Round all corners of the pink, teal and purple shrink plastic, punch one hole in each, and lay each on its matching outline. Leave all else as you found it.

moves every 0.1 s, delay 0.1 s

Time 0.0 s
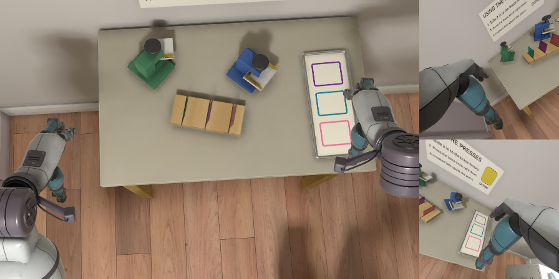C579 R577751307500600499504501600119t521486652i530630654m506630655e691701284 L424762288500600500496499400119t521513652i530370654m506370654e424781179

hold
B500501500
B498504501
B496509502
B495513503
B493518504
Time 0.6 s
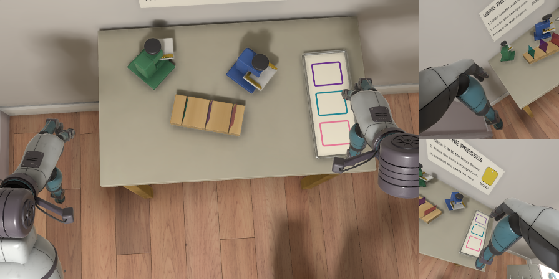C579 R575751307500600499503501600119t521486652i530630654m506630655e689701283 L422762288499600499496499400119t521513652i530370654m506370654e423781178

B491522505
B490525506
B489528507
B487531507
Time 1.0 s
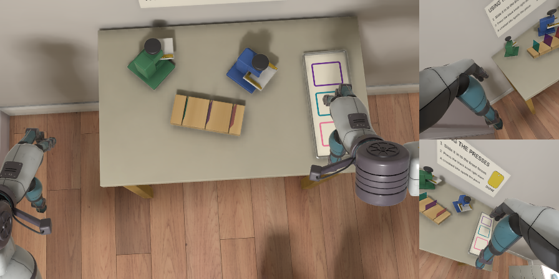C579 R566751304500600499502501600119t521486652i530630654m506630655e679701282 L413762283499600499497499400119t521513652i530370654m506370654e414781173

B486534507
B486536508
B485538509
B484539509
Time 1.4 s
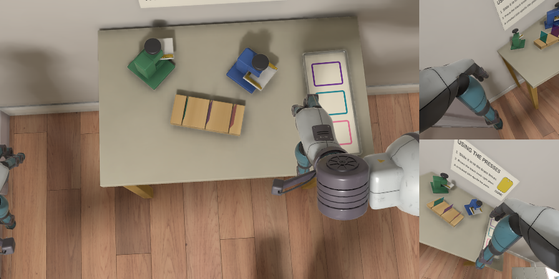C579 R547751298500600499500501600119t521486652i530630654m506630655e662701278 L395762273500600499500499400119t521513652i530370654m506370654e399781164

B484539509
B484539509
B484539509
B484538509
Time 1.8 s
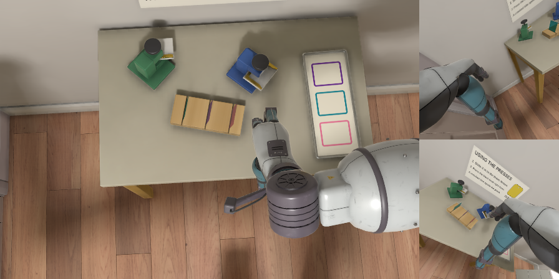C579 R526751291500600499497501600119t521486652i530630654m506630655e642701274 L375762262500600500502500400119t521513652i530370654m506370654e383781153

B485537509
B486535508
B487533508
B488530507
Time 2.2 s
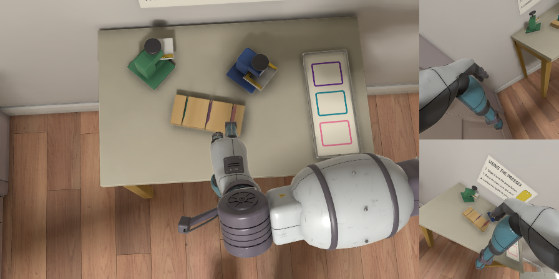C579 R507751283500600499495501600119t521486652i530630654m506630655e624701270 L357762251500600500505500400119t521513652i530370654m506370654e367781142

B489527506
B490524505
B492520505
B494515504
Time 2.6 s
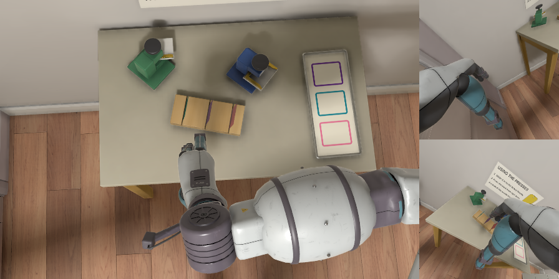C579 R493751277500600499493501600119t521486652i530630654m506630655e610701266 L343762242500600500507500400119t521513652i530370654m506370654e356781133

B496511503
B497507501
hold
hold
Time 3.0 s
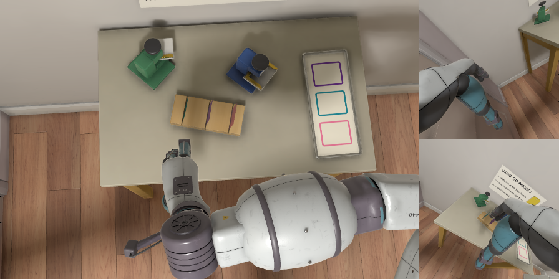C579 R487751275500600499492501600119t521486652i530630654m506630655e603701265 L337762238500600500508500400119t521513652i530370654m506370654e351781130

hold
hold
hold
hold
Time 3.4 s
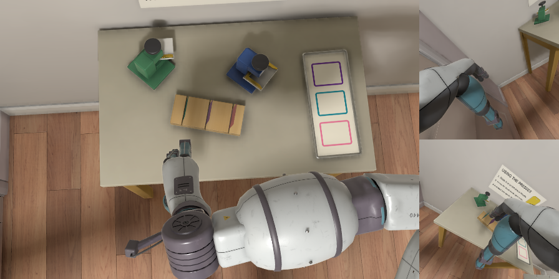C579 R487751275500600499492501600119t521486652i530630654m506630655e604701265 L338762238500600499507499400119t521513652i530370654m506370654e351781130

hold
hold
Rt500502501i500498501m500498500 L506502506502498499500t500498501i500502501m500502500
Rt500505501i500495501m500494500 L512504512505496498500t500495501i500505501m500506500
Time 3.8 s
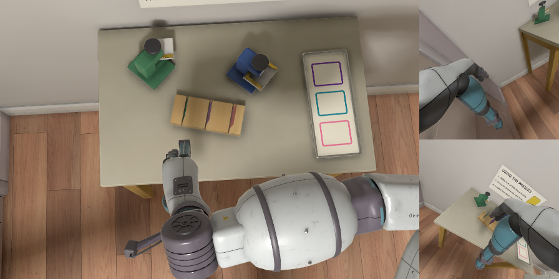C579 R487751275500600499492501600119t521486652i530630654m506630655e603701265 L337762238500600499507499400119t521513652i530370654m506370654e351781130

Rt500508501i500492501m500491500 L522508522508493496500t500492501i500508501m500509500
Rt500510501i500491500m500490500 L530510530511491494500t500490501i500509500m500510500
Rt500510500i500490500m500490500 L537512536513490492500t500490500i500510500m500510500
Rt500510500i500490500m500490500 L539513538513489491500t500490500i500510500m500511500
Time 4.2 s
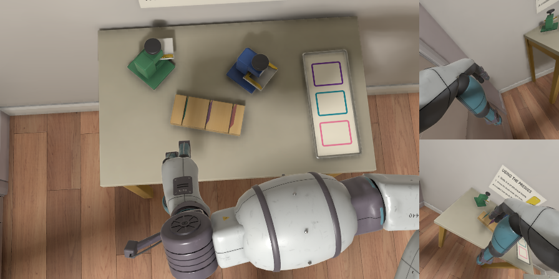C579 R487751275500600499492501600105t522495653i530620655m506621654e603701265 L346765247505599510517509402105t522505653i530380655m506379654e352786130

Rt500510500i500490500m500489500 L540512539513489490500t500490500i500510500m500511500
Rt500511500i500490500m500489500 L540512539512490489500t500489500i500510500m500511500
Rt500511500i500489500m500489500 L540511540510491488500t500489500i500511500m500511500
Rt500510500i500489500m500489500 L540509540509491488500t500491500i500504500m500505500
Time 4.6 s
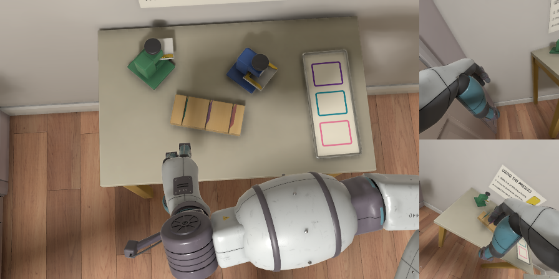C579 R487751275500600499492501600079t522508653i530607655m506608654e603701265 L363770264515595528534522408079t522492653i530393655m506393654e355792133

Rt500510500i500489500m500489500 L541508540507492488500t500497500i500504500m500505500
Rt500509500i500489500m500489500 L542507540506493488500t500498500i500503500
Rt500509500i500489500m500489500 L542505541503494488500m500501500e494492533
Rt500509500i500489500m500489500 L541503540501495488500t500491499i500507499m500503499e493487537
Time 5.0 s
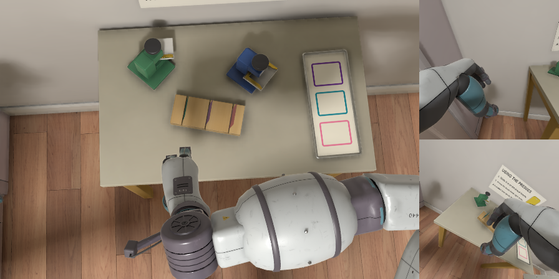C579 R487751275500600499492501600052t522521653i530593655m506594655e603701265 L380773281527588539548523415064t522484653i530400655m506400654e354791141

Rt500510500i500489500m500489500 L535501536500497491500t500499500i500501500m500501500e489475532
Rt500510500i500494500m500495500 L530501530499498493500
Rt500510500i500495500m500495500 L527500526498498494500
Rt500505499i500494499m500497499 L526500526497498496500e501494537
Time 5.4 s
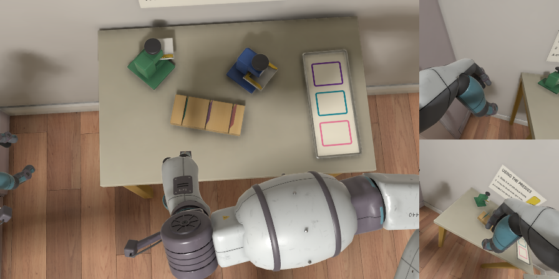C579 R487751275500600499492501600030t522530654i530581655m506581655e603701265 L394773295535584540554517418057t522480653i530403655m506402654e350783155

Rt500499500i500498500m500499500 L526501526497498497500e506500540
Rt500501500m500498500 L526500525497498497500
Rt500506499i500497499m500498500 L528500527495497498500
Rt501515496i500491497m500495498 L532500530494497500500
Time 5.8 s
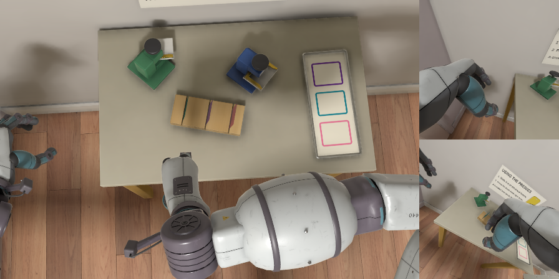C579 R487751275500600499492501600021t522536653i530577655m506579654e603701265 L407773306540584537558509419061t522483653i530402655m506401654e352783172

Rt499500500i500501500m499500500 L536500534493497502500
Rt499496501m500501500 L540501537492496504500
Rm500502501 L544501540491495507500
L547502541491495509500
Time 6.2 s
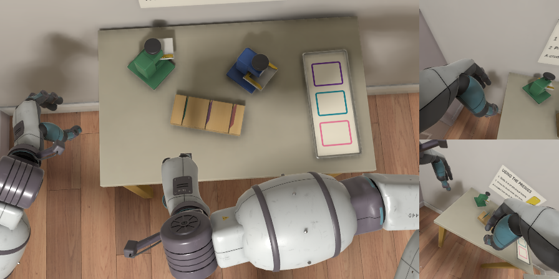C579 R487751275500600499492501600014t521541652i530575654m505576654e603701265 L421773320536588530561502421061t522483653i530402655m506401654e364788199

L547502541491494511500
L547502541492493513500
L547503541492493515500e553477562
L547504541492493516500e555473557
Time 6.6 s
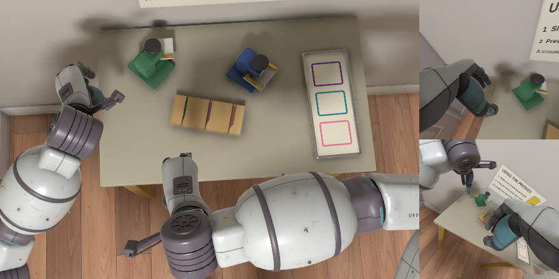C579 R487751275500600499492501600018t521539653i530577655m506577654e603701265 L440774337521596521568501426061t522483653i530402655m506401654e385784229

L545504540493493516500e558473551
L540504535495493515500e555476542
L532504528496495513500e546480531
L519503517498497508500e529488518
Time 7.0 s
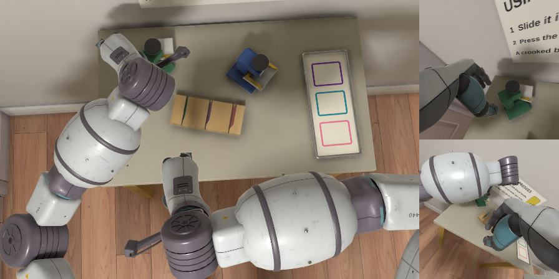C579 R487751275500600499492501600018t521539653i530577655m506577654e603701265 L458775352498599512574510433061t522483653i530402655m506401654e408773250

L508502509499498504500
L501502503
hold
hold
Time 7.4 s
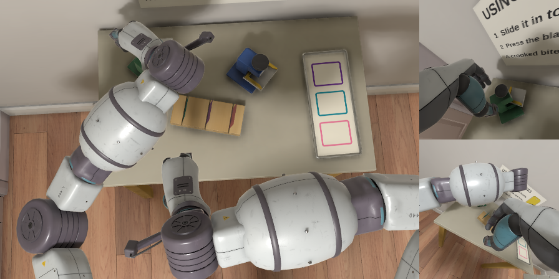C579 R487751275500600499492501600018t521539653i530577655m506577654e603701265 L463775357489599509575514436061t522483653i530402655m506401654e417769256

hold
L500506501
L501513502
L501523502
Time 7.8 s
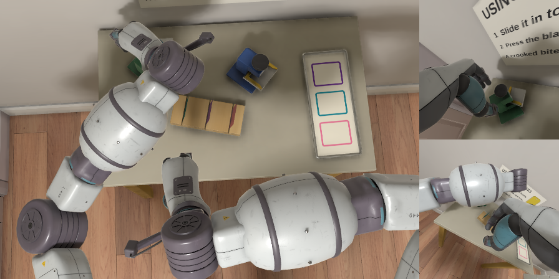C579 R487751275500600499492501600018t521539653i530577655m506577654e604701265 L463776357489599509575514436061t522483653i530402655m506401654e417770256

L501528502t500499500i500502500m500502500
L500531501t500495500i500505500m500505500
L500527500i500505500m500505500e496512494
L500521500t500495500i500506500m500505500
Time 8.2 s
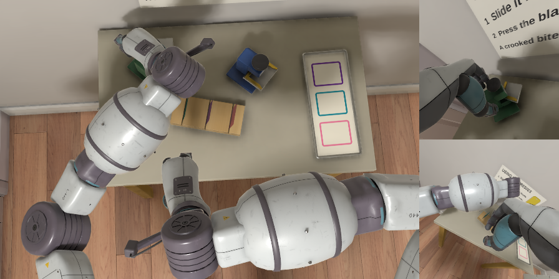C579 R487751275500600499492501600018t521539653i530577655m506577654e604701265 L464785358489599509575514435059t522482653i530403655m506403654e417776254

L500513500t500496500i500506500m500505500
Lt500496500i500506500m500505500
Lt499496500i500506500m500505500
L500500500t499496500i500506500m500505500
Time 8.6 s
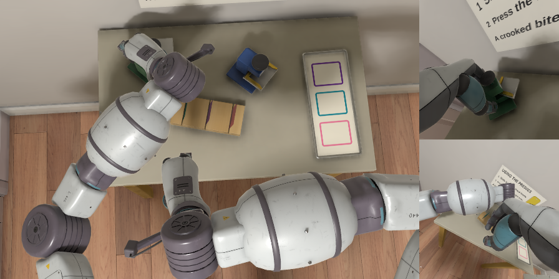C579 R487751275500600499492501600018t521539653i530577655m506577654e603701265 L464793358489599509575514436046t522476653i530410655m506409654e416778253

Lt500495500i500503500m500505500
Lt500495500i500500499m500505500
Lt500495499i500506499m500501500
Lt501484496i500513497m500505498
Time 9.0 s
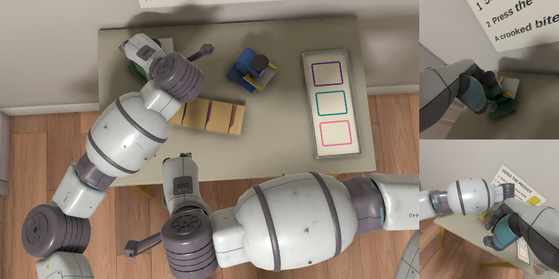C579 R487751275500600499492501600018t521539653i530577655m506577654e603701265 L464793358489599509575514436037t521472654i530414655m506415655e416778253

Lt502473492i500520494m500509496
Lt503470491i500521493m500510496
Lt503470491i500522493m500511496
L500499500500501500500i499522494
L500498500
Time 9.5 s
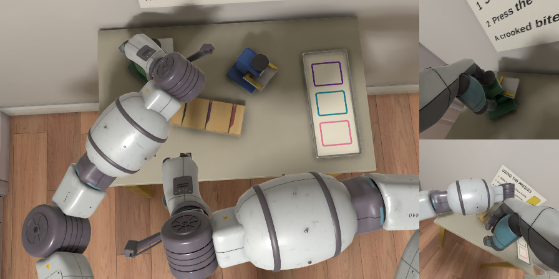C579 R487751275500600499492501600018t521539653i530577655m506577654e603701265 L463793358489599509575514436034t521470653i530416654m506415654e416778253

L500497500500503500500
L499497500500507500500
L497497500501511500500
L496497501501516500500
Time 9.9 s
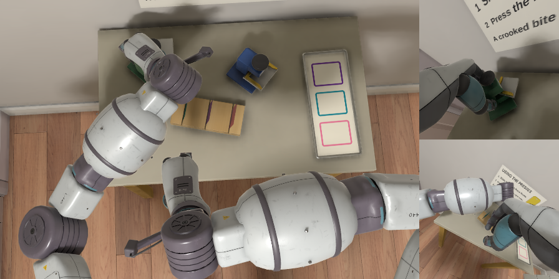C579 R487751275500600499492501600018t521539653i530577655m506577654e603701265 L463793358490599509570514430034t522471653i529416655m505417654e414779252

L494497501500519500500t501469491m501508497
L493497502500521500500e474498487
L492497502501521499500t496469490m501506498e473497486
L492497503501521499500
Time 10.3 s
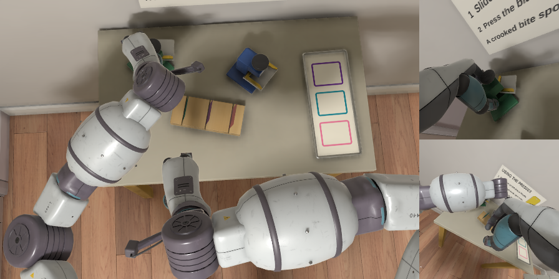C579 R487751275500600499492501600018t521539653i530577655m506577654e604701264 L462793359492599511550513414033t528472654i528416655m506420653e406779247

L491497503501521499500t492468490i501522493m500503499
L491497503501522500500
L491496502501522500500t490469491
L492496502501522499500
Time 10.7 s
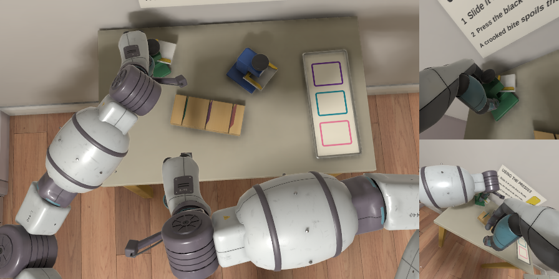C579 R487751275500600499492501600018t521539653i530577655m506577654e604701265 L460793360496599513523513404033t529471653i528416655m506420653e398779242

L491496502501522499500e480495487
L491496502501522499500t489469490
L489496503501522500500
L491496503501522499500
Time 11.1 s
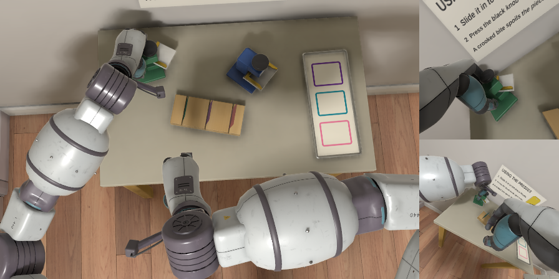C579 R487751275500600499492501600018t521539653i530577655m506577654e604701265 L459793360501599513494513401033t526471653i529415655m506419653e391778238

L491496503501522499500t490470490
L492496503501522499500
L492495503502522500500
L492495503502522500500t489470490i501524492
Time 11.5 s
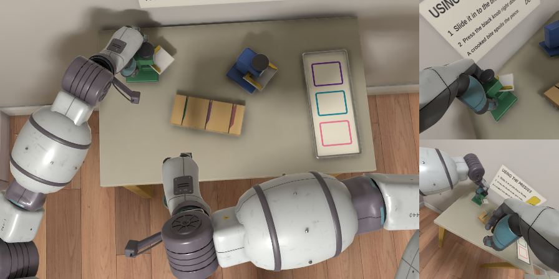C579 R487751275500600499492501600018t521539653i530577655m506577654e604701265 L457794361504599512468513406033t526471653i529415655m506419653e388777236

L492495503501522499500
L493495503501522499500
L494495503501522499500e506493508
L495495503501521499500t492471490m501507498e508492509
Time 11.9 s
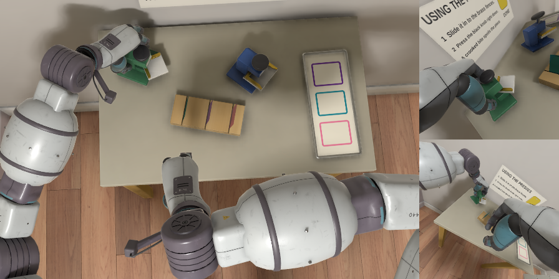C579 R487751275500600499492501600018t521539653i530577655m506577654e603701265 L455794362508599510439513422033t522470653i531415655m506417654e389776237

L495495502501520499500
L496495502501515500500
L497495501501511500500
L497495501
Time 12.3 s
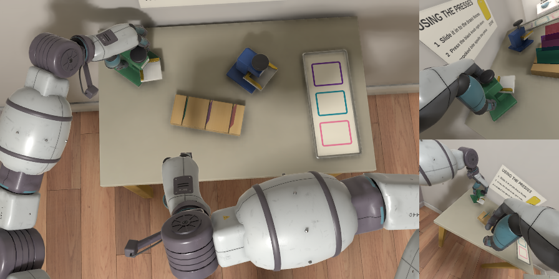C579 R487751275500600499492501600018t521539653i530577655m506577654e603701265 L454794363510599508423513437034t521470653i531415655m507417654e393773241

hold
hold
R500503500502498501500 L498496500501500499500t497485497i499512497m500504499
R499508501504496502500 L498496500501498499500t502500500i499500500m500501500
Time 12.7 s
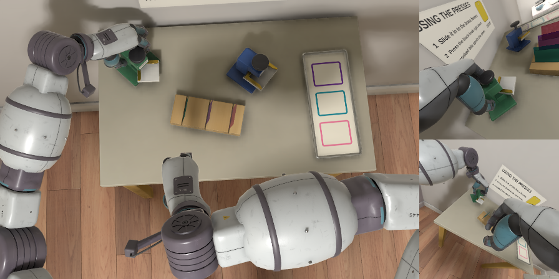C579 R487751275500600500492500600018t521539653i530577655m506577654e603701265 L454794363510599508421513440034t518470653i531416655m507416654e394773242

R499516501508492504500 L497496500500496500500t503501500i500499500m500501500
R498521502511489506500 L498497500500493500500i500499500m500500499
R499523501513487506500 L498496500500491500500t501501500
R500522502513486506500 L499492500500490500500t500501500i500500499m500500499
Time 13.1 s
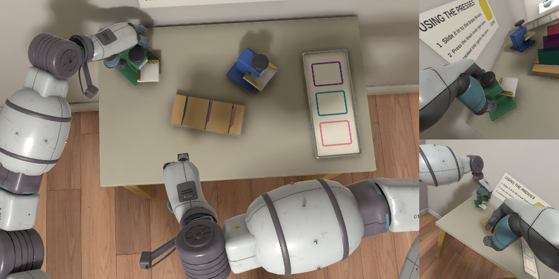C579 R486758276493599511480487597018t521539653i530577655m506577654e608707265 L454793363510599509426514434038t521472653i531413656m507414655e392773241

R501521501513485505500e527523494 L499480499500492500500t500505500i500496499m500497499
R502519501513485504500 L500470499500494500500t500507500i499491499m500492500
R502516501514485504500 L500462499t501509500i498489499m499488499
R503516502513484503500 L500462500t501497500i498503500m499500500
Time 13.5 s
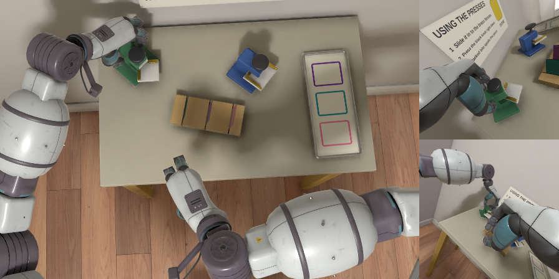C579 R486766278483595528462468587018t521539653i530577655m506577654e618716263 L453783363509599510434514426050t521477653i531406655m506408654e390771240

R504516503513484502500 L500469501t501491500i499511500m499509500e500483506
R505515503512483502500e532523484 L500480501t500487500e499487504
R505514503511483502500e532522482 L500491500t500491500i500505500m500509500
R505511504511483501500e531519481 Lt500498500i500504500m500504500
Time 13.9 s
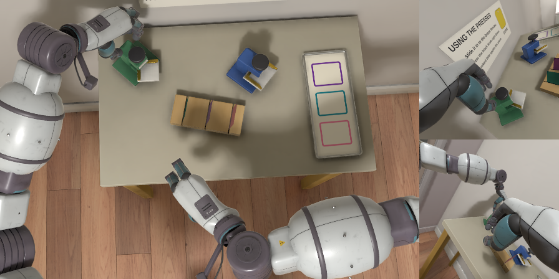C579 R487772279473588539444452568018t521539653i530577655m506577654e630726258 L453772363509599510434514426034t522469653i529415654m505414654e390764242

R506511505511483501500e532518479 Lt500498500i500504500m500504500
R507511506511482501500e531515477 Lt500499500i500502500m501500500
R507511506510482501500 Lt501491498i500505498m500503499
R507511506509482500500 Lt500499500i500501500m500501500
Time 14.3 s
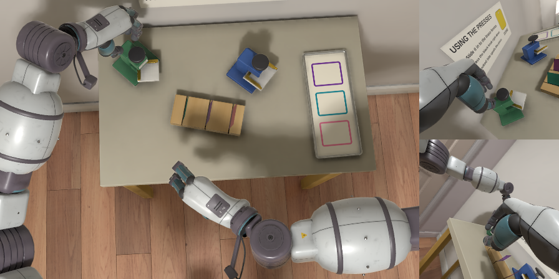C579 R489776281462581545431443544018t521539653i530577655m506577654e642733250 L453772363509599510434514426028t522466653i529418654m506418654e390763242

R507509507509481500500 Lt500498500i500502500
R507508508509481500500 Lt500493498i500505499m500502499
R508508509508481500500 Lt500501500i500499500m500499500
R508507509508481500500 Lt499504501m500499501
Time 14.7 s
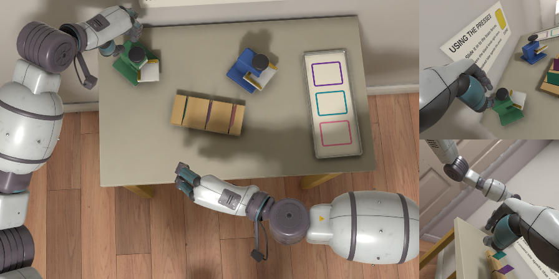C579 R491780283450575544422439516018t521539653i530577655m506577654e650737242 L454772363509599510434514426018t522460652i529423653m506420653e390764242

R508506510508481500500
R507505510508481499500
R507503510507481499500
R507502510507481499500
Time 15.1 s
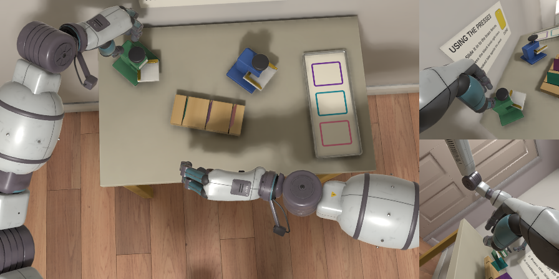C579 R493782286441571538421439490018t521539653i530577655m506577654e653736240 L454772363509599510434514426026t521465653i529419654m506418655e390764242

R507501510507481499500
R507500510508481498500e492494508
R507498510508481498500e488493511
R507496510508482497500e488492511
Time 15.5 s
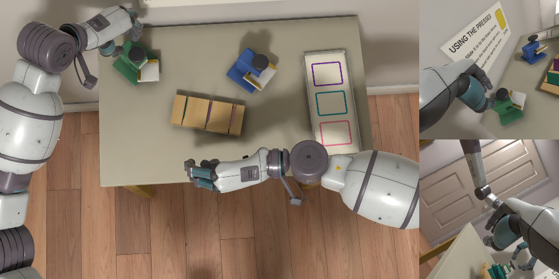C579 R496782290431567527428444459018t521539653i530577655m506577654e651733242 L454772363509599510434514426026t521465653i529419654m506418655e390764242

R506494509508482497500e485489513
R505493508508482497500
R505492509509482496500
R505490509509482496500
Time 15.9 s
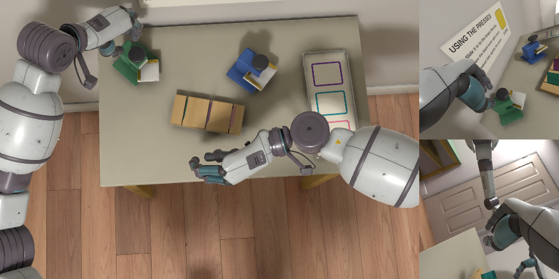C579 R499780292428567517441452435018t521539653i530577655m506577654e646730246 L454772363509599510434514426026t521465653i529419654m506418655e390764242

R505488508509483496500
R505488507509483495500
R504487507510482495500
R504487507509482494500
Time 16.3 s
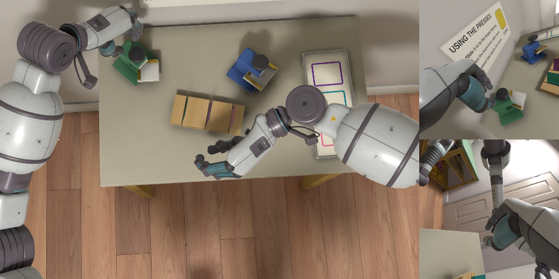C579 R502776295428569508457466416018t521539653i530577655m506577654e639725251 L454772363509599510434514426026t521465653i529419654m506418655e390764242

R503488507509483494500e476479514
R503488507509483494500
R504488507509483494500
R504489507509482494500
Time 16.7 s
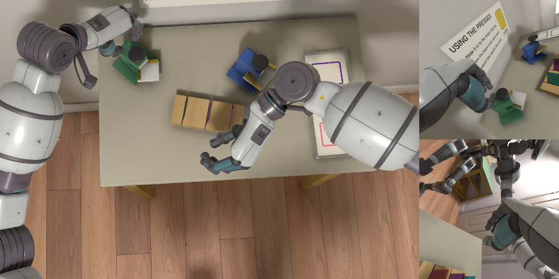C579 R504772297432573501476478405018t521539653i530577655m506577654e630718256 L454772363509599510434514426026t521465653i529419654m506418655e390764242

R503490508509482494500
R503491509509482494500
R503491509508482494500
R503493509508482494500e471484510
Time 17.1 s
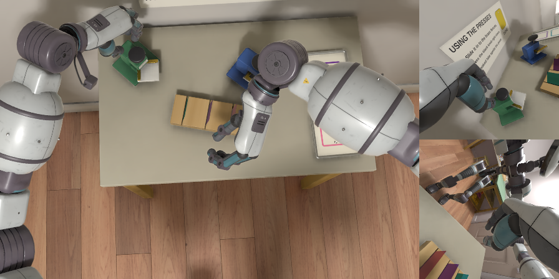C579 R507768301439579493503493400018t521539653i530577655m506577654e620713261 L454772363509599510434513426026t521465653i529419654m506418655e390764242

R502495509508482494500
R502496510508482494500
R503498511508482493500
R503499512508482494500
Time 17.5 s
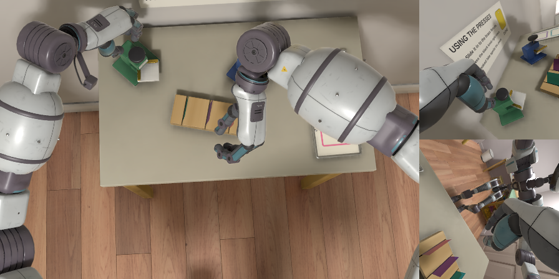C579 R510767304449585487529503404018t521539653i530577655m506577654e609708264 L453772363509599510434514426026t521465653i529419654m506418655e390763242

R502501512508482494500
R502503511508482494500
R503504512508481494500e477491504
R503506513508481495500e479491503
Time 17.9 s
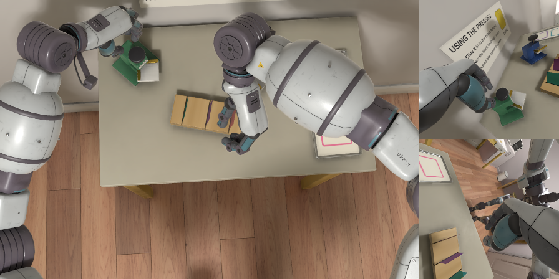C579 R512768309458589484550508414018t521539653i530577655m506577654e600705267 L454772363509599510434513426026t521465653i529419654m506418655e390763242

R502507513508482495500
R502509513508482495500
R502509513509481495500e482485499
R502511513509481496500e483480497
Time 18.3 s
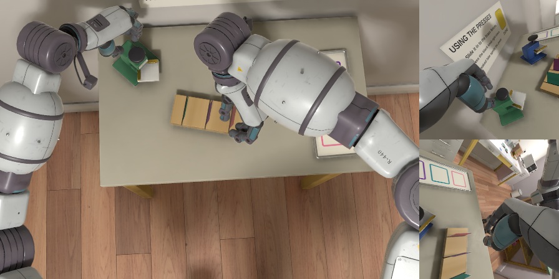C579 R515771315470594484574513434018t521539653i530577655m506577654e592703268 L454772363509599510434514426026t521465653i529419654m506418655e390764242

R502511512510482496500
R502512511510482496500
R502512511511482496500
R501512510511483496500
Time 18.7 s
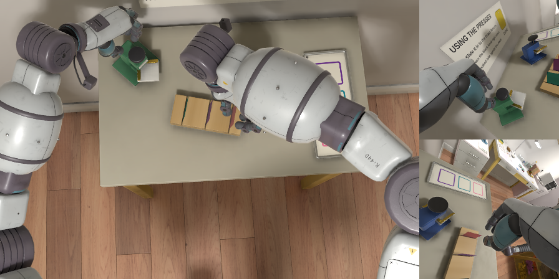C579 R516776319478597489588515455018t521539653i530577655m506577654e587697268 L453772363509599510434514426026t521465653i529419654m506418655e390763242

R500510507511485496500
R500508504510487497500
R500505503508491498500
R500504502505495499500
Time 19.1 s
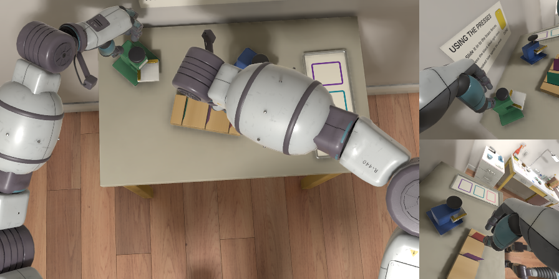C579 R517780323485599499596514478018t521539653i530577655m506577654e588695267 L453772363509599510434514426026t521465653i529419654m506418655e390763242

R500502501502498499500
hold
hold
hold
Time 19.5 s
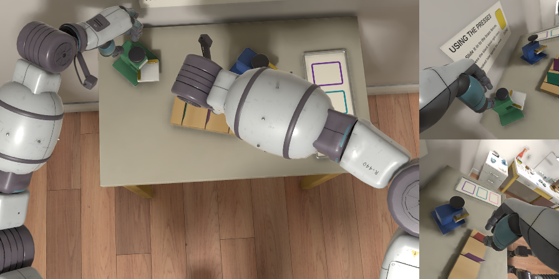C579 R517781324486599502598514483018t521539653i530577655m506577654e588695266 L453772363509599510434514426026t521465653i529419654m506418655e390763242

R501504502
R502509505t500501500i500498500m500499500
R501516506t500505500i500495500m500495500e497507503
R499518504e495506503
R497516502i500495500m500495500
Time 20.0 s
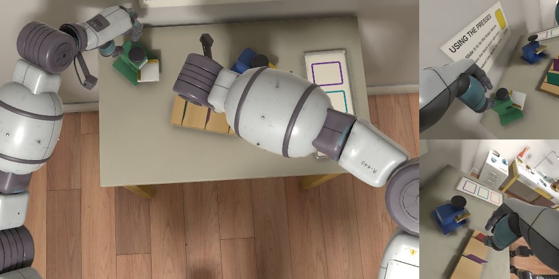C579 R518784325486599502597514483015t521540653i530575655m506576654e587696267 L454772363509599510434514426026t521465653i529419654m506418655e390763242

R497511501t500504500i500495500m500495500
R498507500i500495500m500495500
Rt500504500i500494500m500495500
Rt500504500m500495500
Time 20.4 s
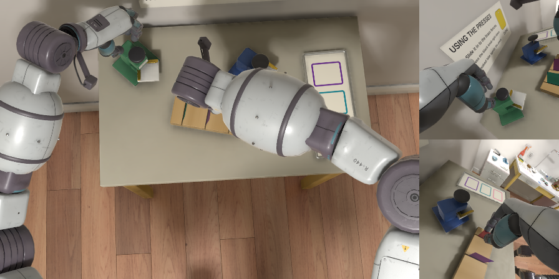C579 R517790326486599502598514483003t521545653i530569655m506569654e586699268 L453772363509599510434514426026t521465653i529419654m506418655e390764242

Rt500504500
Rt500501499i500498499m500500499
Rt501506498i500495498m500499499
Rt501510496i500493497m500497498 L500500499500500499500
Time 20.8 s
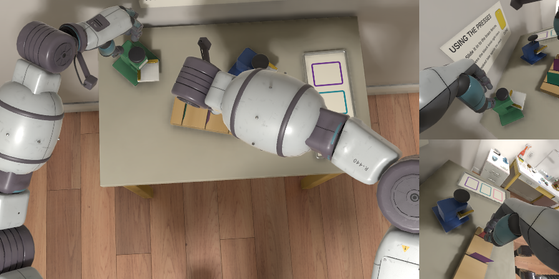C579 R517790326486599502598514483000t521547653i530566655m506566655e586699268 L454772363509599510434514426026t521465653i529419654m506418655e390764242

R500497500t501511496i500493497 L501498493501502499500
R500493501i499493497m501496498 L503497486502504498500
R501486501501499502500t501510497 L505497480502506498500
R504482503501498505500 L505498478502507497500
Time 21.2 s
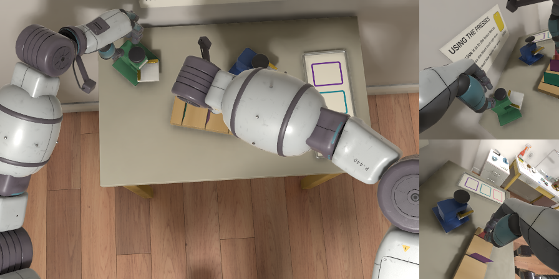C579 R517789326486599502598514483000t521549652i530565654m506566654e586698268 L454772360511599511432515428026t521465653i529419654m506418655e388765241

R509480506501498510500 L504500484502505498500
R513483510500497514500 L502501493501503499500
R515485513501496518500
R514487515501496520500 L501501500
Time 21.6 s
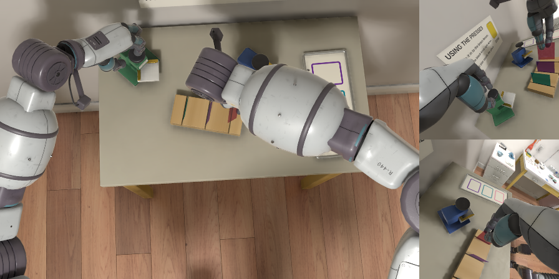C579 R519781328474596503595526486000t521549652i529564654m506565654e596697265 L456771354514598514428519434026t521465653i529419654m506418655e385768237

R507488515501496520500
R499489516501496520500e529513493
R489492517501496520500e520514496
R480496518501496521500
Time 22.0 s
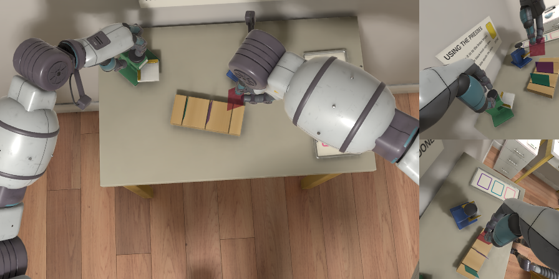C579 R521775335448585502585552492000t521549653i529565654m506565654e611701262 L456771353514598513427519434026t521465653i529419654m506418655e385768237

R469502518501496521500
R461507518502496521500
R454515516502496520500
R451521513502496520500e487534513
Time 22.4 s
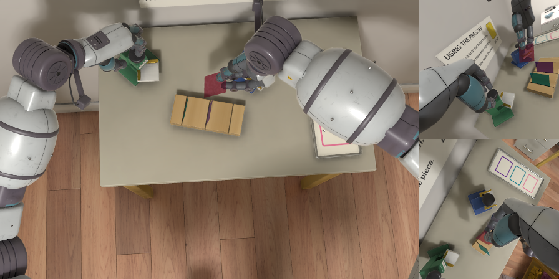C579 R509774342425567499567575497000t521549653i529565654m506565654e613711264 L456771353514598513427519434026t521465653i529419654m506418655e385768237

R452528511501497519500e487535511
R457531508501497517500
R466530507501498512500
R474522507501499508500
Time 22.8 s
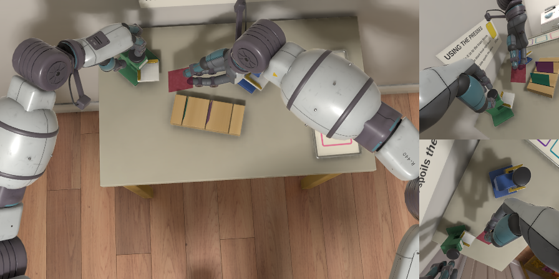C579 R491782346412548496548588501000t521549653i529565654m506565654e607725269 L456771353514598513427519434026t521465653i529419654m506418655e385768237

R484514505
R492508502
R497502501
hold
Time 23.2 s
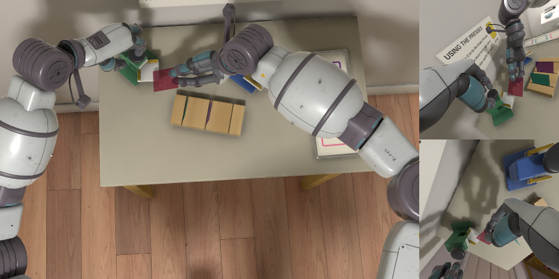C579 R481790349408539494539592503000t521549653i529565654m506565654e602732271 L456771354514598513427519434026t521465653i529419654m506418655e385768237

hold
hold
R497502503500502500500 L499503500
R494504507500503500500 L498506500
R490507510499504500500 L497509501500501500500
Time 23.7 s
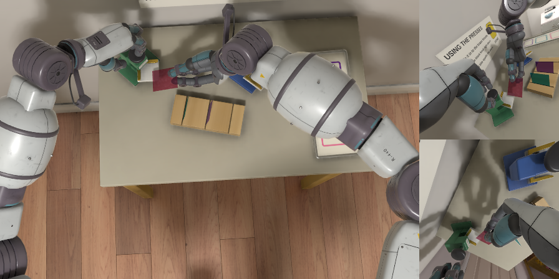C579 R481790349408539495539592502000t521549653i529565654m506565654e602732271 L456771354514598513427519434026t521465653i529419654m506418655e385768237

R488510512499504500500 L497510501
R488513510499503500500 L498507501500501500500
R491513508 L499503500
R492509505
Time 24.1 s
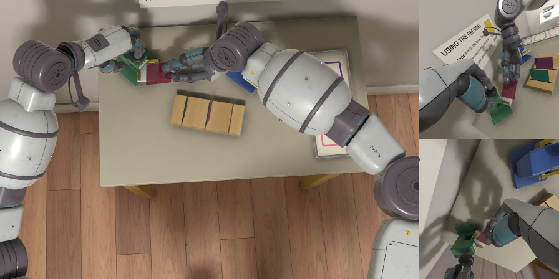C579 R476794354408539499539592499000t521549652i529565654m506565654e596735273 L455775354514598513427519435026t521465653i529419654m506418655e385770236

R494506502
R495503501
R496502501
hold
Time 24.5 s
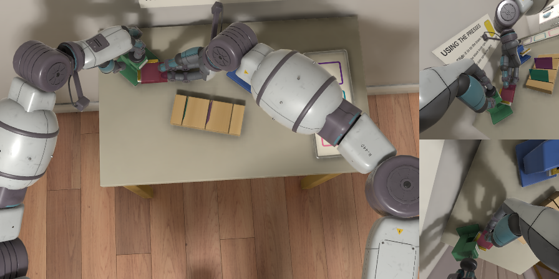C579 R474797355408539499539592499000t521549652i529565654m506566654e593737274 L455775354514598513426519435026t521465653i529419654m506418655e385770236

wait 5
L499501501
hold
hold
Rt503510497
hold
L500508500
L500520500
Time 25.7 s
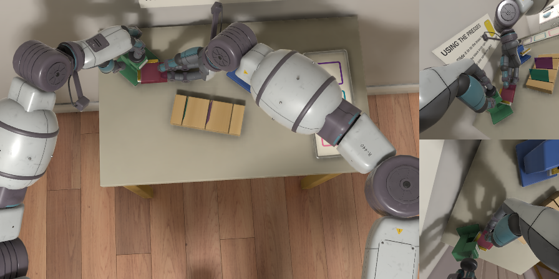C579 R474797355408539500539592499000t520549652i529565654m506566654e593737274 L455775354514598513426519435026t521465653i529419654m506418655e385770236

L500527499
L501524499
R498501501500499500500 L501511499
R500502501499497500500 L502491499i501500501m501501501e500489505
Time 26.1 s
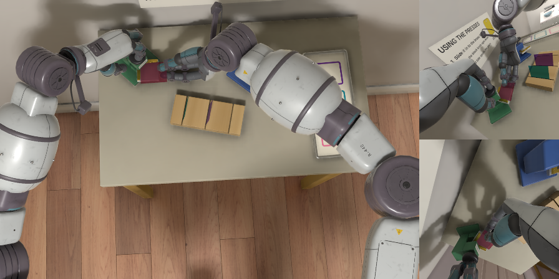C579 R474797355408539500539592499000t521549652i529565654m506566654e592737274 L455779354515598515427521435027t521465653i529419654m505418654e385773234

R502501500499497500500 L502481500
R506497497500497500500 L501483500
R509490492
R511483490500501499500
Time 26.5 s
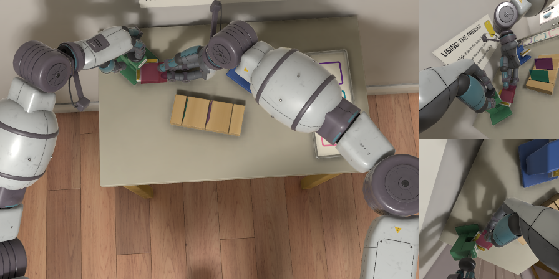C579 R474797354408539496539592500000t521549652i529565654m506566654e593737274 L455775353514598513427519435027t521466653i530419655m506419655e385770236

R510476488500506499500e520479494
R509473487500512500500e523472492
R506472486499517500500e523471490
R505474486499519500500e518471491
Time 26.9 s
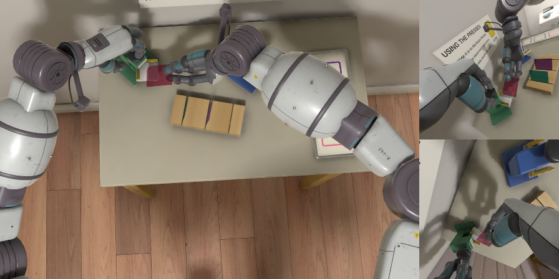C579 R479788350408539504539592497000t521549652i529565654m506566654e601729271 L455774353514598513426519435027t521466653i530419655m506419655e385769236

R503477486499520499500e513468491
R501481486499520499500
R499486487499520499500
R497489488499520500500
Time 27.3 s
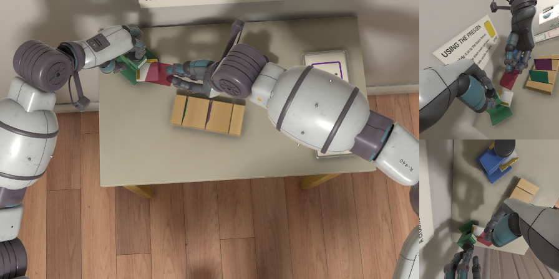C579 R480779346412540527538592486000t521549652i529565654m506566654e607716267 L455774353514598513426519435027t521466653i530419655m506419655e385769236

R495493488499520500500
R495496489499521499500
R494499490499521499500
R492502491499520499500e478475499
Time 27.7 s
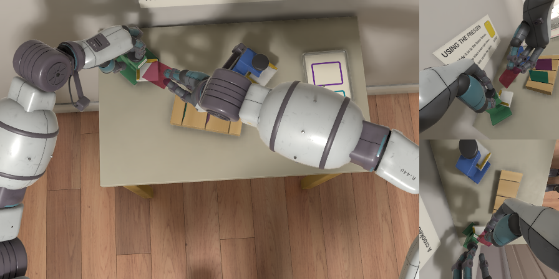C579 R480775342424541550532591475000t521549652i529565654m506566654e605705265 L455774353514598513426519435027t521466653i530419655m506419655e385769236

R492505492499520499500
R491506493499521499500
R491510494499521500500
R490513495499521500500
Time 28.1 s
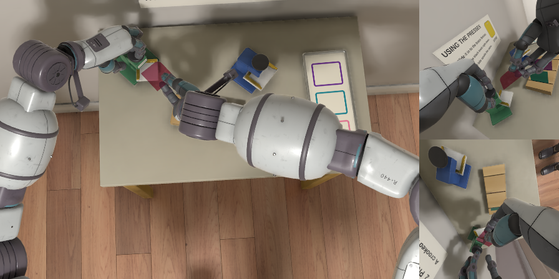C579 R477777339445542572523591465000t521549652i529565654m506566654e595697265 L455774353514598513426519435027t521466653i530419655m506419655e385769236

R491515497499521499500
R490515497500520499500e462494504
R490516498500520499500e464503506
R490517498499521500500e470521511
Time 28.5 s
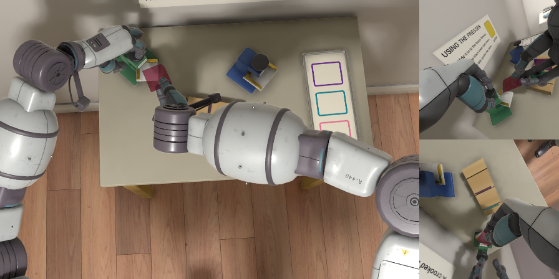C579 R474783338469543585513590459000t521549652i529565654m506566654e581694267 L455774353514598513426519435027t521466653i530419655m506419655e385769236

R491517499499519500500e478532513
R493514500500514500500e485525509
R496508500500508500500e488514505
Re495506502
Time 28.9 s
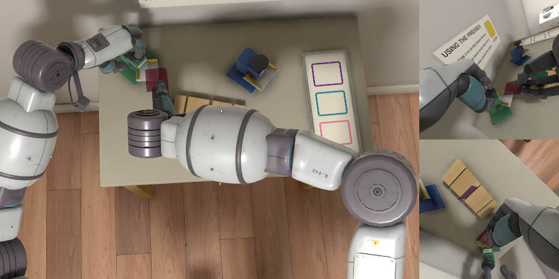C579 R472788338490544589503590456000t521549652i529565654m506566654e571703271 L455774353514598513426519435027t521466653i530419655m506419655e385769236

R500500499500501500500
hold
hold
hold
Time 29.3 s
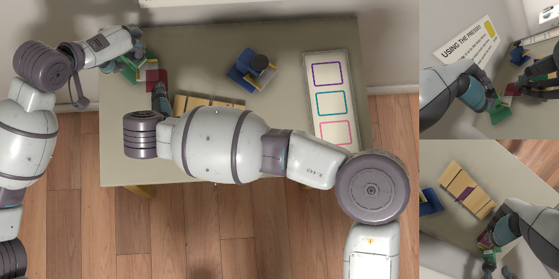C579 R471790337495544590501590456000t521549652i529565654m506566654e570705272 L455774353514598513426519435027t521466653i530419655m506419655e385769236

R497503502 L499502501500501500500
R494507504 L498504503
R490512506500499499500 L497505503500501500500
R489514508 L498504503
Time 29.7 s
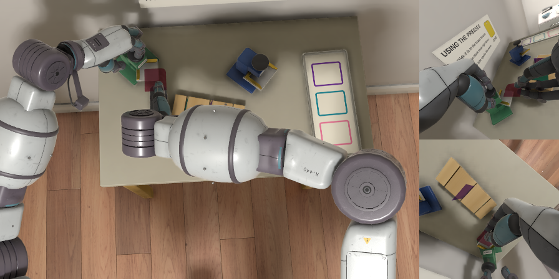C579 R470792338495544590501590456000t521549652i529565654m506566654e569706272 L455775354514598513426519436027t521466653i530419655m506419655e385770236

R490513509 L499502501
R494511508
R497507507
R498503506
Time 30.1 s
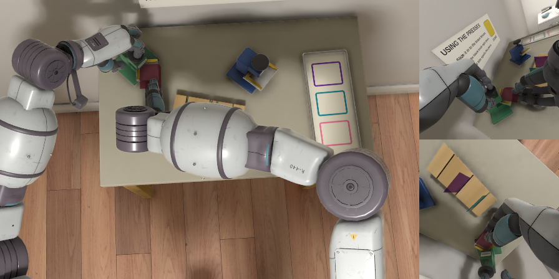C579 R466797342495544590502590456000t521549652i529565654m506566654e564710273 L454776354514598513426519436026t521466653i530419655m506419655e385770236

R499501504
R499501503500499500500
hold
hold
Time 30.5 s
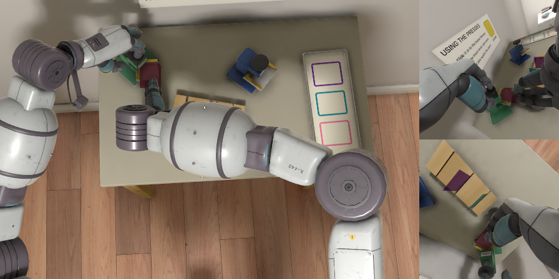C579 R466797342494544590502590456000t522550652i529565654m506566654e563711274 L454776354514598513426519436026t521466653i530419655m506419655e385770236

hold
L500514500
L500526500
R499501503 L501528500
L501520500
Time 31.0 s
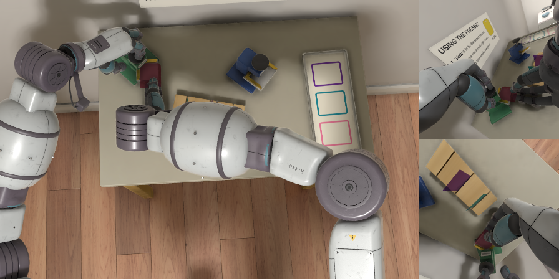C579 R466797342494544590502590456000t522550652i529565654m506566654e563711274 L455779354515598513426520436026t521466653i530419655m506419654e385772235

R499502502500502500500 L501503500m500500501
R500502501500503500500 L501486500t500498500i500502500
R502500499500503500500 L501482501496499500500t500496500i500505500m500504501
R505496496500502500500 L501488500495496499500t501497499i500503499m500500501e501488505
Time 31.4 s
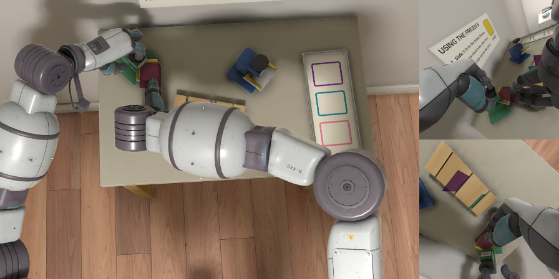C579 R466797342496544590501590456000t522550652i529565654m506566654e563711274 L455778354515598514426521436026t521466653i530419655m506419654e385772236

R510490492501502501500 L501495501492491497500t501489498i500508498m500503499
R514483490502502503500 L500494502490488496500t502482495i500512496m500506497
R518475490506502506500 L500494501489486495500t500501501i500499501m500502500
R521471493509502509500e536478492 L501494501488485494500t500503501i500498501m500501500
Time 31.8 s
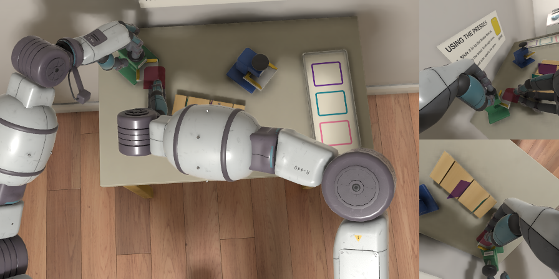C579 R470793340498542591498591458000t522549652i529565654m506566654e567708273 L455773354518598505434516426008t522454651i530428653m506423653e386768238

R518467497512502511500 L500494501488484494500t499510503i500493502m500498501
R513467502514502513500 L500494501488485495500
R505468507515502514500 L499495501488485495500
R498469512515502513500e515498497 L500496502488485494500
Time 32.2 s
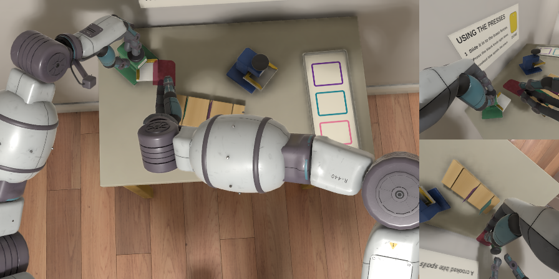C579 R477779339496526596483595474000t522549652i529565654m506566654e581701270 L455771354526596493453506412016t522460653i530424654m506423654e387765239

R491472515513502512500e504499499 L499496501488484494500
R487477515511502510500 L499495501488484495500
R489485510508501507500 L499494501488485495500
R493493505505501504500 L500495501488485494500
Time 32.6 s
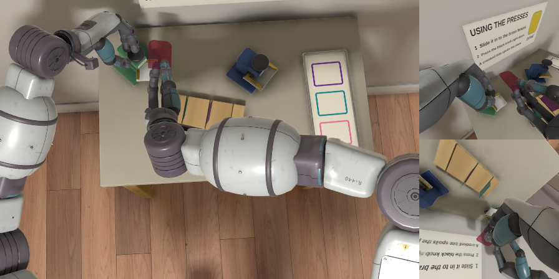C579 R474767344496507600466594492000t522549652i529565654m506566654e585701269 L455768354536592483475493403018t522461653i530423654m506423654e388763241

R497498502 L500495500488485494500
L500495500488485495500
R500500500 L499495500488485495500
L499495500488485495500e501493502
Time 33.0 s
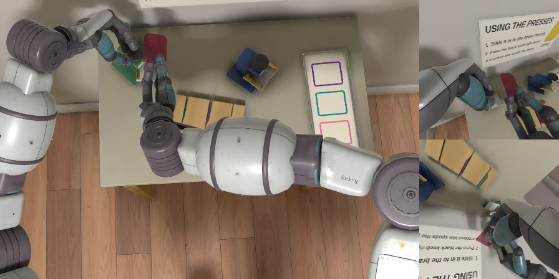C579 R472765346497503600462592497000t522549652i529565654m506566654e584702270 L456766354547585478493479403018t522461653i530423654m506423654e389761242

L499495500488485494500e500493502
L500495500488485494500
L500496499488485495500
L500495500488484495500
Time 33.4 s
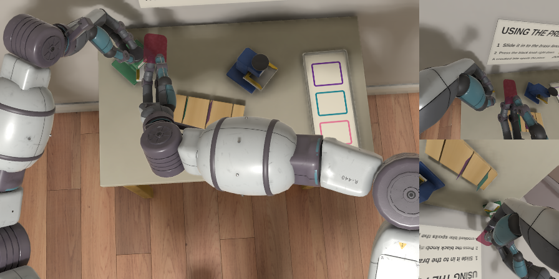C579 R473765346497502600462593497000t522549652i529565654m506566654e584702270 L456764354559577475511462408018t522461653i530423654m506423654e390759243

L499496500488484495500
Rt501508498m500495498 L499496499488485494500
L499496499487485494500
L500495499487485494500
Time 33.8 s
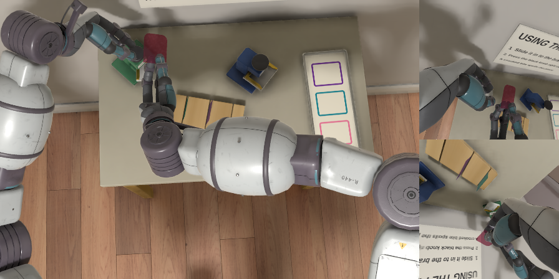C579 R473765346497502600462593497000t521549652i529565654m506566654e584702270 L456761354571566478529443423018t522461653i530423654m506423654e391758244

L501495499488485495500
L500496499488485495500
L500496499488485495500
L500495498488485494500
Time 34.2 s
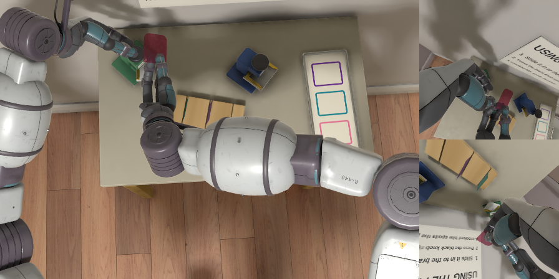C579 R473765346497502600462593497000t521549653i529565654m506565654e584702270 L457759353581557485539428442018t522461653i530423654m506423654e392757245

L501495498488485494500
L500495498487485494500e500495501
L500495499488486495500
L500495498489486495500
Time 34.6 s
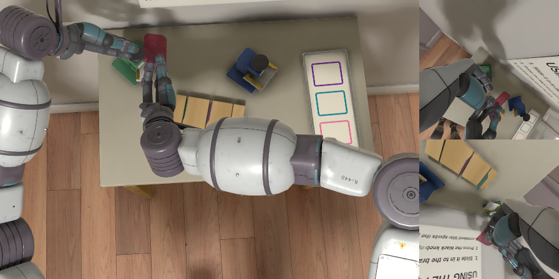C579 R472765346497503600462593497000t521549653i529565654m506565654e584702270 L457757353588548494543417466018t522461653i530423654m506423654e392757245

L501497498491489496500
L500497499493492497500
L500498500496496498500
hold
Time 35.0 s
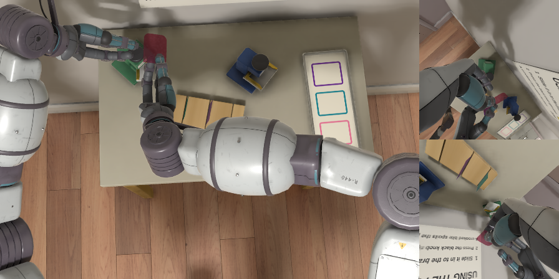C579 R472765346497503600462593497000t521549653i529565654m506565654e584702270 L457755353591542504542411484018t522461653i530423654m506423654e392757245

hold
L500500500500500500500
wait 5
L501500500
hold
hold
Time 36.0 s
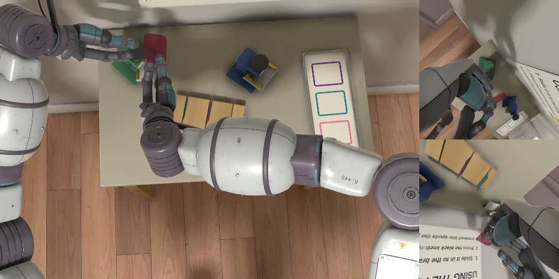C579 R472765346497502600462593497000t521549653i529565654m506565654e584702270 L458755353591541504542410486018t522461653i530423654m506423654e392757245

hold
L503501502498500502500
Rt501509497m500496498 L508503504497499503500
L514505506496499503500
L517508505497500503500t500498500i500501500m500501500
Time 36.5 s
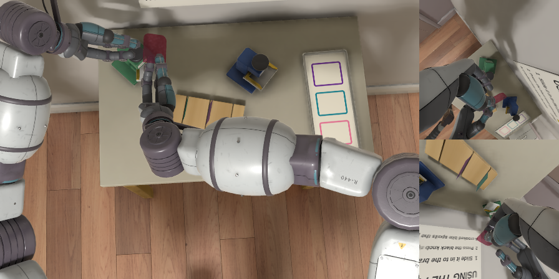C579 R472765346497502600462593497000t521549653i529565654m506565654e584702270 L459755354590543504544411488018t522461653i530423654m506423654e394755247

L517508503t500494500i500504500m500504500
L513507501
L508504500t500495500i500504500m500504500
L503502500t500495500i500504500m500504500
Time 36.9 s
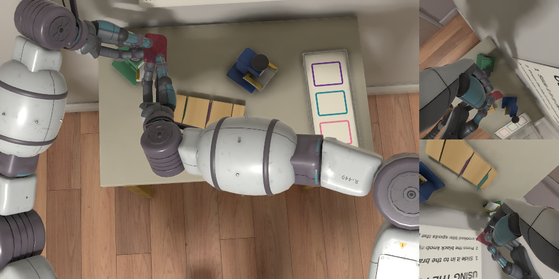C579 R473765346497503600462593497000t521549653i529565654m506565654e584702270 L465758355589546502546412491012t522458653i530425654m506425654e399756250

Lt500496500i500504500m500504500
Lt500495500i500505500m500504500
Lt500496500i500505500m500504500
Li500505500m500504500
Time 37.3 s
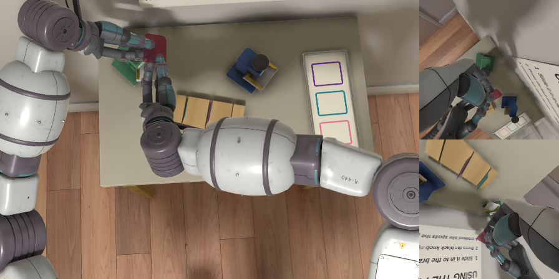C579 R472765346497503600462593497000t521549653i529565654m506565654e584702270 L466759355589546503546412491001t522452654i530431655m506430654e399756250

Rt500507497i500494498m500497498 Li500501499m500499500
R500499500t500502499i500498499m500499499 L500499500t500493497i500503498m500500499
R500498500t500499500i500501500m500501500 L500498500t501488496i499505498m500501499
R500497498 L500497500i499507498m500503499
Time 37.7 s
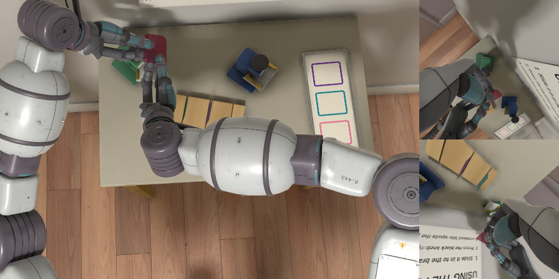C579 R472765346497503600462593497000t521548652i529565654m506565654e584702270 L466759355589546503546412491000t522450654i530432654m506431654e399756250

R500497494i500501500m500501500 L500497500t501492497i500506498m500502499
R500497485t500499500i500501500m500501500 L500498500501500500500i500506498
R501497478498499500500t500497500i500503500m500503500e504493497 L500500499504501501500
R503496479494497500500t500493500i500508500m500508500e511488494 L500502496509504501500t501492498
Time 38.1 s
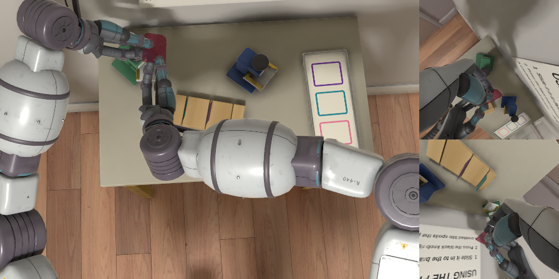C579 R472764343497503600462593496000t521547653i529567654m506567654e584701269 L466757355589546503546412490000t521449653i530433655m506432654e399755250

R505493485489495501500t500492500i500509500m500509500 L501502494514506502500
R506492491485494502500m500507500 L501503494516507502500
R506492496483494502500 L501503495517507502500t501490497i500506498m500503499
R506492499483493502500 L501504495518508502500t501489496i500507497
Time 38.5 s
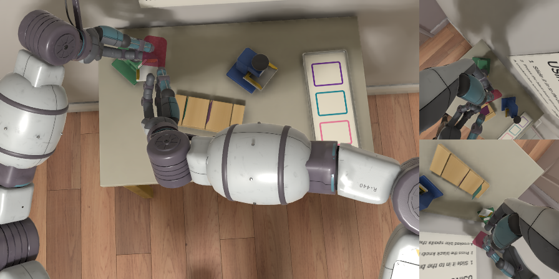C579 R474762336491516598462591482016t521540653i529576654m506576654e591697267 L466758353588548504547416472000t521449653i530433655m506432654e393760246

R506492500483493501500i501501500e515498495 L501504494519508502500e481514481
R505492501483493501500e511500497 L501504494519509502500
R505492502484493502500 L501504494518509502500
R505494503484494502500 L500504494517509501500
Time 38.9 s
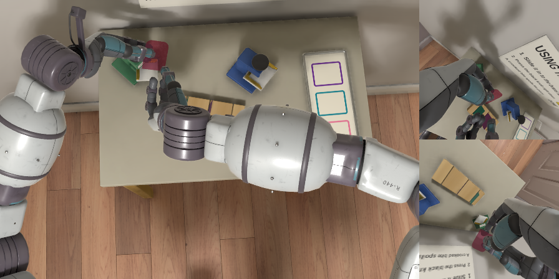C579 R476759335481539590463583457018t521539653i530577654m506577654e597697265 L467760351587549506544429445000t521449653i530433654m506432654e386766238

R506494504484494502500 L501503495518510501500
R505495504484493502500 L500505495518510501500
R505495504484493502500 L501504495518510501500
R505496505484494502500 L501504495517510501500
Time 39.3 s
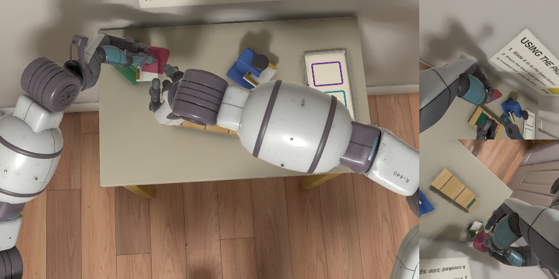C579 R478758335472557577466569436018t521539653i530577654m506577654e600702266 L468762349587550506536447423000t521449653i530433654m506432654e381773232

R504496506484494501500 L501503495517511501500
R504497506484494501500 L501504495517511500500e493514486
R503497506484494502500 L501504496517511500500
R504499506484494502500 L500504496517511500500
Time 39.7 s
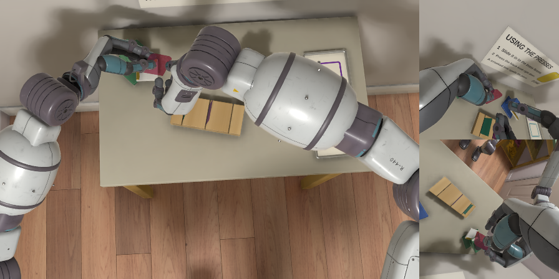C579 R479756336464573558472551419018t521539653i530577654m506577654e596709269 L468763346587550505523469408000t521449653i530433654m506432654e378779226

R504499507484494501500 L501504495517512500500
R503500507485494501500 L501504495516512499500
R502500508485494502500 L501503495516512499500
R502502508485494502500 L501504495516512499500
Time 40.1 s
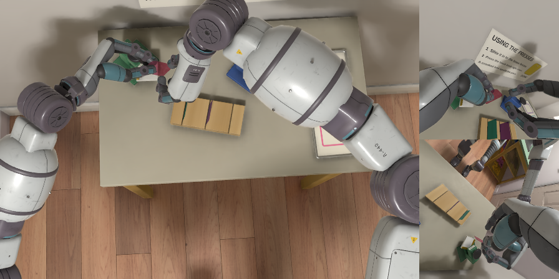C579 R480756337458582539478533408018t521539653i530577654m506577654e588715272 L469764345587550502509490401000t521449653i530433654m506432654e378785221

R502501507485494501500 L501504495515511499500
R502502505489495500500 L501503497512508498500
R501501503493497500500 L500501498508506499500
R501500502497499500500 Lt502493498i499505499
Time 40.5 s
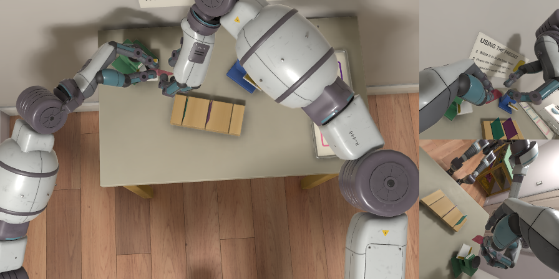C579 R481757340452587515487510401018t521539653i530577654m506577654e576719275 L469766342588548499491513401000t521449653i530433654m506432654e380793219

R500500500
L501500499500500499500i499505498
hold
L500501500500500500500
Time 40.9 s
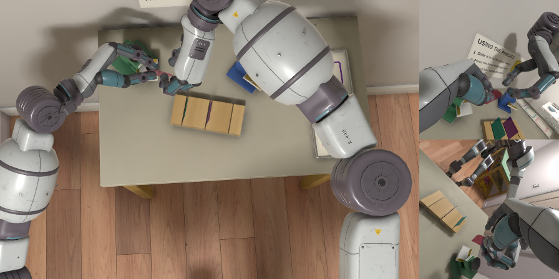C579 R481757340452587512488507401018t521539653i530577654m506577654e573720275 L469766342588548498489517402000t522449653i530433655m506432654e381794219

R500501501
R500505501499501500500
R498509501i500499500m500498500
R495514502499501501500t500504500i500496500m500495500
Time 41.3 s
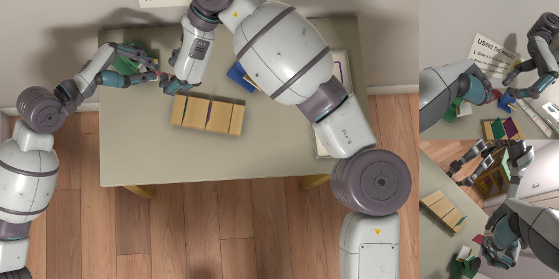C579 R481757340452587512487507401018t521539653i530577654m506577654e573721275 L469766342588548498489517402000t522449653i529433654m506432654e381794219

R493517502
R493516502i500496500m500495500
R494512501t500503500i500496500m500495500
R496507501i500496500m500495500
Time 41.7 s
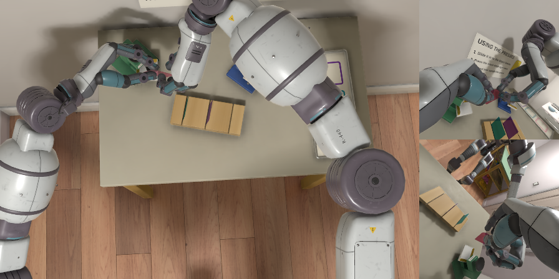C579 R479764341452587512486506401010t521542653i530573654m506572654e572724276 L469766342588548498489517402000t522449653i529433654m506432654e381794219

Rt500503501i500495500m500495500
Rt500503501i500495500m500495500
Rt500504500i500495500m500497500
Rt500506500m500499500
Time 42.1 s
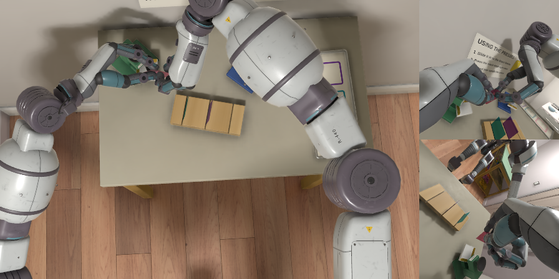C579 R478765341452587512486506401001t521545654i530568655m506566655e571725276 L469766342588548498489517402000t522449653i529433654m506432654e381794219

Rt500503499i500499499m500498499
Rt501507497i499497498m500497498 Lt501494498i500504498m500501499
Rt501510496i499494497m500495497 L500499500t500498500i500501500m500501500
R500499500t501511496i499493497 L500498500t500501500i500499500m500499500
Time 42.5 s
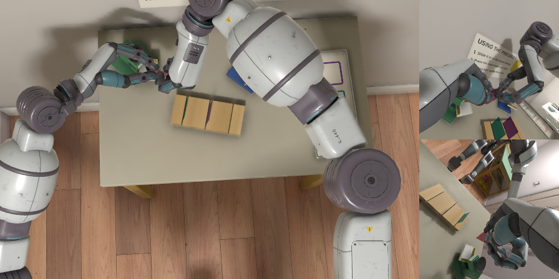C579 R478765341452587512486506401000t521548653i530566654m506566655e571725276 L469766342588548498489517402000t522449653i529433654m506432654e381794219

R500498500i500494498 L499497500
R500497500 L497495500t500501500m500499500
R500498499501500499500e500494500 L490492500t500501500i500499500m500499500
R499501498503500498500e505492498 L484490500501501501500t500503500i500497500m500497500
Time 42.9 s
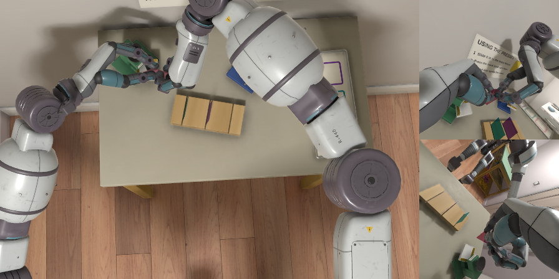C579 R478765341452587512486506401000t521549653i530565654m505565654e570725276 L469765342588548498489517402000t521451653i529431655m506431654e381793220

R498505497508501496500 L481491501502502504500t500508500i500493500m500493500
R498509495512502494500 L483495503504504508500t500511500i500491500m500490500
R498511494516502492500 L488499505506506511500t500512500i500490500m500490500
R498512493517502492500 L493503506508508514500t500508500i500494500
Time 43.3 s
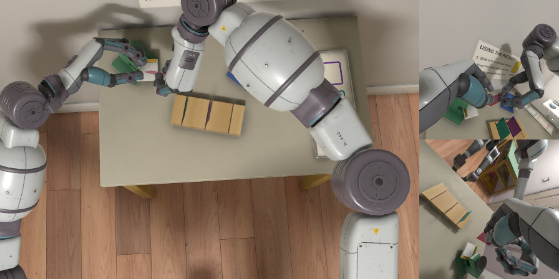C579 R477767340457588521486517402000t521549653i530565654m505565654e575721275 L462762342585553497485519403013t521458653i529424654m506424654e380790220

R497514492518502491500 L495506505509508516500m500498500
R497514493518503491500 L495506506509508517500
R497514493518503491500 L496506505509508517500e501482513
R497514493518502491500 L496506506509508517500
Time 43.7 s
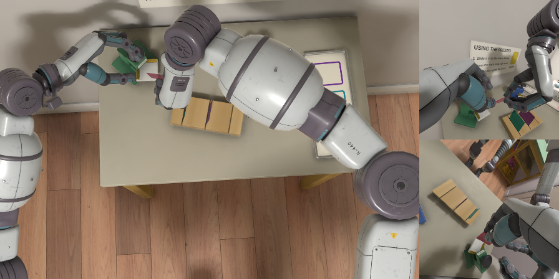C579 R477773338469584545486543411000t521549653i530565654m505565654e582715273 L458764345571570496469526408026t521465653i529419654m506418654e381784225

R496515493518502491500 L497507506509508517500
R496514493518502491500 L497507506508509517500
R497516494518503491500 L498507506509509517500
R496516494518503491500 L499507507509508516500
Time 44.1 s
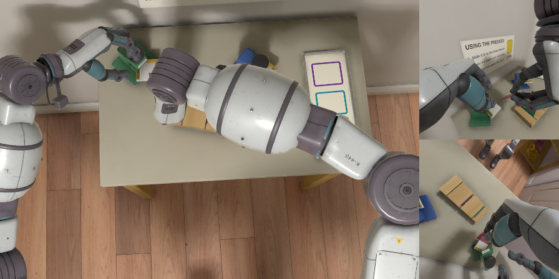C579 R476778337482572567491567426000t521549653i530565654m505565654e582707271 L456768347552585498452527417026t521465653i529419654m506419654e382778230

R496516495517502491500 L499508507509508516500
R495516496517502491500e477484497 L499508508509508517500
R494517499515502493500 L501508509509508516500
R492517502512502494500e479503502 L502507509508507515500
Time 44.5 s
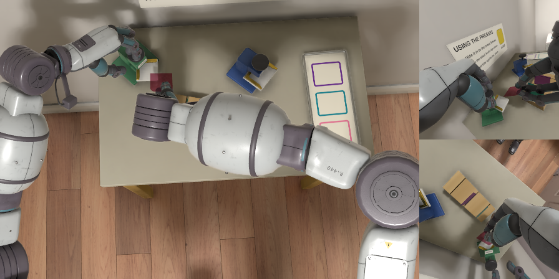C579 R475784336492554584498584446000t521549653i530565654m505565654e575700270 L454772351531595505436525427026t521465653i529419654m506419654e384774234

R492514505507501496500e486514505 L502506507506505511500
R492511506e491518506 L502504505504504507500
Re496511504 L501502502502502504500
R498501502
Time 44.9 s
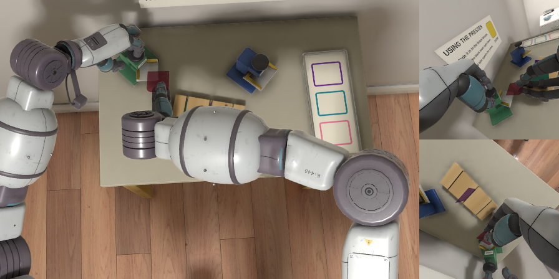C579 R472790337497544590503590456000t521549653i530565654m505565654e569704272 L455774354516598512427520435026t521465653i529419654m506419654e386771237

R499500499
hold
hold
hold
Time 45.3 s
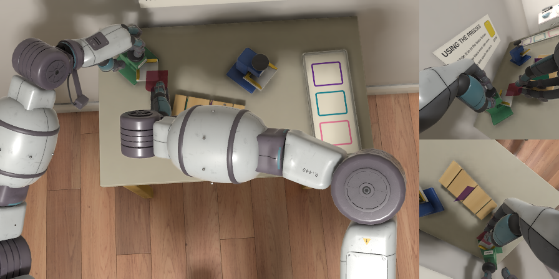C579 R471790338497544590502590456000t521549653i530565654m505565654e568705272 L455774354514598513426519436026t521465653i529419654m506419654e387771237

R497502503500498499500 L499502501
R494505505500497499500 L499503501500501500500
R491510507500496498500 L499504501
R491513508501496498500
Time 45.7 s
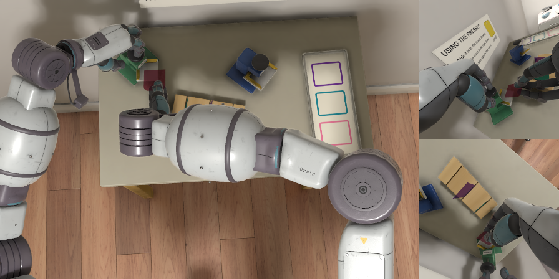C579 R470791339495544590504590456000t521549653i530565654m505565654e567706272 L454775354514598513426519436026t521465653i529419654m506419654e387771237

R493514508
R495512507 L500500500
R497508507
R498503506
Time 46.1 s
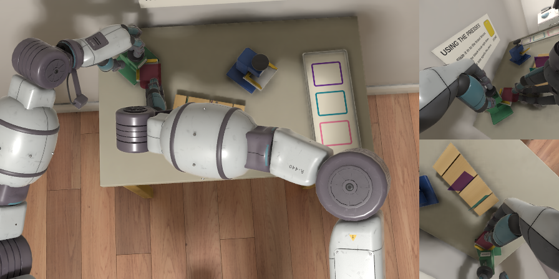C579 R467797342493544590507590457000t521549653i530565654m505565654e564710273 L454776355514598512425519436026t521465653i529419654m506419654e387771237

R499501504t500509497i500493497
R500500503
hold
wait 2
L500514500
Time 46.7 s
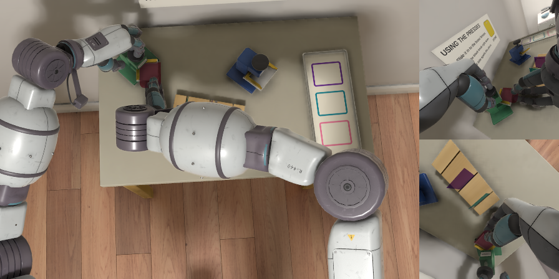C579 R466797343492544590507590457000t521549652i530566654m505565654e563711273 L454776355514598513425519436026t521465653i529419654m506419654e387771237

L500526499
L501527499m500500501
L501519499
R500502501499501500500 L501502500e499495502
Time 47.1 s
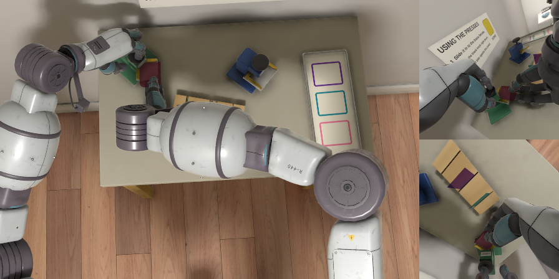C579 R466797343492543590507590457000t521549652i530566654m505565654e563711274 L454779354515598514426521436027t521465653i529418654m505419653e386774235

R500502500499503500500 L502485500m501501502
R503499497500503500500 L502482501i501501500
R506494494500502500500 Lm501500501
R510487491 L500498499
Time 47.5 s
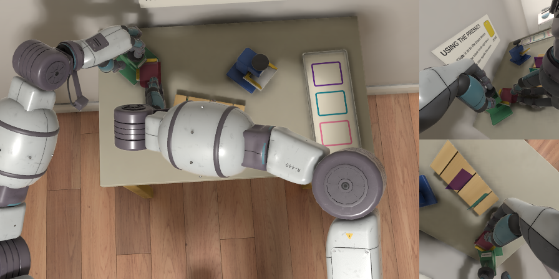C579 R466798343495544590506590456000t521549652i530566654m505565654e563711274 L455776354515598513426520436026t521466653i529418654m506419655e386771237

R511481492500498500500 Lm500500499
R511479495500492500500e524483495
R511480499500486501500
R511480502500482501500
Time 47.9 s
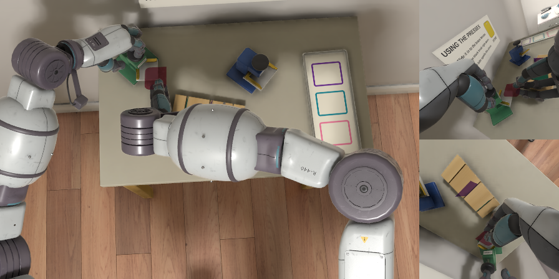C579 R471791340491544590508590457000t521549652i530565654m505565654e569706272 L455775354514598513425519436026t521466653i530419654m506419654e386771237

R512483503500480500500
R511484504501479500500
R510485504501479501500
R510486504500479501500 L500500500
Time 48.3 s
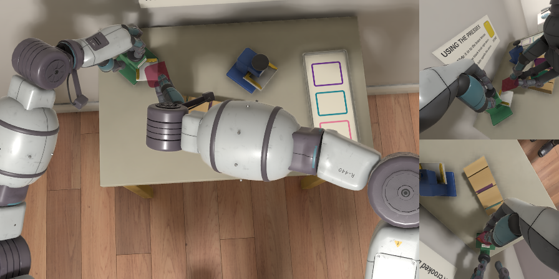C579 R474783340467543584518590461000t521549652i530565654m505565654e584704270 L455774354514598513425519436026t521466653i530419654m506419654e386771237

R510487505500479500500e530503494
R509490506501480500500e528505494
R508491507501480501500e524509496
R508495508500479501500e523514497
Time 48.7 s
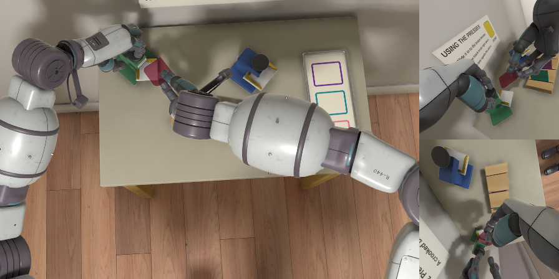C579 R477777342443542571528591469000t521549652i530565654m505565654e597705268 L455774354514598513425519436026t521466653i530419654m506419654e386771237

R507497509500479501500
R506502509501479500500
R504502511501479500500
R502507511501479501500
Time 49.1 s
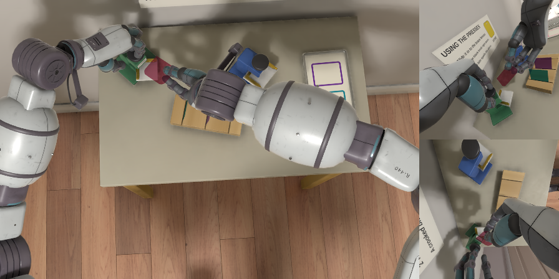C579 R479776344424541551535591479000t521549652i530565654m505565654e605712267 L455774354514598513425519436026t521466653i530419654m506419654e386771237

R501512512501480501500
R500517512501480501500
R498520512501480501500
R497523511501479501500
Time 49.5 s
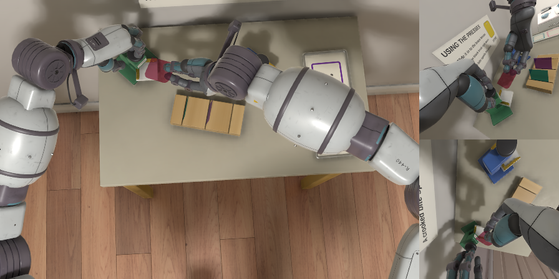C579 R479780348412540526539592490000t521549652i530565654m505565654e606723269 L455774354514598513425519436026t521466653i530419654m506419654e386771237

R496525510501480500500
R495522509501484500500
R496516506501488501500
R498508503
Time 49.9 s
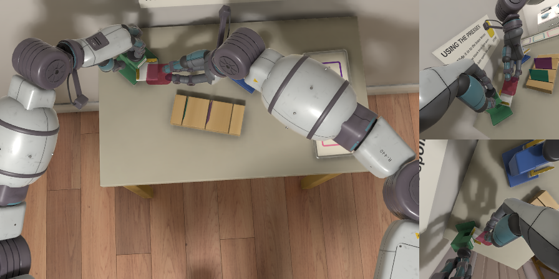C579 R478790351408540502540592502000t521549652i530565654m505565654e600734272 L455775354514598512425519436026t521466653i530419654m506419654e386771237

R500503501
hold
R500500500
hold
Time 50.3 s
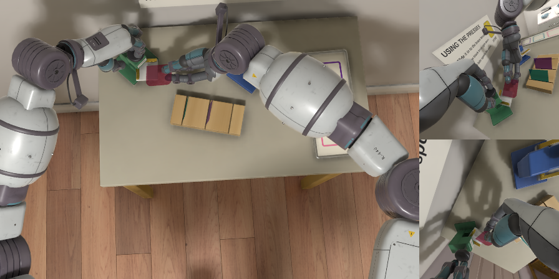C579 R477792352408539497539592505000t521549652i530565654m505565654e599737272 L455774354514598513425519436026t521466653i530419654m506419654e386771237

hold
R498503503 L499502501
R496506506e489500504 L498503501500499500500
R493510509 L498503501
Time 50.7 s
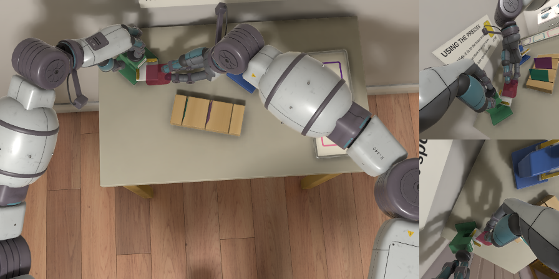C579 R477793353408539497539592505000t521549652i530565654m505565654e598737272 L455775354514598513425519436026t521466653i530419654m506419654e386771237

R491511509t499508498m501495498 L499502501
R491510506
R492506504
R494503502500500499500
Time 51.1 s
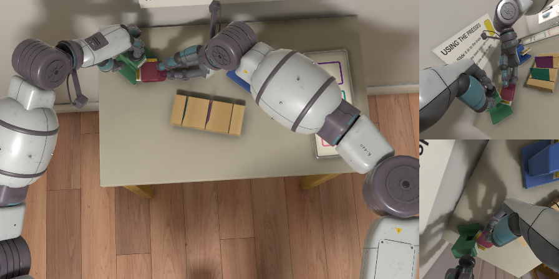C579 R473796356408539497538592504000t521548653i530565654m506565654e593739274 L454776355514598513426519436026t521466653i530419654m506419654e386771237

R496501501
hold
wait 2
Rt501509497i499492497
L498501501
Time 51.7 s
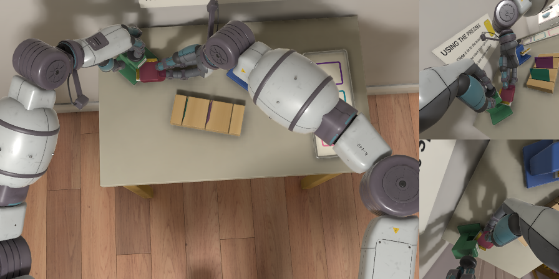C579 R473797356408539497539592504000t520549653i530565654m506565654e591739274 L454775354514598513426519436026t521466653i530419654m506419654e386771237

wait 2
R497501500
hold
L499502500
L500513500
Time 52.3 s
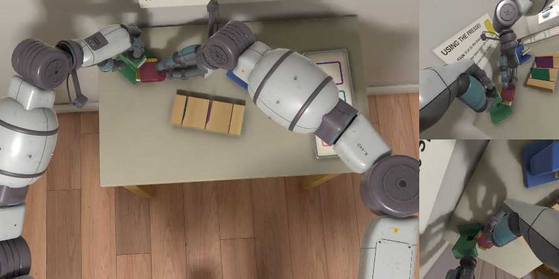C579 R473797356408539497539592504000t520549653i530565654m506565654e591739274 L454776355514598513426519436026t521466653i530419654m506419654e386771237

Rt502509497 L500525499
L501527499
L501519499m500499501
R498503501500498500500 L501502500
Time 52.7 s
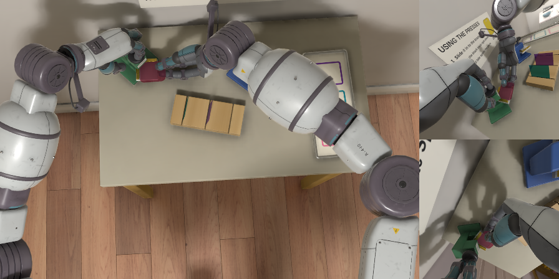C579 R473796356408539497539592505000t520549653i530565654m506565654e591739274 L454779354515598514426521436026t521466653i530419654m506419653e386774235

R499503501500496500500 L501485500
R502500498 L502482501m500500501
R506495493500498500500 L501489499
R511489489500498500500
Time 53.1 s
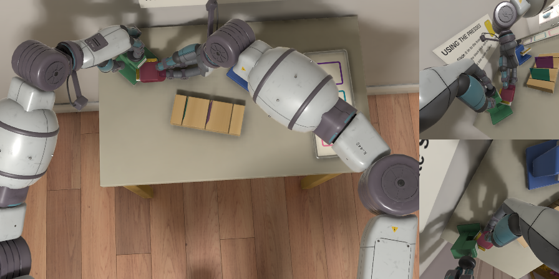C579 R473797356408539494539592506000t521548653i530565654m506565654e591739274 L454775354515598513426520436026t521466653i530419654m506419655e386772236

R514485488
R511487490
R507492494
hold
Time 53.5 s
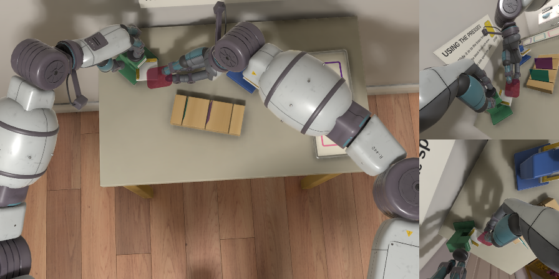C579 R478792351408539493539592507000t521548653i530565654m506565654e598737272 L454774354514598513426519436027t521466653i530419654m506418655e386771237

hold
hold
hold
hold
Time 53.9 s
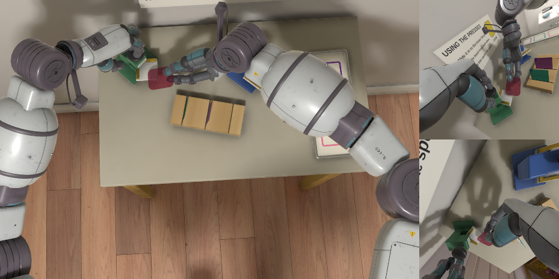C579 R478791351408539492539592507000t521548653i530565654m506565654e599736272 L454774354514598513426519436027t521466653i530419654m506418655e386771237

hold
Rt503509498i500494498 L501500500
hold
hold
hold
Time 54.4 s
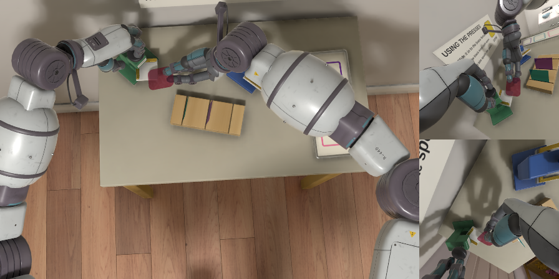C579 R478791351408539492539592507000t521548653i530565654m506564654e599736272 L455774354514598513426519436027t521466653i530419654m506418655e387771237

R506494498500501500500 L508496499500499500500
R513486495500503500500 L517491498500497500500e502495504
R524475490500505500500 L532486496500495500500e505493507
R532468485500507500500 L545483494500493500500
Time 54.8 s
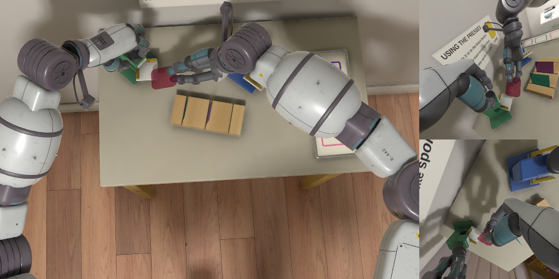C579 R481788349408539495539592506000t521548653i530565654m506564654e602735271 L459772354514598513428519433027t521466653i530419654m506418655e387770238

R540464483500509500500e545476480 L554486493500491500500
R545468481500510500500e548478476 L558491493500490500500
R549476480500511500500e550481472 L559497493500490500500
R552484479499512500500 L560501493500490500500
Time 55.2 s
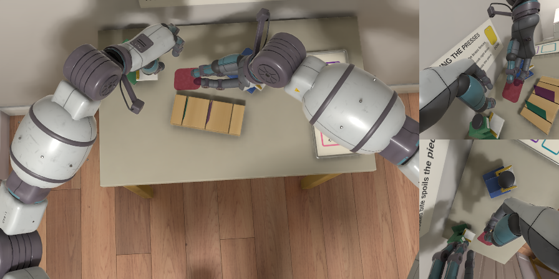C579 R499774343408539508539592501000t521548653i530565654m506564654e620726263 L481767351512598514437519424027t521466653i530419654m506418655e393769243

R554492480499513500500 L560505493500490500500
R555499481500513500500 L560507494500490500500
R555506482500513500500e546501463 L559509495500491500500
R556512484499514500500e541502463 L558510496500491500500e537502518
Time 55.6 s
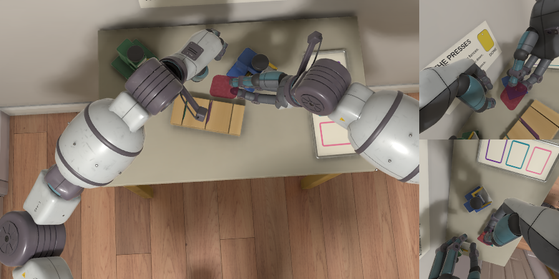C579 R518771336411539523539592494000t521548653i530565654m506564654e641723250 L503769348510598516448519417027t521466653i530419654m506418655e405770250

R554517490499514500500e536505465 L555511497500491501500e538500516
R552521496500515500500e530507469 L550507499501492501500e537498514
R547527503500515500500e522509476 L536509499500494500500
R541528512500515500500 L522505501500496500500
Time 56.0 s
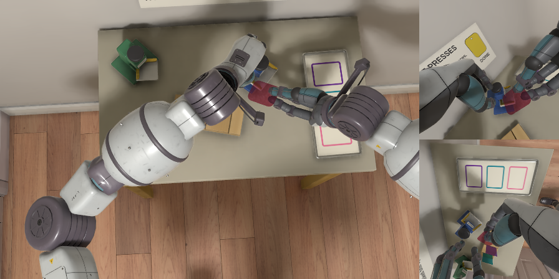C579 R544779332419539544536592485000t521548653i530565654m506564654e656724235 L528773347508598517460519410027t521466653i530419654m506418655e421771257

R527526516500513500500 L509502501
R514523515499509500500
R504515511500505499500
R499507506500502499500
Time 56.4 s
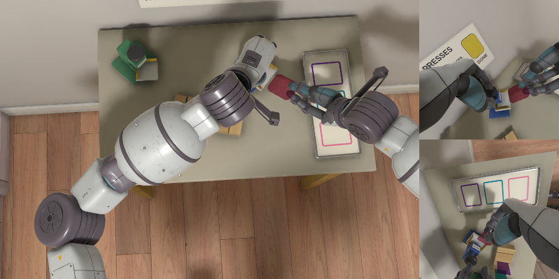C579 R554789339427539556533592479000t521548653i530565654m506564654e660728231 L531774347507598517462519409027t521466653i530419654m506418655e426770258

R498503502
hold
hold
hold
R497503501 L500502501
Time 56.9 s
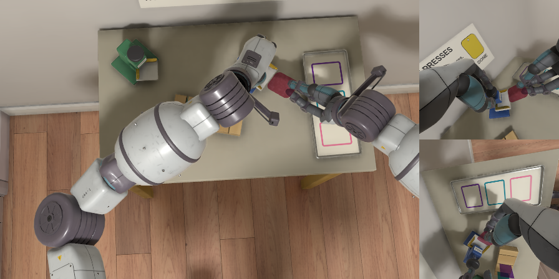C579 R554790340427539557533592479000t521548653i530565654m506564654e659729232 L531774347507598517462519409027t521466653i530419654m506418655e426771258

R494507503500501500500 L501504502500501500500
R491512506500502500500 L501505502
R490514508
R489513508
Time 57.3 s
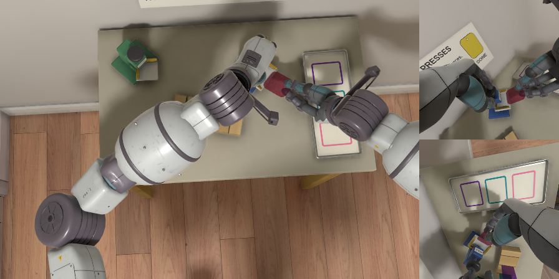C579 R551794342428539558533592478000t521548653i530565654m506564654e657730235 L531775348507598517461519410027t521466653i530419654m506418655e426771258

R488509509 L500500500
R487505509e489498512
R487502510
R491501508
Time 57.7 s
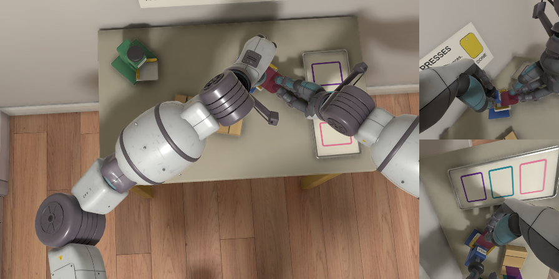C579 R546797345428539558533592478000t521548653i530565654m506565654e653731240 L532775348507598517461519410027t521466653i530419654m506418655e426771258

R494500505 Lm500501500
R497500502
hold
hold
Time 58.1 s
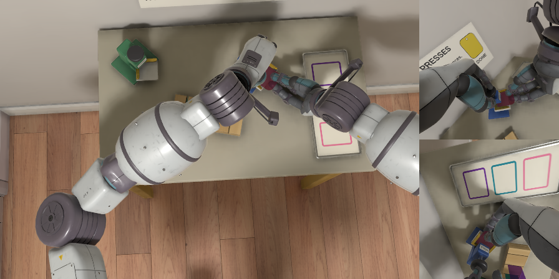C579 R545797347428539558533592478000t521548653i530565654m506565654e650730242 L532775348507598517461519410026t521466653i530419654m506419655e426772259

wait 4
L499501501
hold
hold
hold
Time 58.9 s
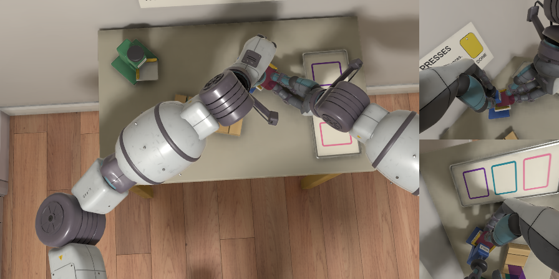C579 R545797347428539558533592478000t521548653i530565654m506565654e650730242 L531775348507598517461519410026t521466653i530419654m506419655e426772258

L500513500m500499500
L501525499
L501528499
L501522499
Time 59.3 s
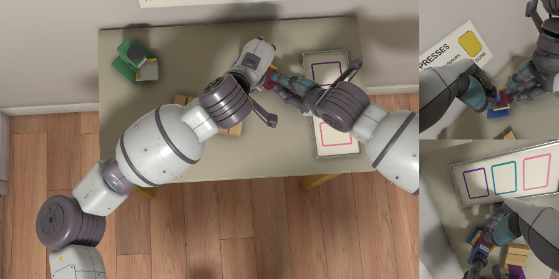C579 R544797347428539558533592478000t521549653i530565654m506565654e650730242 L532778348508598518461520410026t521466653i530419654m506419654e425774258

R500503502 L502503500e501496501
R502503501 L503485500i500501500m501501501e502485505
R506501498 L503482501
R509498493 L501490499
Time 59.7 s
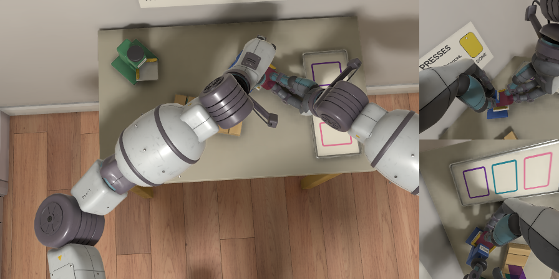C579 R544797347428539558533592478000t521548653i530565654m506565654e650730242 L532775348508598518461520410026t521466653i530419654m506419654e425773258

R513495489
R516492487
R517487488
R514484489
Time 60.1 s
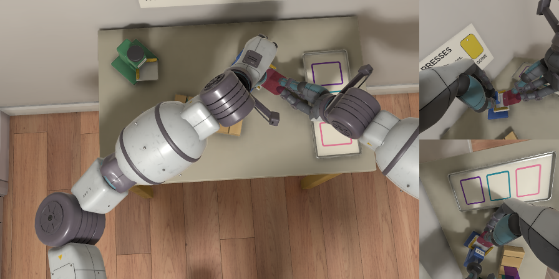C579 R550795342429539558533592478000t521548653i530565654m506564654e655730237 L532774347507598517461519410026t521466653i530419654m506418655e426771259

R509488493
R503494497
hold
hold
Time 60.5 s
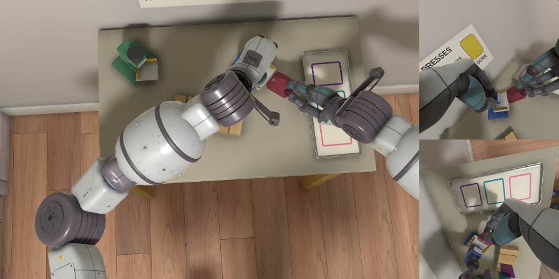C579 R553790340429539558533592478000t521548653i530565654m506564654e658729233 L532774347507598517461519410026t521466653i530419654m506418655e426771259

hold
hold
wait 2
R505500497499498499500 L492498500500501500500
R511499493499495497500 L481496500500503500500
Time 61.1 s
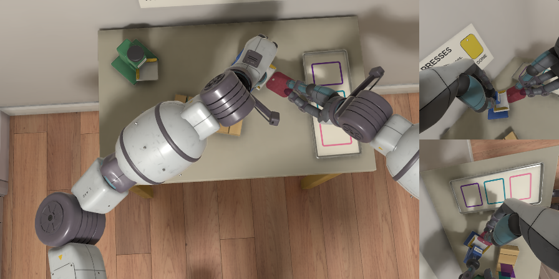C579 R553790340428539558533592478000t521548653i530565654m506564654e658729233 L532774347507598517461519410026t521466653i530419654m506418655e426771259

R519496488498491493500e508493489 L465493501500506500500
R524495484498487491500 L453492502500507499500
R526494484497484489500 L444490503500508499500
R526497484496483488500 L441494504500509500500
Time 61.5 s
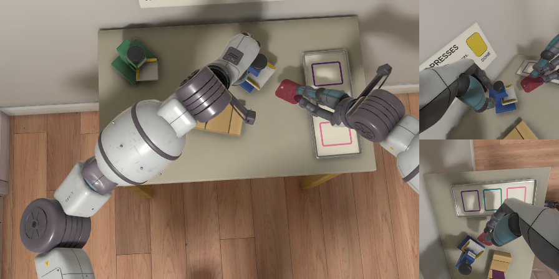C579 R560789335426546548543588481000t521548653i530565654m506564654e661727229 L519771348508598517455519413026t521466653i530419654m506418655e416770255

R525496486497483488500 L440493506500510500500
R524497486497484488500 L440495506500510499500e464496483
R523496487497484488500e501492497 L440496506500509499500e478497491
R521497487496483488500 L440497507500509500500e472497484
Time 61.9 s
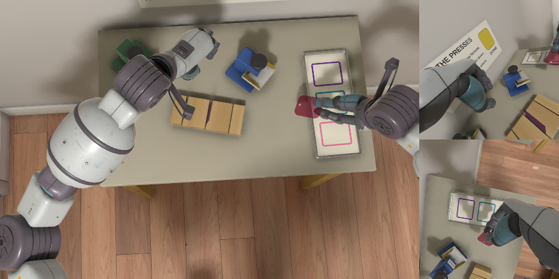C579 R570789329425559530558580488000t521548653i530565654m506564654e664726225 L498769349510598516445519419026t521466653i530419654m506418655e400770247

R520498489496483488500 L441500507500510500500e474494484
R520502488496483488500 L440504507500509500500e477496485
R518501490497485489500 L445506507500508500500e484499488
R516503491497487491500 L451509506500508500500e488501490
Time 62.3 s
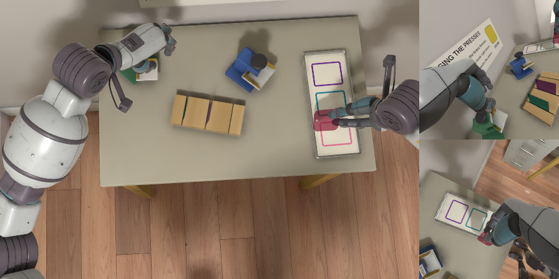C579 R580788322432573507574568502000t521548653i530565654m506564654e664723225 L470769353513598514433519429026t521466653i530419654m506418655e390769240

R510503494498491494500 L465509504499506500500e493501494
R505502497499495496500 L477507503499503500500e496500497
R502501498 L490504501
hold
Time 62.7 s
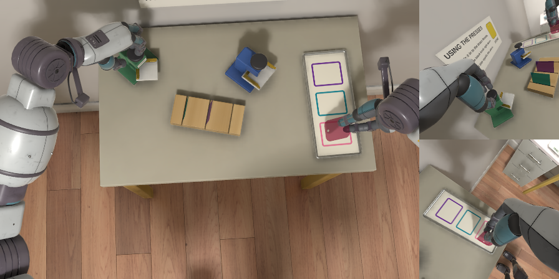C579 R585790318439579496578561511000t521548653i530565654m506564654e664722224 L456772354515598513427519435026t521466653i530419654m506418655e386769237

Rt502510496m500496498
hold
L500500501
hold
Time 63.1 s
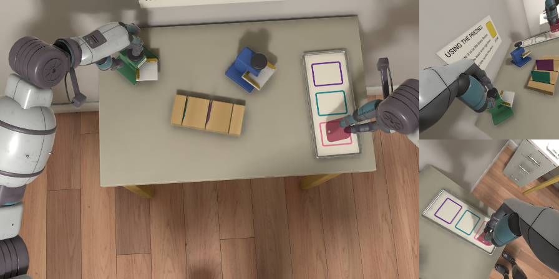C579 R585790318440580496579560511000t522548653i530565654m506564654e664722224 L454772354515598512427519435026t521466653i530419654m506418655e386769237

R500503501
R500507501
R500512501
R502516501
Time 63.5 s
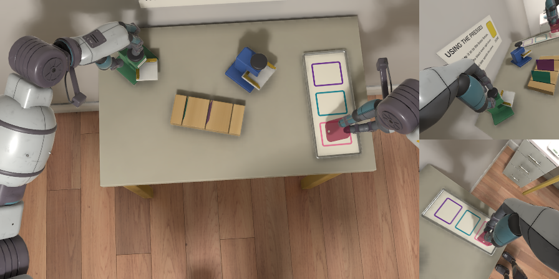C579 R585791318440580496579560511000t522548653i530565654m506564654e664723225 L454772355514598512427519435026t521466653i530419654m506418655e386769237

R504517501t501505499i500497499m500498499
R506514501t500501500i500499500m500499500
R505508500t500499500i500501500m500501500
R504505500
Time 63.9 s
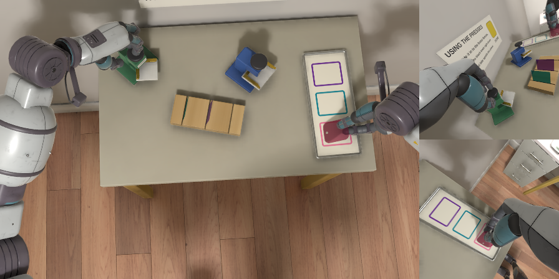C579 R586797319440580496579560511000t521548653i530565654m506564654e664725225 L454772355514598512427519435026t521466653i530419654m506418655e386769237

Rt500499500i500501500m500501500
Ri500501500m500502500
Rt500495500i500506500m500506500
Rt500493500i500508500m500509500
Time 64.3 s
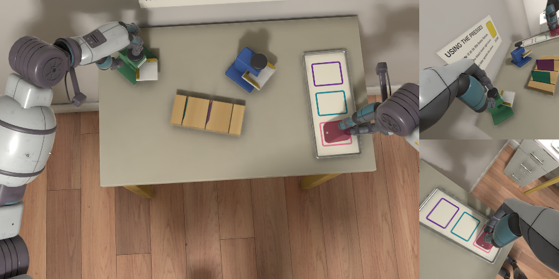C579 R588799319440580496579560511000t521546653i530567655m506566655e665726224 L454772355514598512427519435026t521466653i530419654m506418655e386769237

Ri500506500m500507500
Rt500498500
Rt500501500
R504497500e502497498
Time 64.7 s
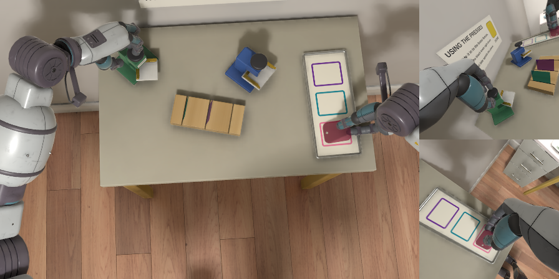C579 R588799319440580496579560511014t521540653i530574654m506574654e665726224 L454772355514598512427519435026t521466653i530419654m506418655e386769237

R510493501e502496495
R515486501e504496493
R517480501t500499500i500502500m500501500e505494491
R513481501t500498500i500503500m500503500e503494494
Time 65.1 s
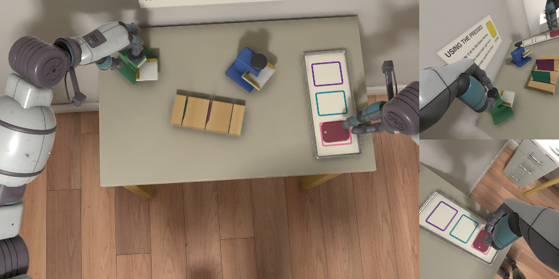C579 R591796319440580496579560511013t521541653i530574654m506575654e666725223 L454773355514598512427519435026t521466653i530419654m506418655e386769237

R506489501e501498498
R501497500
hold
hold
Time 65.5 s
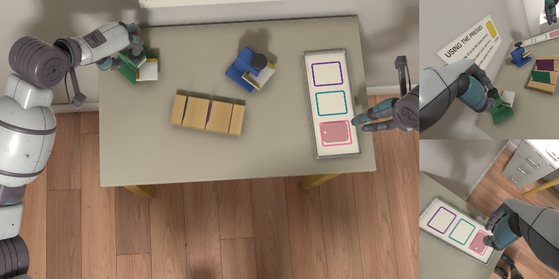C579 R595790319440580496579560511017t521539653i530577654m506577654e667723221 L454772355514598512427519435026t521466653i530419654m506418655e386769237

hold
R492499500500501498500
R481498502500502497500
R464495503499503495500
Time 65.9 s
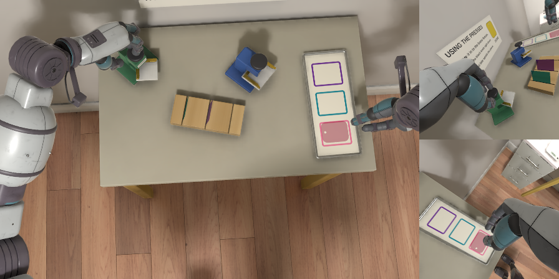C579 R594790319440580496580560511018t521539653i530577654m506578654e666723222 L454772355514598512427519435026t521466653i530419654m506418655e386769237

R452494504499504493500e472485534
R442492504499504491500e464480540
R440492504499505490500e457480543
R439492504499505490500e451481544
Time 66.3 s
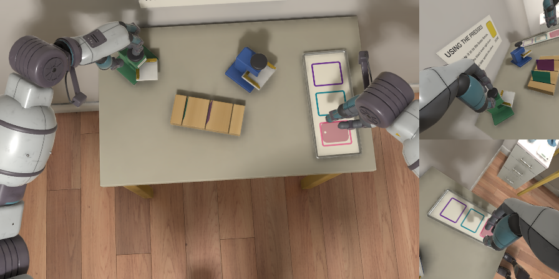C579 R576788321448585498585552506018t521539653i530577654m506578654e656718234 L454772355514598512427519435026t521466653i530419654m506418655e386769237

R440493505499505491500e449483541
R439491506499505491500e445483539
R439493504499506491500e440483537
R438493504499505491500
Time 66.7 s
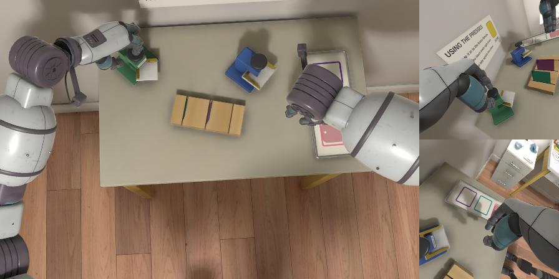C579 R551785323460592501592540498018t521539653i530577654m506578654e635710251 L454773355514598512427519435026t521466653i530419654m506418655e386769237

R439494504499505491500
R439494505499505491500 L500500500
R440494505500505491500e429491523
R442495504499505491500e428491518
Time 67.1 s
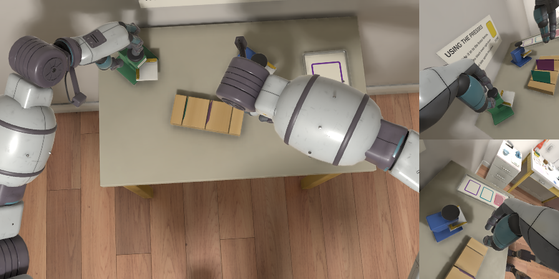C579 R526783325473596502596527490018t521539653i530577654m506578654e607706265 L454772355514598512427519435026t521466653i530419654m506418655e386769237

R447496504499505492500e429483510
R460497503500503494500e445485504
R475498502501502496500e466492501
R490500501
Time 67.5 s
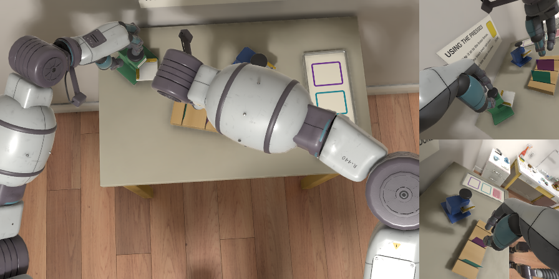C579 R505781326485599502598515484018t521539653i530577654m506578654e579700270 L454772355514598512427519435026t521466653i530419654m506418655e386769237

R498499501
hold
hold
R501504502
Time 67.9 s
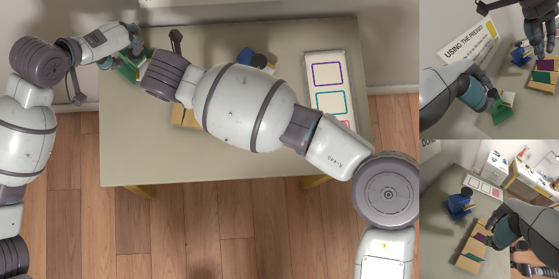C579 R503781326486599502598514483018t521539653i530577654m506578654e575700270 L454772355514598512427519435026t521466653i530419654m506418655e386769237

R502510505t500502500i500499500m500498500
R501516505t500505500i500496500m500495500
R499519504m500495500
R498517502t500505500i500495500m500495500
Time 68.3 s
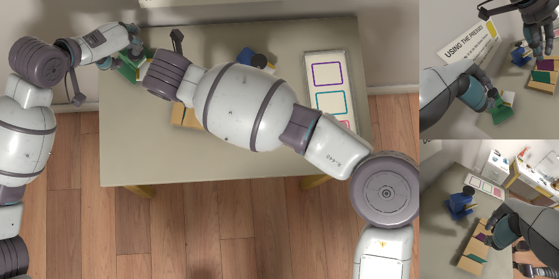C579 R503784328486599503598514483014t521541653i530576654m506576655e575702271 L454772355514598512427519435026t521466653i530419654m506418655e386769237

R498512501t500504500i500495500m500495500
R498506500t500504500i500495500m500495500
R499503500t500504500i500495500m500495500
R500501500t500504500i500495500m500495500
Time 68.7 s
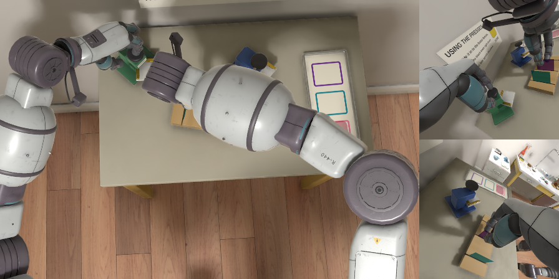C579 R502790328486599502598514483002t521546653i530570655m506569655e573705272 L454772355514598512427519435026t521466653i530419654m506418655e386769237

Ri500497500m500499500
Rt501504499i499498499m500499499
Rt501508497i499496498m501498498
R500500500t501511496i499494497m501496498
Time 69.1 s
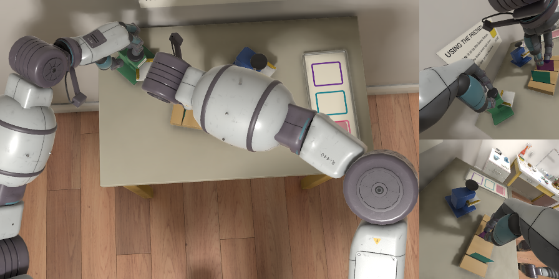C579 R502790328486599503598514483000t521548654i530566655m505567655e573705272 L454772355514598512427519435026t521466653i530419654m506418655e386769237

R500497500 L499501500
R500492500t501510496i500493497m500495498 L499502499
R501487501500500502500 L500504499
R503483503500499505500i500493498 L501505500
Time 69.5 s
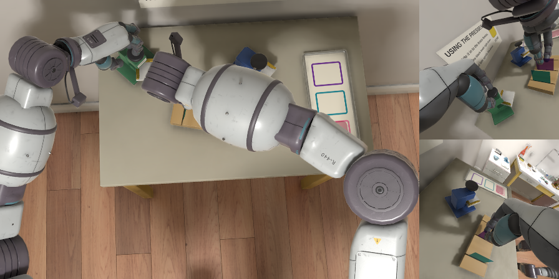C579 R502789328486599503598514483000t521550653i529566654m506566654e574705272 L454773355514598512427519435026t521466653i530419654m506418655e386769237

R508481506501498510500
R512481509501497514500
R514483511501496517500
R512486512502496519500
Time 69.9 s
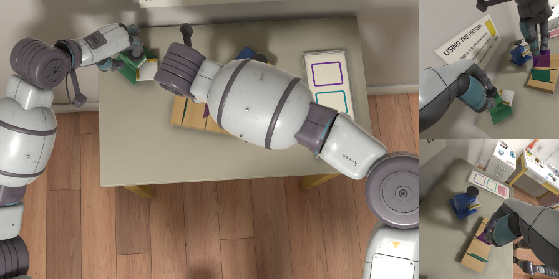C579 R504781331474596503595526486000t521549652i530565654m506565654e583702270 L454774355515598512427519435026t521466653i530419654m506418655e386770237

R509489513502496520500e543508492
R505491513502495521500e540511492
R498494514502495521500e531515495
R492498515502496521500
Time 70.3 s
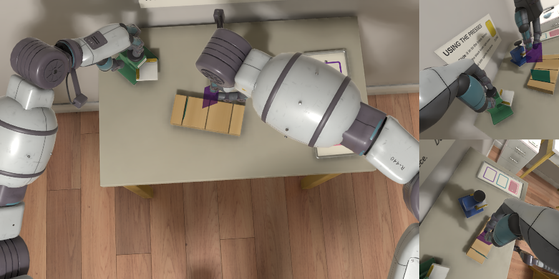C579 R507776336448585503585552493000t521549652i530565654m506565654e600705267 L454774354514598512427519435026t521466653i530419654m506418655e386770237

R484505515502496520500
R477510516502496520500
R470518515502495521500
R465524515502495521500
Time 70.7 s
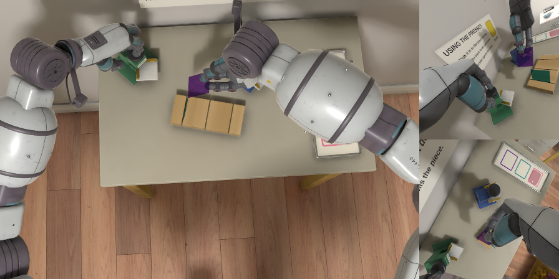C579 R501775341428570501570572498000t521549652i530565654m506565654e607715267 L454774354514598512427519435026t521466653i530419654m506418655e386770237

R463529514502496519500
R463530514502497517500
R469527512502498512500e485529507
R478520510501499507500
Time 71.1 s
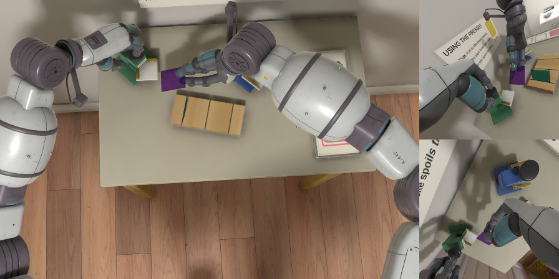C579 R484785348411545497545589505000t521549652i530565654m506565654e604732270 L454774355514598512427519435026t521466653i530419654m506418655e386770237

R487511507501500504500
R494507503
hold
hold
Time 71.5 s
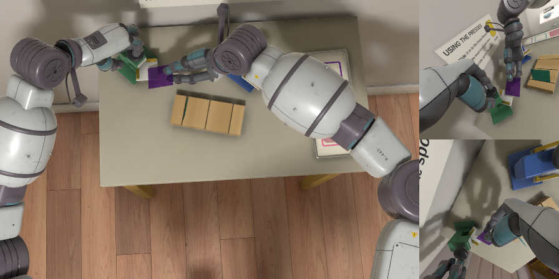C579 R478791351408539496539592506000t521549652i530565654m506565654e600737272 L454774355514598512427519435026t521466653i530419654m506418655e386770237

hold
R498502504499503500500 L500502500500501500500
R495504507498505500500 L500504500
R493509509498505500500 L500504501
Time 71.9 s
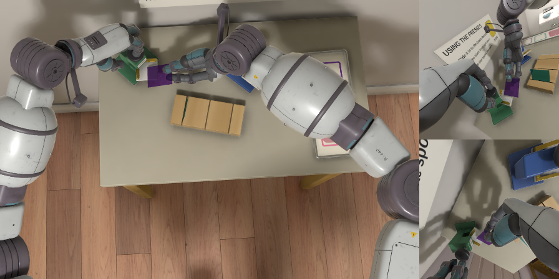C579 R477791352408539498539592504000t521549652i530565654m506565654e600737272 L454774354515598512426519435026t521466653i530419654m506418655e386770237

R492513509499503499500
R492513507499502499500 L500501500
R491510503500501500500
R494506502
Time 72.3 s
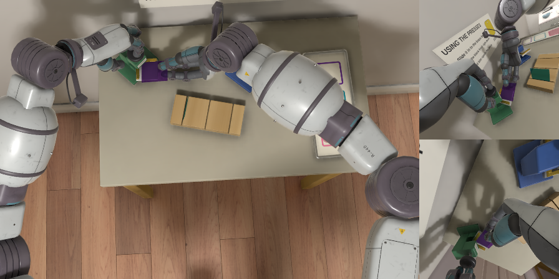C579 R474796355408539501539592501000t521549652i530566654m506565654e594739273 L454775355515598512426519435026t521466653i530419654m506418655e386770237

R495502501
R497500501
hold
hold
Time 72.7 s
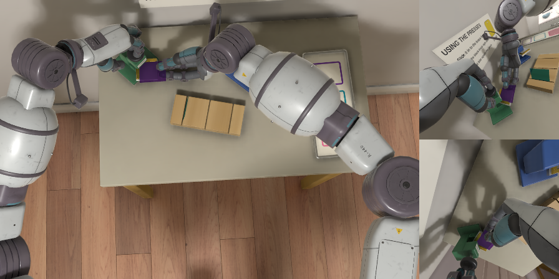C579 R473797356408539501539592501000t521550652i530566655m506566654e593740274 L454775354514598512426519435026t521466653i530419654m506418655e386770237

hold
L500513500
L501525499
L501527499
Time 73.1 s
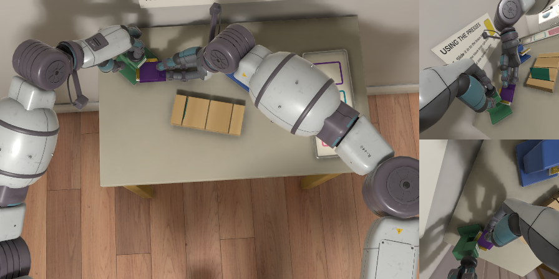C579 R473797356408539502539592501000t521550652i530566655m506566654e593740274 L454778354515598513426519435026t521466653i530419654m506418654e386771236

L501520498m500500501
R499501501500498500500 L501501499
R501502501499497500500 L502484499
R504499499499497500500 L503481500m500501501
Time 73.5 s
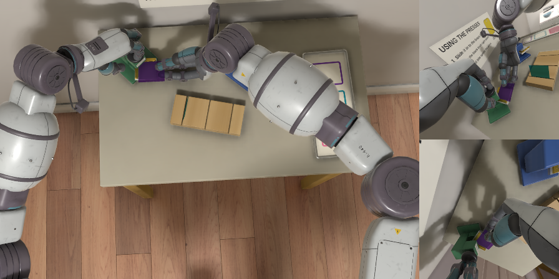C579 R472797356408539500539592502000t521550652i530566655m506566654e592740274 L454778354515598514427520435027t521466653i530419654m506418654e385773235

R508494494500498500500 L502489499
R511486490501500500500
R511479489500503500500
R510473488500509499500
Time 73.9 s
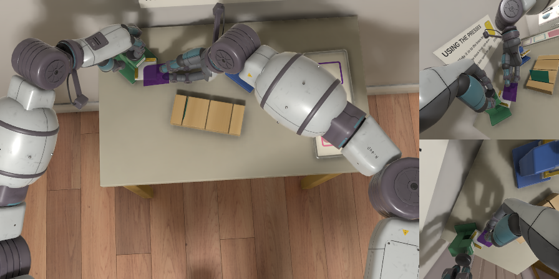C579 R476793353408539499539592502000t521550652i530566655m506566654e596739273 L455774354515598512426519435026t521466653i530419654m506419655e386771237

R507472486499515499500e522471492
R505472486499519500500 Le498497499
R504475486499520500500
R502479487499520499500
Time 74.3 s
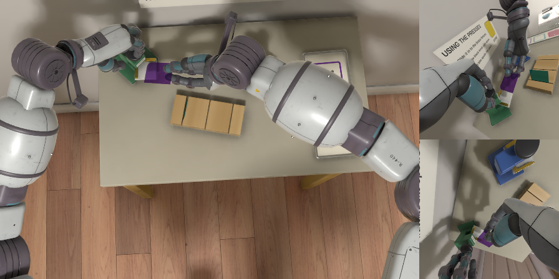C579 R479782348410539520539592493000t521550652i530566655m506566654e605729270 L455774354515598512426519435026t521466653i530419654m506419655e386770237

R500485488499520499500
R498489489499520500500
R497493490499520500500
R496496490499520499500
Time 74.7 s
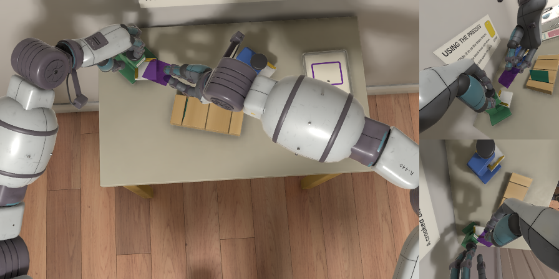C579 R479776345418540541536592483000t521550652i530566655m506566654e608718268 L454774354515598512426519435026t521466653i530419654m506419655e386770237

R494499491499520499500
R493503492499521499500e483481501
R492506493499521499500e477483503
R492508494499520499500e474486504
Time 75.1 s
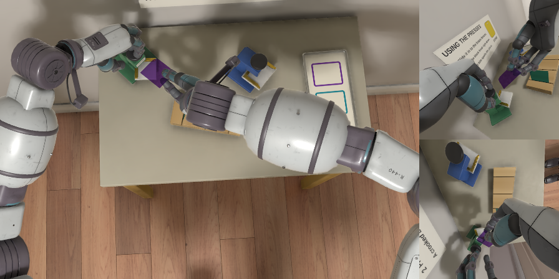C579 R478776342437542565529591471000t521550652i530566655m506566654e602710268 L455774354515598512426519435026t521466653i530419654m506419655e386770237

R491510494499520499500
R490513495500521500500
R489514496500521500500
R489515496499521500500
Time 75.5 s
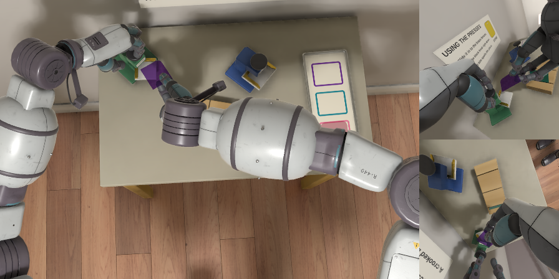C579 R476780340456542579522591464000t521550652i530566655m506566654e591706269 L455774354514598512426519435026t521466653i530419654m506419655e386770237

R489516496499521499500
R489517497499521499500e460501505
R488516497499519499500
R490512498500515500500
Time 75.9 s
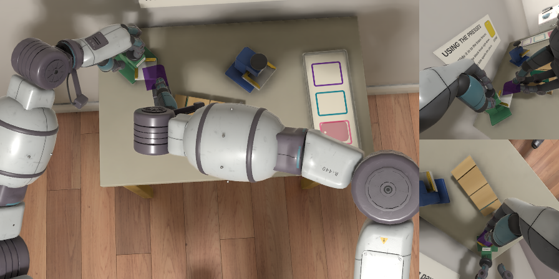C579 R472787339485544589509590457000t521550652i530566655m506566654e576706272 L455774354514598512426519435026t521466653i530419654m506419655e386770237

R494509498500511500500
R498505500500506500500
hold
hold
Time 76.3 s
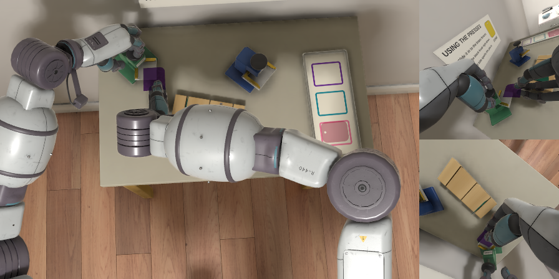C579 R470791339497544590503590456000t521550652i530566655m506566654e567708273 L454774354514598512426519435026t521466653i530419654m506419655e386770237

hold
R497503501 L498502502500501500500
R493507503500499499500 L497504503
R490512506 L497505504500501500500
R490514508 L497504503
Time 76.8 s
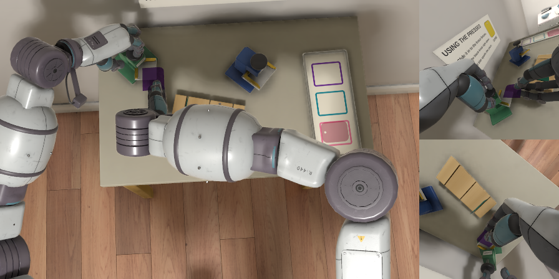C579 R469792339497544590504590456000t521550652i530566655m506566654e566709273 L454775355515598512425519436026t521466653i530419654m506419655e386770237

R492512509 L498502502500501500500
R495508508
R498504507
R499502505t501509498
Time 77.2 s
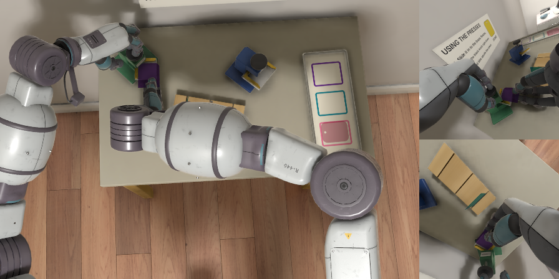C579 R465796342497544590505590456000t521550652i530566655m506566654e561713274 L453776356515598512425519437026t521466653i530419654m506419655e387770237

hold
hold
hold
L500514500
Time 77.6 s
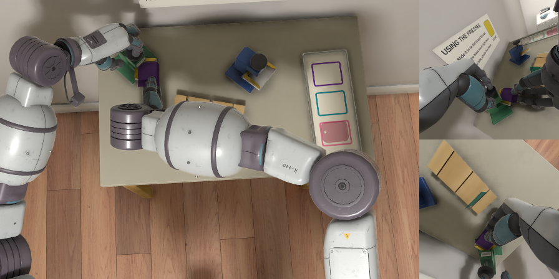C579 R465797343497544590505590456000t521550653i530566655m506566655e561714274 L453776355515598512425519437026t521466653i530419654m506419655e387770237

L501525499
L501528499
L501521499
R499502501499501500500 L502503499
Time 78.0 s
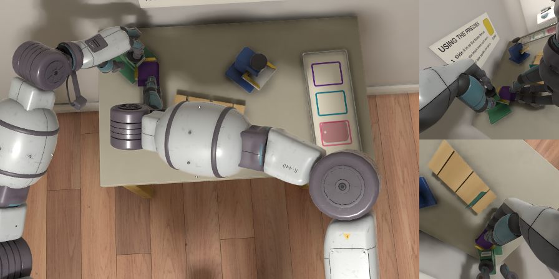C579 R465797343497543590505590457000t521550653i530566655m506566655e561714274 L453779355516598514425521437026t521466653i530419654m505419654e386773236

R499502500499503500500 L503485499t500498500
R502499497500503500500 L503482500496499500500t500496500i500504501m501504501
R506495494 L502487500495495499500t500497499i500501500m500499500
R511489492501502501500e511488498 L501495500493491498500t501493498i500504499m500502499e500492503
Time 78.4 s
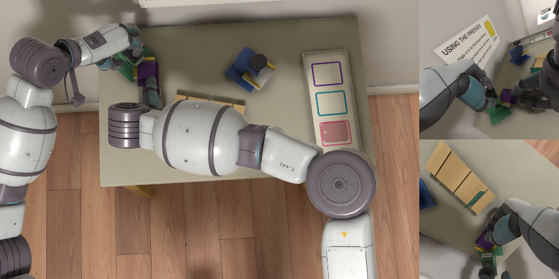C579 R465797344499544590503590456000t521550653i530566655m506566655e560714274 L454775355515598513425520437025t521465653i530419654m506420654e387771237

R514483491503502503500e519483497 L500494501491488496500t501489498i500507498m500504499e499491503
R519476493506502506500e530481495 L500495501489486495500t500503500i500499500m500499500e501492503
R522470497509502510500e538482494 L501495501488485494500t500501500i500501500m500501500e502493504
R519466502512502512500 L501494501488485494500t499505502i500498501m500500501
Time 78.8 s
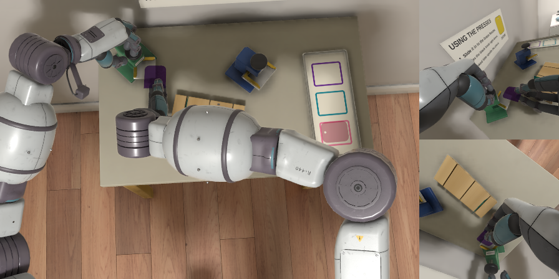C579 R471790340500539592498592461000t521550653i530566655m506566655e568707273 L454773355519598502438514423012t522456652i530425654m506422654e387768238

R513466505514502513500 L500495501488485494500
R503466509515502514500 L500495501488485495500
R496467511514502514500e515494496 L499495501487484495500
R491472511513502512500 L500495501488484494500
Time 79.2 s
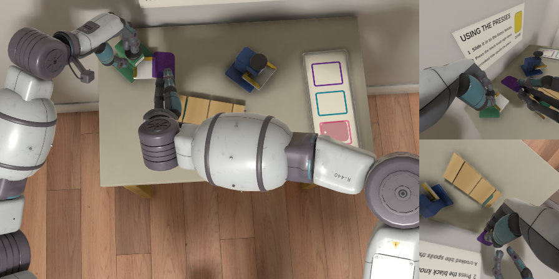C579 R476775342497521598479596479000t521550653i530566655m506566655e582703270 L455770355528595490457503410018t521461654i530423655m506422655e388765240

R489478509510501509500 L500495501488485494500
R492488506506500505500 L500495500488485495500
R496494503503500503500 L500495500488485495500
R499499501502500501500 L500496500488485495500
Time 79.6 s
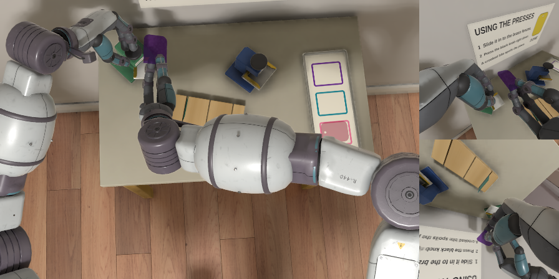C579 R473765346497507600466594493000t521550653i530566655m506566655e583702270 L455768355539590481479489403018t521461654i530423655m506422655e389763242

L500495500488485494500
L499495500488485495500
L499495500488485495500
L500495500488485495500e501493502
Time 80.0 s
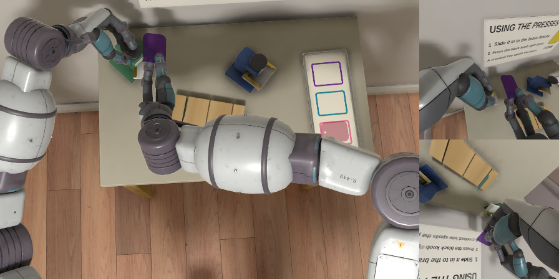C579 R472765346497505600465594494000t521550653i530566655m506566655e583703270 L455766354551583476499473404018t521461654i530423655m506422655e390761243

L500496499488484494500
L499496499488484494500
L499496499488485495500
L500495499488485495500
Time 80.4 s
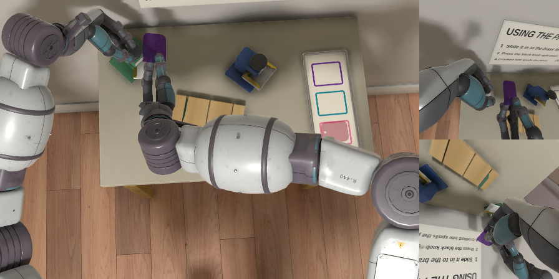C579 R472765346497505600465594494000t521550653i530566655m506566655e583703270 L456763354563573476518456412018t521461654i530423655m506422655e390760243

L501495499487485495500
L501495499487485494500
L500495499488485494500
L500496499488485495500
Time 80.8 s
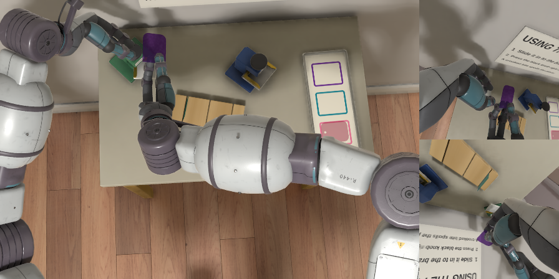C579 R472765346497505600465594494000t521550653i530566655m506566655e583703270 L456761354572565478530441425018t521461654i530423655m506422655e392758245

L500496499488485495500
L500495498488485495500
L500496498488485494500e500497501
L500496498488485494500e500497501
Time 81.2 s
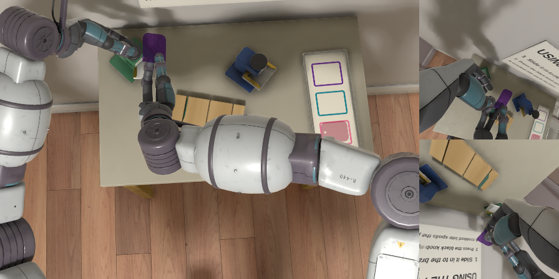C579 R472765346497505600465594494000t521550653i530566655m506566655e583703270 L457758353583555486541425447018t521461654i530423655m506422655e393758245

L500496498487485494500e501498501
L501495498488485495500
L501495498488486495500
L501496498490489496500
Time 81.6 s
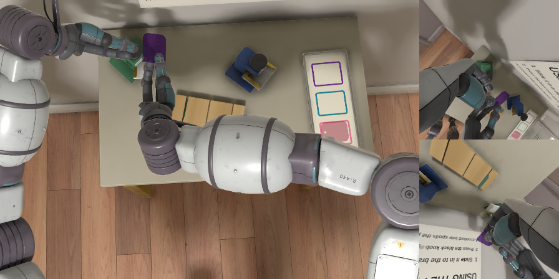C579 R472765346497505600465594494000t521550653i530566655m506566655e583703270 L457757353588547495543416468018t521461654i530423655m506422655e393758245

L500498499493492497500
L500499499496495498500
hold
hold
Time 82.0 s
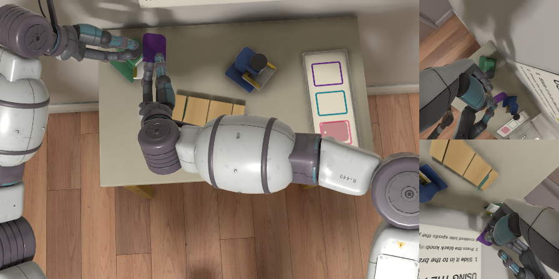C579 R472765346497505600465594494000t521550653i530566655m506566655e583703270 L457755353591542504542410486018t521461654i530423655m506422655e393758246

hold
L504501503498500500500
L508504506497499501500
L513507508497499501500
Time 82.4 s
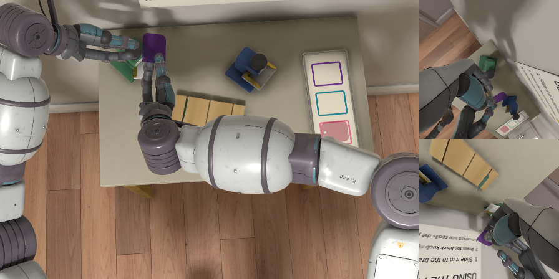C579 R472765346497505600466594494000t521550653i530566655m506566655e583703270 L457755353591542504542410487018t521461654i530423655m506422655e394758246

L516508506497500501500t500496500i500502500m500502500
L515507504t500493500i500505500m500506500
L514506501t500493500
L509504500t500493500i500505500m500506500
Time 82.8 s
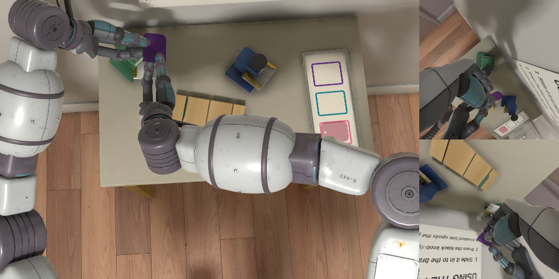C579 R472765346497505600465594494000t521550653i530566655m506566655e583703270 L464758356590543503543410491010t521457654i530426655m506426655e399757249

L504502500t500494500i500505500m500506500
Lt500495499i500505500m500506499
Li500506500m500506499
Lt500496499i500501499m500501499
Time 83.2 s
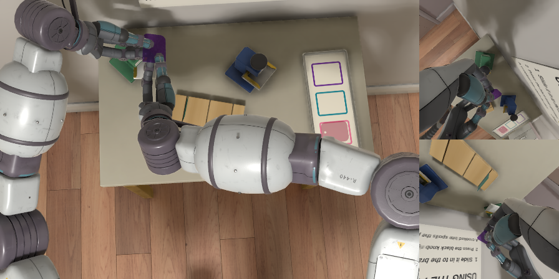C579 R472765346497505600465594494000t521550653i530566655m506566654e583703270 L466759356590543503543410491000t521451654i530431655m506432655e399758250

Lt501492498i500503498m500501499
Lt501488496i500504497m500502498
Lt501490497
Rt500505498i500496498m500498499 Lt501492497
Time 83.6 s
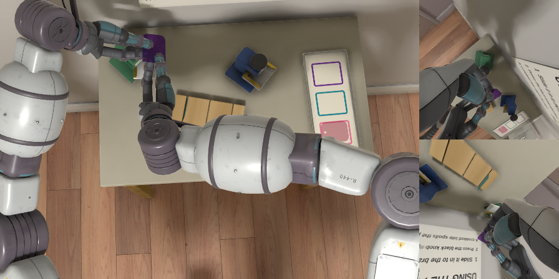C579 R472765346497505600466594494000t521550653i530566655m506565654e583703270 L466759356590543503543410491000t521448653i530431654m506432654e399758250

R500499500t500501500i500501500m500500501 L500499500
R500498499t500499500m500501500 L500498500
R500496497i500501500 L500497500
R501496490t500499500i500501500m500502500 L500497499501500500500
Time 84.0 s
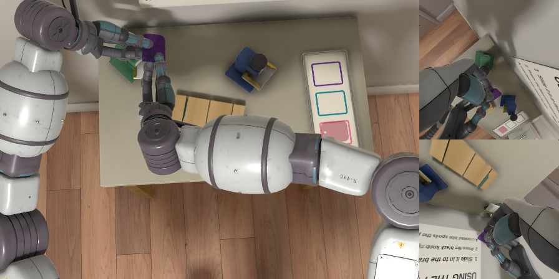C579 R472764346497505600466594494000t521548653i530567655m506566655e583703270 L466759356590543503543410491000t521449653i530431654m506432654e400758250

R501497480499500500500i500502500e505493497 L500498499503501500500
R502497477496498501500t500495500i500505500m500505499e508492496 L500500498507502501500
R503494481491496501500t500492500i500508500m500509499e515490494 L501502496511505502500
R505492488487495502500i500508500m500509500 L501503494515506502500
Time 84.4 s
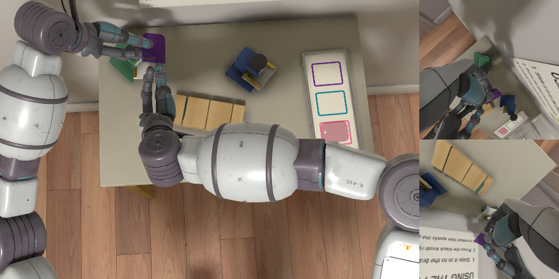C579 R473763339496507600465593492002t521546653i530569655m506569654e585700269 L466758355590543503543411486000t522448653i530432654m505433654e398759249

R506492494484494502500t501495500 L502503494517507502500e481513484
R506493498483493502500 L501503495518508503500t501491497i499506498
R505492500484493502500 L501502495519509503500t501490497i499507498m501503499
R506493501484494502500 L501503494519509502500t501489497m501504499
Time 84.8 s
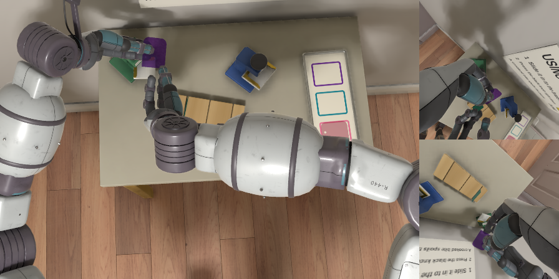C579 R475760335486530594465588467018t521539653i530577655m506577654e593698267 L467759353589546504544420458000t521448653i530432654m505433654e391764243

R505493501484494502500 L501503494518508502500
R505493502484494502500 L501504494518509502500t501489496
R505494502484494502500 L502504494518509502500i500508497
R505495503484494503500e503512503 L501503495518510501500
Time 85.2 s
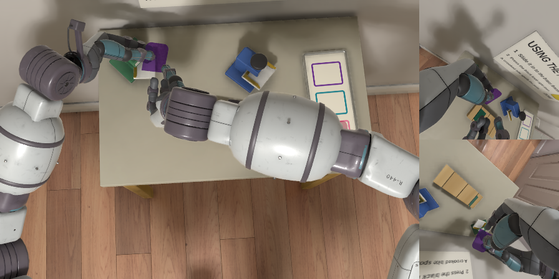C579 R477758335477550584466577445018t522539653i530577655m506578654e598701266 L467761350587548505539437433000t521448653i530432654m506433655e385770236

R505496504485494503500e502512503 L501503495517510501500
R505495505485494502500 L501504495517510501500
R504496504485494502500 L502503494518510501500
R504497505485494502500 L501504495518510501500t501490497i499506498e492514484
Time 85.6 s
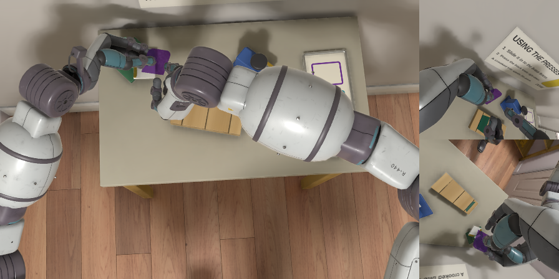C579 R478757336468566568470561427018t522539653i530577655m506578654e598706268 L468762348587549504528457414000t521448653i530432654m506433655e382777230

R504497505485494502500 L500504495517510501500t501489497i499507498m500504498
R504498506484494502500 L501503495517511500500
R504499506484494502500 L502504494517511500500
R503500507485494502500 L501505495517511500500
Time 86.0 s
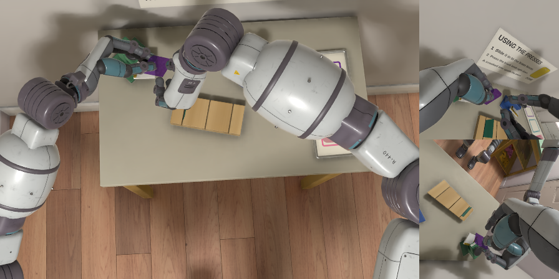C579 R480756337460578548475542413018t522539653i530577655m506578654e594712271 L469764346587549503514480403000t521448653i529432655m506433654e379783224

R503500507485494501500 L501504495517511499500
R503500507485494501500 L501504495516512499500
R502501507485495502500 L501504495516512499500
R502502507487496501500 L501503495515511499500
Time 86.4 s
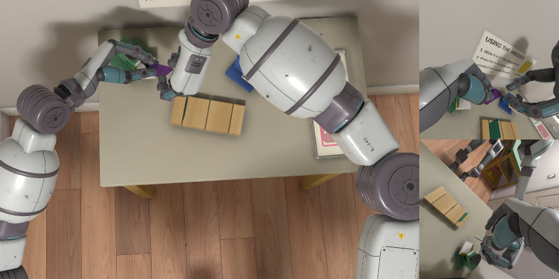C579 R481756338455585526483521404018t522539653i530577655m506578654e584717273 L469765343587549500497504400000t521448653i529432655m506433654e380790221

R501502506489496501500 L501503496512509499500
R501501503493497500500 L500502497508505499500t501491496i500506497m500503498
R500501501497499500500 Lt501492497i500506498m500503499
L501500499501501500500i500505498
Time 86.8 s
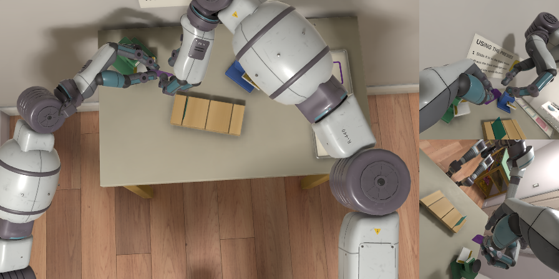C579 R481757340452587512488507401018t522539653i530577655m506578654e573721275 L469766342588548498487520403000t521448653i529432654m506433654e383796219

L501499499500501500500m500502499
hold
hold
hold
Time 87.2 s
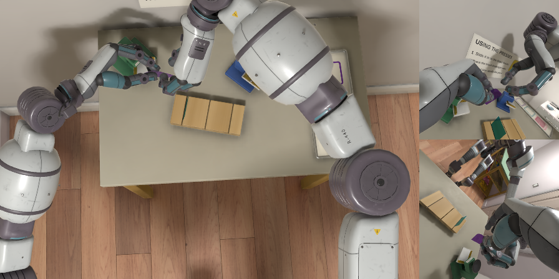C579 R481757340452587512488507401018t522539653i530577655m506578654e573721275 L470766341588548497486520403000t521449653i529432654m506432654e383796219

R500504500499500500500
R499510501498499500500t500502500i500498500m500498500 L500499500
R497516502498499499500t500506500i500495500m500495500
R494518502498500499500
R492516501t500505500i500495500m500495500
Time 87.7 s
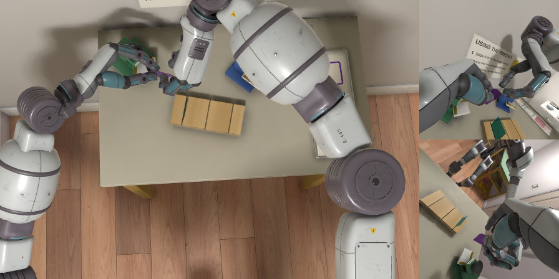C579 R481759340452587510488505401016t522540653i530576655m506577654e571723276 L470766341588548497486520403000t521449653i529432654m506432654e383796219

R494512501t500504500i500495500m500495500 L500500500
R497506501t500504500i500495500m500495500
Rt500504500i500494500m500495500
Rt500505500i500495500m500495500
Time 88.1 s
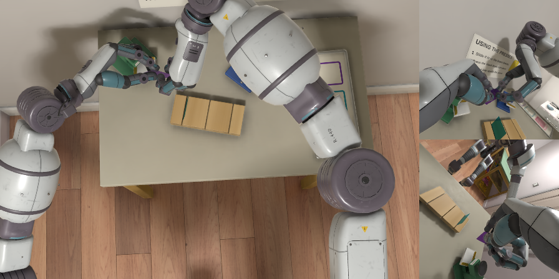C579 R478765341453588509488504401002t522547653i530569655m506569655e568726276 L469766341588548497486520403000t521449653i529432654m506432654e383796219

Rt500503499i500498499m500499499
Rt500507497i500496497m500499498
Rt501511496i499494497m500498498
Rt501511496 Lt501494498i500504499
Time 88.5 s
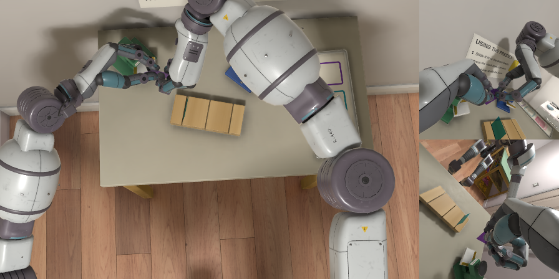C579 R478765341453588509488504401000t522549654i530566655m506567655e568726276 L470766341588548497486520403000t521449653i529432654m506432654e383796219

Rm501497499 Lt500498500i500501500m500501500
R500499500i500493498 L500499500t500501500i500499500m500499500
R499497500t501509497 L499497500
Ri500493497 L496495500t500501500i500499500m500499500
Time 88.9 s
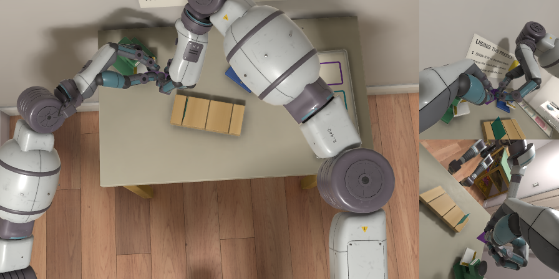C579 R478766341453588509488504401000t522550653i529566654m506567654e568726276 L470766341588548497486520403000t521449654i530432655m506432655e383796219

R499498499502500500500 L490492500t500501500i500499500m500499500
R499501498504500498500 L484490501501500501500t500503500i500497500m500497500
R499504497508501496500 L481491502502502504500t500508500i500493500m500493500
R498508496512502494500 L482494504504504507500t500511500i500490500m500491500
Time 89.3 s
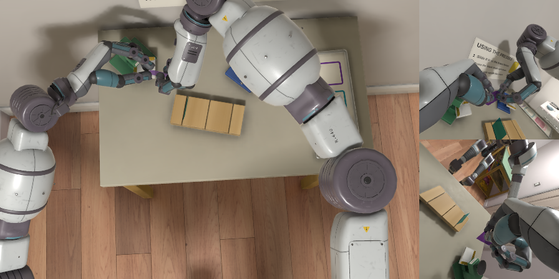C579 R478765340454588511488506401000t522550653i530566654m506567654e569725276 L466763342588548498486520403001t521451653i530430654m506430655e382794220

R497511495516503493500 L487499505506506512500t500512500i500489500m500490500e497483510
R496513494517503492500e522483495 L492503506508507515500i500494500m500494500
R496513493518503492500 L494505507508508516500i500498500
R496513493518503492500 L494506507508508517500i500501500
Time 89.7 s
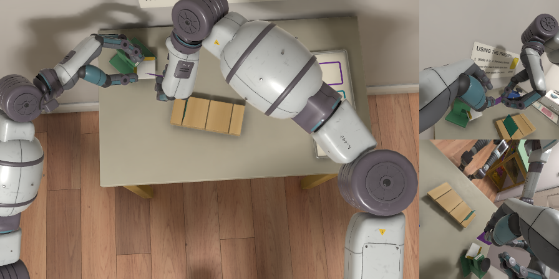C579 R477769339464588531486528405000t522550653i530566654m506567654e577720275 L460763343579561496475525406025t521464653i530418654m506419655e381788223

R496514494518503492500 L495506507509508517500
R496515495518503491500 L496507506509508517500
R495515494518502491500 L496507507509508517500
R495515493518502491500 L496507507509508517500
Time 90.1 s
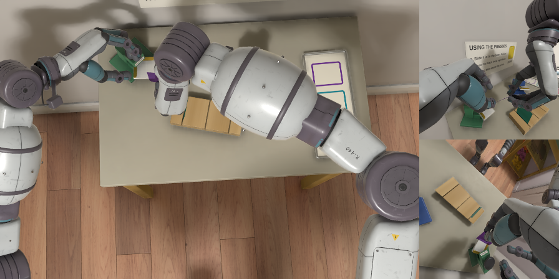C579 R476775338476580555487554417000t522550653i530566654m506567654e582713273 L457766346562579496458529414026t521465653i530419654m506419655e383782229

R495515494518503492500 L496507507509508517500
R495515495518503492500 L497508507509508517500
R496516495518503492500 L499507508509508517500
R495517496518503492500 L500507510509508516500
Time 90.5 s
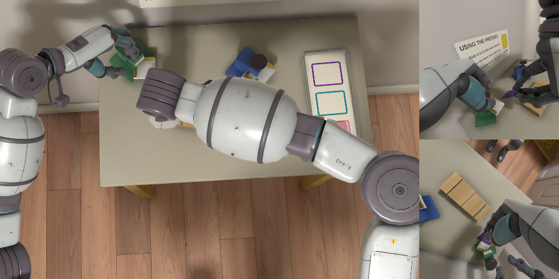C579 R474781337488565575492575434000t522550653i530566654m506567654e579706272 L454770350541591502442527424026t521465653i530419654m506419655e385777233

R493517499515502493500 L501507510508507516500e505486509
R491516502512502494500 L501507509507507515500
R491514505507502496500 L501505507506505511500
R492512505503501498500 L501504504504503506500
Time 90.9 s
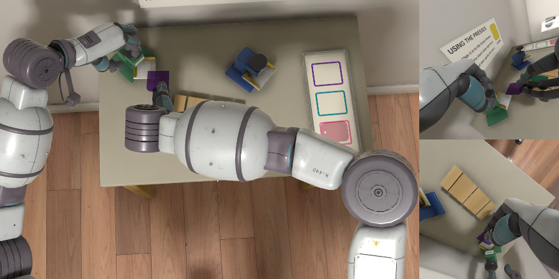C579 R473786337495548587498587452000t522550653i530566654m506567654e570702271 L453773353522597508430522432026t521465653i530419654m506419655e387772237

R495506504501500499500 L501502502
R498502502 L501500501
L501499500500500500500
hold
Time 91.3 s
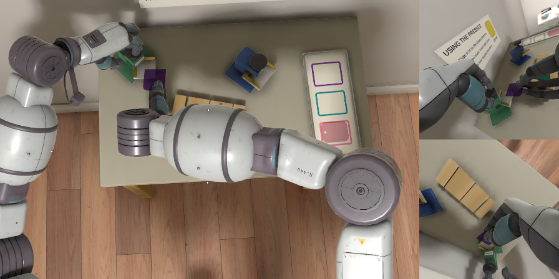C579 R470790338498544590501590456000t522550653i530566654m506567654e566704272 L453774355515598512425519436026t521465653i530419654m506419655e388771238

hold
hold
R497502502500498500500 L498503501
R494504505500496500500 L497505502500501500500
R491509508500495500500 L497505502
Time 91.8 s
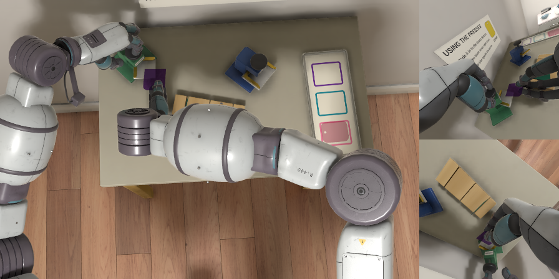C579 R470790339497544590501590456000t522550653i530566654m506567654e566704272 L453774355515598512425519437026t521465653i530419654m506419655e388771238

R490512509500495500500 L498504502
R492514509500496500500e493508502
R494512508
R496508507
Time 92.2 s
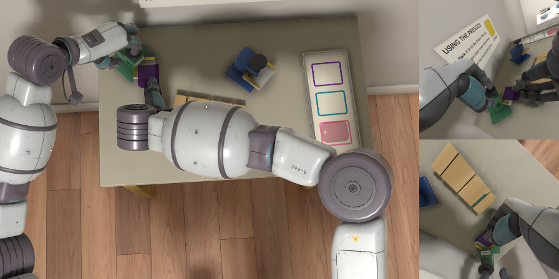C579 R466795342491544589504590456000t522550653i530566654m506567654e564708273 L452776356515598512425519437026t521465653i530419654m506419654e388772238

R498504506
R499501504
Rt501509497i500493498m500496498
hold
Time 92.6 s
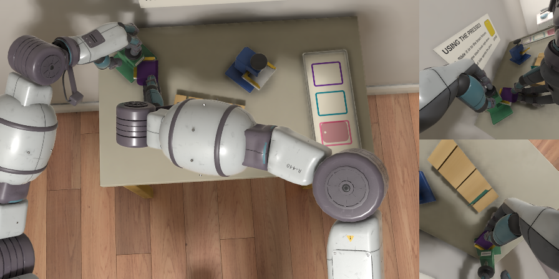C579 R465797344491544589504590456000t522550653i530567654m506567654e562709273 L452776356515598512425519437026t521465653i530419654m506419654e388772238

hold
L501514500
L501526499
L501528499
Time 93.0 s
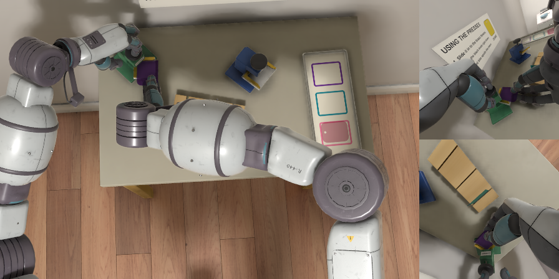C579 R465797344491544589504590456000t523550653i530567655m506567654e562709273 L453778356515598513425520437026t521465653i530419654m506419654e388773237

L501520498
R500502501500502500500 L502504499
R501502500500503500500 L503486499m501500502
R503499497500503500500 L502483500i501501500
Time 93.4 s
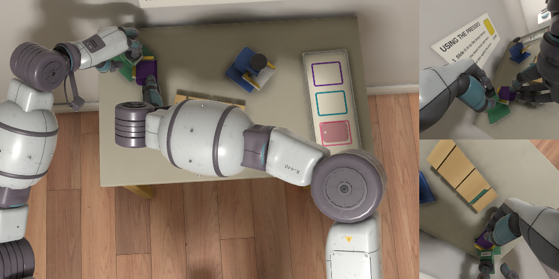C579 R464797344492544590503590456000t522550653i530567655m506567654e561710273 L453779356516598514425521437026t521465653i529419654m505419654e387775236

R507494493500502500500 L501489499m501499502
R509487491
R511482491499498500500 Lm500500499
R511479495499491500500
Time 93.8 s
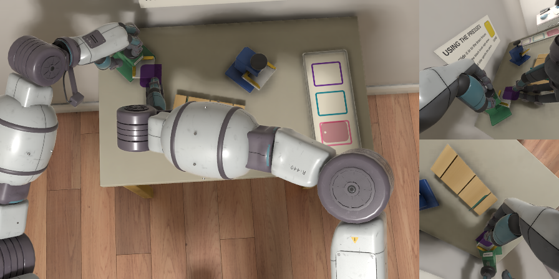C579 R467795342494543590502590457000t522550653i530566655m506567654e564707273 L453775355515598513425519437026t521465653i530419654m506418656e388772238

R511480499500485501500
R511482502501481501500e534493496
R511483503501480500500e534494495 Le498497500
R510484504500479500500e533497495
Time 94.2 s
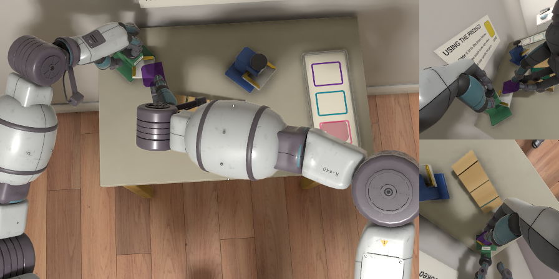C579 R471785341474543586511590458000t522550653i530566655m506567654e576703271 L453775355515598512425519437026t521465653i530419654m506418654e388772238

R509485504500479501500
R509487505500480501500
R509489506501480501500
R509491506501479500500
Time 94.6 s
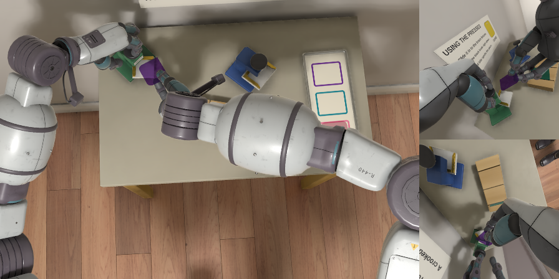C579 R474779342450543575522590463000t522550653i530566655m506567654e590703269 L453775355515598512425519437026t521465653i530419654m506418654e388771238

R508492506501479500500
R507494507500479501500
R506498509500479501500
R506500511501480501500 L500501501
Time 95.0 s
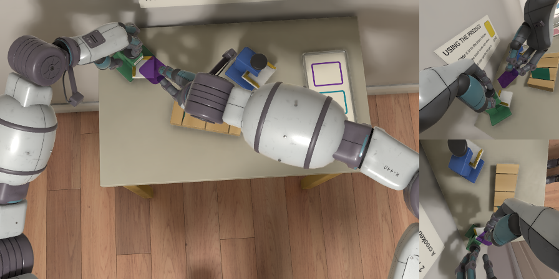C579 R476776344429542557531591472000t522550653i530566655m506567654e600709268 L453775355515598512425519437026t521465653i530419654m506418654e388771238

R504504510501480501500
R503507511501479500500e504522503
R502511511501479500500e500523504
R500516511501479501500e496524505
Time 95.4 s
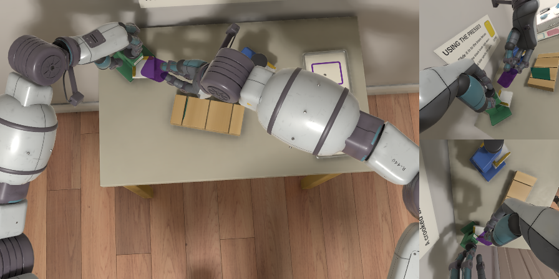C579 R477778348415541534537591483000t522550653i530566655m506567654e604718269 L453775356515598512425519437026t521465653i530419654m506418654e388771238

R498521512501480501500e492529506
R496523513501480501500e486530507
R496526512501480501500e481529508
R496522510501484500500
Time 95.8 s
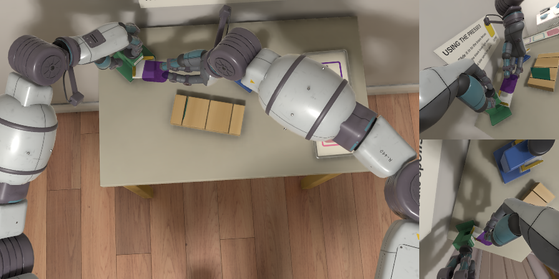C579 R476786351408540508539592495000t522550653i530566655m506567654e600729271 L453775356515598512425519437026t521465653i530419654m506418654e388771238

R497515507501489500500
R498507503
R500503501
hold
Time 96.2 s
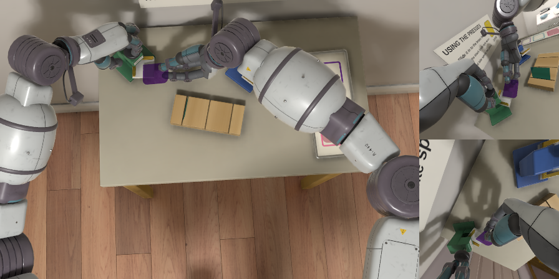C579 R475792353408539495539592501000t522550653i530566655m506567654e594736273 L453775356515598512425519437026t521465653i530419654m506418654e388771238

R500500500500500500500
hold
hold
R498503503501501500500 L498501501
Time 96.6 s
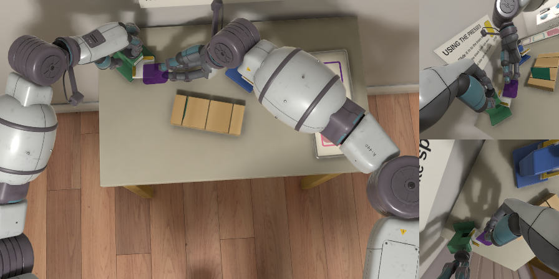C579 R475792353408539495539592501000t522550653i530566655m506567654e594736273 L453775356515598512425519437026t521465653i530419654m506418654e388771238

R495505506501503500500 L497502502500501500500
R492509508501503500500 L497502503
R491510509501502500500
R491509507501501500500 L499501501
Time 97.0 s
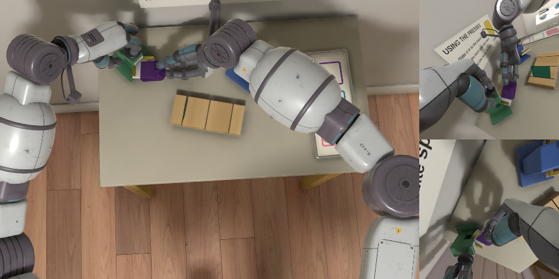C579 R473795356408539499539592501000t522550653i530566655m506567654e592737274 L452775356515598512424519438026t521465653i530419654m506418654e388771238

R492505504
R494502501
R497501501
hold
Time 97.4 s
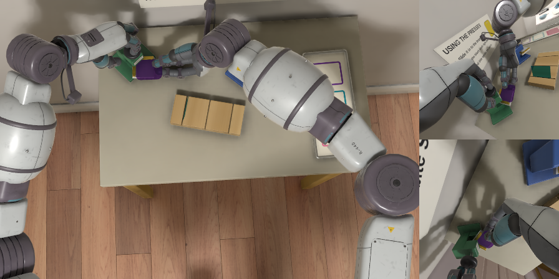C579 R470796357408539499539592501000t522550652i530566655m506567654e588739275 L452775356515598512424519438026t521465653i530419654m506418654e388771238

hold
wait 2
L500513500
L500525500
L500527499
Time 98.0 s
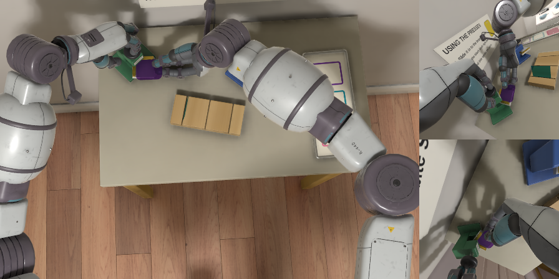C579 R470796357408539499539592501000t522550652i530566655m506567654e588739275 L452777356515598512424519438026t521465653i530419654m506418654e388772238

L501519499
R499502501500498500500 L502502499m500501501
R501502501500497500500 L502484499
R505500498500497500500 L502481500
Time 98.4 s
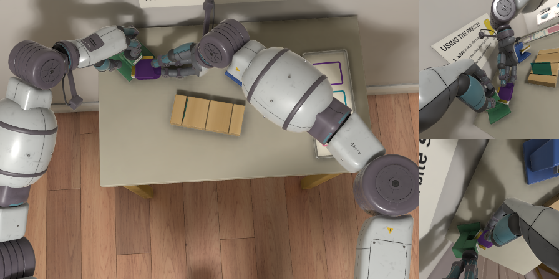C579 R470796357408539499539592502000t522550652i530566655m506567654e588739275 L452779356516598514425521438027t521465653i530419654m506418654e388774236

R508495493500498500500 Lm500500501
R512489489500498500500
R513486487
R511488490
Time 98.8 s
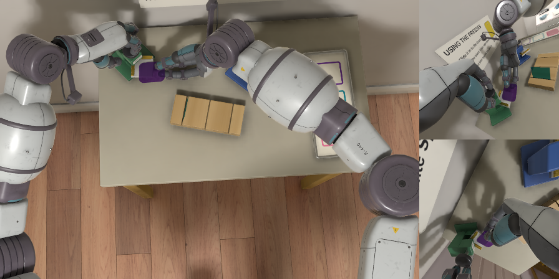C579 R473795355408539495539592503000t522550653i530566655m506567654e592738274 L452774356515598512424519438026t521465653i530419654m506419655e388772238

R506492494
R502497498
hold
hold
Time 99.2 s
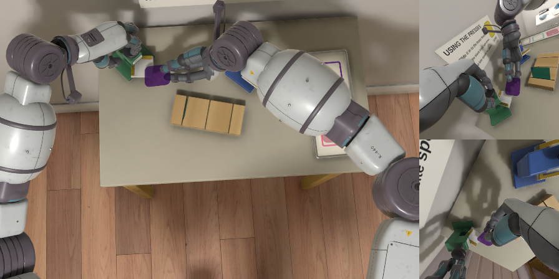C579 R476791352408539495539592504000t522550653i530566655m506567654e597736273 L452774356515598512424519438026t521465653i530419654m506419655e388771238

hold
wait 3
L501500500
hold
hold
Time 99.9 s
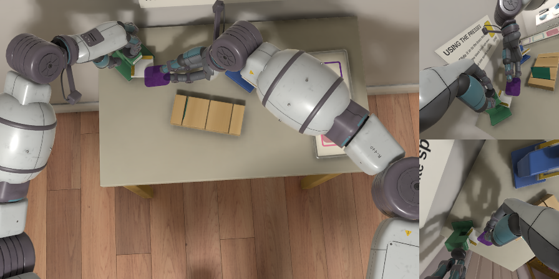C579 R476791352408539495539592503000t522550653i530566655m506567654e597736273 L452774356515598512424519438026t521465653i530419654m506419655e388771238

Rt502508498i499492497
hold
R504498498500501500500 L504498499
R510493495500502500500 L511494498500498500500
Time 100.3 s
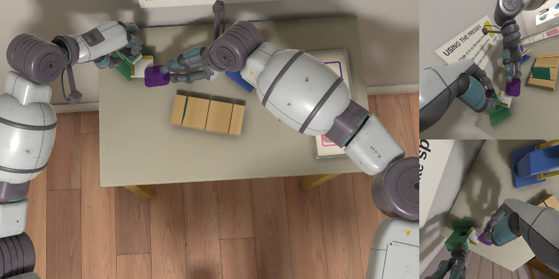C579 R476791352408539495539592503000t522550653i530566655m506567654e597736273 L453774356515598512424519438026t521465653i530419654m506419655e389771238

R521487490500504500500 L524489496500496500500e502495504
R534481485500507500500 L538484494500494500500
R545479481500509500500e549481481 L549484493500492500500
R551481478500511500500e556481474 L556488492500491500500
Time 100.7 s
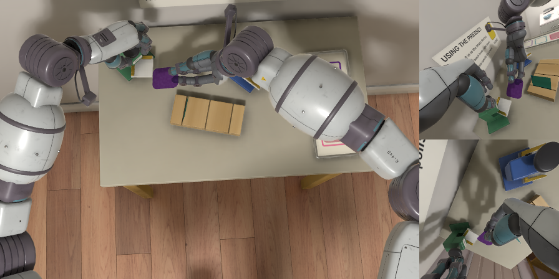C579 R482788349408539499539592502000t522550653i529566655m506567654e607733269 L459772355514598512427519435026t521465653i530419654m506419655e390770240

R553488476499512500500e557486470 L559494491500490500500
R553495474499513500500e554489468 L559499492500490500500
R552501473499514500500 L559503493500490500500
R552505473500514500500 L559505493500490500500
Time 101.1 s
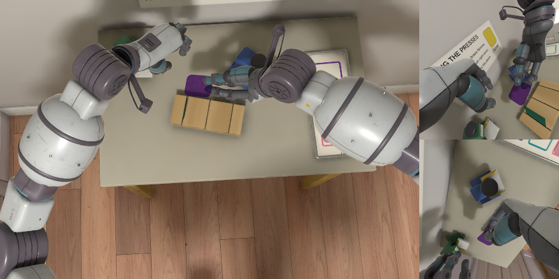C579 R506781339410539517539592494000t522550653i529566655m506567654e630726258 L485767351512598515438519424026t521465653i530419654m506419655e397770245

R553510476500515500500 L560508493500490500500
R554511482500515500500e542502463 L560508494500490500500
R554512491499515500500e534501466 L558510496500491501500e537502518
R553511502499515500500e527503472 L555510498500491501500e538499516
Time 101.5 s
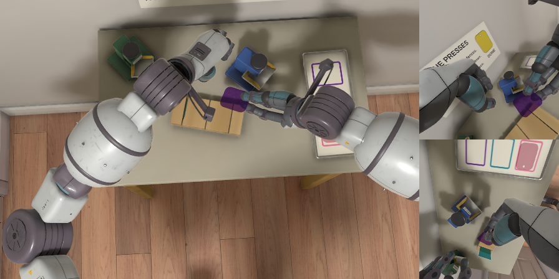C579 R528784330416539537536592486000t522550653i529566655m506567654e650726242 L510770348510598516450519416026t521465653i530419654m506419655e410772252

R547509514500514500500e518503480 L546506500501493500500e534498512
R540512521499512499500e509505490 L534508499500495500500e526502509
R527511524499509499500e502503498 L518505501500497500500
R513510520500505500500 L507503501
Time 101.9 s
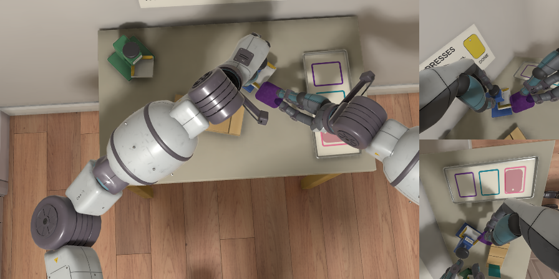C579 R548788335425539553533592479000t522550653i529566655m506567654e658727233 L529773348508598517459519411026t521465653i530419654m506419655e424772258

R503507512501502500500
R500505504
R499501502
hold
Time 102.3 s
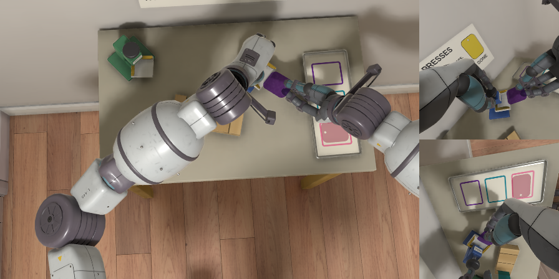C579 R552792341427539556532592477000t522550653i529566655m506567654e657728234 L531774348508598517460519410026t521465653i530419654m506419655e426771258

hold
hold
R498503501499501500500 L499502501
R496507503499502501500 L499504501
R492511506 L499504501
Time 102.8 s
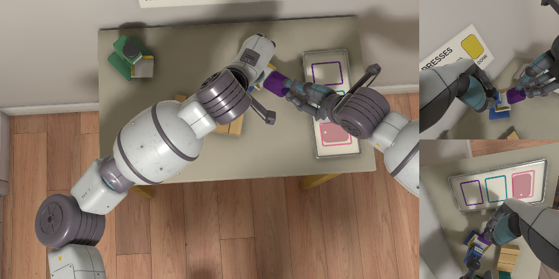C579 R552792341427539557532592477000t522550653i529566655m506567654e657729235 L531774348508598517460519410026t521465653i530419654m506419655e426772258

R490512508 L499503501
R488509509499500500500
R488505510
R488502510
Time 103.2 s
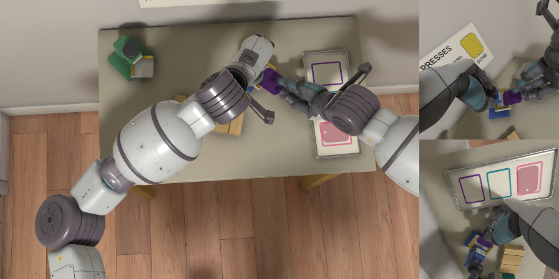C579 R548796344428539557530592475000t522550653i529566655m506567654e653730239 L530775348508598517460519410026t521465653i530419654m506419655e425772258

R490501508
R494500505
R497500502
hold
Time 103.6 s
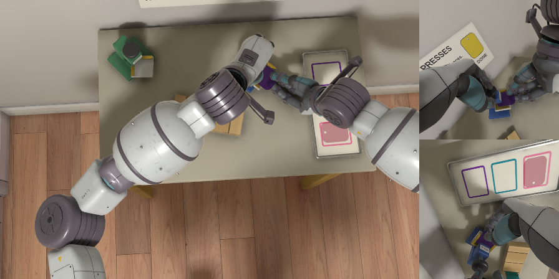C579 R544797347428539557531592475000t522550653i529566655m506567654e650731243 L530775348508598517460519410026t521465653i530419654m506419655e425772258

R499500501
hold
hold
L501513500
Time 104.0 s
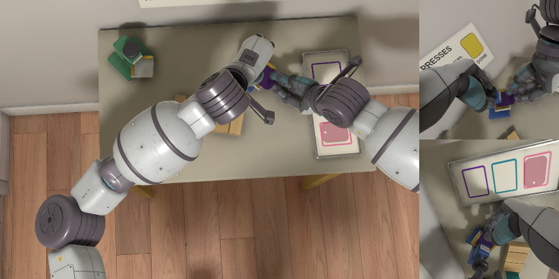C579 R544797348428539557531592475000t522550653i529566655m506567654e650731243 L530775348508598517460519410026t521465653i530419654m506419655e425772258

L501525499
L501527498
L501521498
L502502500
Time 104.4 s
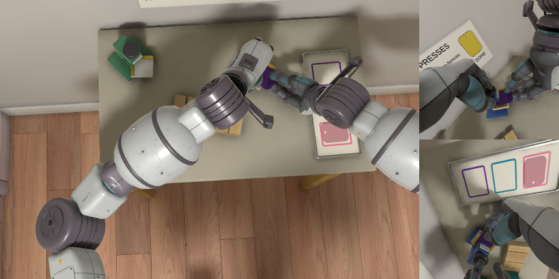C579 R544796347428539557531592475000t522550653i529566655m506567654e649730243 L531779348508598519460521411027t521465653i530419654m505418654e425776256

R502502501t501508497 L503484500i500501500e504485507
R505501497 L503481501m501503500
R509498493
R513495489e511494488
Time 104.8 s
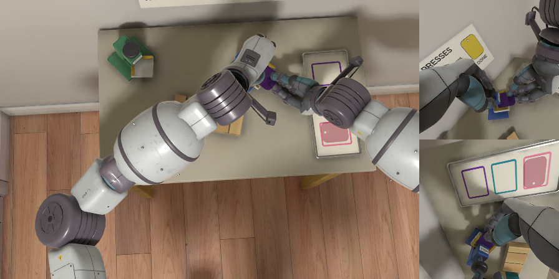C579 R545797347428539557530592475000t522550653i529566655m506567654e650731242 L531774348508598518460519411026t521465653i530419655m506419655e426772258

R516492487e514495485 Lm500499500
R516487487e515494483
R515488488 L500501499
R509487494
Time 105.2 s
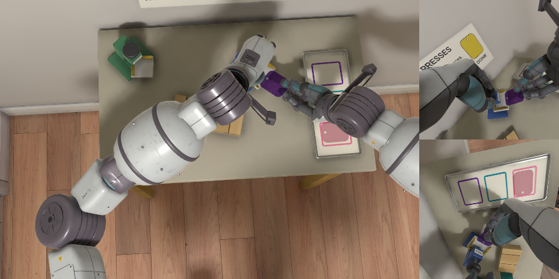C579 R551793342428539557530592475000t522550653i529566654m506567654e656729236 L531774348508598517460519410026t521466653i530419655m506419655e426772258

R504496496
hold
hold
hold
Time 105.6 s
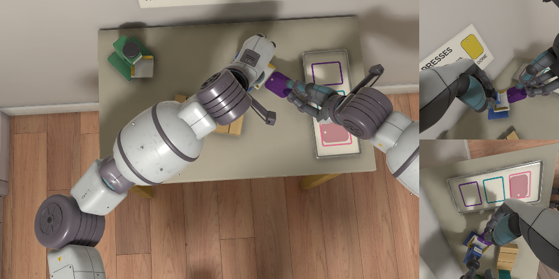C579 R553791340428540557531592475000t522550653i529566654m506567654e658728234 L531774348508598517460519410026t521466653i530419655m506418655e426771257

hold
R505498501500498498500e501504499 L492498500500501500500e494504501
R510495503499495496500 L481497500500503500500
R518493506498490494500 L465496502500506500500
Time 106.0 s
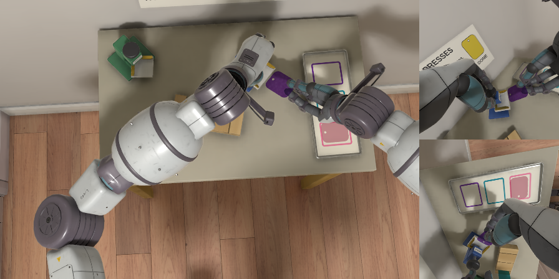C579 R554790340427541555533591476000t522550653i529566654m506567654e658728234 L529774347508598517459519411026t521466653i530419655m506418655e425771258

R522489509497487492500 L452491503500508499500
R525493510496485489500 L443493503500509499500
R524495513496484488500 L441493505500510500500e460495482
R522498516496483488500 L440493507500510500500
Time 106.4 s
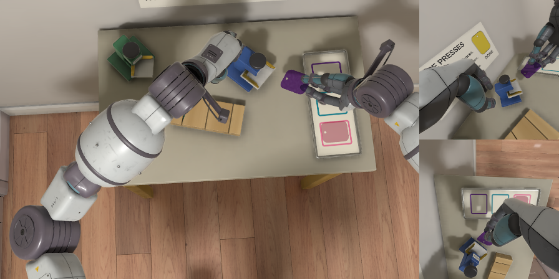C579 R563787343424552539548585479000t522550653i529566654m506567654e657727235 L509771349510598517449520416026t521466653i530419655m506418655e412773253

R521501517497483489500 L441493509500510500500
R519503518497483489500 L441496509499510500500
R519504519496484488500 L441497509500510500500
R518504519496484487500e474491523 L440500509500510499500
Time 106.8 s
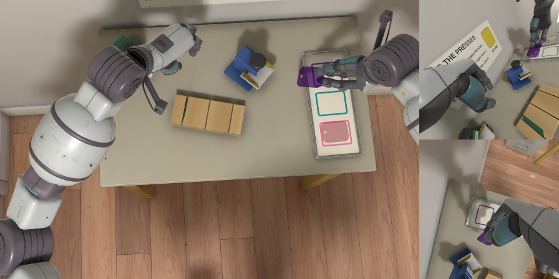C579 R572788350426565517565576490000t522550653i529566654m506567654e650725241 L485768352512598515437519425026t521466653i530419655m506418655e398770246

R516505519497484488500e474492522 L441503509500510499500
R514505518497485489500 L443506508500509500500
R513506516498487490500 L448508507500508501500e488495493
R509504511499491493500 L460508506500507501500e492495495
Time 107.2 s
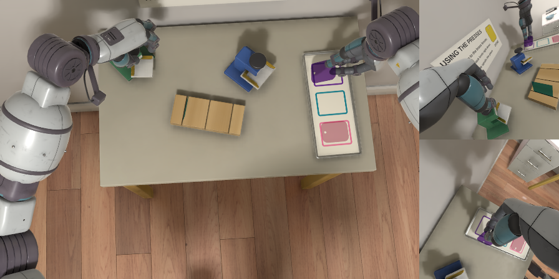C579 R578790355434575499575566501000t522550653i529566654m506567654e640723250 L464769355515598513428520434026t521466653i530419655m506418655e391770241

R505503506500495496500 L473506504500505500500
R502501502500498498500 L488504501
L496501500
R500500500 L500500500
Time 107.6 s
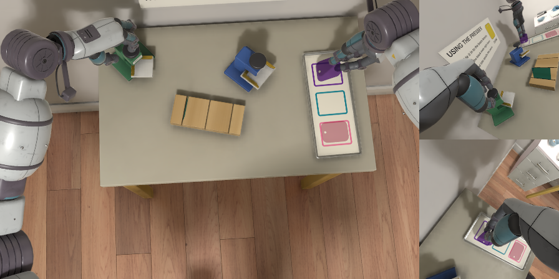C579 R581791358440580492579560507000t522550653i529566654m506567654e636722253 L451772357516598512423520440026t521466653i530419655m506418655e388769239

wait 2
R501504500
R503509499t500506498i500495498m500498499
R504513499t500502499i500498499m500499499
R505514500t500499500i500501500m500501500
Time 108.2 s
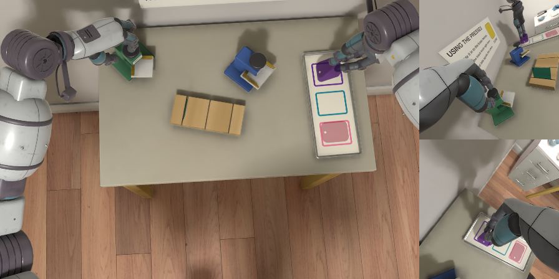C579 R582792358440580493580560507000t522550653i529566654m506567654e636723253 L451772357515598512423520439026t521466653i530419655m506418655e388769239

R505512501
R505508501t500499500i500501500m500501500
R503503500i500501500m500501500
Rt500497500i500503500m500503500
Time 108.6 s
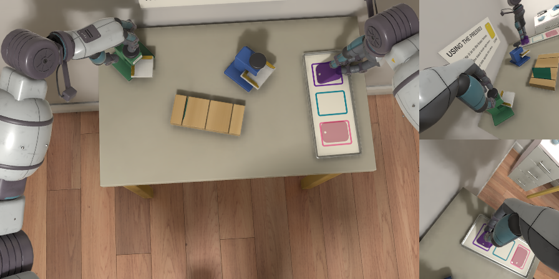C579 R584798358440580493579560507000t522548653i530568655m506568654e637725253 L451772357515598512423520439026t521466653i530419655m506418655e388769239

Rt500493500i500507500m500506500
Ri500506500
Rt500496500
hold
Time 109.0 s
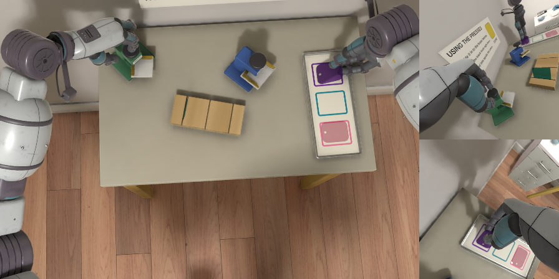C579 R584798358440580493579560507008t522544653i530572654m506572654e637725253 L451772357515598512423520439026t521466653i530419655m506418655e388769239

hold
R506496501
R512491501
R517483501
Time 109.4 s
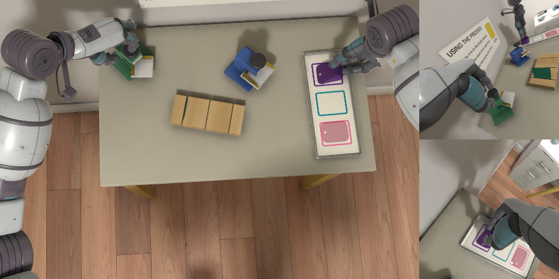C579 R585798358440580493580560507012t522541653i530574655m506574654e637725253 L451772357515598512423520439026t521466653i530419655m506418655e388769239

R516479501t500498500i500502500m500503500
R510483501i500503500
R504492501
hold
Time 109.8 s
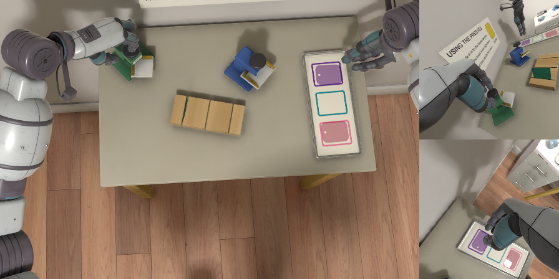C579 R591790359440580493579560507016t522540653i530576655m506576654e639723251 L451772357515598512423520439026t521466653i530419655m506418655e388769239

hold
hold
hold
R492499496500501499500
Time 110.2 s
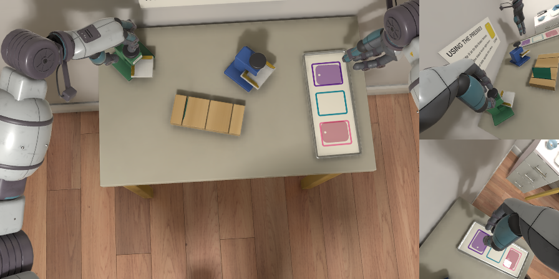C579 R591790359440580493579560507017t522539653i530577655m506577654e638723251 L451772357515598512423520439026t521466653i530419655m506418655e388769239

R482498493500502497500
R467496487500502495500e494488503
R455494483500503494500
R446493480500503493500
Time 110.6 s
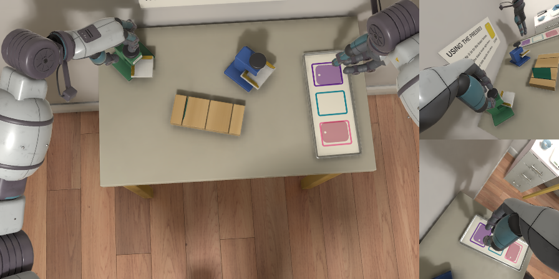C579 R582789355444583494582556505017t522539653i530577655m506577654e638721252 L451772357515598512423519439026t521466653i530419655m506418655e388769239

R444494479500504493500
R443494479499504493500e475485513 Le500501500
R443494480499504492500
R442493481499504492500
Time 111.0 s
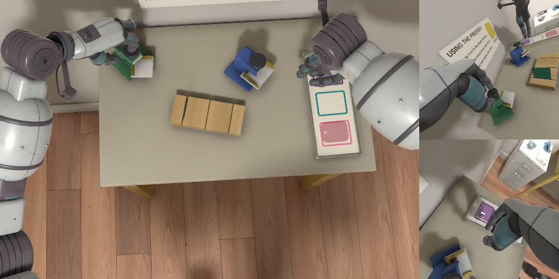C579 R562787348452587498587548501017t522539653i530577655m506577654e630715256 L451772357515598512423519439026t521466653i530419655m506418655e388769239

R442494481499503492500
R442494482499503493500e457487518
R442494484499504493500e453486517
R441494485500504492500
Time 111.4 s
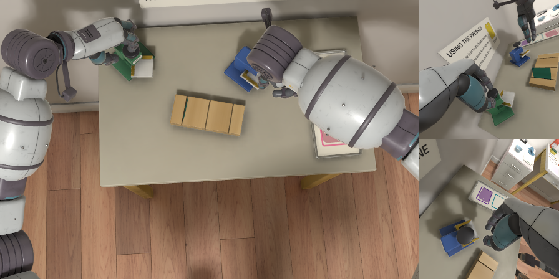C579 R535784339463593500593537495017t522539653i530577655m506577654e615710263 L451772357515598512423519439026t521466653i530419655m506418655e388769239

R440495486500504492500
R440496487499504492500
R441496489499504492500e436494512
R442496489500504492500
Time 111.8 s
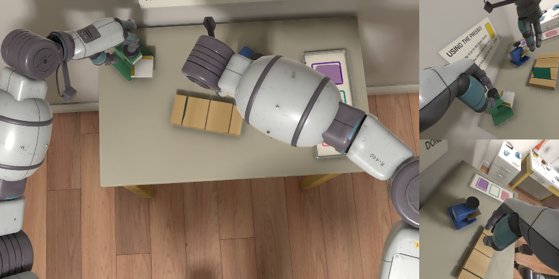C579 R511782333475597501596525489017t522539653i530577655m506577654e592706269 L451772357515598512423519439026t521466653i530419655m506418655e388769239

R444496489500504492500
R454497491500503494500
R467499494500502496500
R484499498
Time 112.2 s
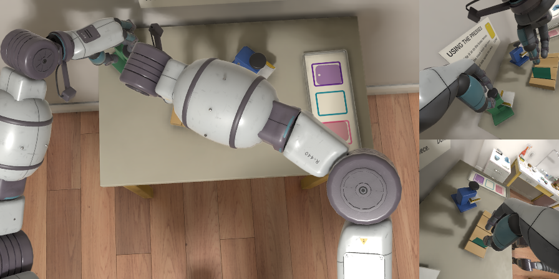C579 R490781329485599502598515484017t522539653i530577655m506577654e566705272 L451772357515598512423520439026t521466653i530419655m506418655e388769239

R494500500500501499500
hold
hold
hold
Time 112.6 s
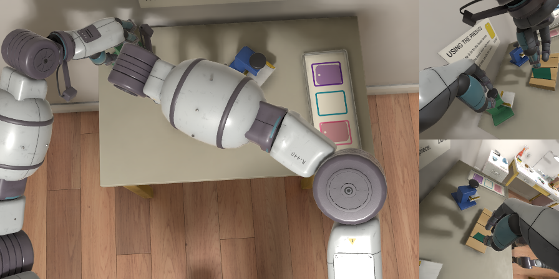C579 R488781329487599502598514483017t521539653i530577655m506577654e561706272 L451772357515598512423520439026t521466653i530419655m506418655e388769239

R501504502
R502510505t500501500i500498500m500499500
R502516505t500504500i500495500m500496500
R500519504i500495500
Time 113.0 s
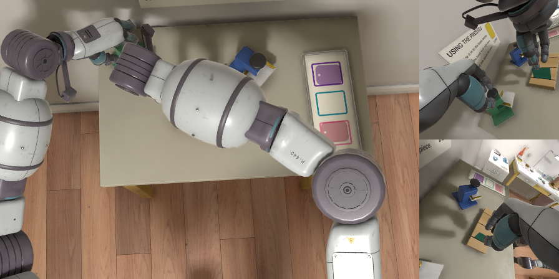C579 R488783330486599502598514483017t522539653i530577655m506577654e561707272 L451772357515598512423520439026t521466653i530419655m506418655e388769239

R498517502i500495500m500495500
R497513501t500503500i500495500m500495500
R498507500i500495500m500495500
Rt500503500i500494500m500495500
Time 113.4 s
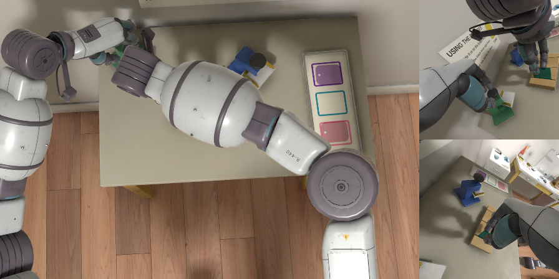C579 R487790331486599502598514483006t522544653i530570655m506570654e559711273 L451772357515598512423520439026t521466653i530419655m506418655e388769239

Rt500503500i500495500m500495500
R500500500t500503500
Rt500503500
Rt500502500i500497499
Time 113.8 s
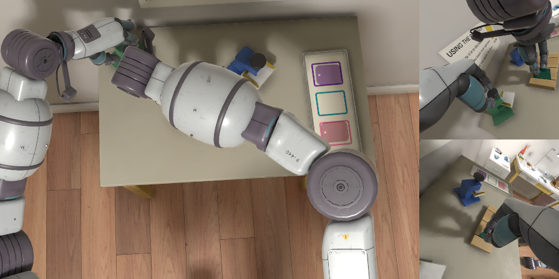C579 R487790331486599502598514483000t522546653i530565655m506565655e559711273 L451772357515598512423520439026t521466653i530419655m506418655e388769239

R500500500t500506498i500494498m500498499
R500497500t501510496i500491496m500497498 L499501500
R500493500500500501500t501510496 L499502500
R500488501500499502500t501511496i499492497m500496498 L499504500
R499485503501499505500t501511497 L501505500
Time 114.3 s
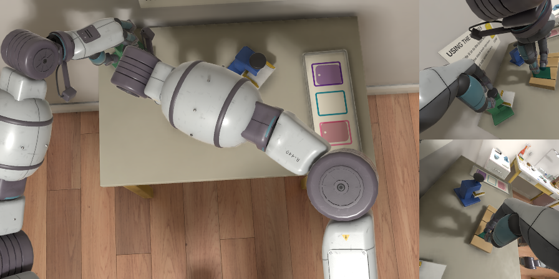C579 R487789331486599502597514483000t522547653i530563654m506565654e559711273 L451772357515598512423520439026t521466653i530419655m506418655e388769239

R498486506501498510500e516492499
R498489509502498514500
R498492511502497517500
R497495511502497520500
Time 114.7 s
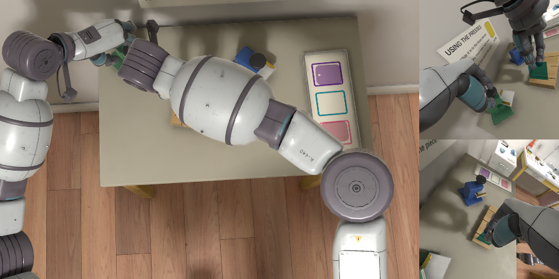C579 R486783333474596503595526485000t522548653i529564655m506565654e566708273 L451774357515598512423520439026t521466653i530419655m506418655e388770239

R497496513502496521500
R497497513502496521500
R497500513503497521500
R497503512503497521500
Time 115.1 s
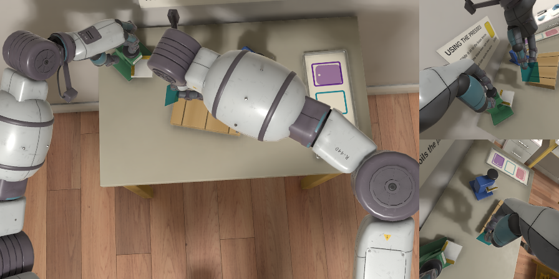C579 R484781338451587504587549491000t522548653i529564655m506565654e580712273 L451774357515598512423520439026t521466653i530419655m506418655e388770239

R496505512502496521500
R496508513502496521500
R496511513503497521500
R495514513503497521500e525530497
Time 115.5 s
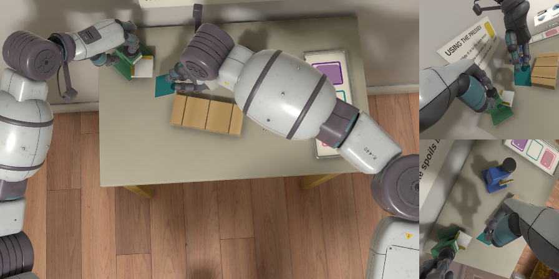C579 R481781343428569503569572496000t522548653i529564655m506565654e592722273 L451774357515598512423520439026t521466653i530419655m506418655e388770239

R494516513502497519500e516532499
R493518514502497516500e510533499
R492518513502498512500
R491514511501499507500
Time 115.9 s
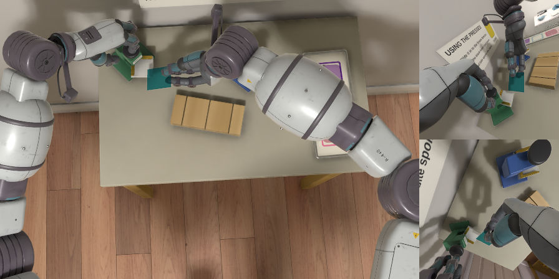C579 R477787349411545501545589502000t522548653i529564655m506565654e599735272 L451774357515598512423520439026t521466653i530419655m506418655e388770239

R493508507
R496504503
hold
hold
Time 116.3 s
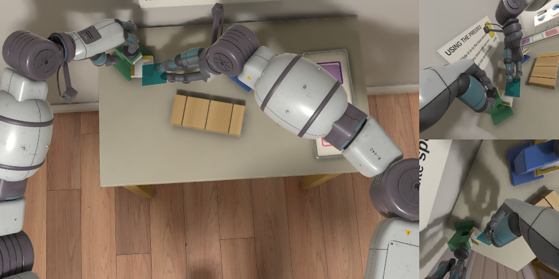C579 R475791352408539501539592503000t522548653i529564655m506565654e597740273 L451774357515598512423520439026t521466653i530419655m506418655e388770239

hold
R499503504499503500500 L500503500
R497506507497505500500 L500505500
R494510509497505501500 L500505501
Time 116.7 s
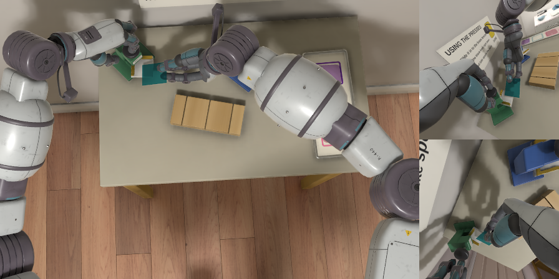C579 R475791353408539502539592502000t522548653i529564655m506565654e597740273 L451774357515598512423520439026t521466653i530419655m506418655e388770239

R493513510497505500500 L500503501
R493513508 L500502500
R492510505
R493506502
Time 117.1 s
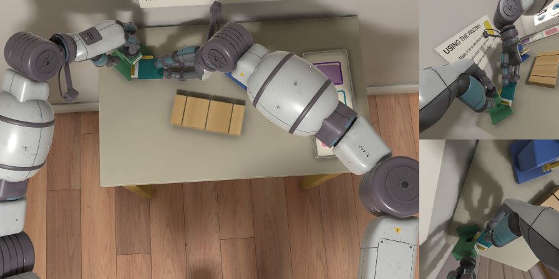C579 R472796357408539506539592496000t521548653i529564655m506565654e592742274 L451776357515598512423519439026t521466653i530419655m506418655e388771239

R495503502
hold
hold
hold
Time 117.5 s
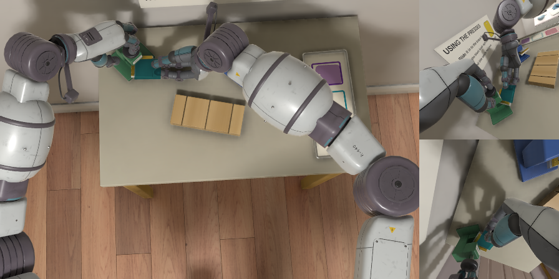C579 R470797357408539506539592496000t521548653i529564655m506565654e590743274 L451775357515598512423520439026t521466653i530419655m506418655e388771238

hold
hold
hold
L499501501
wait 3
L500514500
L501526500
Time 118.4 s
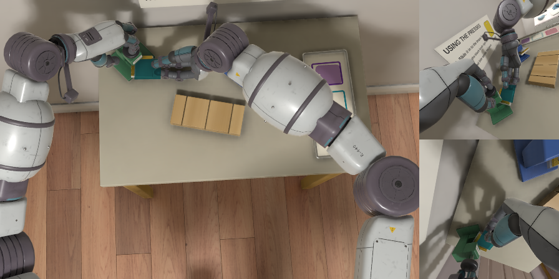C579 R470797357408539506539592496000t521548653i529564655m506565654e590743274 L451776357515598512423520439026t521466653i530419655m506418655e388771238

L501528499
L501519499
R499502501500498500500 L501503500
R500502501500497500500 L501485500m500501501e501485507
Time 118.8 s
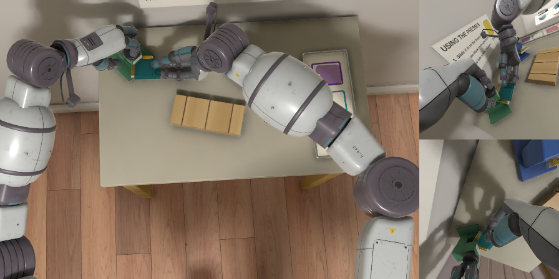C579 R470797357408539506539592496000t521548653i529564655m506565654e590743274 L451779357517598515424522439027t521466653i530418654m506418654e388774237

R503499498500497500500 L502482501m500501501
R506494494500498500500 L501489499
R509489490500500500500
R509484489500503500500
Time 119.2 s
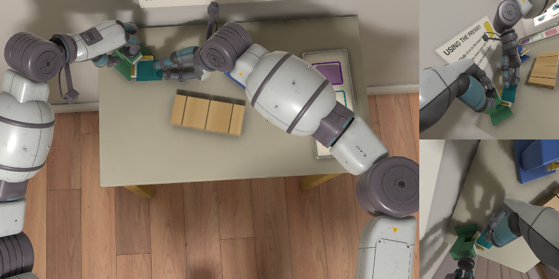C579 R472796355408539503539592497000t521548653i529564655m506565654e591743274 L452775357515598512423520439026t521466653i530419655m506419655e388770238

R507485488499509500500
R503490487499515500500
R500493487499519500500
R498493488500520499500e511478496
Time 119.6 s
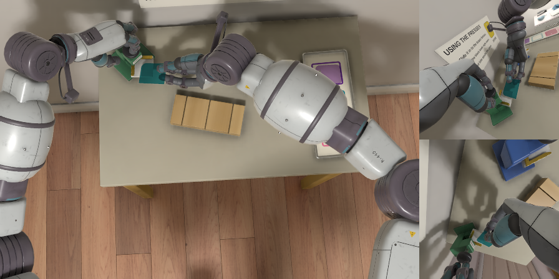C579 R474791351410539517538592491000t521548653i529564655m506565654e599739272 L452774357515598512423520439026t521466653i530419655m506419655e388770238

R498495488499520499500e505477498
R497495489499520500500
R497496490499520500500
R497495491499520499500
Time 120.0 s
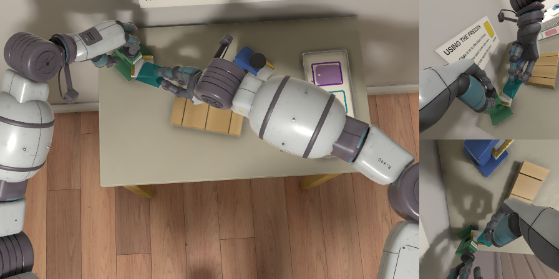C579 R474789348417540539535592481000t521548653i529564655m506565654e602730271 L451775357515598512423520439026t521466653i530419655m506419655e388770239

R496497491499521499500
R494498491499521499500
R493499491499520500500
R494500493499520499500e480485503
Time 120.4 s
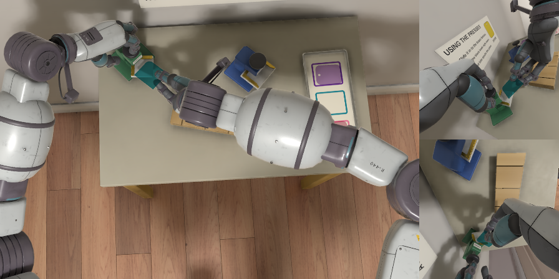C579 R473787344435541564528591469000t521548653i529564655m506565654e599723271 L452774357515598512423520439026t521466653i530419655m506419655e388770239

R493502493499521499500
R492502494499521499500
R491503494499521500500
R492503495500521500500
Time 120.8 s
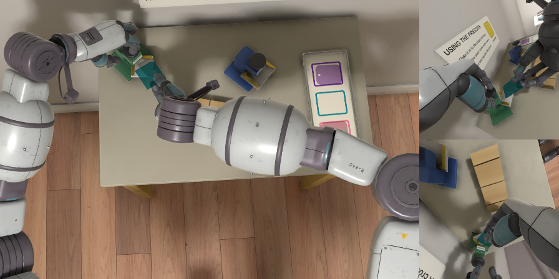C579 R471788342454543578520590462000t521548653i529564655m506565654e590719273 L452774357515598512423520439026t521466653i530419655m506419655e388770239

R492504496500521499500
R491505496499520499500e466495503
R490505497499520500500
R490504497499520500500
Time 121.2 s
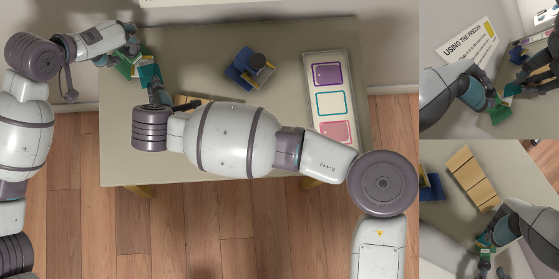C579 R468790341482543588507590457000t521548653i529564655m506565654e577717274 L452774357515598512423519439026t521466653i530419655m506419655e388770239

R492505497499516500500
R494502498500511500500
R498501500
R500500500500502500500
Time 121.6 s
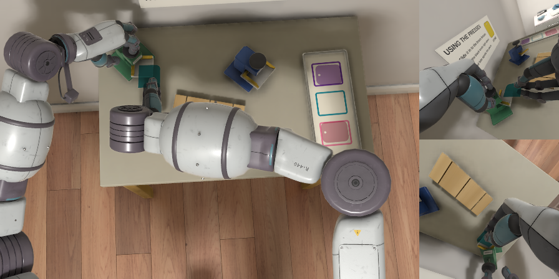C579 R466791340500544590498590456000t521548653i529564655m506565654e566717275 L451775357515598512423520439026t521466653i530419655m506419655e388770238

hold
R500500500
R499501500
R497504502500498499500 L499502501
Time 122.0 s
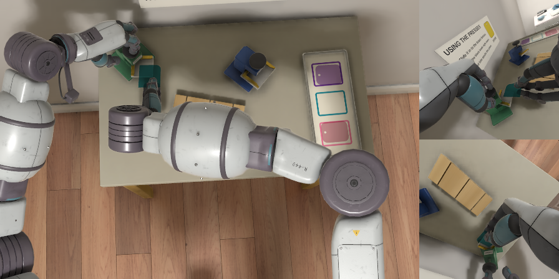C579 R466791340502544590497590456000t521548653i529564655m506565654e565717275 L452774357515598512423520439026t521466653i530419655m506419655e388770238

R495507504500497499500 L498503502
R493512506 L498503502
R492514508500498500500 L499502501
R493512508
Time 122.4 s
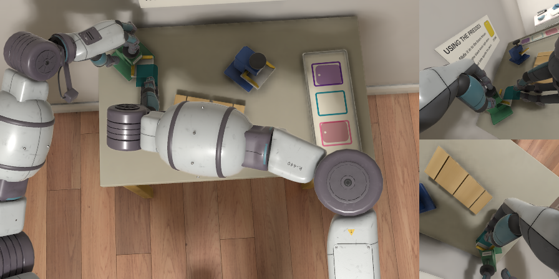C579 R464795342500544590499590456000t521548653i529564655m506565654e563719275 L451775357515598512423520439026t521466653i530419655m506419655e388770238

R496507508
R498504506 L500500500
R499502504
R499501503
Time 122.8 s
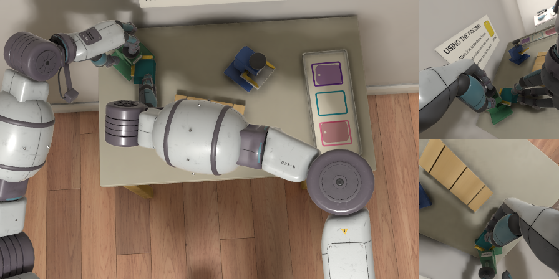C579 R462797345499544590500590456000t522548653i529564655m506565654e561722275 L451775357515598512423520439026t521466653i530419655m506419655e388770238

hold
hold
L500514501
L501526500
L501528499
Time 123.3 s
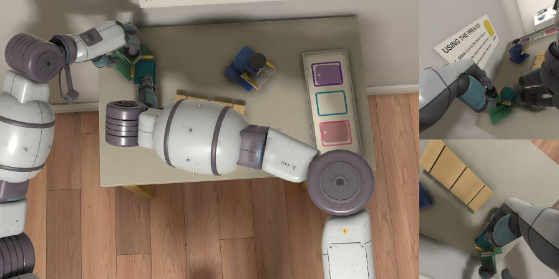C579 R462797345499544590500590456000t522548653i529564655m506565654e561722275 L451778357515598513423520439026t521466653i530419655m506419654e388771238

L501520499
R499502502500501500500 L501503499
R500502501500503500500 L501485500t500498500i500501500
R501500499 L501481501496498500500t500496500i500504500m501504500
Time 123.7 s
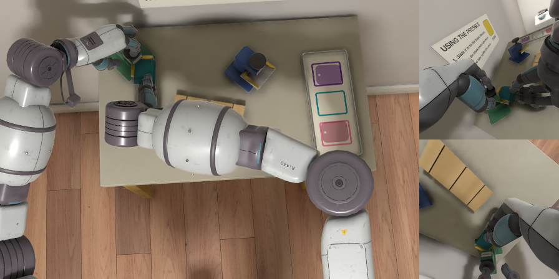C579 R462797345499544590499590456000t522548653i529564655m506565654e560723275 L451779357516598514423521439027t521466653i530419655m505418654e388774237

R504496496500502500500 L501487500494496499500t500496499i500502500m501500500
R510490492500502501500e510489499 L501496500492492498500t501493498i500504499m500502499
R514484490502502502500 L501495501490488496500t501489497i500506498m500503499e499491503
R519475493506501505500 L501494501489485495500t500503500i500499500m500499500
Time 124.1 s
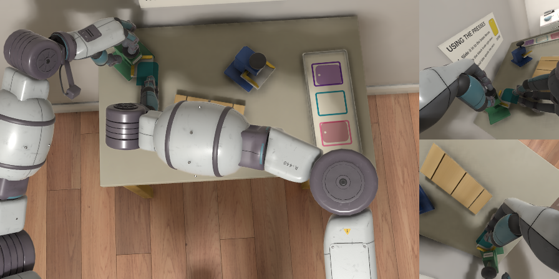C579 R465795343502543590497590457000t522548653i529564655m506565654e562720275 L452774357517598506429517431017t522459652i530423654m506421654e389770239

R521470495510501509500 L501494500488485495500t500502500i500500501m500500501
R519467500513501512500 L502494500488485495500t500498500i500502500m500501500
R514467503514501513500 L502494501488485495500t501491498i500506498m500503499
R507467507515501513500e525490495 L500495501488484495500i500506498
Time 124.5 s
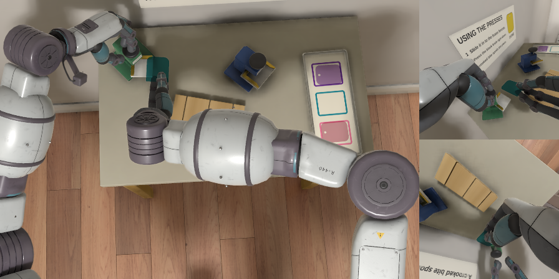C579 R472784341500531595486594469000t522548653i529564655m506565654e576714274 L452771356524597495445509417015t522459652i530424654m506421654e389766240

R500468509515501513500 L499496500488484494500t499506502i500497501m500499501
R496472509514501512500 L499495500488485494500i500495502m500499501
R495478507511501510500 L500495500488485495500i500495502
R497485505508501506500 L501495500488485495500
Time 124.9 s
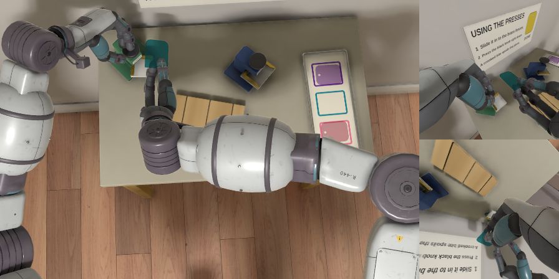C579 R473768345498509600467594491000t522548653i529564655m506565654e585712272 L453769356535592484468496405016t521459653i530424654m506422654e390764242

R498492503504500503500 L501496500488485495500
L500496500487485495500
L500495500488484495500
L501495499488484495500
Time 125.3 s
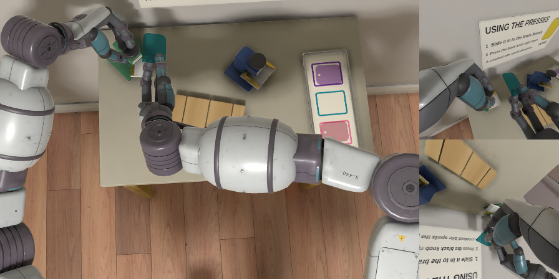C579 R472765346498504600462593496000t522548653i529564655m506565654e586713272 L454766356546586477489479403018t521461653i530423655m506422654e391762243

L501495499488485495500
L501495499488485495500
L501496499488485495500e500494502
Re499497499 L500496499488485494500e500496501
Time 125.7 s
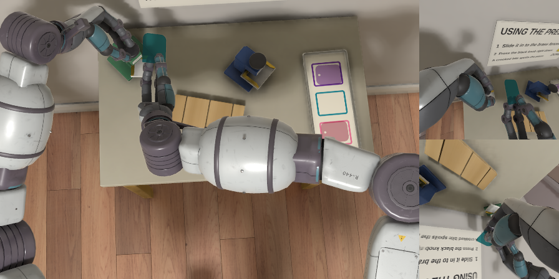C579 R472765346498504600463593496000t522548653i529564655m506565654e586713272 L454764355558577475509463407018t521461653i530423655m506422654e392761244

L499496499488485494500e501495503
L500495499488485495500
L501495498487485495500
L502495499487485495500
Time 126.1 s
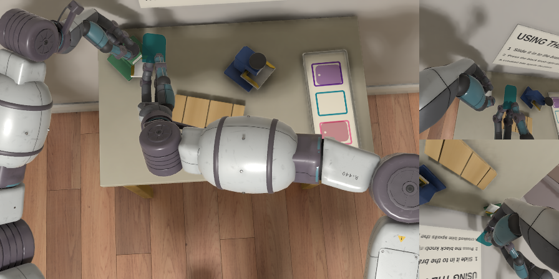C579 R472765346498504600463593496000t522548653i529564655m506565654e586712272 L455762355569568476525446419018t521461653i530423655m506422654e392759245

L501496499488485495500
L500496498488485495500
L500496497488484495500
L501495498488485495500
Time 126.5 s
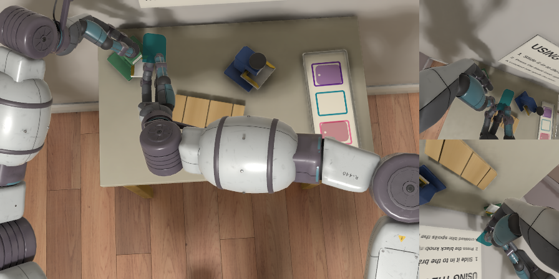C579 R472765346498504600463593496000t522548653i529564655m506565654e586712272 L456760354579558482536431437018t521461653i530423655m506422654e393759245

L501495498487485494500
L501495498487485494500
L501496498488485495500
L501496497488485495500
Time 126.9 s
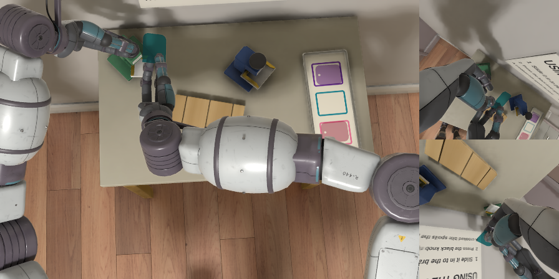C579 R472765346498504600463593496000t522548653i529564655m506565654e586712272 L456757354587549491542419460018t521461653i530423655m506422654e394759246

L502495497488486495500
L501496498489488496500e500497500
L501497499492490497500
L501498499495494498500
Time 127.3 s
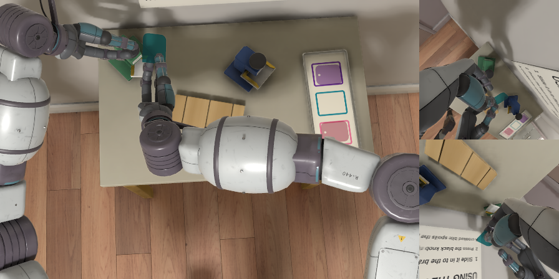C579 R472765346498504600463593496000t522548653i529564655m506565654e586712272 L457755353590543502542411482018t521461653i530423655m506422654e394758246

hold
hold
L500500500500500500500
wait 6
L504501503
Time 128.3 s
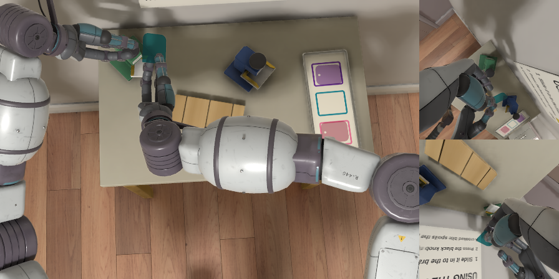C579 R472765346498504600463593496000t522548653i529564655m506565654e586712272 L457755353591542504542410486018t521461653i530423655m506422654e394758246

L508504505
L513507506
L515509505t500498500i500502500m500501500
L515508503t500495500i500506500m500505500
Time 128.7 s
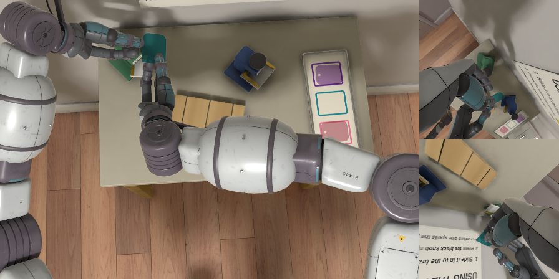C579 R472765346498504600463593496000t522548653i529564655m506565654e586712272 L461757355591542504542410486018t521461653i530423655m506422654e396759247

L513506501t500495500
L509503500t500495500i500506500m500505500
L504501500500501499500t500496500i500506500m500505500
Lt500496500i500506500m500505500
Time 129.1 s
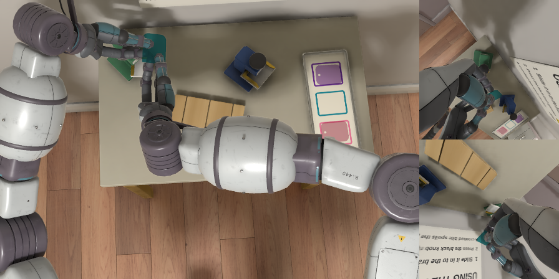C579 R472765346498504600463593496000t522548653i529564655m506565654e586712272 L466759355591542504542410486006t521455653i530430655m506428654e398760249

L499501501500500500500t500496500i500505499m500505500
L500500500t500495500m500505500
L500500500t500498499i500503499m500500499
Rt500508497i500494498m500497499 Lt501494497i499506498m500500499
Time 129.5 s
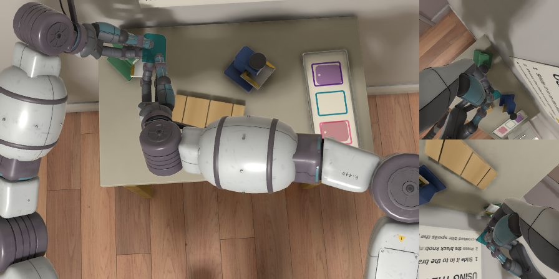C579 R472765346498504600463593496000t522548653i529564655m506565654e586712272 L466759356591541503541410486000t521452654i530434655m506433655e398760249

R500499500t500503499i500498499m500499499 L500499500t501490496i499509497m500502498
Rt500499500i500501500m500501500 L500498500t501489496
R501497498 L500497500
R501497495t500499500i500501500m500501500 L500497500501500500500
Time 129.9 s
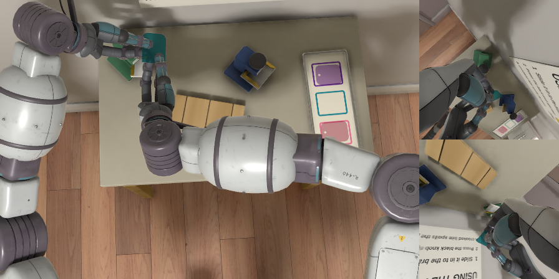C579 R472765346498504600463593496000t521547653i529565655m506566654e586712272 L466758356591541503541410486000t521451653i529436654m506434653e398760249

R501497485i500501500m500501500 L500498499502501500500
R500497477499499500500t501497500i500503500m500503500e504495498 L500500498504502501500
R502495478494497501500t500493500i500508500m500509500e509491496 L500501497508503501500
R504493484489496501500t500491500i500512500m500510499 L501502495512505502500
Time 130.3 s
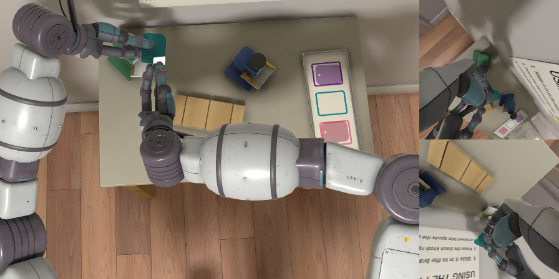C579 R472764341497504600463593495001t521546653i529566655m506568655e587711272 L466758355591542503542411483000t521451653i529436655m506433653e398761248

R506490491485494502500t500494500i500509500m500507500 L502502494516506503500
R506492495482493502500t500498500 L502504494517507503500
R507491499482493502500 L501504494518508503500
R506492500482493502500 L501503494518508502500e483513483
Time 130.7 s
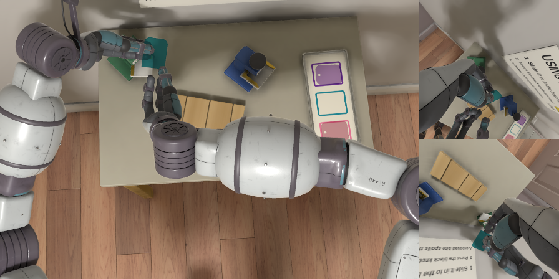C579 R474761335488526596462588471019t521538653i529577655m506578655e594708269 L467759353589545504542420458000t521451653i529436655m506433653e392766243

R506492501482492502500 L501504494518509502500
R506492502482492502500 L501503494518509502500
R506493503483493502500e505506500 L502504494518509502500
R506494504483493502500e502507501 L501504494518509502500
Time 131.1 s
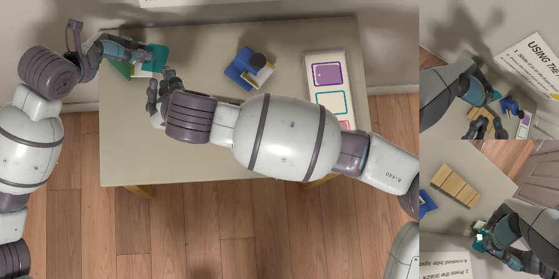C579 R476759335477549584464576446019t521538653i529578655m506578655e599709268 L467761350588547505538435434000t521451653i529436654m506433653e386771236

R505494504483493502500 L501504494518510502500
R505494505482493502500 L501503495517510502500
R505495506482493502500 L502504494517510501500
R505496507483493502500 L502504494517511500500
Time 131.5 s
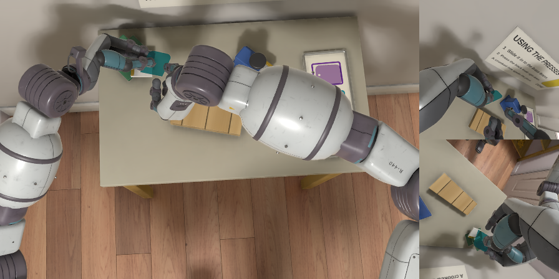C579 R478757335469565569468562428019t521538653i529578655m506578655e599713270 L468762348587548504530453417000t521451653i529436655m506433653e382778230

R505498506483493502500 L501505494517511500500
R504498507483493502500 L501504495517511500500
R504499508483494502500 L501504494517511500500e497514487
R503499508483494501500 L501504494517511500500
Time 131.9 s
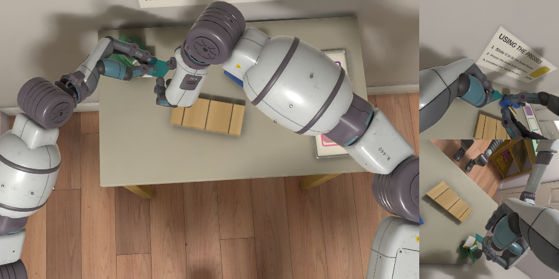C579 R480756337460579547475540412019t521538653i529578655m506578655e592718272 L469764345587549502515476404000t521451653i529436654m506433653e381785225

R503501508483493501500 L500504494517511499500
R503502508484493502500 L501505494516511499500
R502502507487495502500 L501504496514510499500
R502502505490496501500 L502502497511508499500
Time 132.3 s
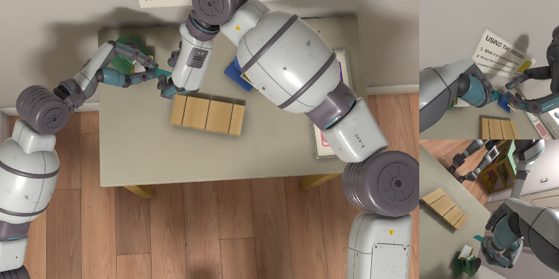C579 R481756339453586520485514402019t521538653i529578655m506578655e580722275 L469765342588548499497503400000t521451653i529436654m506433653e381791220

R501501503494498500500 L501501497
hold
hold
L501500500
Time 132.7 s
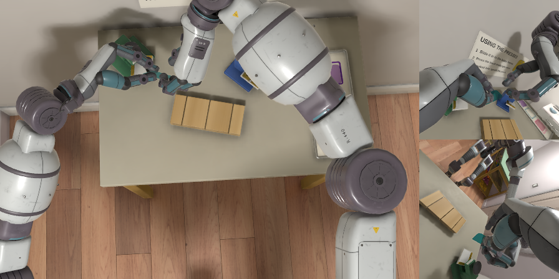C579 R481757340452587512487506401019t521538653i529578655m506578655e572724276 L469766341588548498492510401000t521451653i529436654m506433653e382794220

hold
hold
R500504499498500500500
R500509498497501501500i501498500m500498500
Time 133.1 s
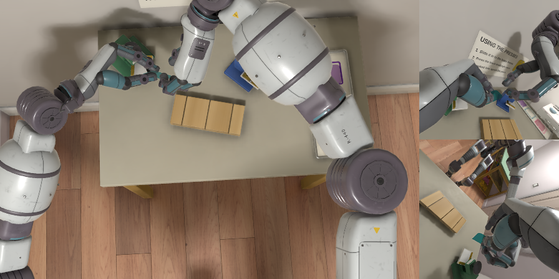C579 R481757340452587512487507401019t521538653i529578655m506578655e573724276 L470766342588548498492510401000t521451653i529436654m506433653e382794220

R497515499497501501500t500504501i501494500m500495500
R495518501497501501500m500495500
R493517501t500504500i500494500m500495500
R494513501t500506500i500494500m500495500
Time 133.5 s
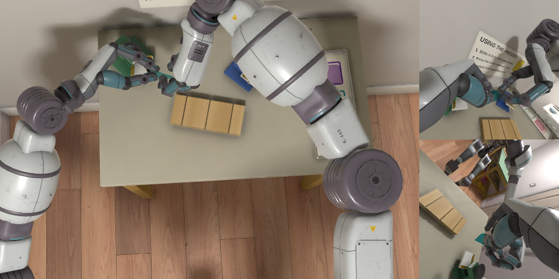C579 R480763339451587508486502401011t521541654i530572655m506573655e572728276 L470766342588548498492510401000t521451653i529436654m506433653e382794220

R496507500t500506500i500494500m500494500
R498503500t500505500i500494500m500494500
R499501500t500506500
Rt500504498i499496498m500499499
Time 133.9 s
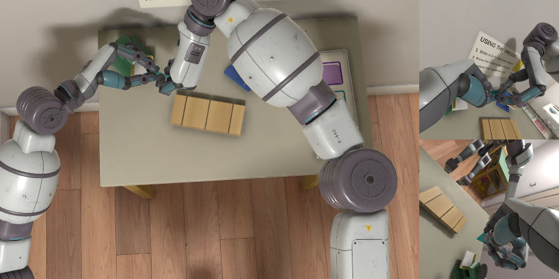C579 R478765340451587508486502401000t521547654i530566656m506566655e570730276 L470766341588548498492510401000t521451653i529436655m506433653e382794220

Rt501508497i499494497m500498498 Lt502490497m500503498
Rt501512496i499492497m501497498
Rt501512496i500492497 Lt501493498i500505498m500502499
R500499500 Lt500497499i500502499m500501500
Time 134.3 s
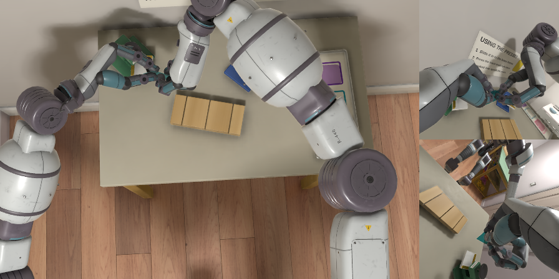C579 R478766340451587508486502401000t521549653i529565655m506566654e570730276 L470766342588548498492510401000t521451653i529436654m506434653e382794220

L500499500t500500499i500499500m500499500
R500498500 L499497500t500501500m500499500
R500497500 L496495500i500499500m500499500
R500498499502500499500 L490492501501501500500t500501500i500499500m500498500
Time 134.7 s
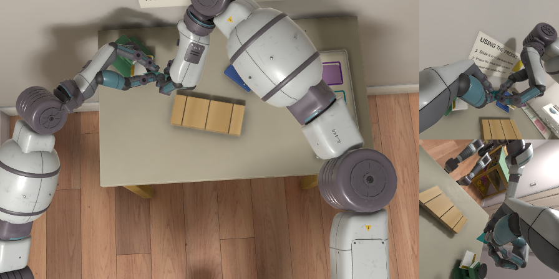C579 R478765340451587508486502401000t522549653i530565655m506566654e570729276 L469765341588548498492510401000t521453653i530435655m506432653e382794220

R499501499504501498500 L484490501501501501500t500502500i500497500m500497500
R498505498508502496500 L481491502502502504500t500507500i500491500m500493500
R496508497512503494500 L481494504504504507500t501511500i500487500m500490501
R495511496516503493500 L485499506507507511500t501510500i500488500m500490501
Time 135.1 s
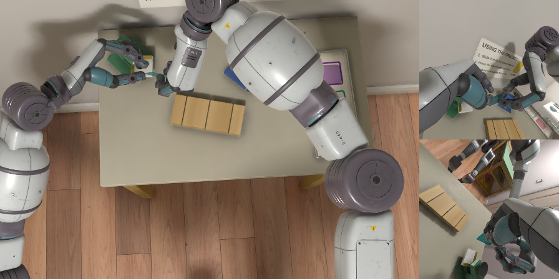C579 R478766339455588517484511402000t522549653i530564655m506566654e573728276 L463762342586551497489512401009t521458653i530429654m506427653e381792220

R495512496517503492500 L490503507509509513500t500506500
R495514495518504491500e516485497 L493505507509510515500
R494514495518504491500e511482497 L494507508509509516500
R494513495518503492500 L494506508510509516500
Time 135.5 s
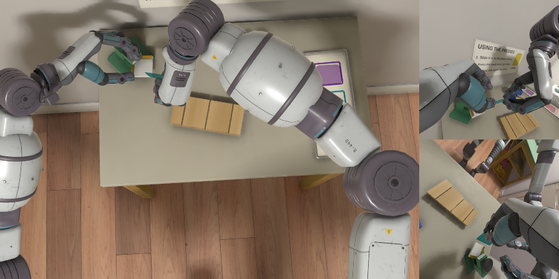C579 R476772339468585541482537409000t522549653i530564655m506566654e580724275 L458764345574567494474520406026t521465653i530419654m506419654e382787225

R494513496518503492500 L494506507510510516500
R494515496517504491500 L494507507509510516500
R493515496517504491500 L494507508509509515500
R493515496518504491500 L495507508510509515500
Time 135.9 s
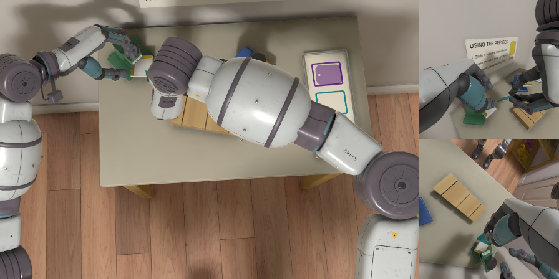C579 R474778338481575563484561422000t522549653i530564655m506566654e582717274 L454767348557582495456525414026t521466653i530419654m506419654e384781230

R494515495518503491500 L496507508510510516500
R494515495518503491500 L497506508510510516500e503485510
R494516497517504492500 L498507509509509516500
R492516500515504493500 L498507509510509515500
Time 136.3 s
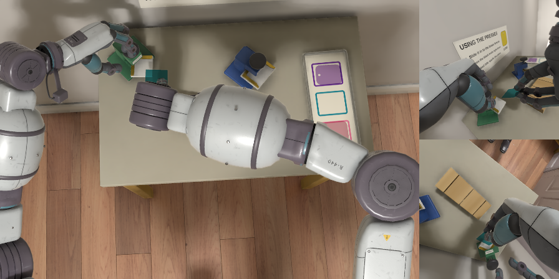C579 R472783337493558581490581442000t522549653i530564655m506566654e578711273 L452771352537593501439525425026t521466653i530419654m506419654e386776235

R491516503513503494500 L500507510510509515500
R491514504508501496500 L501508509508508513500
R492511505504501498500 L502505507506506510500
R496506505 L502503504503503506500
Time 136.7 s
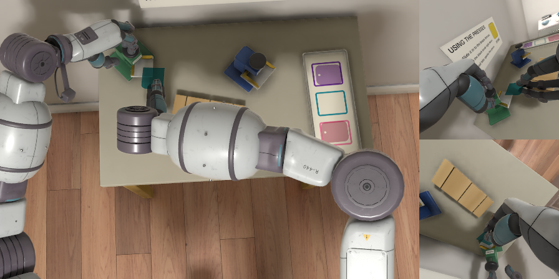C579 R469789339499545589494589455000t522549653i530564655m506566654e569710273 L451774356520598509427521435026t521466653i530419654m506419654e389772238

L502501502502501503500
hold
hold
R499500500
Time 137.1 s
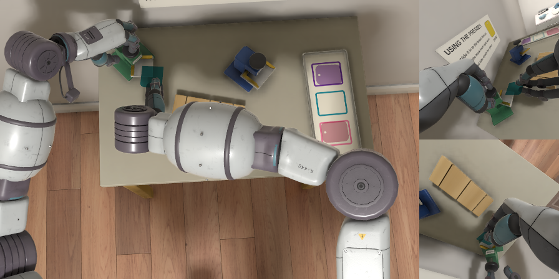C579 R468790340500544590494590456000t522549653i530564655m506566654e567711274 L451774357515598512424519438026t521466653i530419654m506419654e389771239

hold
hold
hold
R497502502500497499500 L499501500500501500500
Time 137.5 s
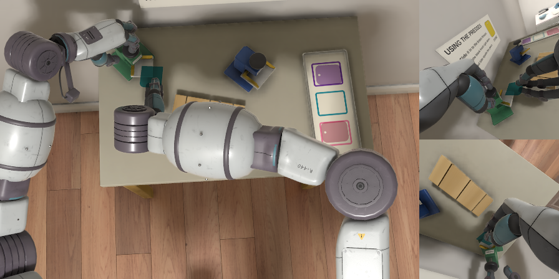C579 R468790340500544590494590456000t522549653i530564655m506566654e567711274 L451774357515598512424519438026t521466653i530419654m506419654e389771239

R494506505500495498500 L498503500
R491511507500495498500e491505501
R491513508500496498500e489506501 L499503500
R493513508500497499500e491506501
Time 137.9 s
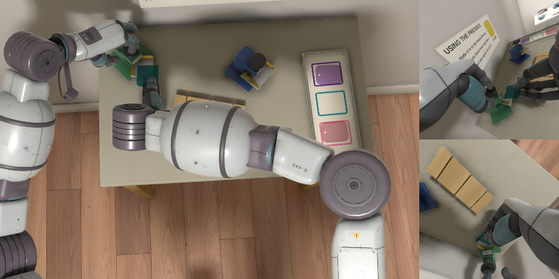C579 R465793342496544590499590456000t522549653i530564655m506566654e565713274 L451775357515598512423519439026t521466653i530419654m506419654e389772239

R495512507e494507501
R497507507e494505501 L500499500500501500500
R498503506e496505501
hold
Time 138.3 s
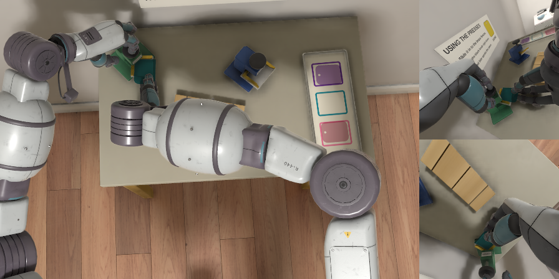C579 R463797345495544590500590456000t522549653i530565655m506566655e562715274 L451775357515598512423519439026t521466653i530419654m506419654e389772239

R500500503t501510497m500495498
L500501501
hold
hold
hold
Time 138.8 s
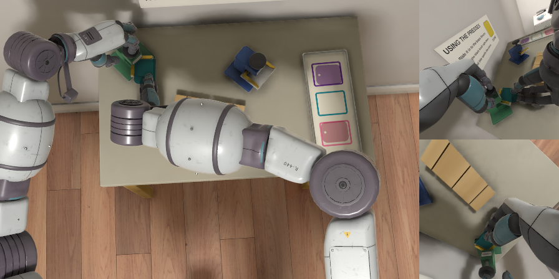C579 R463797345495544590500590456000t522550653i530565655m506566655e561716274 L451775357515598512423519440026t521466653i530419654m506419654e389772239

hold
hold
L499501501
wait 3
L501514500
L501526500
L501527499
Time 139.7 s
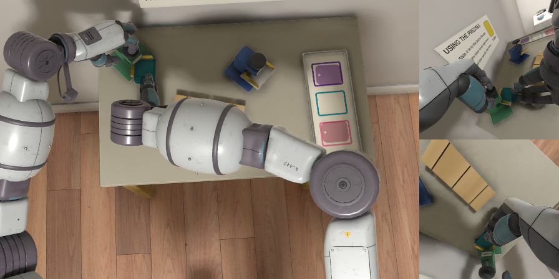C579 R463797345495544590500590456000t522549653i530565655m506566655e561716274 L451776357515598512423519440026t521466653i530419654m506419654e389772239

L501519499
R499502502500502500500 L501502500
R500502501500503500500 L501485500m501500502
R502500498500503500500 L501482501
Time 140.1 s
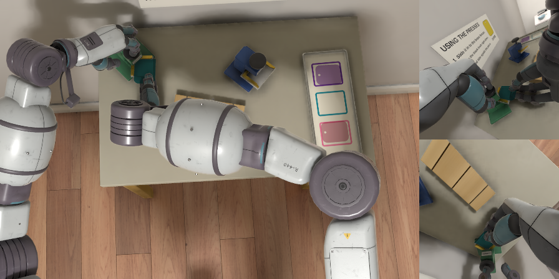C579 R463797345495544590500590456000t522549653i530565655m506566655e561716274 L451779357516598514423521440027t521466653i529418654m505418654e389775237

R506495494500502500500 L501489499
R509488491 L501498499499500500500e498495501
R510483491500497500500 L500499500m500500499
R511485495500491500500
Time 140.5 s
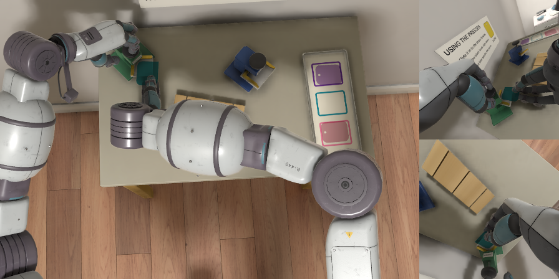C579 R465795343498544590499590456000t522549653i530565655m506566655e563714274 L451774357515598512423519440027t521466653i530419654m506418655e389771239

R510490499500485500500
R510495502500481500500
R510496504500480500500
R509496504500480500500e532502497
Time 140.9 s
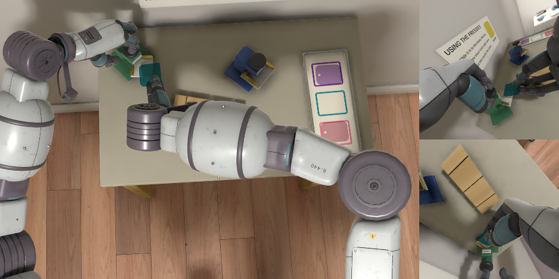C579 R468790342481543588507590457000t522549653i530565655m506566655e574712273 L451774357515598512423519439026t521466653i530419654m506418654e389771239

R508496504501479501500e530500496
R508496505501479501500e530503496
R508498506500479501500
R507497507500480501500
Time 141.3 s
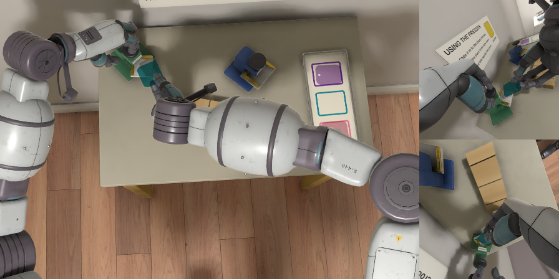C579 R471789343456543579518590462000t522549653i530565655m506566655e587713272 L451774357515598511423519439027t521466653i530419654m506418654e389771239

R507501507500480500500
R506499508501479500500
R506501508501479500500
R505501509501479501500
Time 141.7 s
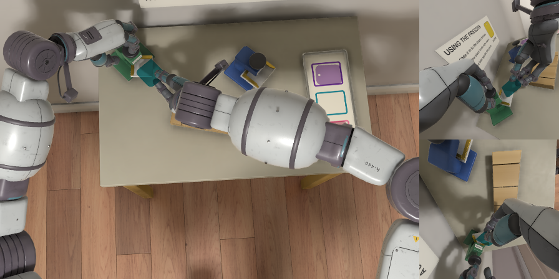C579 R472788345437542565527591467000t522549653i530565655m506566655e596718271 L451774357515598512423519439027t521466653i530419654m506418654e389771239

R504503509501479501500
R503504510501480501500
R502505510501480501500
R501505511501479501500
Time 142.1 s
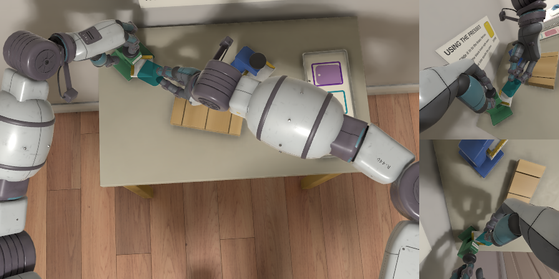C579 R474789348418541541535591479000t522549653i530565655m506566655e601726271 L451774357515598512423519439027t521466653i530419654m506418654e389771239

R501505512501479500500
R501506512501480500500
R500506511501481501500
R500505510501484501500
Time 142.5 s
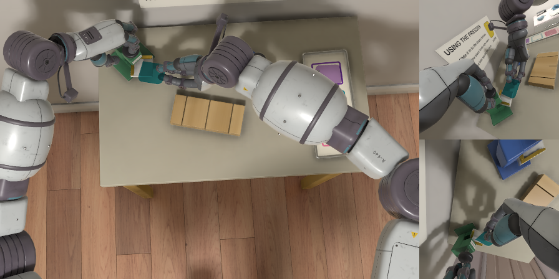C579 R474791352410540515539592491000t522549653i530565655m506566655e598734272 L451774357515598512423519439027t521466653i530419654m506418654e389771239

R499503507501488500500
hold
hold
hold
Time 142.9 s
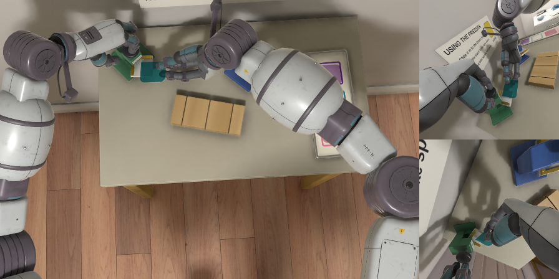C579 R474792354408539499539592498000t522549653i530565655m506566655e593739273 L451774357515598512423519439027t521466653i530419654m506418654e389771239

R500500500500500500500
hold
hold
R499503503 L499502501
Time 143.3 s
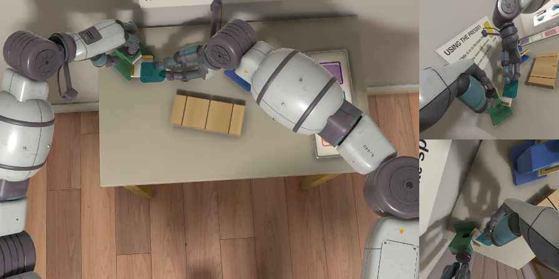C579 R474792354408539499539592498000t522549653i530565655m506566655e593739273 L451774357515598512423519439027t521466653i530419654m506418654e389771239

R497506506501501500500 L499504501
R494510509 L499504502
R492512509 L499503502
R491509506 L499501501
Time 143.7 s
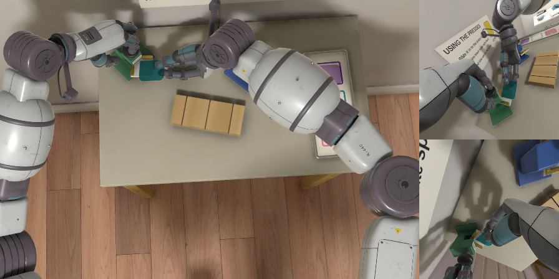C579 R472794356408539500539592499000t522549653i530565655m506566655e591740274 L451775357515598512423519439027t521466653i530419654m506418654e389771239

R492505503
R495502502
Re498497501
R498501501
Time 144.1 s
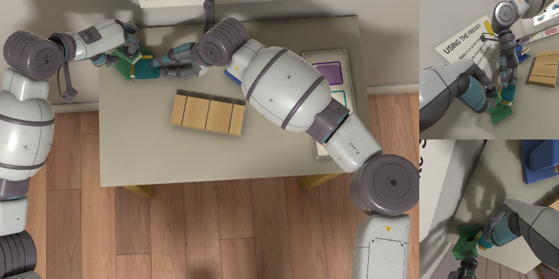C579 R470797358408539500539592499000t521549653i530565655m506566655e587742275 L451775357515598512423519440027t521466653i530419654m506418654e389771239

hold
R498500501
hold
L500503500
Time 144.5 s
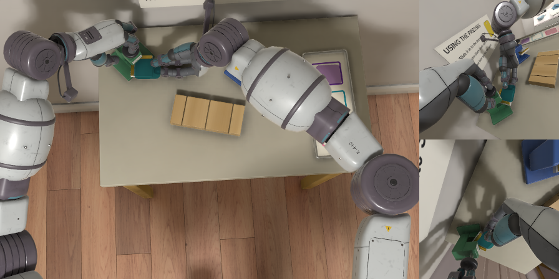C579 R470797358408539500539592499000t521549653i530565655m506566655e587741275 L451775357515598512423519439027t521466653i530419654m506418654e389771239

L500514500
L500525499
L500527499
L501520499m499500501
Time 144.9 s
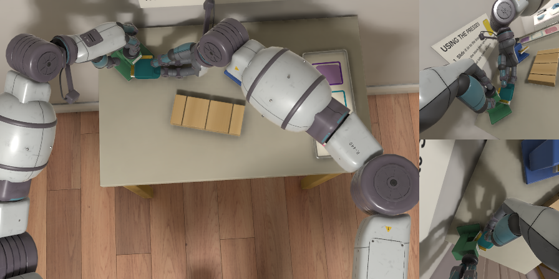C579 R470797358408539500539592499000t521549653i530565655m506566655e587741275 L451779357516598512423520440027t521466653i530419654m506418654e389774238

R498501502500499500500 L501502500
R499502501500497500500 L501485500m500501502
R502500498500497500500 L501482501
R506496494500498500500 L501489500
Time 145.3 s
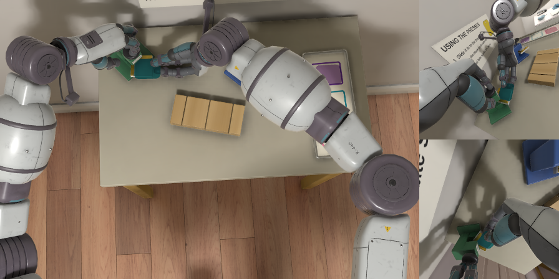C579 R470797358408539500539592499000t521549653i530565655m506566655e587741275 L451778357516598513423521440027t521466653i530419654m505418654e389773238

R511489489500498500500
R514485487 Lm500500499
R511487489
R506493494
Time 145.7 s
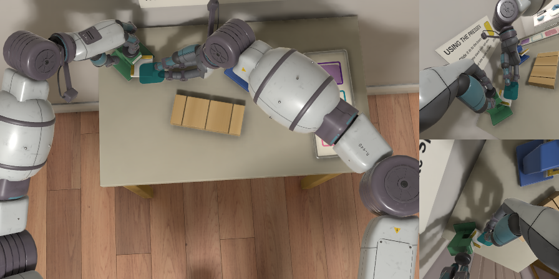C579 R473793354408539497539592501000t522549653i530565655m506566655e593739274 L451774357515598512423519439026t521466653i530419654m506419655e390772239

R502497498 L499500500
hold
hold
hold
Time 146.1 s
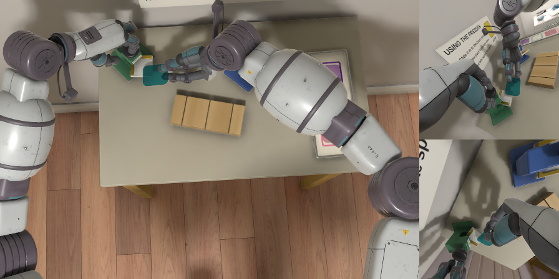C579 R475791352408539496539592501000t522549653i530565655m506566655e596738273 L451774357515598512423519439026t521466653i530419654m506419654e390772239

hold
hold
R507498496500502500500 L507496499500498500500
R516495490500504500500 L517491498500497500500
R530490482500507500500 L532485495500495500500e504495504
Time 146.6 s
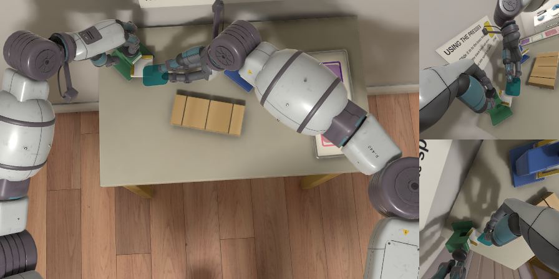C579 R476791352408539497539592500000t522549653i530565655m506566655e597738273 L452774357515598512423519439026t521466653i530419654m506419654e390772239

R540487476500510500500 L544482493500493500500e506494506
R548487472500512500500 L553484491500491501500
R551491470499512500500e559486471 L557490491500491500500
R552494471499513500500e557488468 L559496492500490500500
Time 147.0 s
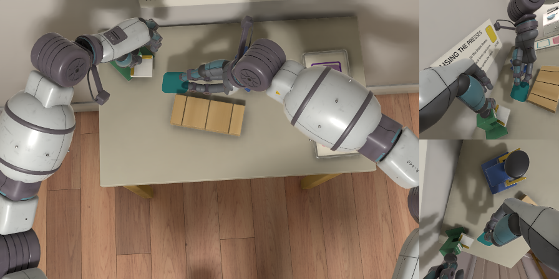C579 R491787343409539510539592495000t522549653i530565655m506566655e617733266 L468767354514598513430519431026t521466653i530419654m506419654e392770242

R553497473499513500500e552491467 L559501492500490500500
R554499475500513500500e549494465 L559504492500490500500
R555500479500514500500e545495464 L559507492500490500500
R556503484499514500500e541498464 L559509493500490500500
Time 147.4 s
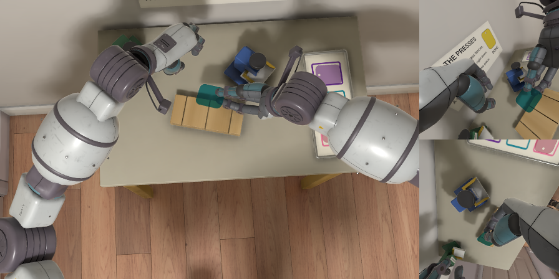C579 R513785333412539528537592488000t522549653i530565655m506566655e639729251 L493767351512598515441519422026t521466653i530419654m506419654e401771248

R556503492499514500500t502510497i499493497m500495497e537502465 L559511495500491500500
R555506503499514500500e531503469 L557512497500491500500
R552506513500513500500e522503476 L553511499500491500500
R543508520500511500500e512502486 L542508500500493500500
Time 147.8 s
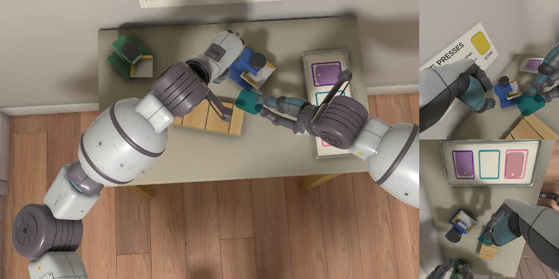C579 R537786330420539546533592480000t522549653i530565655m506565654e655729237 L517771348510598516452519414026t521466653i530419654m506419654e415773254

R532510524500509500500e504502495 L529505500500496501500
R517512520499506499500e498504503 L514504500500498500500
R506510515500504499500 L504503500501499500500
R500506508
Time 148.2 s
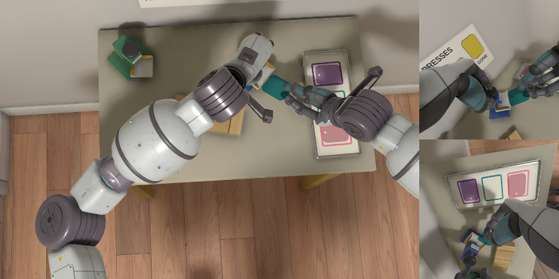C579 R551789338426539555530592476000t522549653i529565655m506565654e658730234 L530773348508598517459518411026t521466653i530419654m506419654e426772258

R499501503
R499500499500500500500
R500500499
hold
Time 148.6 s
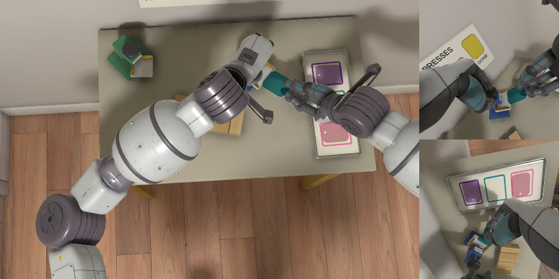C579 R551792341427539557530592475000t522549653i529565655m506565654e657731235 L530774348508598518459519411026t521466653i530419654m506419654e426773258

hold
R497503502501501499500 L500502501
R494507504502501498500 L499503501
R491511506502501499500 L499504501
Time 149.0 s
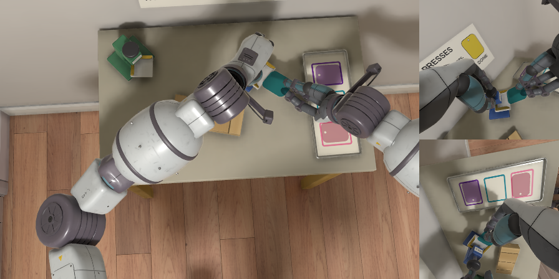C579 R551792341428539557531592476000t522549653i529565655m506565654e657731235 L530774348508598518459519411026t521466653i530419654m506419654e426773258

R490513508501501499500 L499503501
R489510509 L500502501500501500500
R488506510
R488502510 L500500500
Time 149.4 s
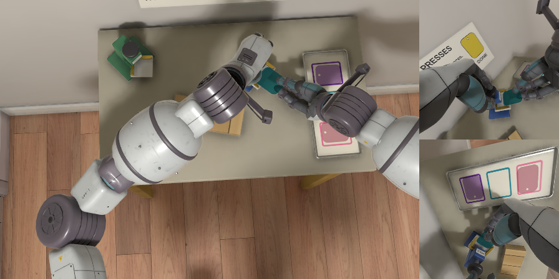C579 R547796344429539558532592477000t522549653i529565655m506565654e653732239 L530775349508598518459519411026t521466653i530419654m506419654e425774258

R489501509
R493500506
R497501503
hold
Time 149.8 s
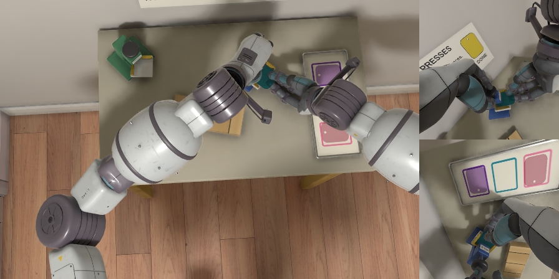C579 R543797348429540558532592477000t522549653i529566655m506565654e650733243 L530775349508598517458519411026t521466653i530419654m506419654e425774258

hold
hold
L500513500
L501525499
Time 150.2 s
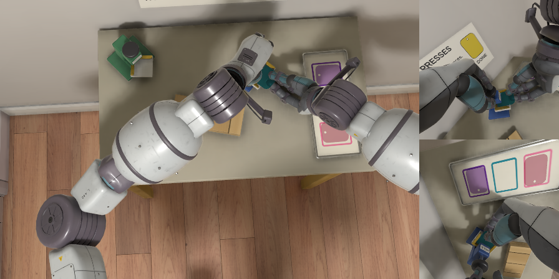C579 R543797348429539559532592477000t522549653i529566655m506565654e649733243 L530775349508598518458519411026t521466653i530419654m506419654e425774258

L501527499
R498501502 L501521499
R499502502500500500500 L502502500
R501502501 L502485500m501502501
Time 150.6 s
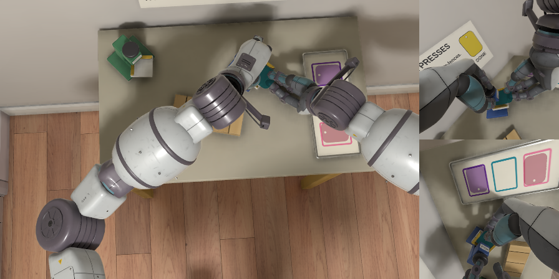C579 R543796348429539559532592477000t522549653i529566655m506565654e649733243 L530779348509598520459522412028t521466653i529418654m505417654e425777256

R504501498t501509497i500491497m500497498 L502482501
R508498493e507497493 L501489500498500500500
R513495489e512495488 Le500495501
R516492487
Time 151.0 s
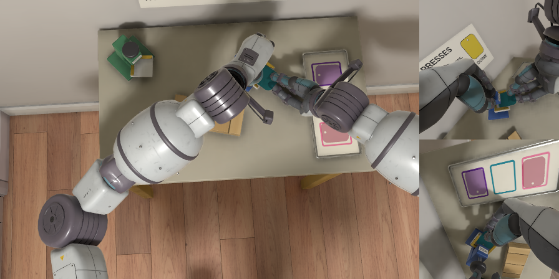C579 R545797346429539559532592477000t522549653i530565655m506566654e651732242 L530774348508598517459519411026t521466653i530419654m506419655e426774258

R516488487
R515486488
R509489492
R504494497
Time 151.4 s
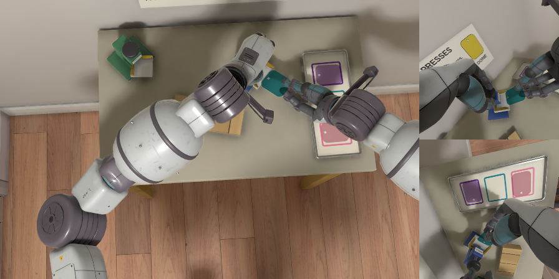C579 R551791341429539559532592477000t522549653i530565655m506566654e657731235 L530774348508598517458519411026t521466653i530419654m506419655e426773258

hold
hold
hold
hold
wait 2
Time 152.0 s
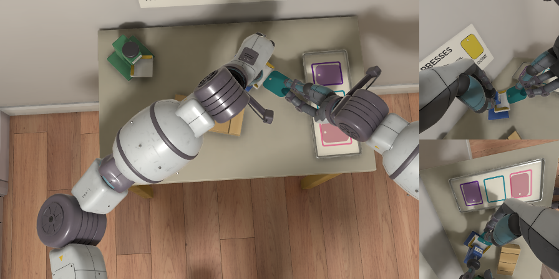C579 R552791341429539559532592477000t522549653i530565655m506566654e658730234 L530774348508598517459519411026t521466653i530419654m506419655e426773258

R503498500499498498500 L492498502500501501500t500504500i500496500m500495500
R508495500499495496500 L482496504500502501500t500507500i500492500m500492500
R515492500498490494500 L466492507501504501500t500510500i500489500m500489500
R520491500496487491500 L454490509501506502500t501511500i500489500m500489500
R524492501495485489500 L446487512501507502500t501511500i500490500m500490500
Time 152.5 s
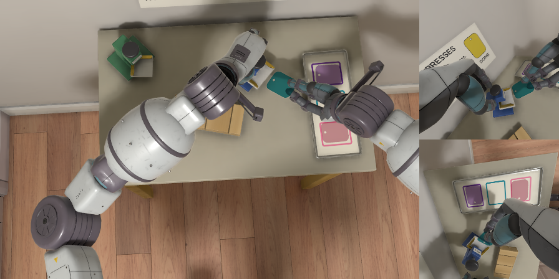C579 R554790340428542555536590478000t522549653i530565655m506566654e658729234 L526773349508598517456519412037t521471653i530413654m506413655e422772257

R524495501495484489500e496490503 L444487513501507503500e468488490
R525498501496483489500e496490504 L443488513501507503500e469487489
R525499501496483488500 L443490513500507503500e472488489
R524500501496484488500 L442492513500507502500
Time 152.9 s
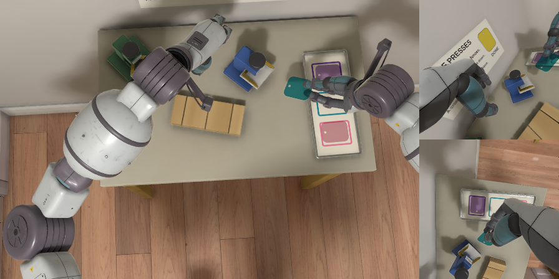C579 R564787340425556535553583482000t522549653i530565655m506566654e657726235 L504768354505598518447518417060t522482653i530402654m506402655e408768252

R524503501495484488500 L442495513501507503500
R524504501495484488500 L442499513501507503500
R523505500496484488500 L443503512501507503500
R520505500496486490500 L445511512501506503500
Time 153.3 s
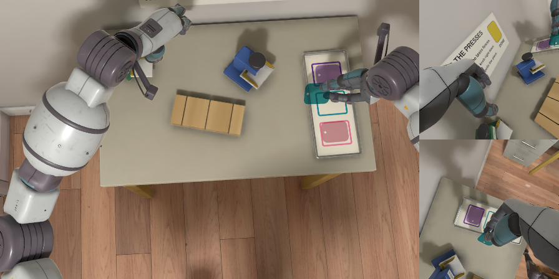C579 R576788339431571511571570494000t522549653i530565655m506566654e654724237 L477765360503598519437516424061t522483653i530402654m506401655e399765248

R517505501497488491500 L448516511501506503500e485499490
R511503501498492494500 L457518509500505502500
R505502500499496497500 L469515507500504502500
L484510504
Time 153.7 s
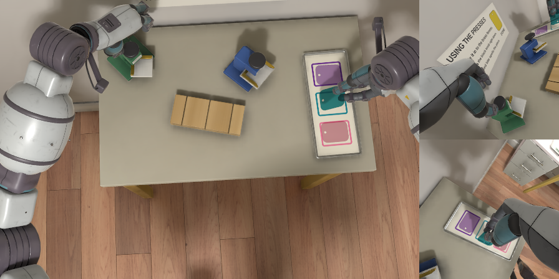C579 R583790339439579496579561505000t522549653i530565655m506566654e652723240 L455770365501598519429515431061t522483653i530402654m506401655e393765243

L494503502
L499501500
hold
L500500500
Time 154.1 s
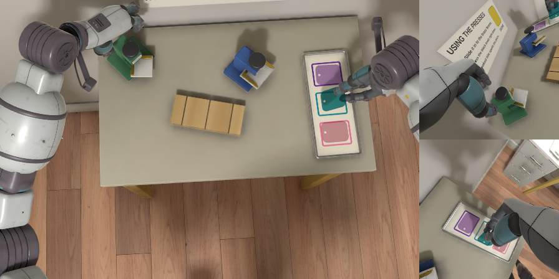C579 R584791338440580495580560505000t522549653i530565655m506566654e652723240 L451773366501598519428514432061t522483653i530402654m506401655e392766243

hold
hold
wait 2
L501499499
hold
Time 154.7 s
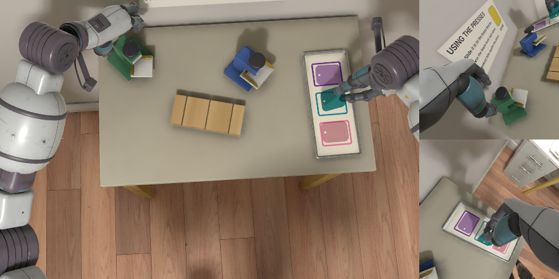C579 R584791338440580495580560505000t522549653i530565655m506566654e652723240 L451773366500598519428514432061t522483653i530402654m506401655e392766243

L500500500
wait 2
R501505500
R501510500
R502514500500499500500
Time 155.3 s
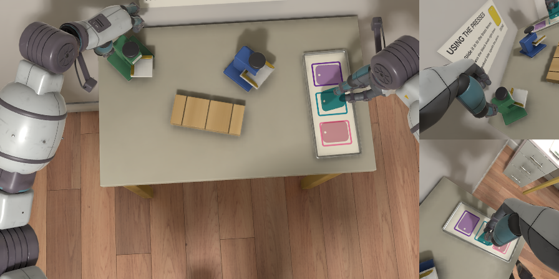C579 R584791338440580495580560505000t522549653i530565655m506566654e652723240 L451773366500598519428514432061t522483653i530402654m506401655e392766243

R503516500t500507498i500494498m500498499
R505514501t500502499i500498499m500499499
R505509501t500499500i500501500m500501500e501500499
R504504500
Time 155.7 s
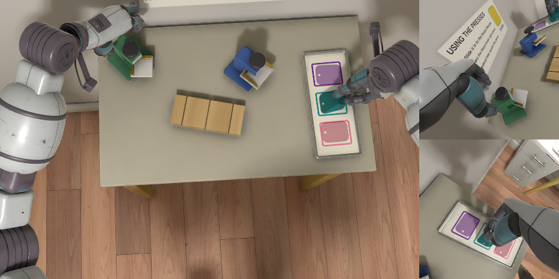C579 R585797339440580495579560506000t521549653i530565655m505566654e652725240 L451773366500598519428514432061t522483653i530402654m506401655e392766243

Rt500499500i500501500m500501500
R500501500m500501500
Rt500497500i500503500m500503500
Rt500493500i500509499m500506500
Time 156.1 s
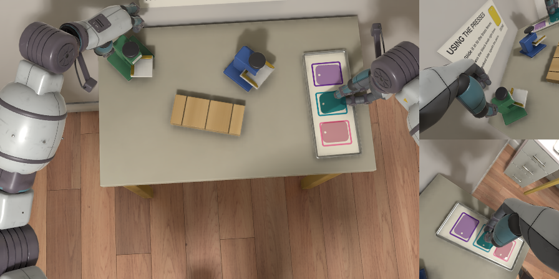C579 R586799339440580495579560506000t521547653i530567655m505568654e652725239 L451773366500598519428514432061t522483653i530402654m506401655e392766243

Ri500508500m500506500
Rt500497500i500505500
hold
R503498500
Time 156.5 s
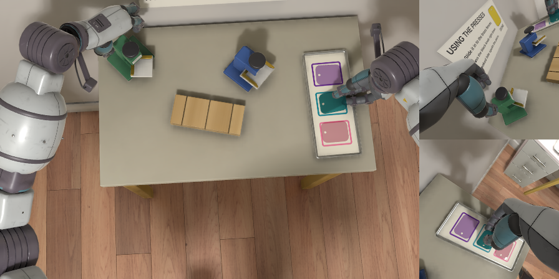C579 R586799339440580495579560506013t521541653i530575655m505574654e652725240 L451773366500598519428514432061t522483653i530402654m506401655e392766243

R509494501
R514487501
R516481501
R514480501t500498500i500502500m500503500
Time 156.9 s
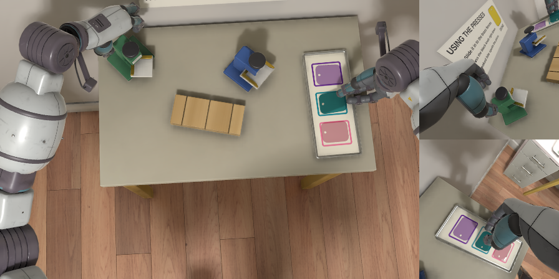C579 R589796339440580495579560506013t521541653i530575655m505575654e653725238 L451773366500598519428514432061t522483653i530402654m506401655e392766243

R508487501
R503494501t500498500
hold
hold
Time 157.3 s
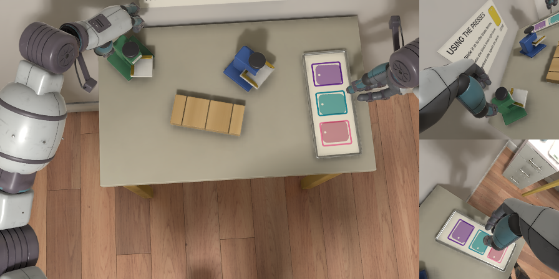C579 R593790339440580495579560506017t521539653i530577655m505577654e654723237 L451773366500598519428514432061t522483653i530402654m506401655e392766243

hold
L499505500
L498512500
L497522500500501500500
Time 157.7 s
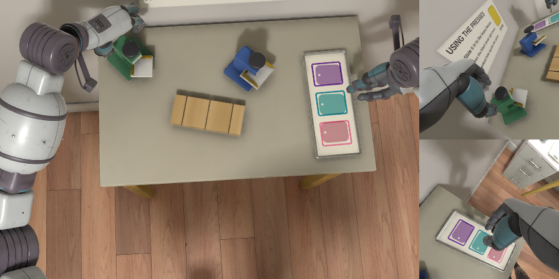C579 R593790339440580495579560506018t521539653i530577655m505577654e654723237 L451774366500598519428514432061t522483653i530402654m506401655e392766243

L497528501
L498531500
L500531500t500497500i500502500m500502500
L500527500t500494500i500505500m500505500e498510494
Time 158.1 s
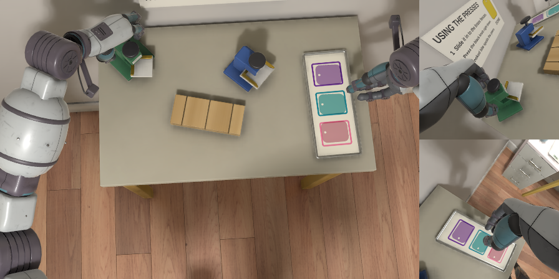C579 R593790339440580495579560506018t521539653i530577655m505577654e654723237 L450784366501598519427514433061t522483653i530402654m506401655e392772241

L500521500m500505500
L500512500t499496500i500505500m500505500
L500507499t499497500i500505500m500505500
L500502500t500497500i500505500m500505500
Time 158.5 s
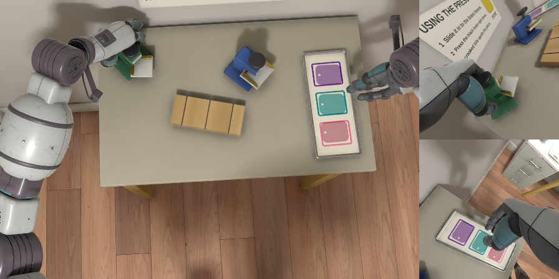C579 R593790339440580495579560506018t521539653i530577655m505577654e654723237 L450793366501598519427514433049t521477653i530408654m506408655e391775239

Lt500497500i500504500m500505500
Lt500497500i500505500m500505500
Lt500497500m500502500
Lt500496500i500499500m500500499
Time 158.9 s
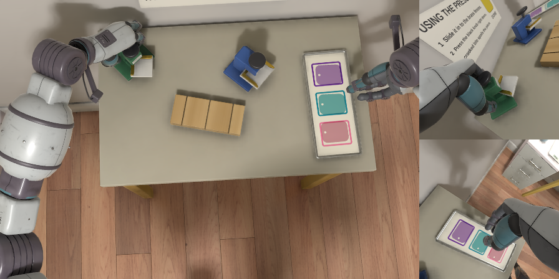C579 R593790339440580495579560506018t521539653i530577655m505577654e654723237 L450794366501598519427514433042t521474653i530412655m506412655e391775239

Lt500496500
Lt500496500
Li500504500m500502500
Lt501486497i500512498m500507499
Lt502476493i500518495m500511497
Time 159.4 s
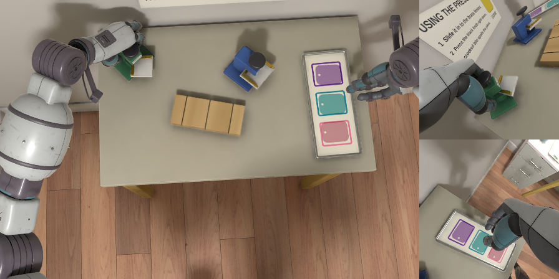C579 R593790339440580495579560506018t521539653i530577655m505577654e654723237 L450794366501598519427514433039t522470653i530411655m506411654e391775239

L500499500t503472491i500519494m500511496
L500498499500499500500t503471491i500520494m500512496
L501497499500498500500
L502497498500494500500
L503497497501489500500i499519495
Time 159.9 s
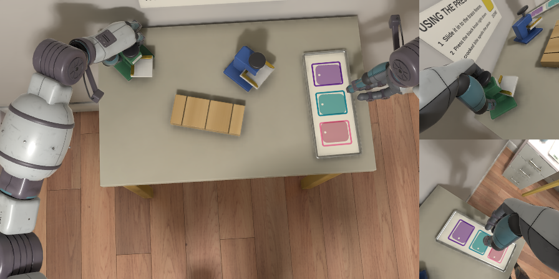C579 R593790340440580495579560506018t521539653i530577655m505577654e654723237 L450794366500598519428513432034t521469653i530414654m506414654e391775239

L505497496501484500500
L506497495500481500500
L507497495500479500500
L509497495500479500500t511471491m500515495
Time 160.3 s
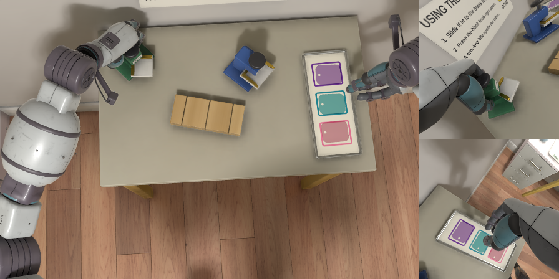C579 R593790340440580495579560506018t521539653i530577655m505577654e654723237 L451794366496598519444513419034t515469652i530416654m506411655e390776237

L510497494500479500500
L510497494500479500500t515471492i500515496
L511498494500478500500
L512498495500478500500t517470492
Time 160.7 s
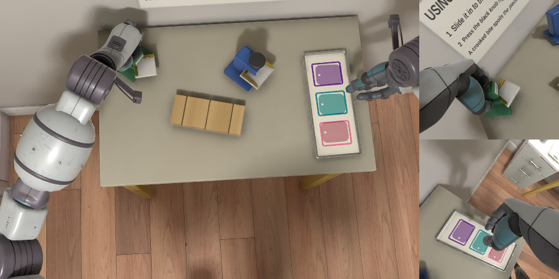C579 R592790340440580495580560506018t521539653i530577655m505577654e654723237 L452793364491598517469513406035t513469652i530417654m506410655e391778237

L512498495500478500500e513501510
L513499496500478500500e515500511
L513499496500478500500t518469491
L513499496500478501500
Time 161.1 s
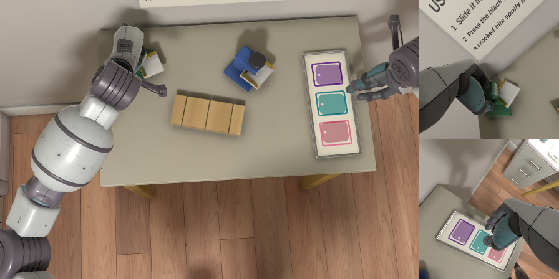C579 R593790339440580495580560506018t521539653i530577655m505577654e654723237 L455793362487598513499513401036t515470653i530418654m506409655e395778241

L509497496500478501500
L510497496500478501500t510474492i499510497m500517495
L510497496500477501500
L511497496500477500500
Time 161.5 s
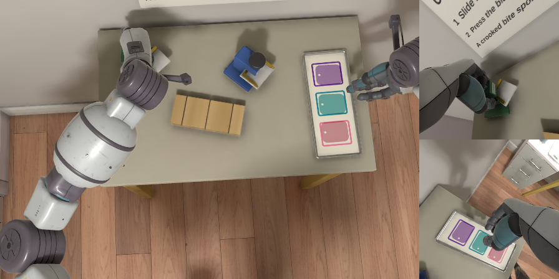C579 R593790339440580495580560506018t521539653i530577655m505577654e654723237 L458794361483598509527513405029t521465652i530421653m505410655e403779245

R501500499 L512497496500477500500
L511497496500477501500e528494516
L512497496500478501500
L512497496500478501500i499512496m501519493
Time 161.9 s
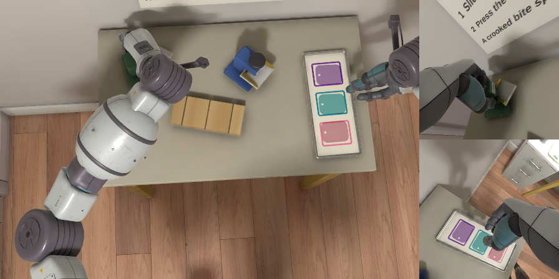C579 R593790339440580495580560506018t521539653i530577655m505577654e654723237 L461794360481598504554514417029t522464652i530420654m505410655e413779251

L512498496499478500500
L513497497500480500500e525485515
L514496498500484500500t508477493e509465515
L510496498500488500500e497453513
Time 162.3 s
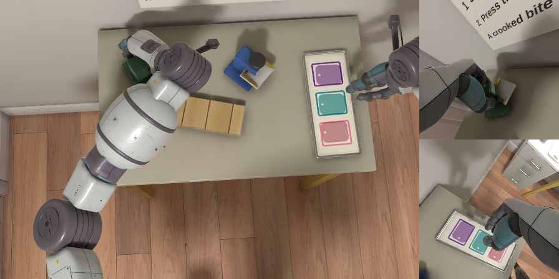C579 R593790339440580495580560506018t521539653i530577655m505577654e654723237 L463794358481598498573513433029t522463652i529419654m505409655e423776256

L506496499501493500500e497464509
Lt507479493i500514496m502520493
hold
hold
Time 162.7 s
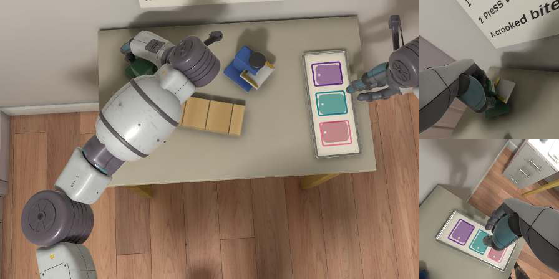C579 R593790339440580495580560506018t521539653i530577655m505577654e654723237 L465794357481598496582513444028t523463652i529419654m505410655e421764259

hold
Lt504479494m501518494
R501499499 Lt502484496i500511497m501514496
R503494497 Lt500495499i500504499m500505499
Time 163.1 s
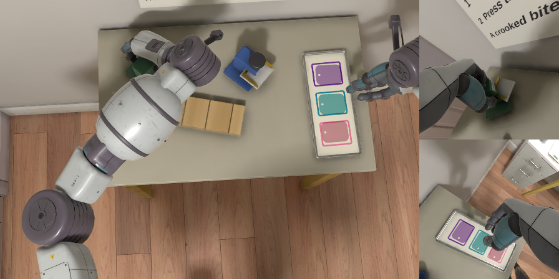C579 R593790339440580495580560506018t521539653i530577655m505577654e654723237 L465794358481598495582513444027t525462652i529418654m506411655e422763259

R506487493t500498500i500502500m500501500 L503497499501502501500t499501500i500501500m500499500
R510478486t500495500i500506500m500505500 L503498499500504501500i500500499
R514472480t500492500i500509500m500508500e513491483 L502498499500506500500t499501500m500499500
R517472479t500490500i499510500m500510500e514491481 L502495499501507500500t499501500i500501500
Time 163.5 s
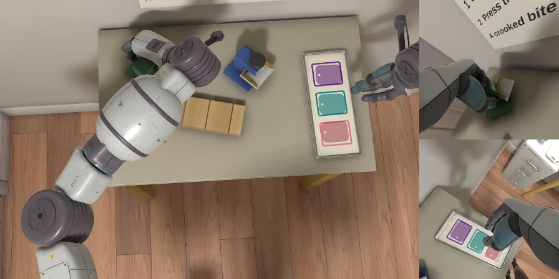C579 R595786337440580495580560506021t521537653i530579655m505579654e657722234 L466794358481598496580513442031t525464652i529415655m506409655e421763259

R515477481t500489500i499511500m500511500e512492483 L501490498501508500500t500504500i500499500m500498500
R510486487t500488500i500511500m500511500e509497487 L501479499500507500500t499510500i500495500m500494499
R505492493t500490500i500509500m500510500 L501468500500505500500t497516500i500491499m500490499
R502498498499500500500 L500461499t497513501i501489500m500493500
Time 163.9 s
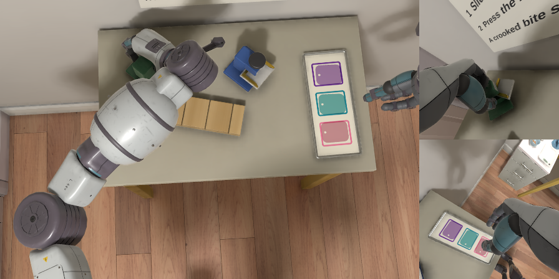C579 R600777330440580495580560506044t521526653i529591655m505591654e662719226 L466791358481598498575514435037t525467652i529412655m506408655e418762258

L498456498t498507501i501494500m500498500e498478503
L495455493i500499500m500502500e494476501
L492457486t500501500i499500500m500501500e486470498
L489461480t500501500i500499500m500501500e476460493
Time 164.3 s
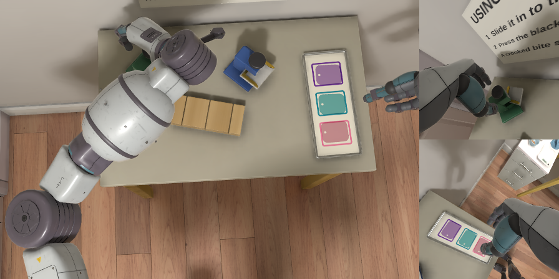C579 R601775329440580495580560505059t521518653i530598655m505599654e662719226 L465772356480598499573514433059t522481653i530402654m506401655e416753259

L487467477i500499500e471455489
L488476480e474463488
L492486486e483477491
L496494494e493490496
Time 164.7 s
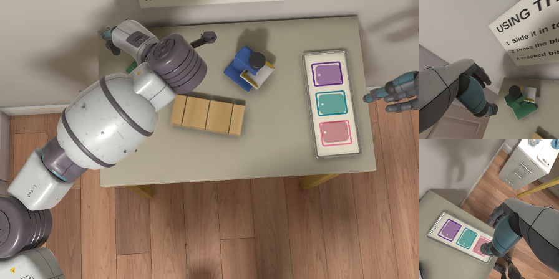C579 R601775329440580495580560505059t521518653i530598655m505599654e662719226 L460759347480598500572515433060t522482653i530401654m506401655e406737255

Le499497499
hold
hold
hold
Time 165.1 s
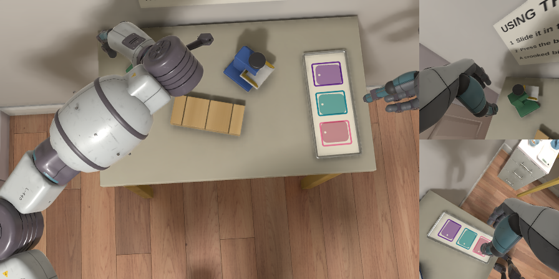C579 R601775329440580495580560505059t521518653i530598655m505599654e662719226 L459757346480598499573514433060t522482653i529401654m506401655e404734254

hold
hold
hold
hold
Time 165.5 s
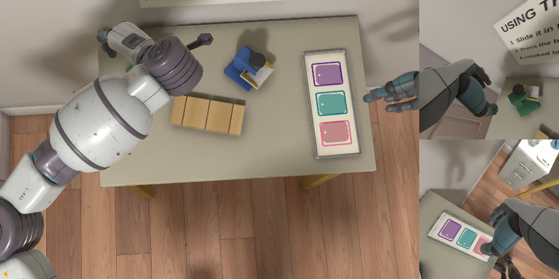C579 R601775329440580495580560505059t521518653i530598655m505599654e662719226 L459757346480598499573514433060t522482653i529401654m506401655e404735254

hold
hold
hold
hold
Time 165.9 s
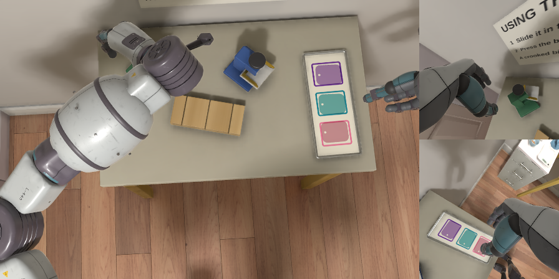C579 R601775329440580495580560505059t521518653i530598655m505599654e662719226 L459757346480598499573514433060t522482653i529401654m506401655e404735254

done
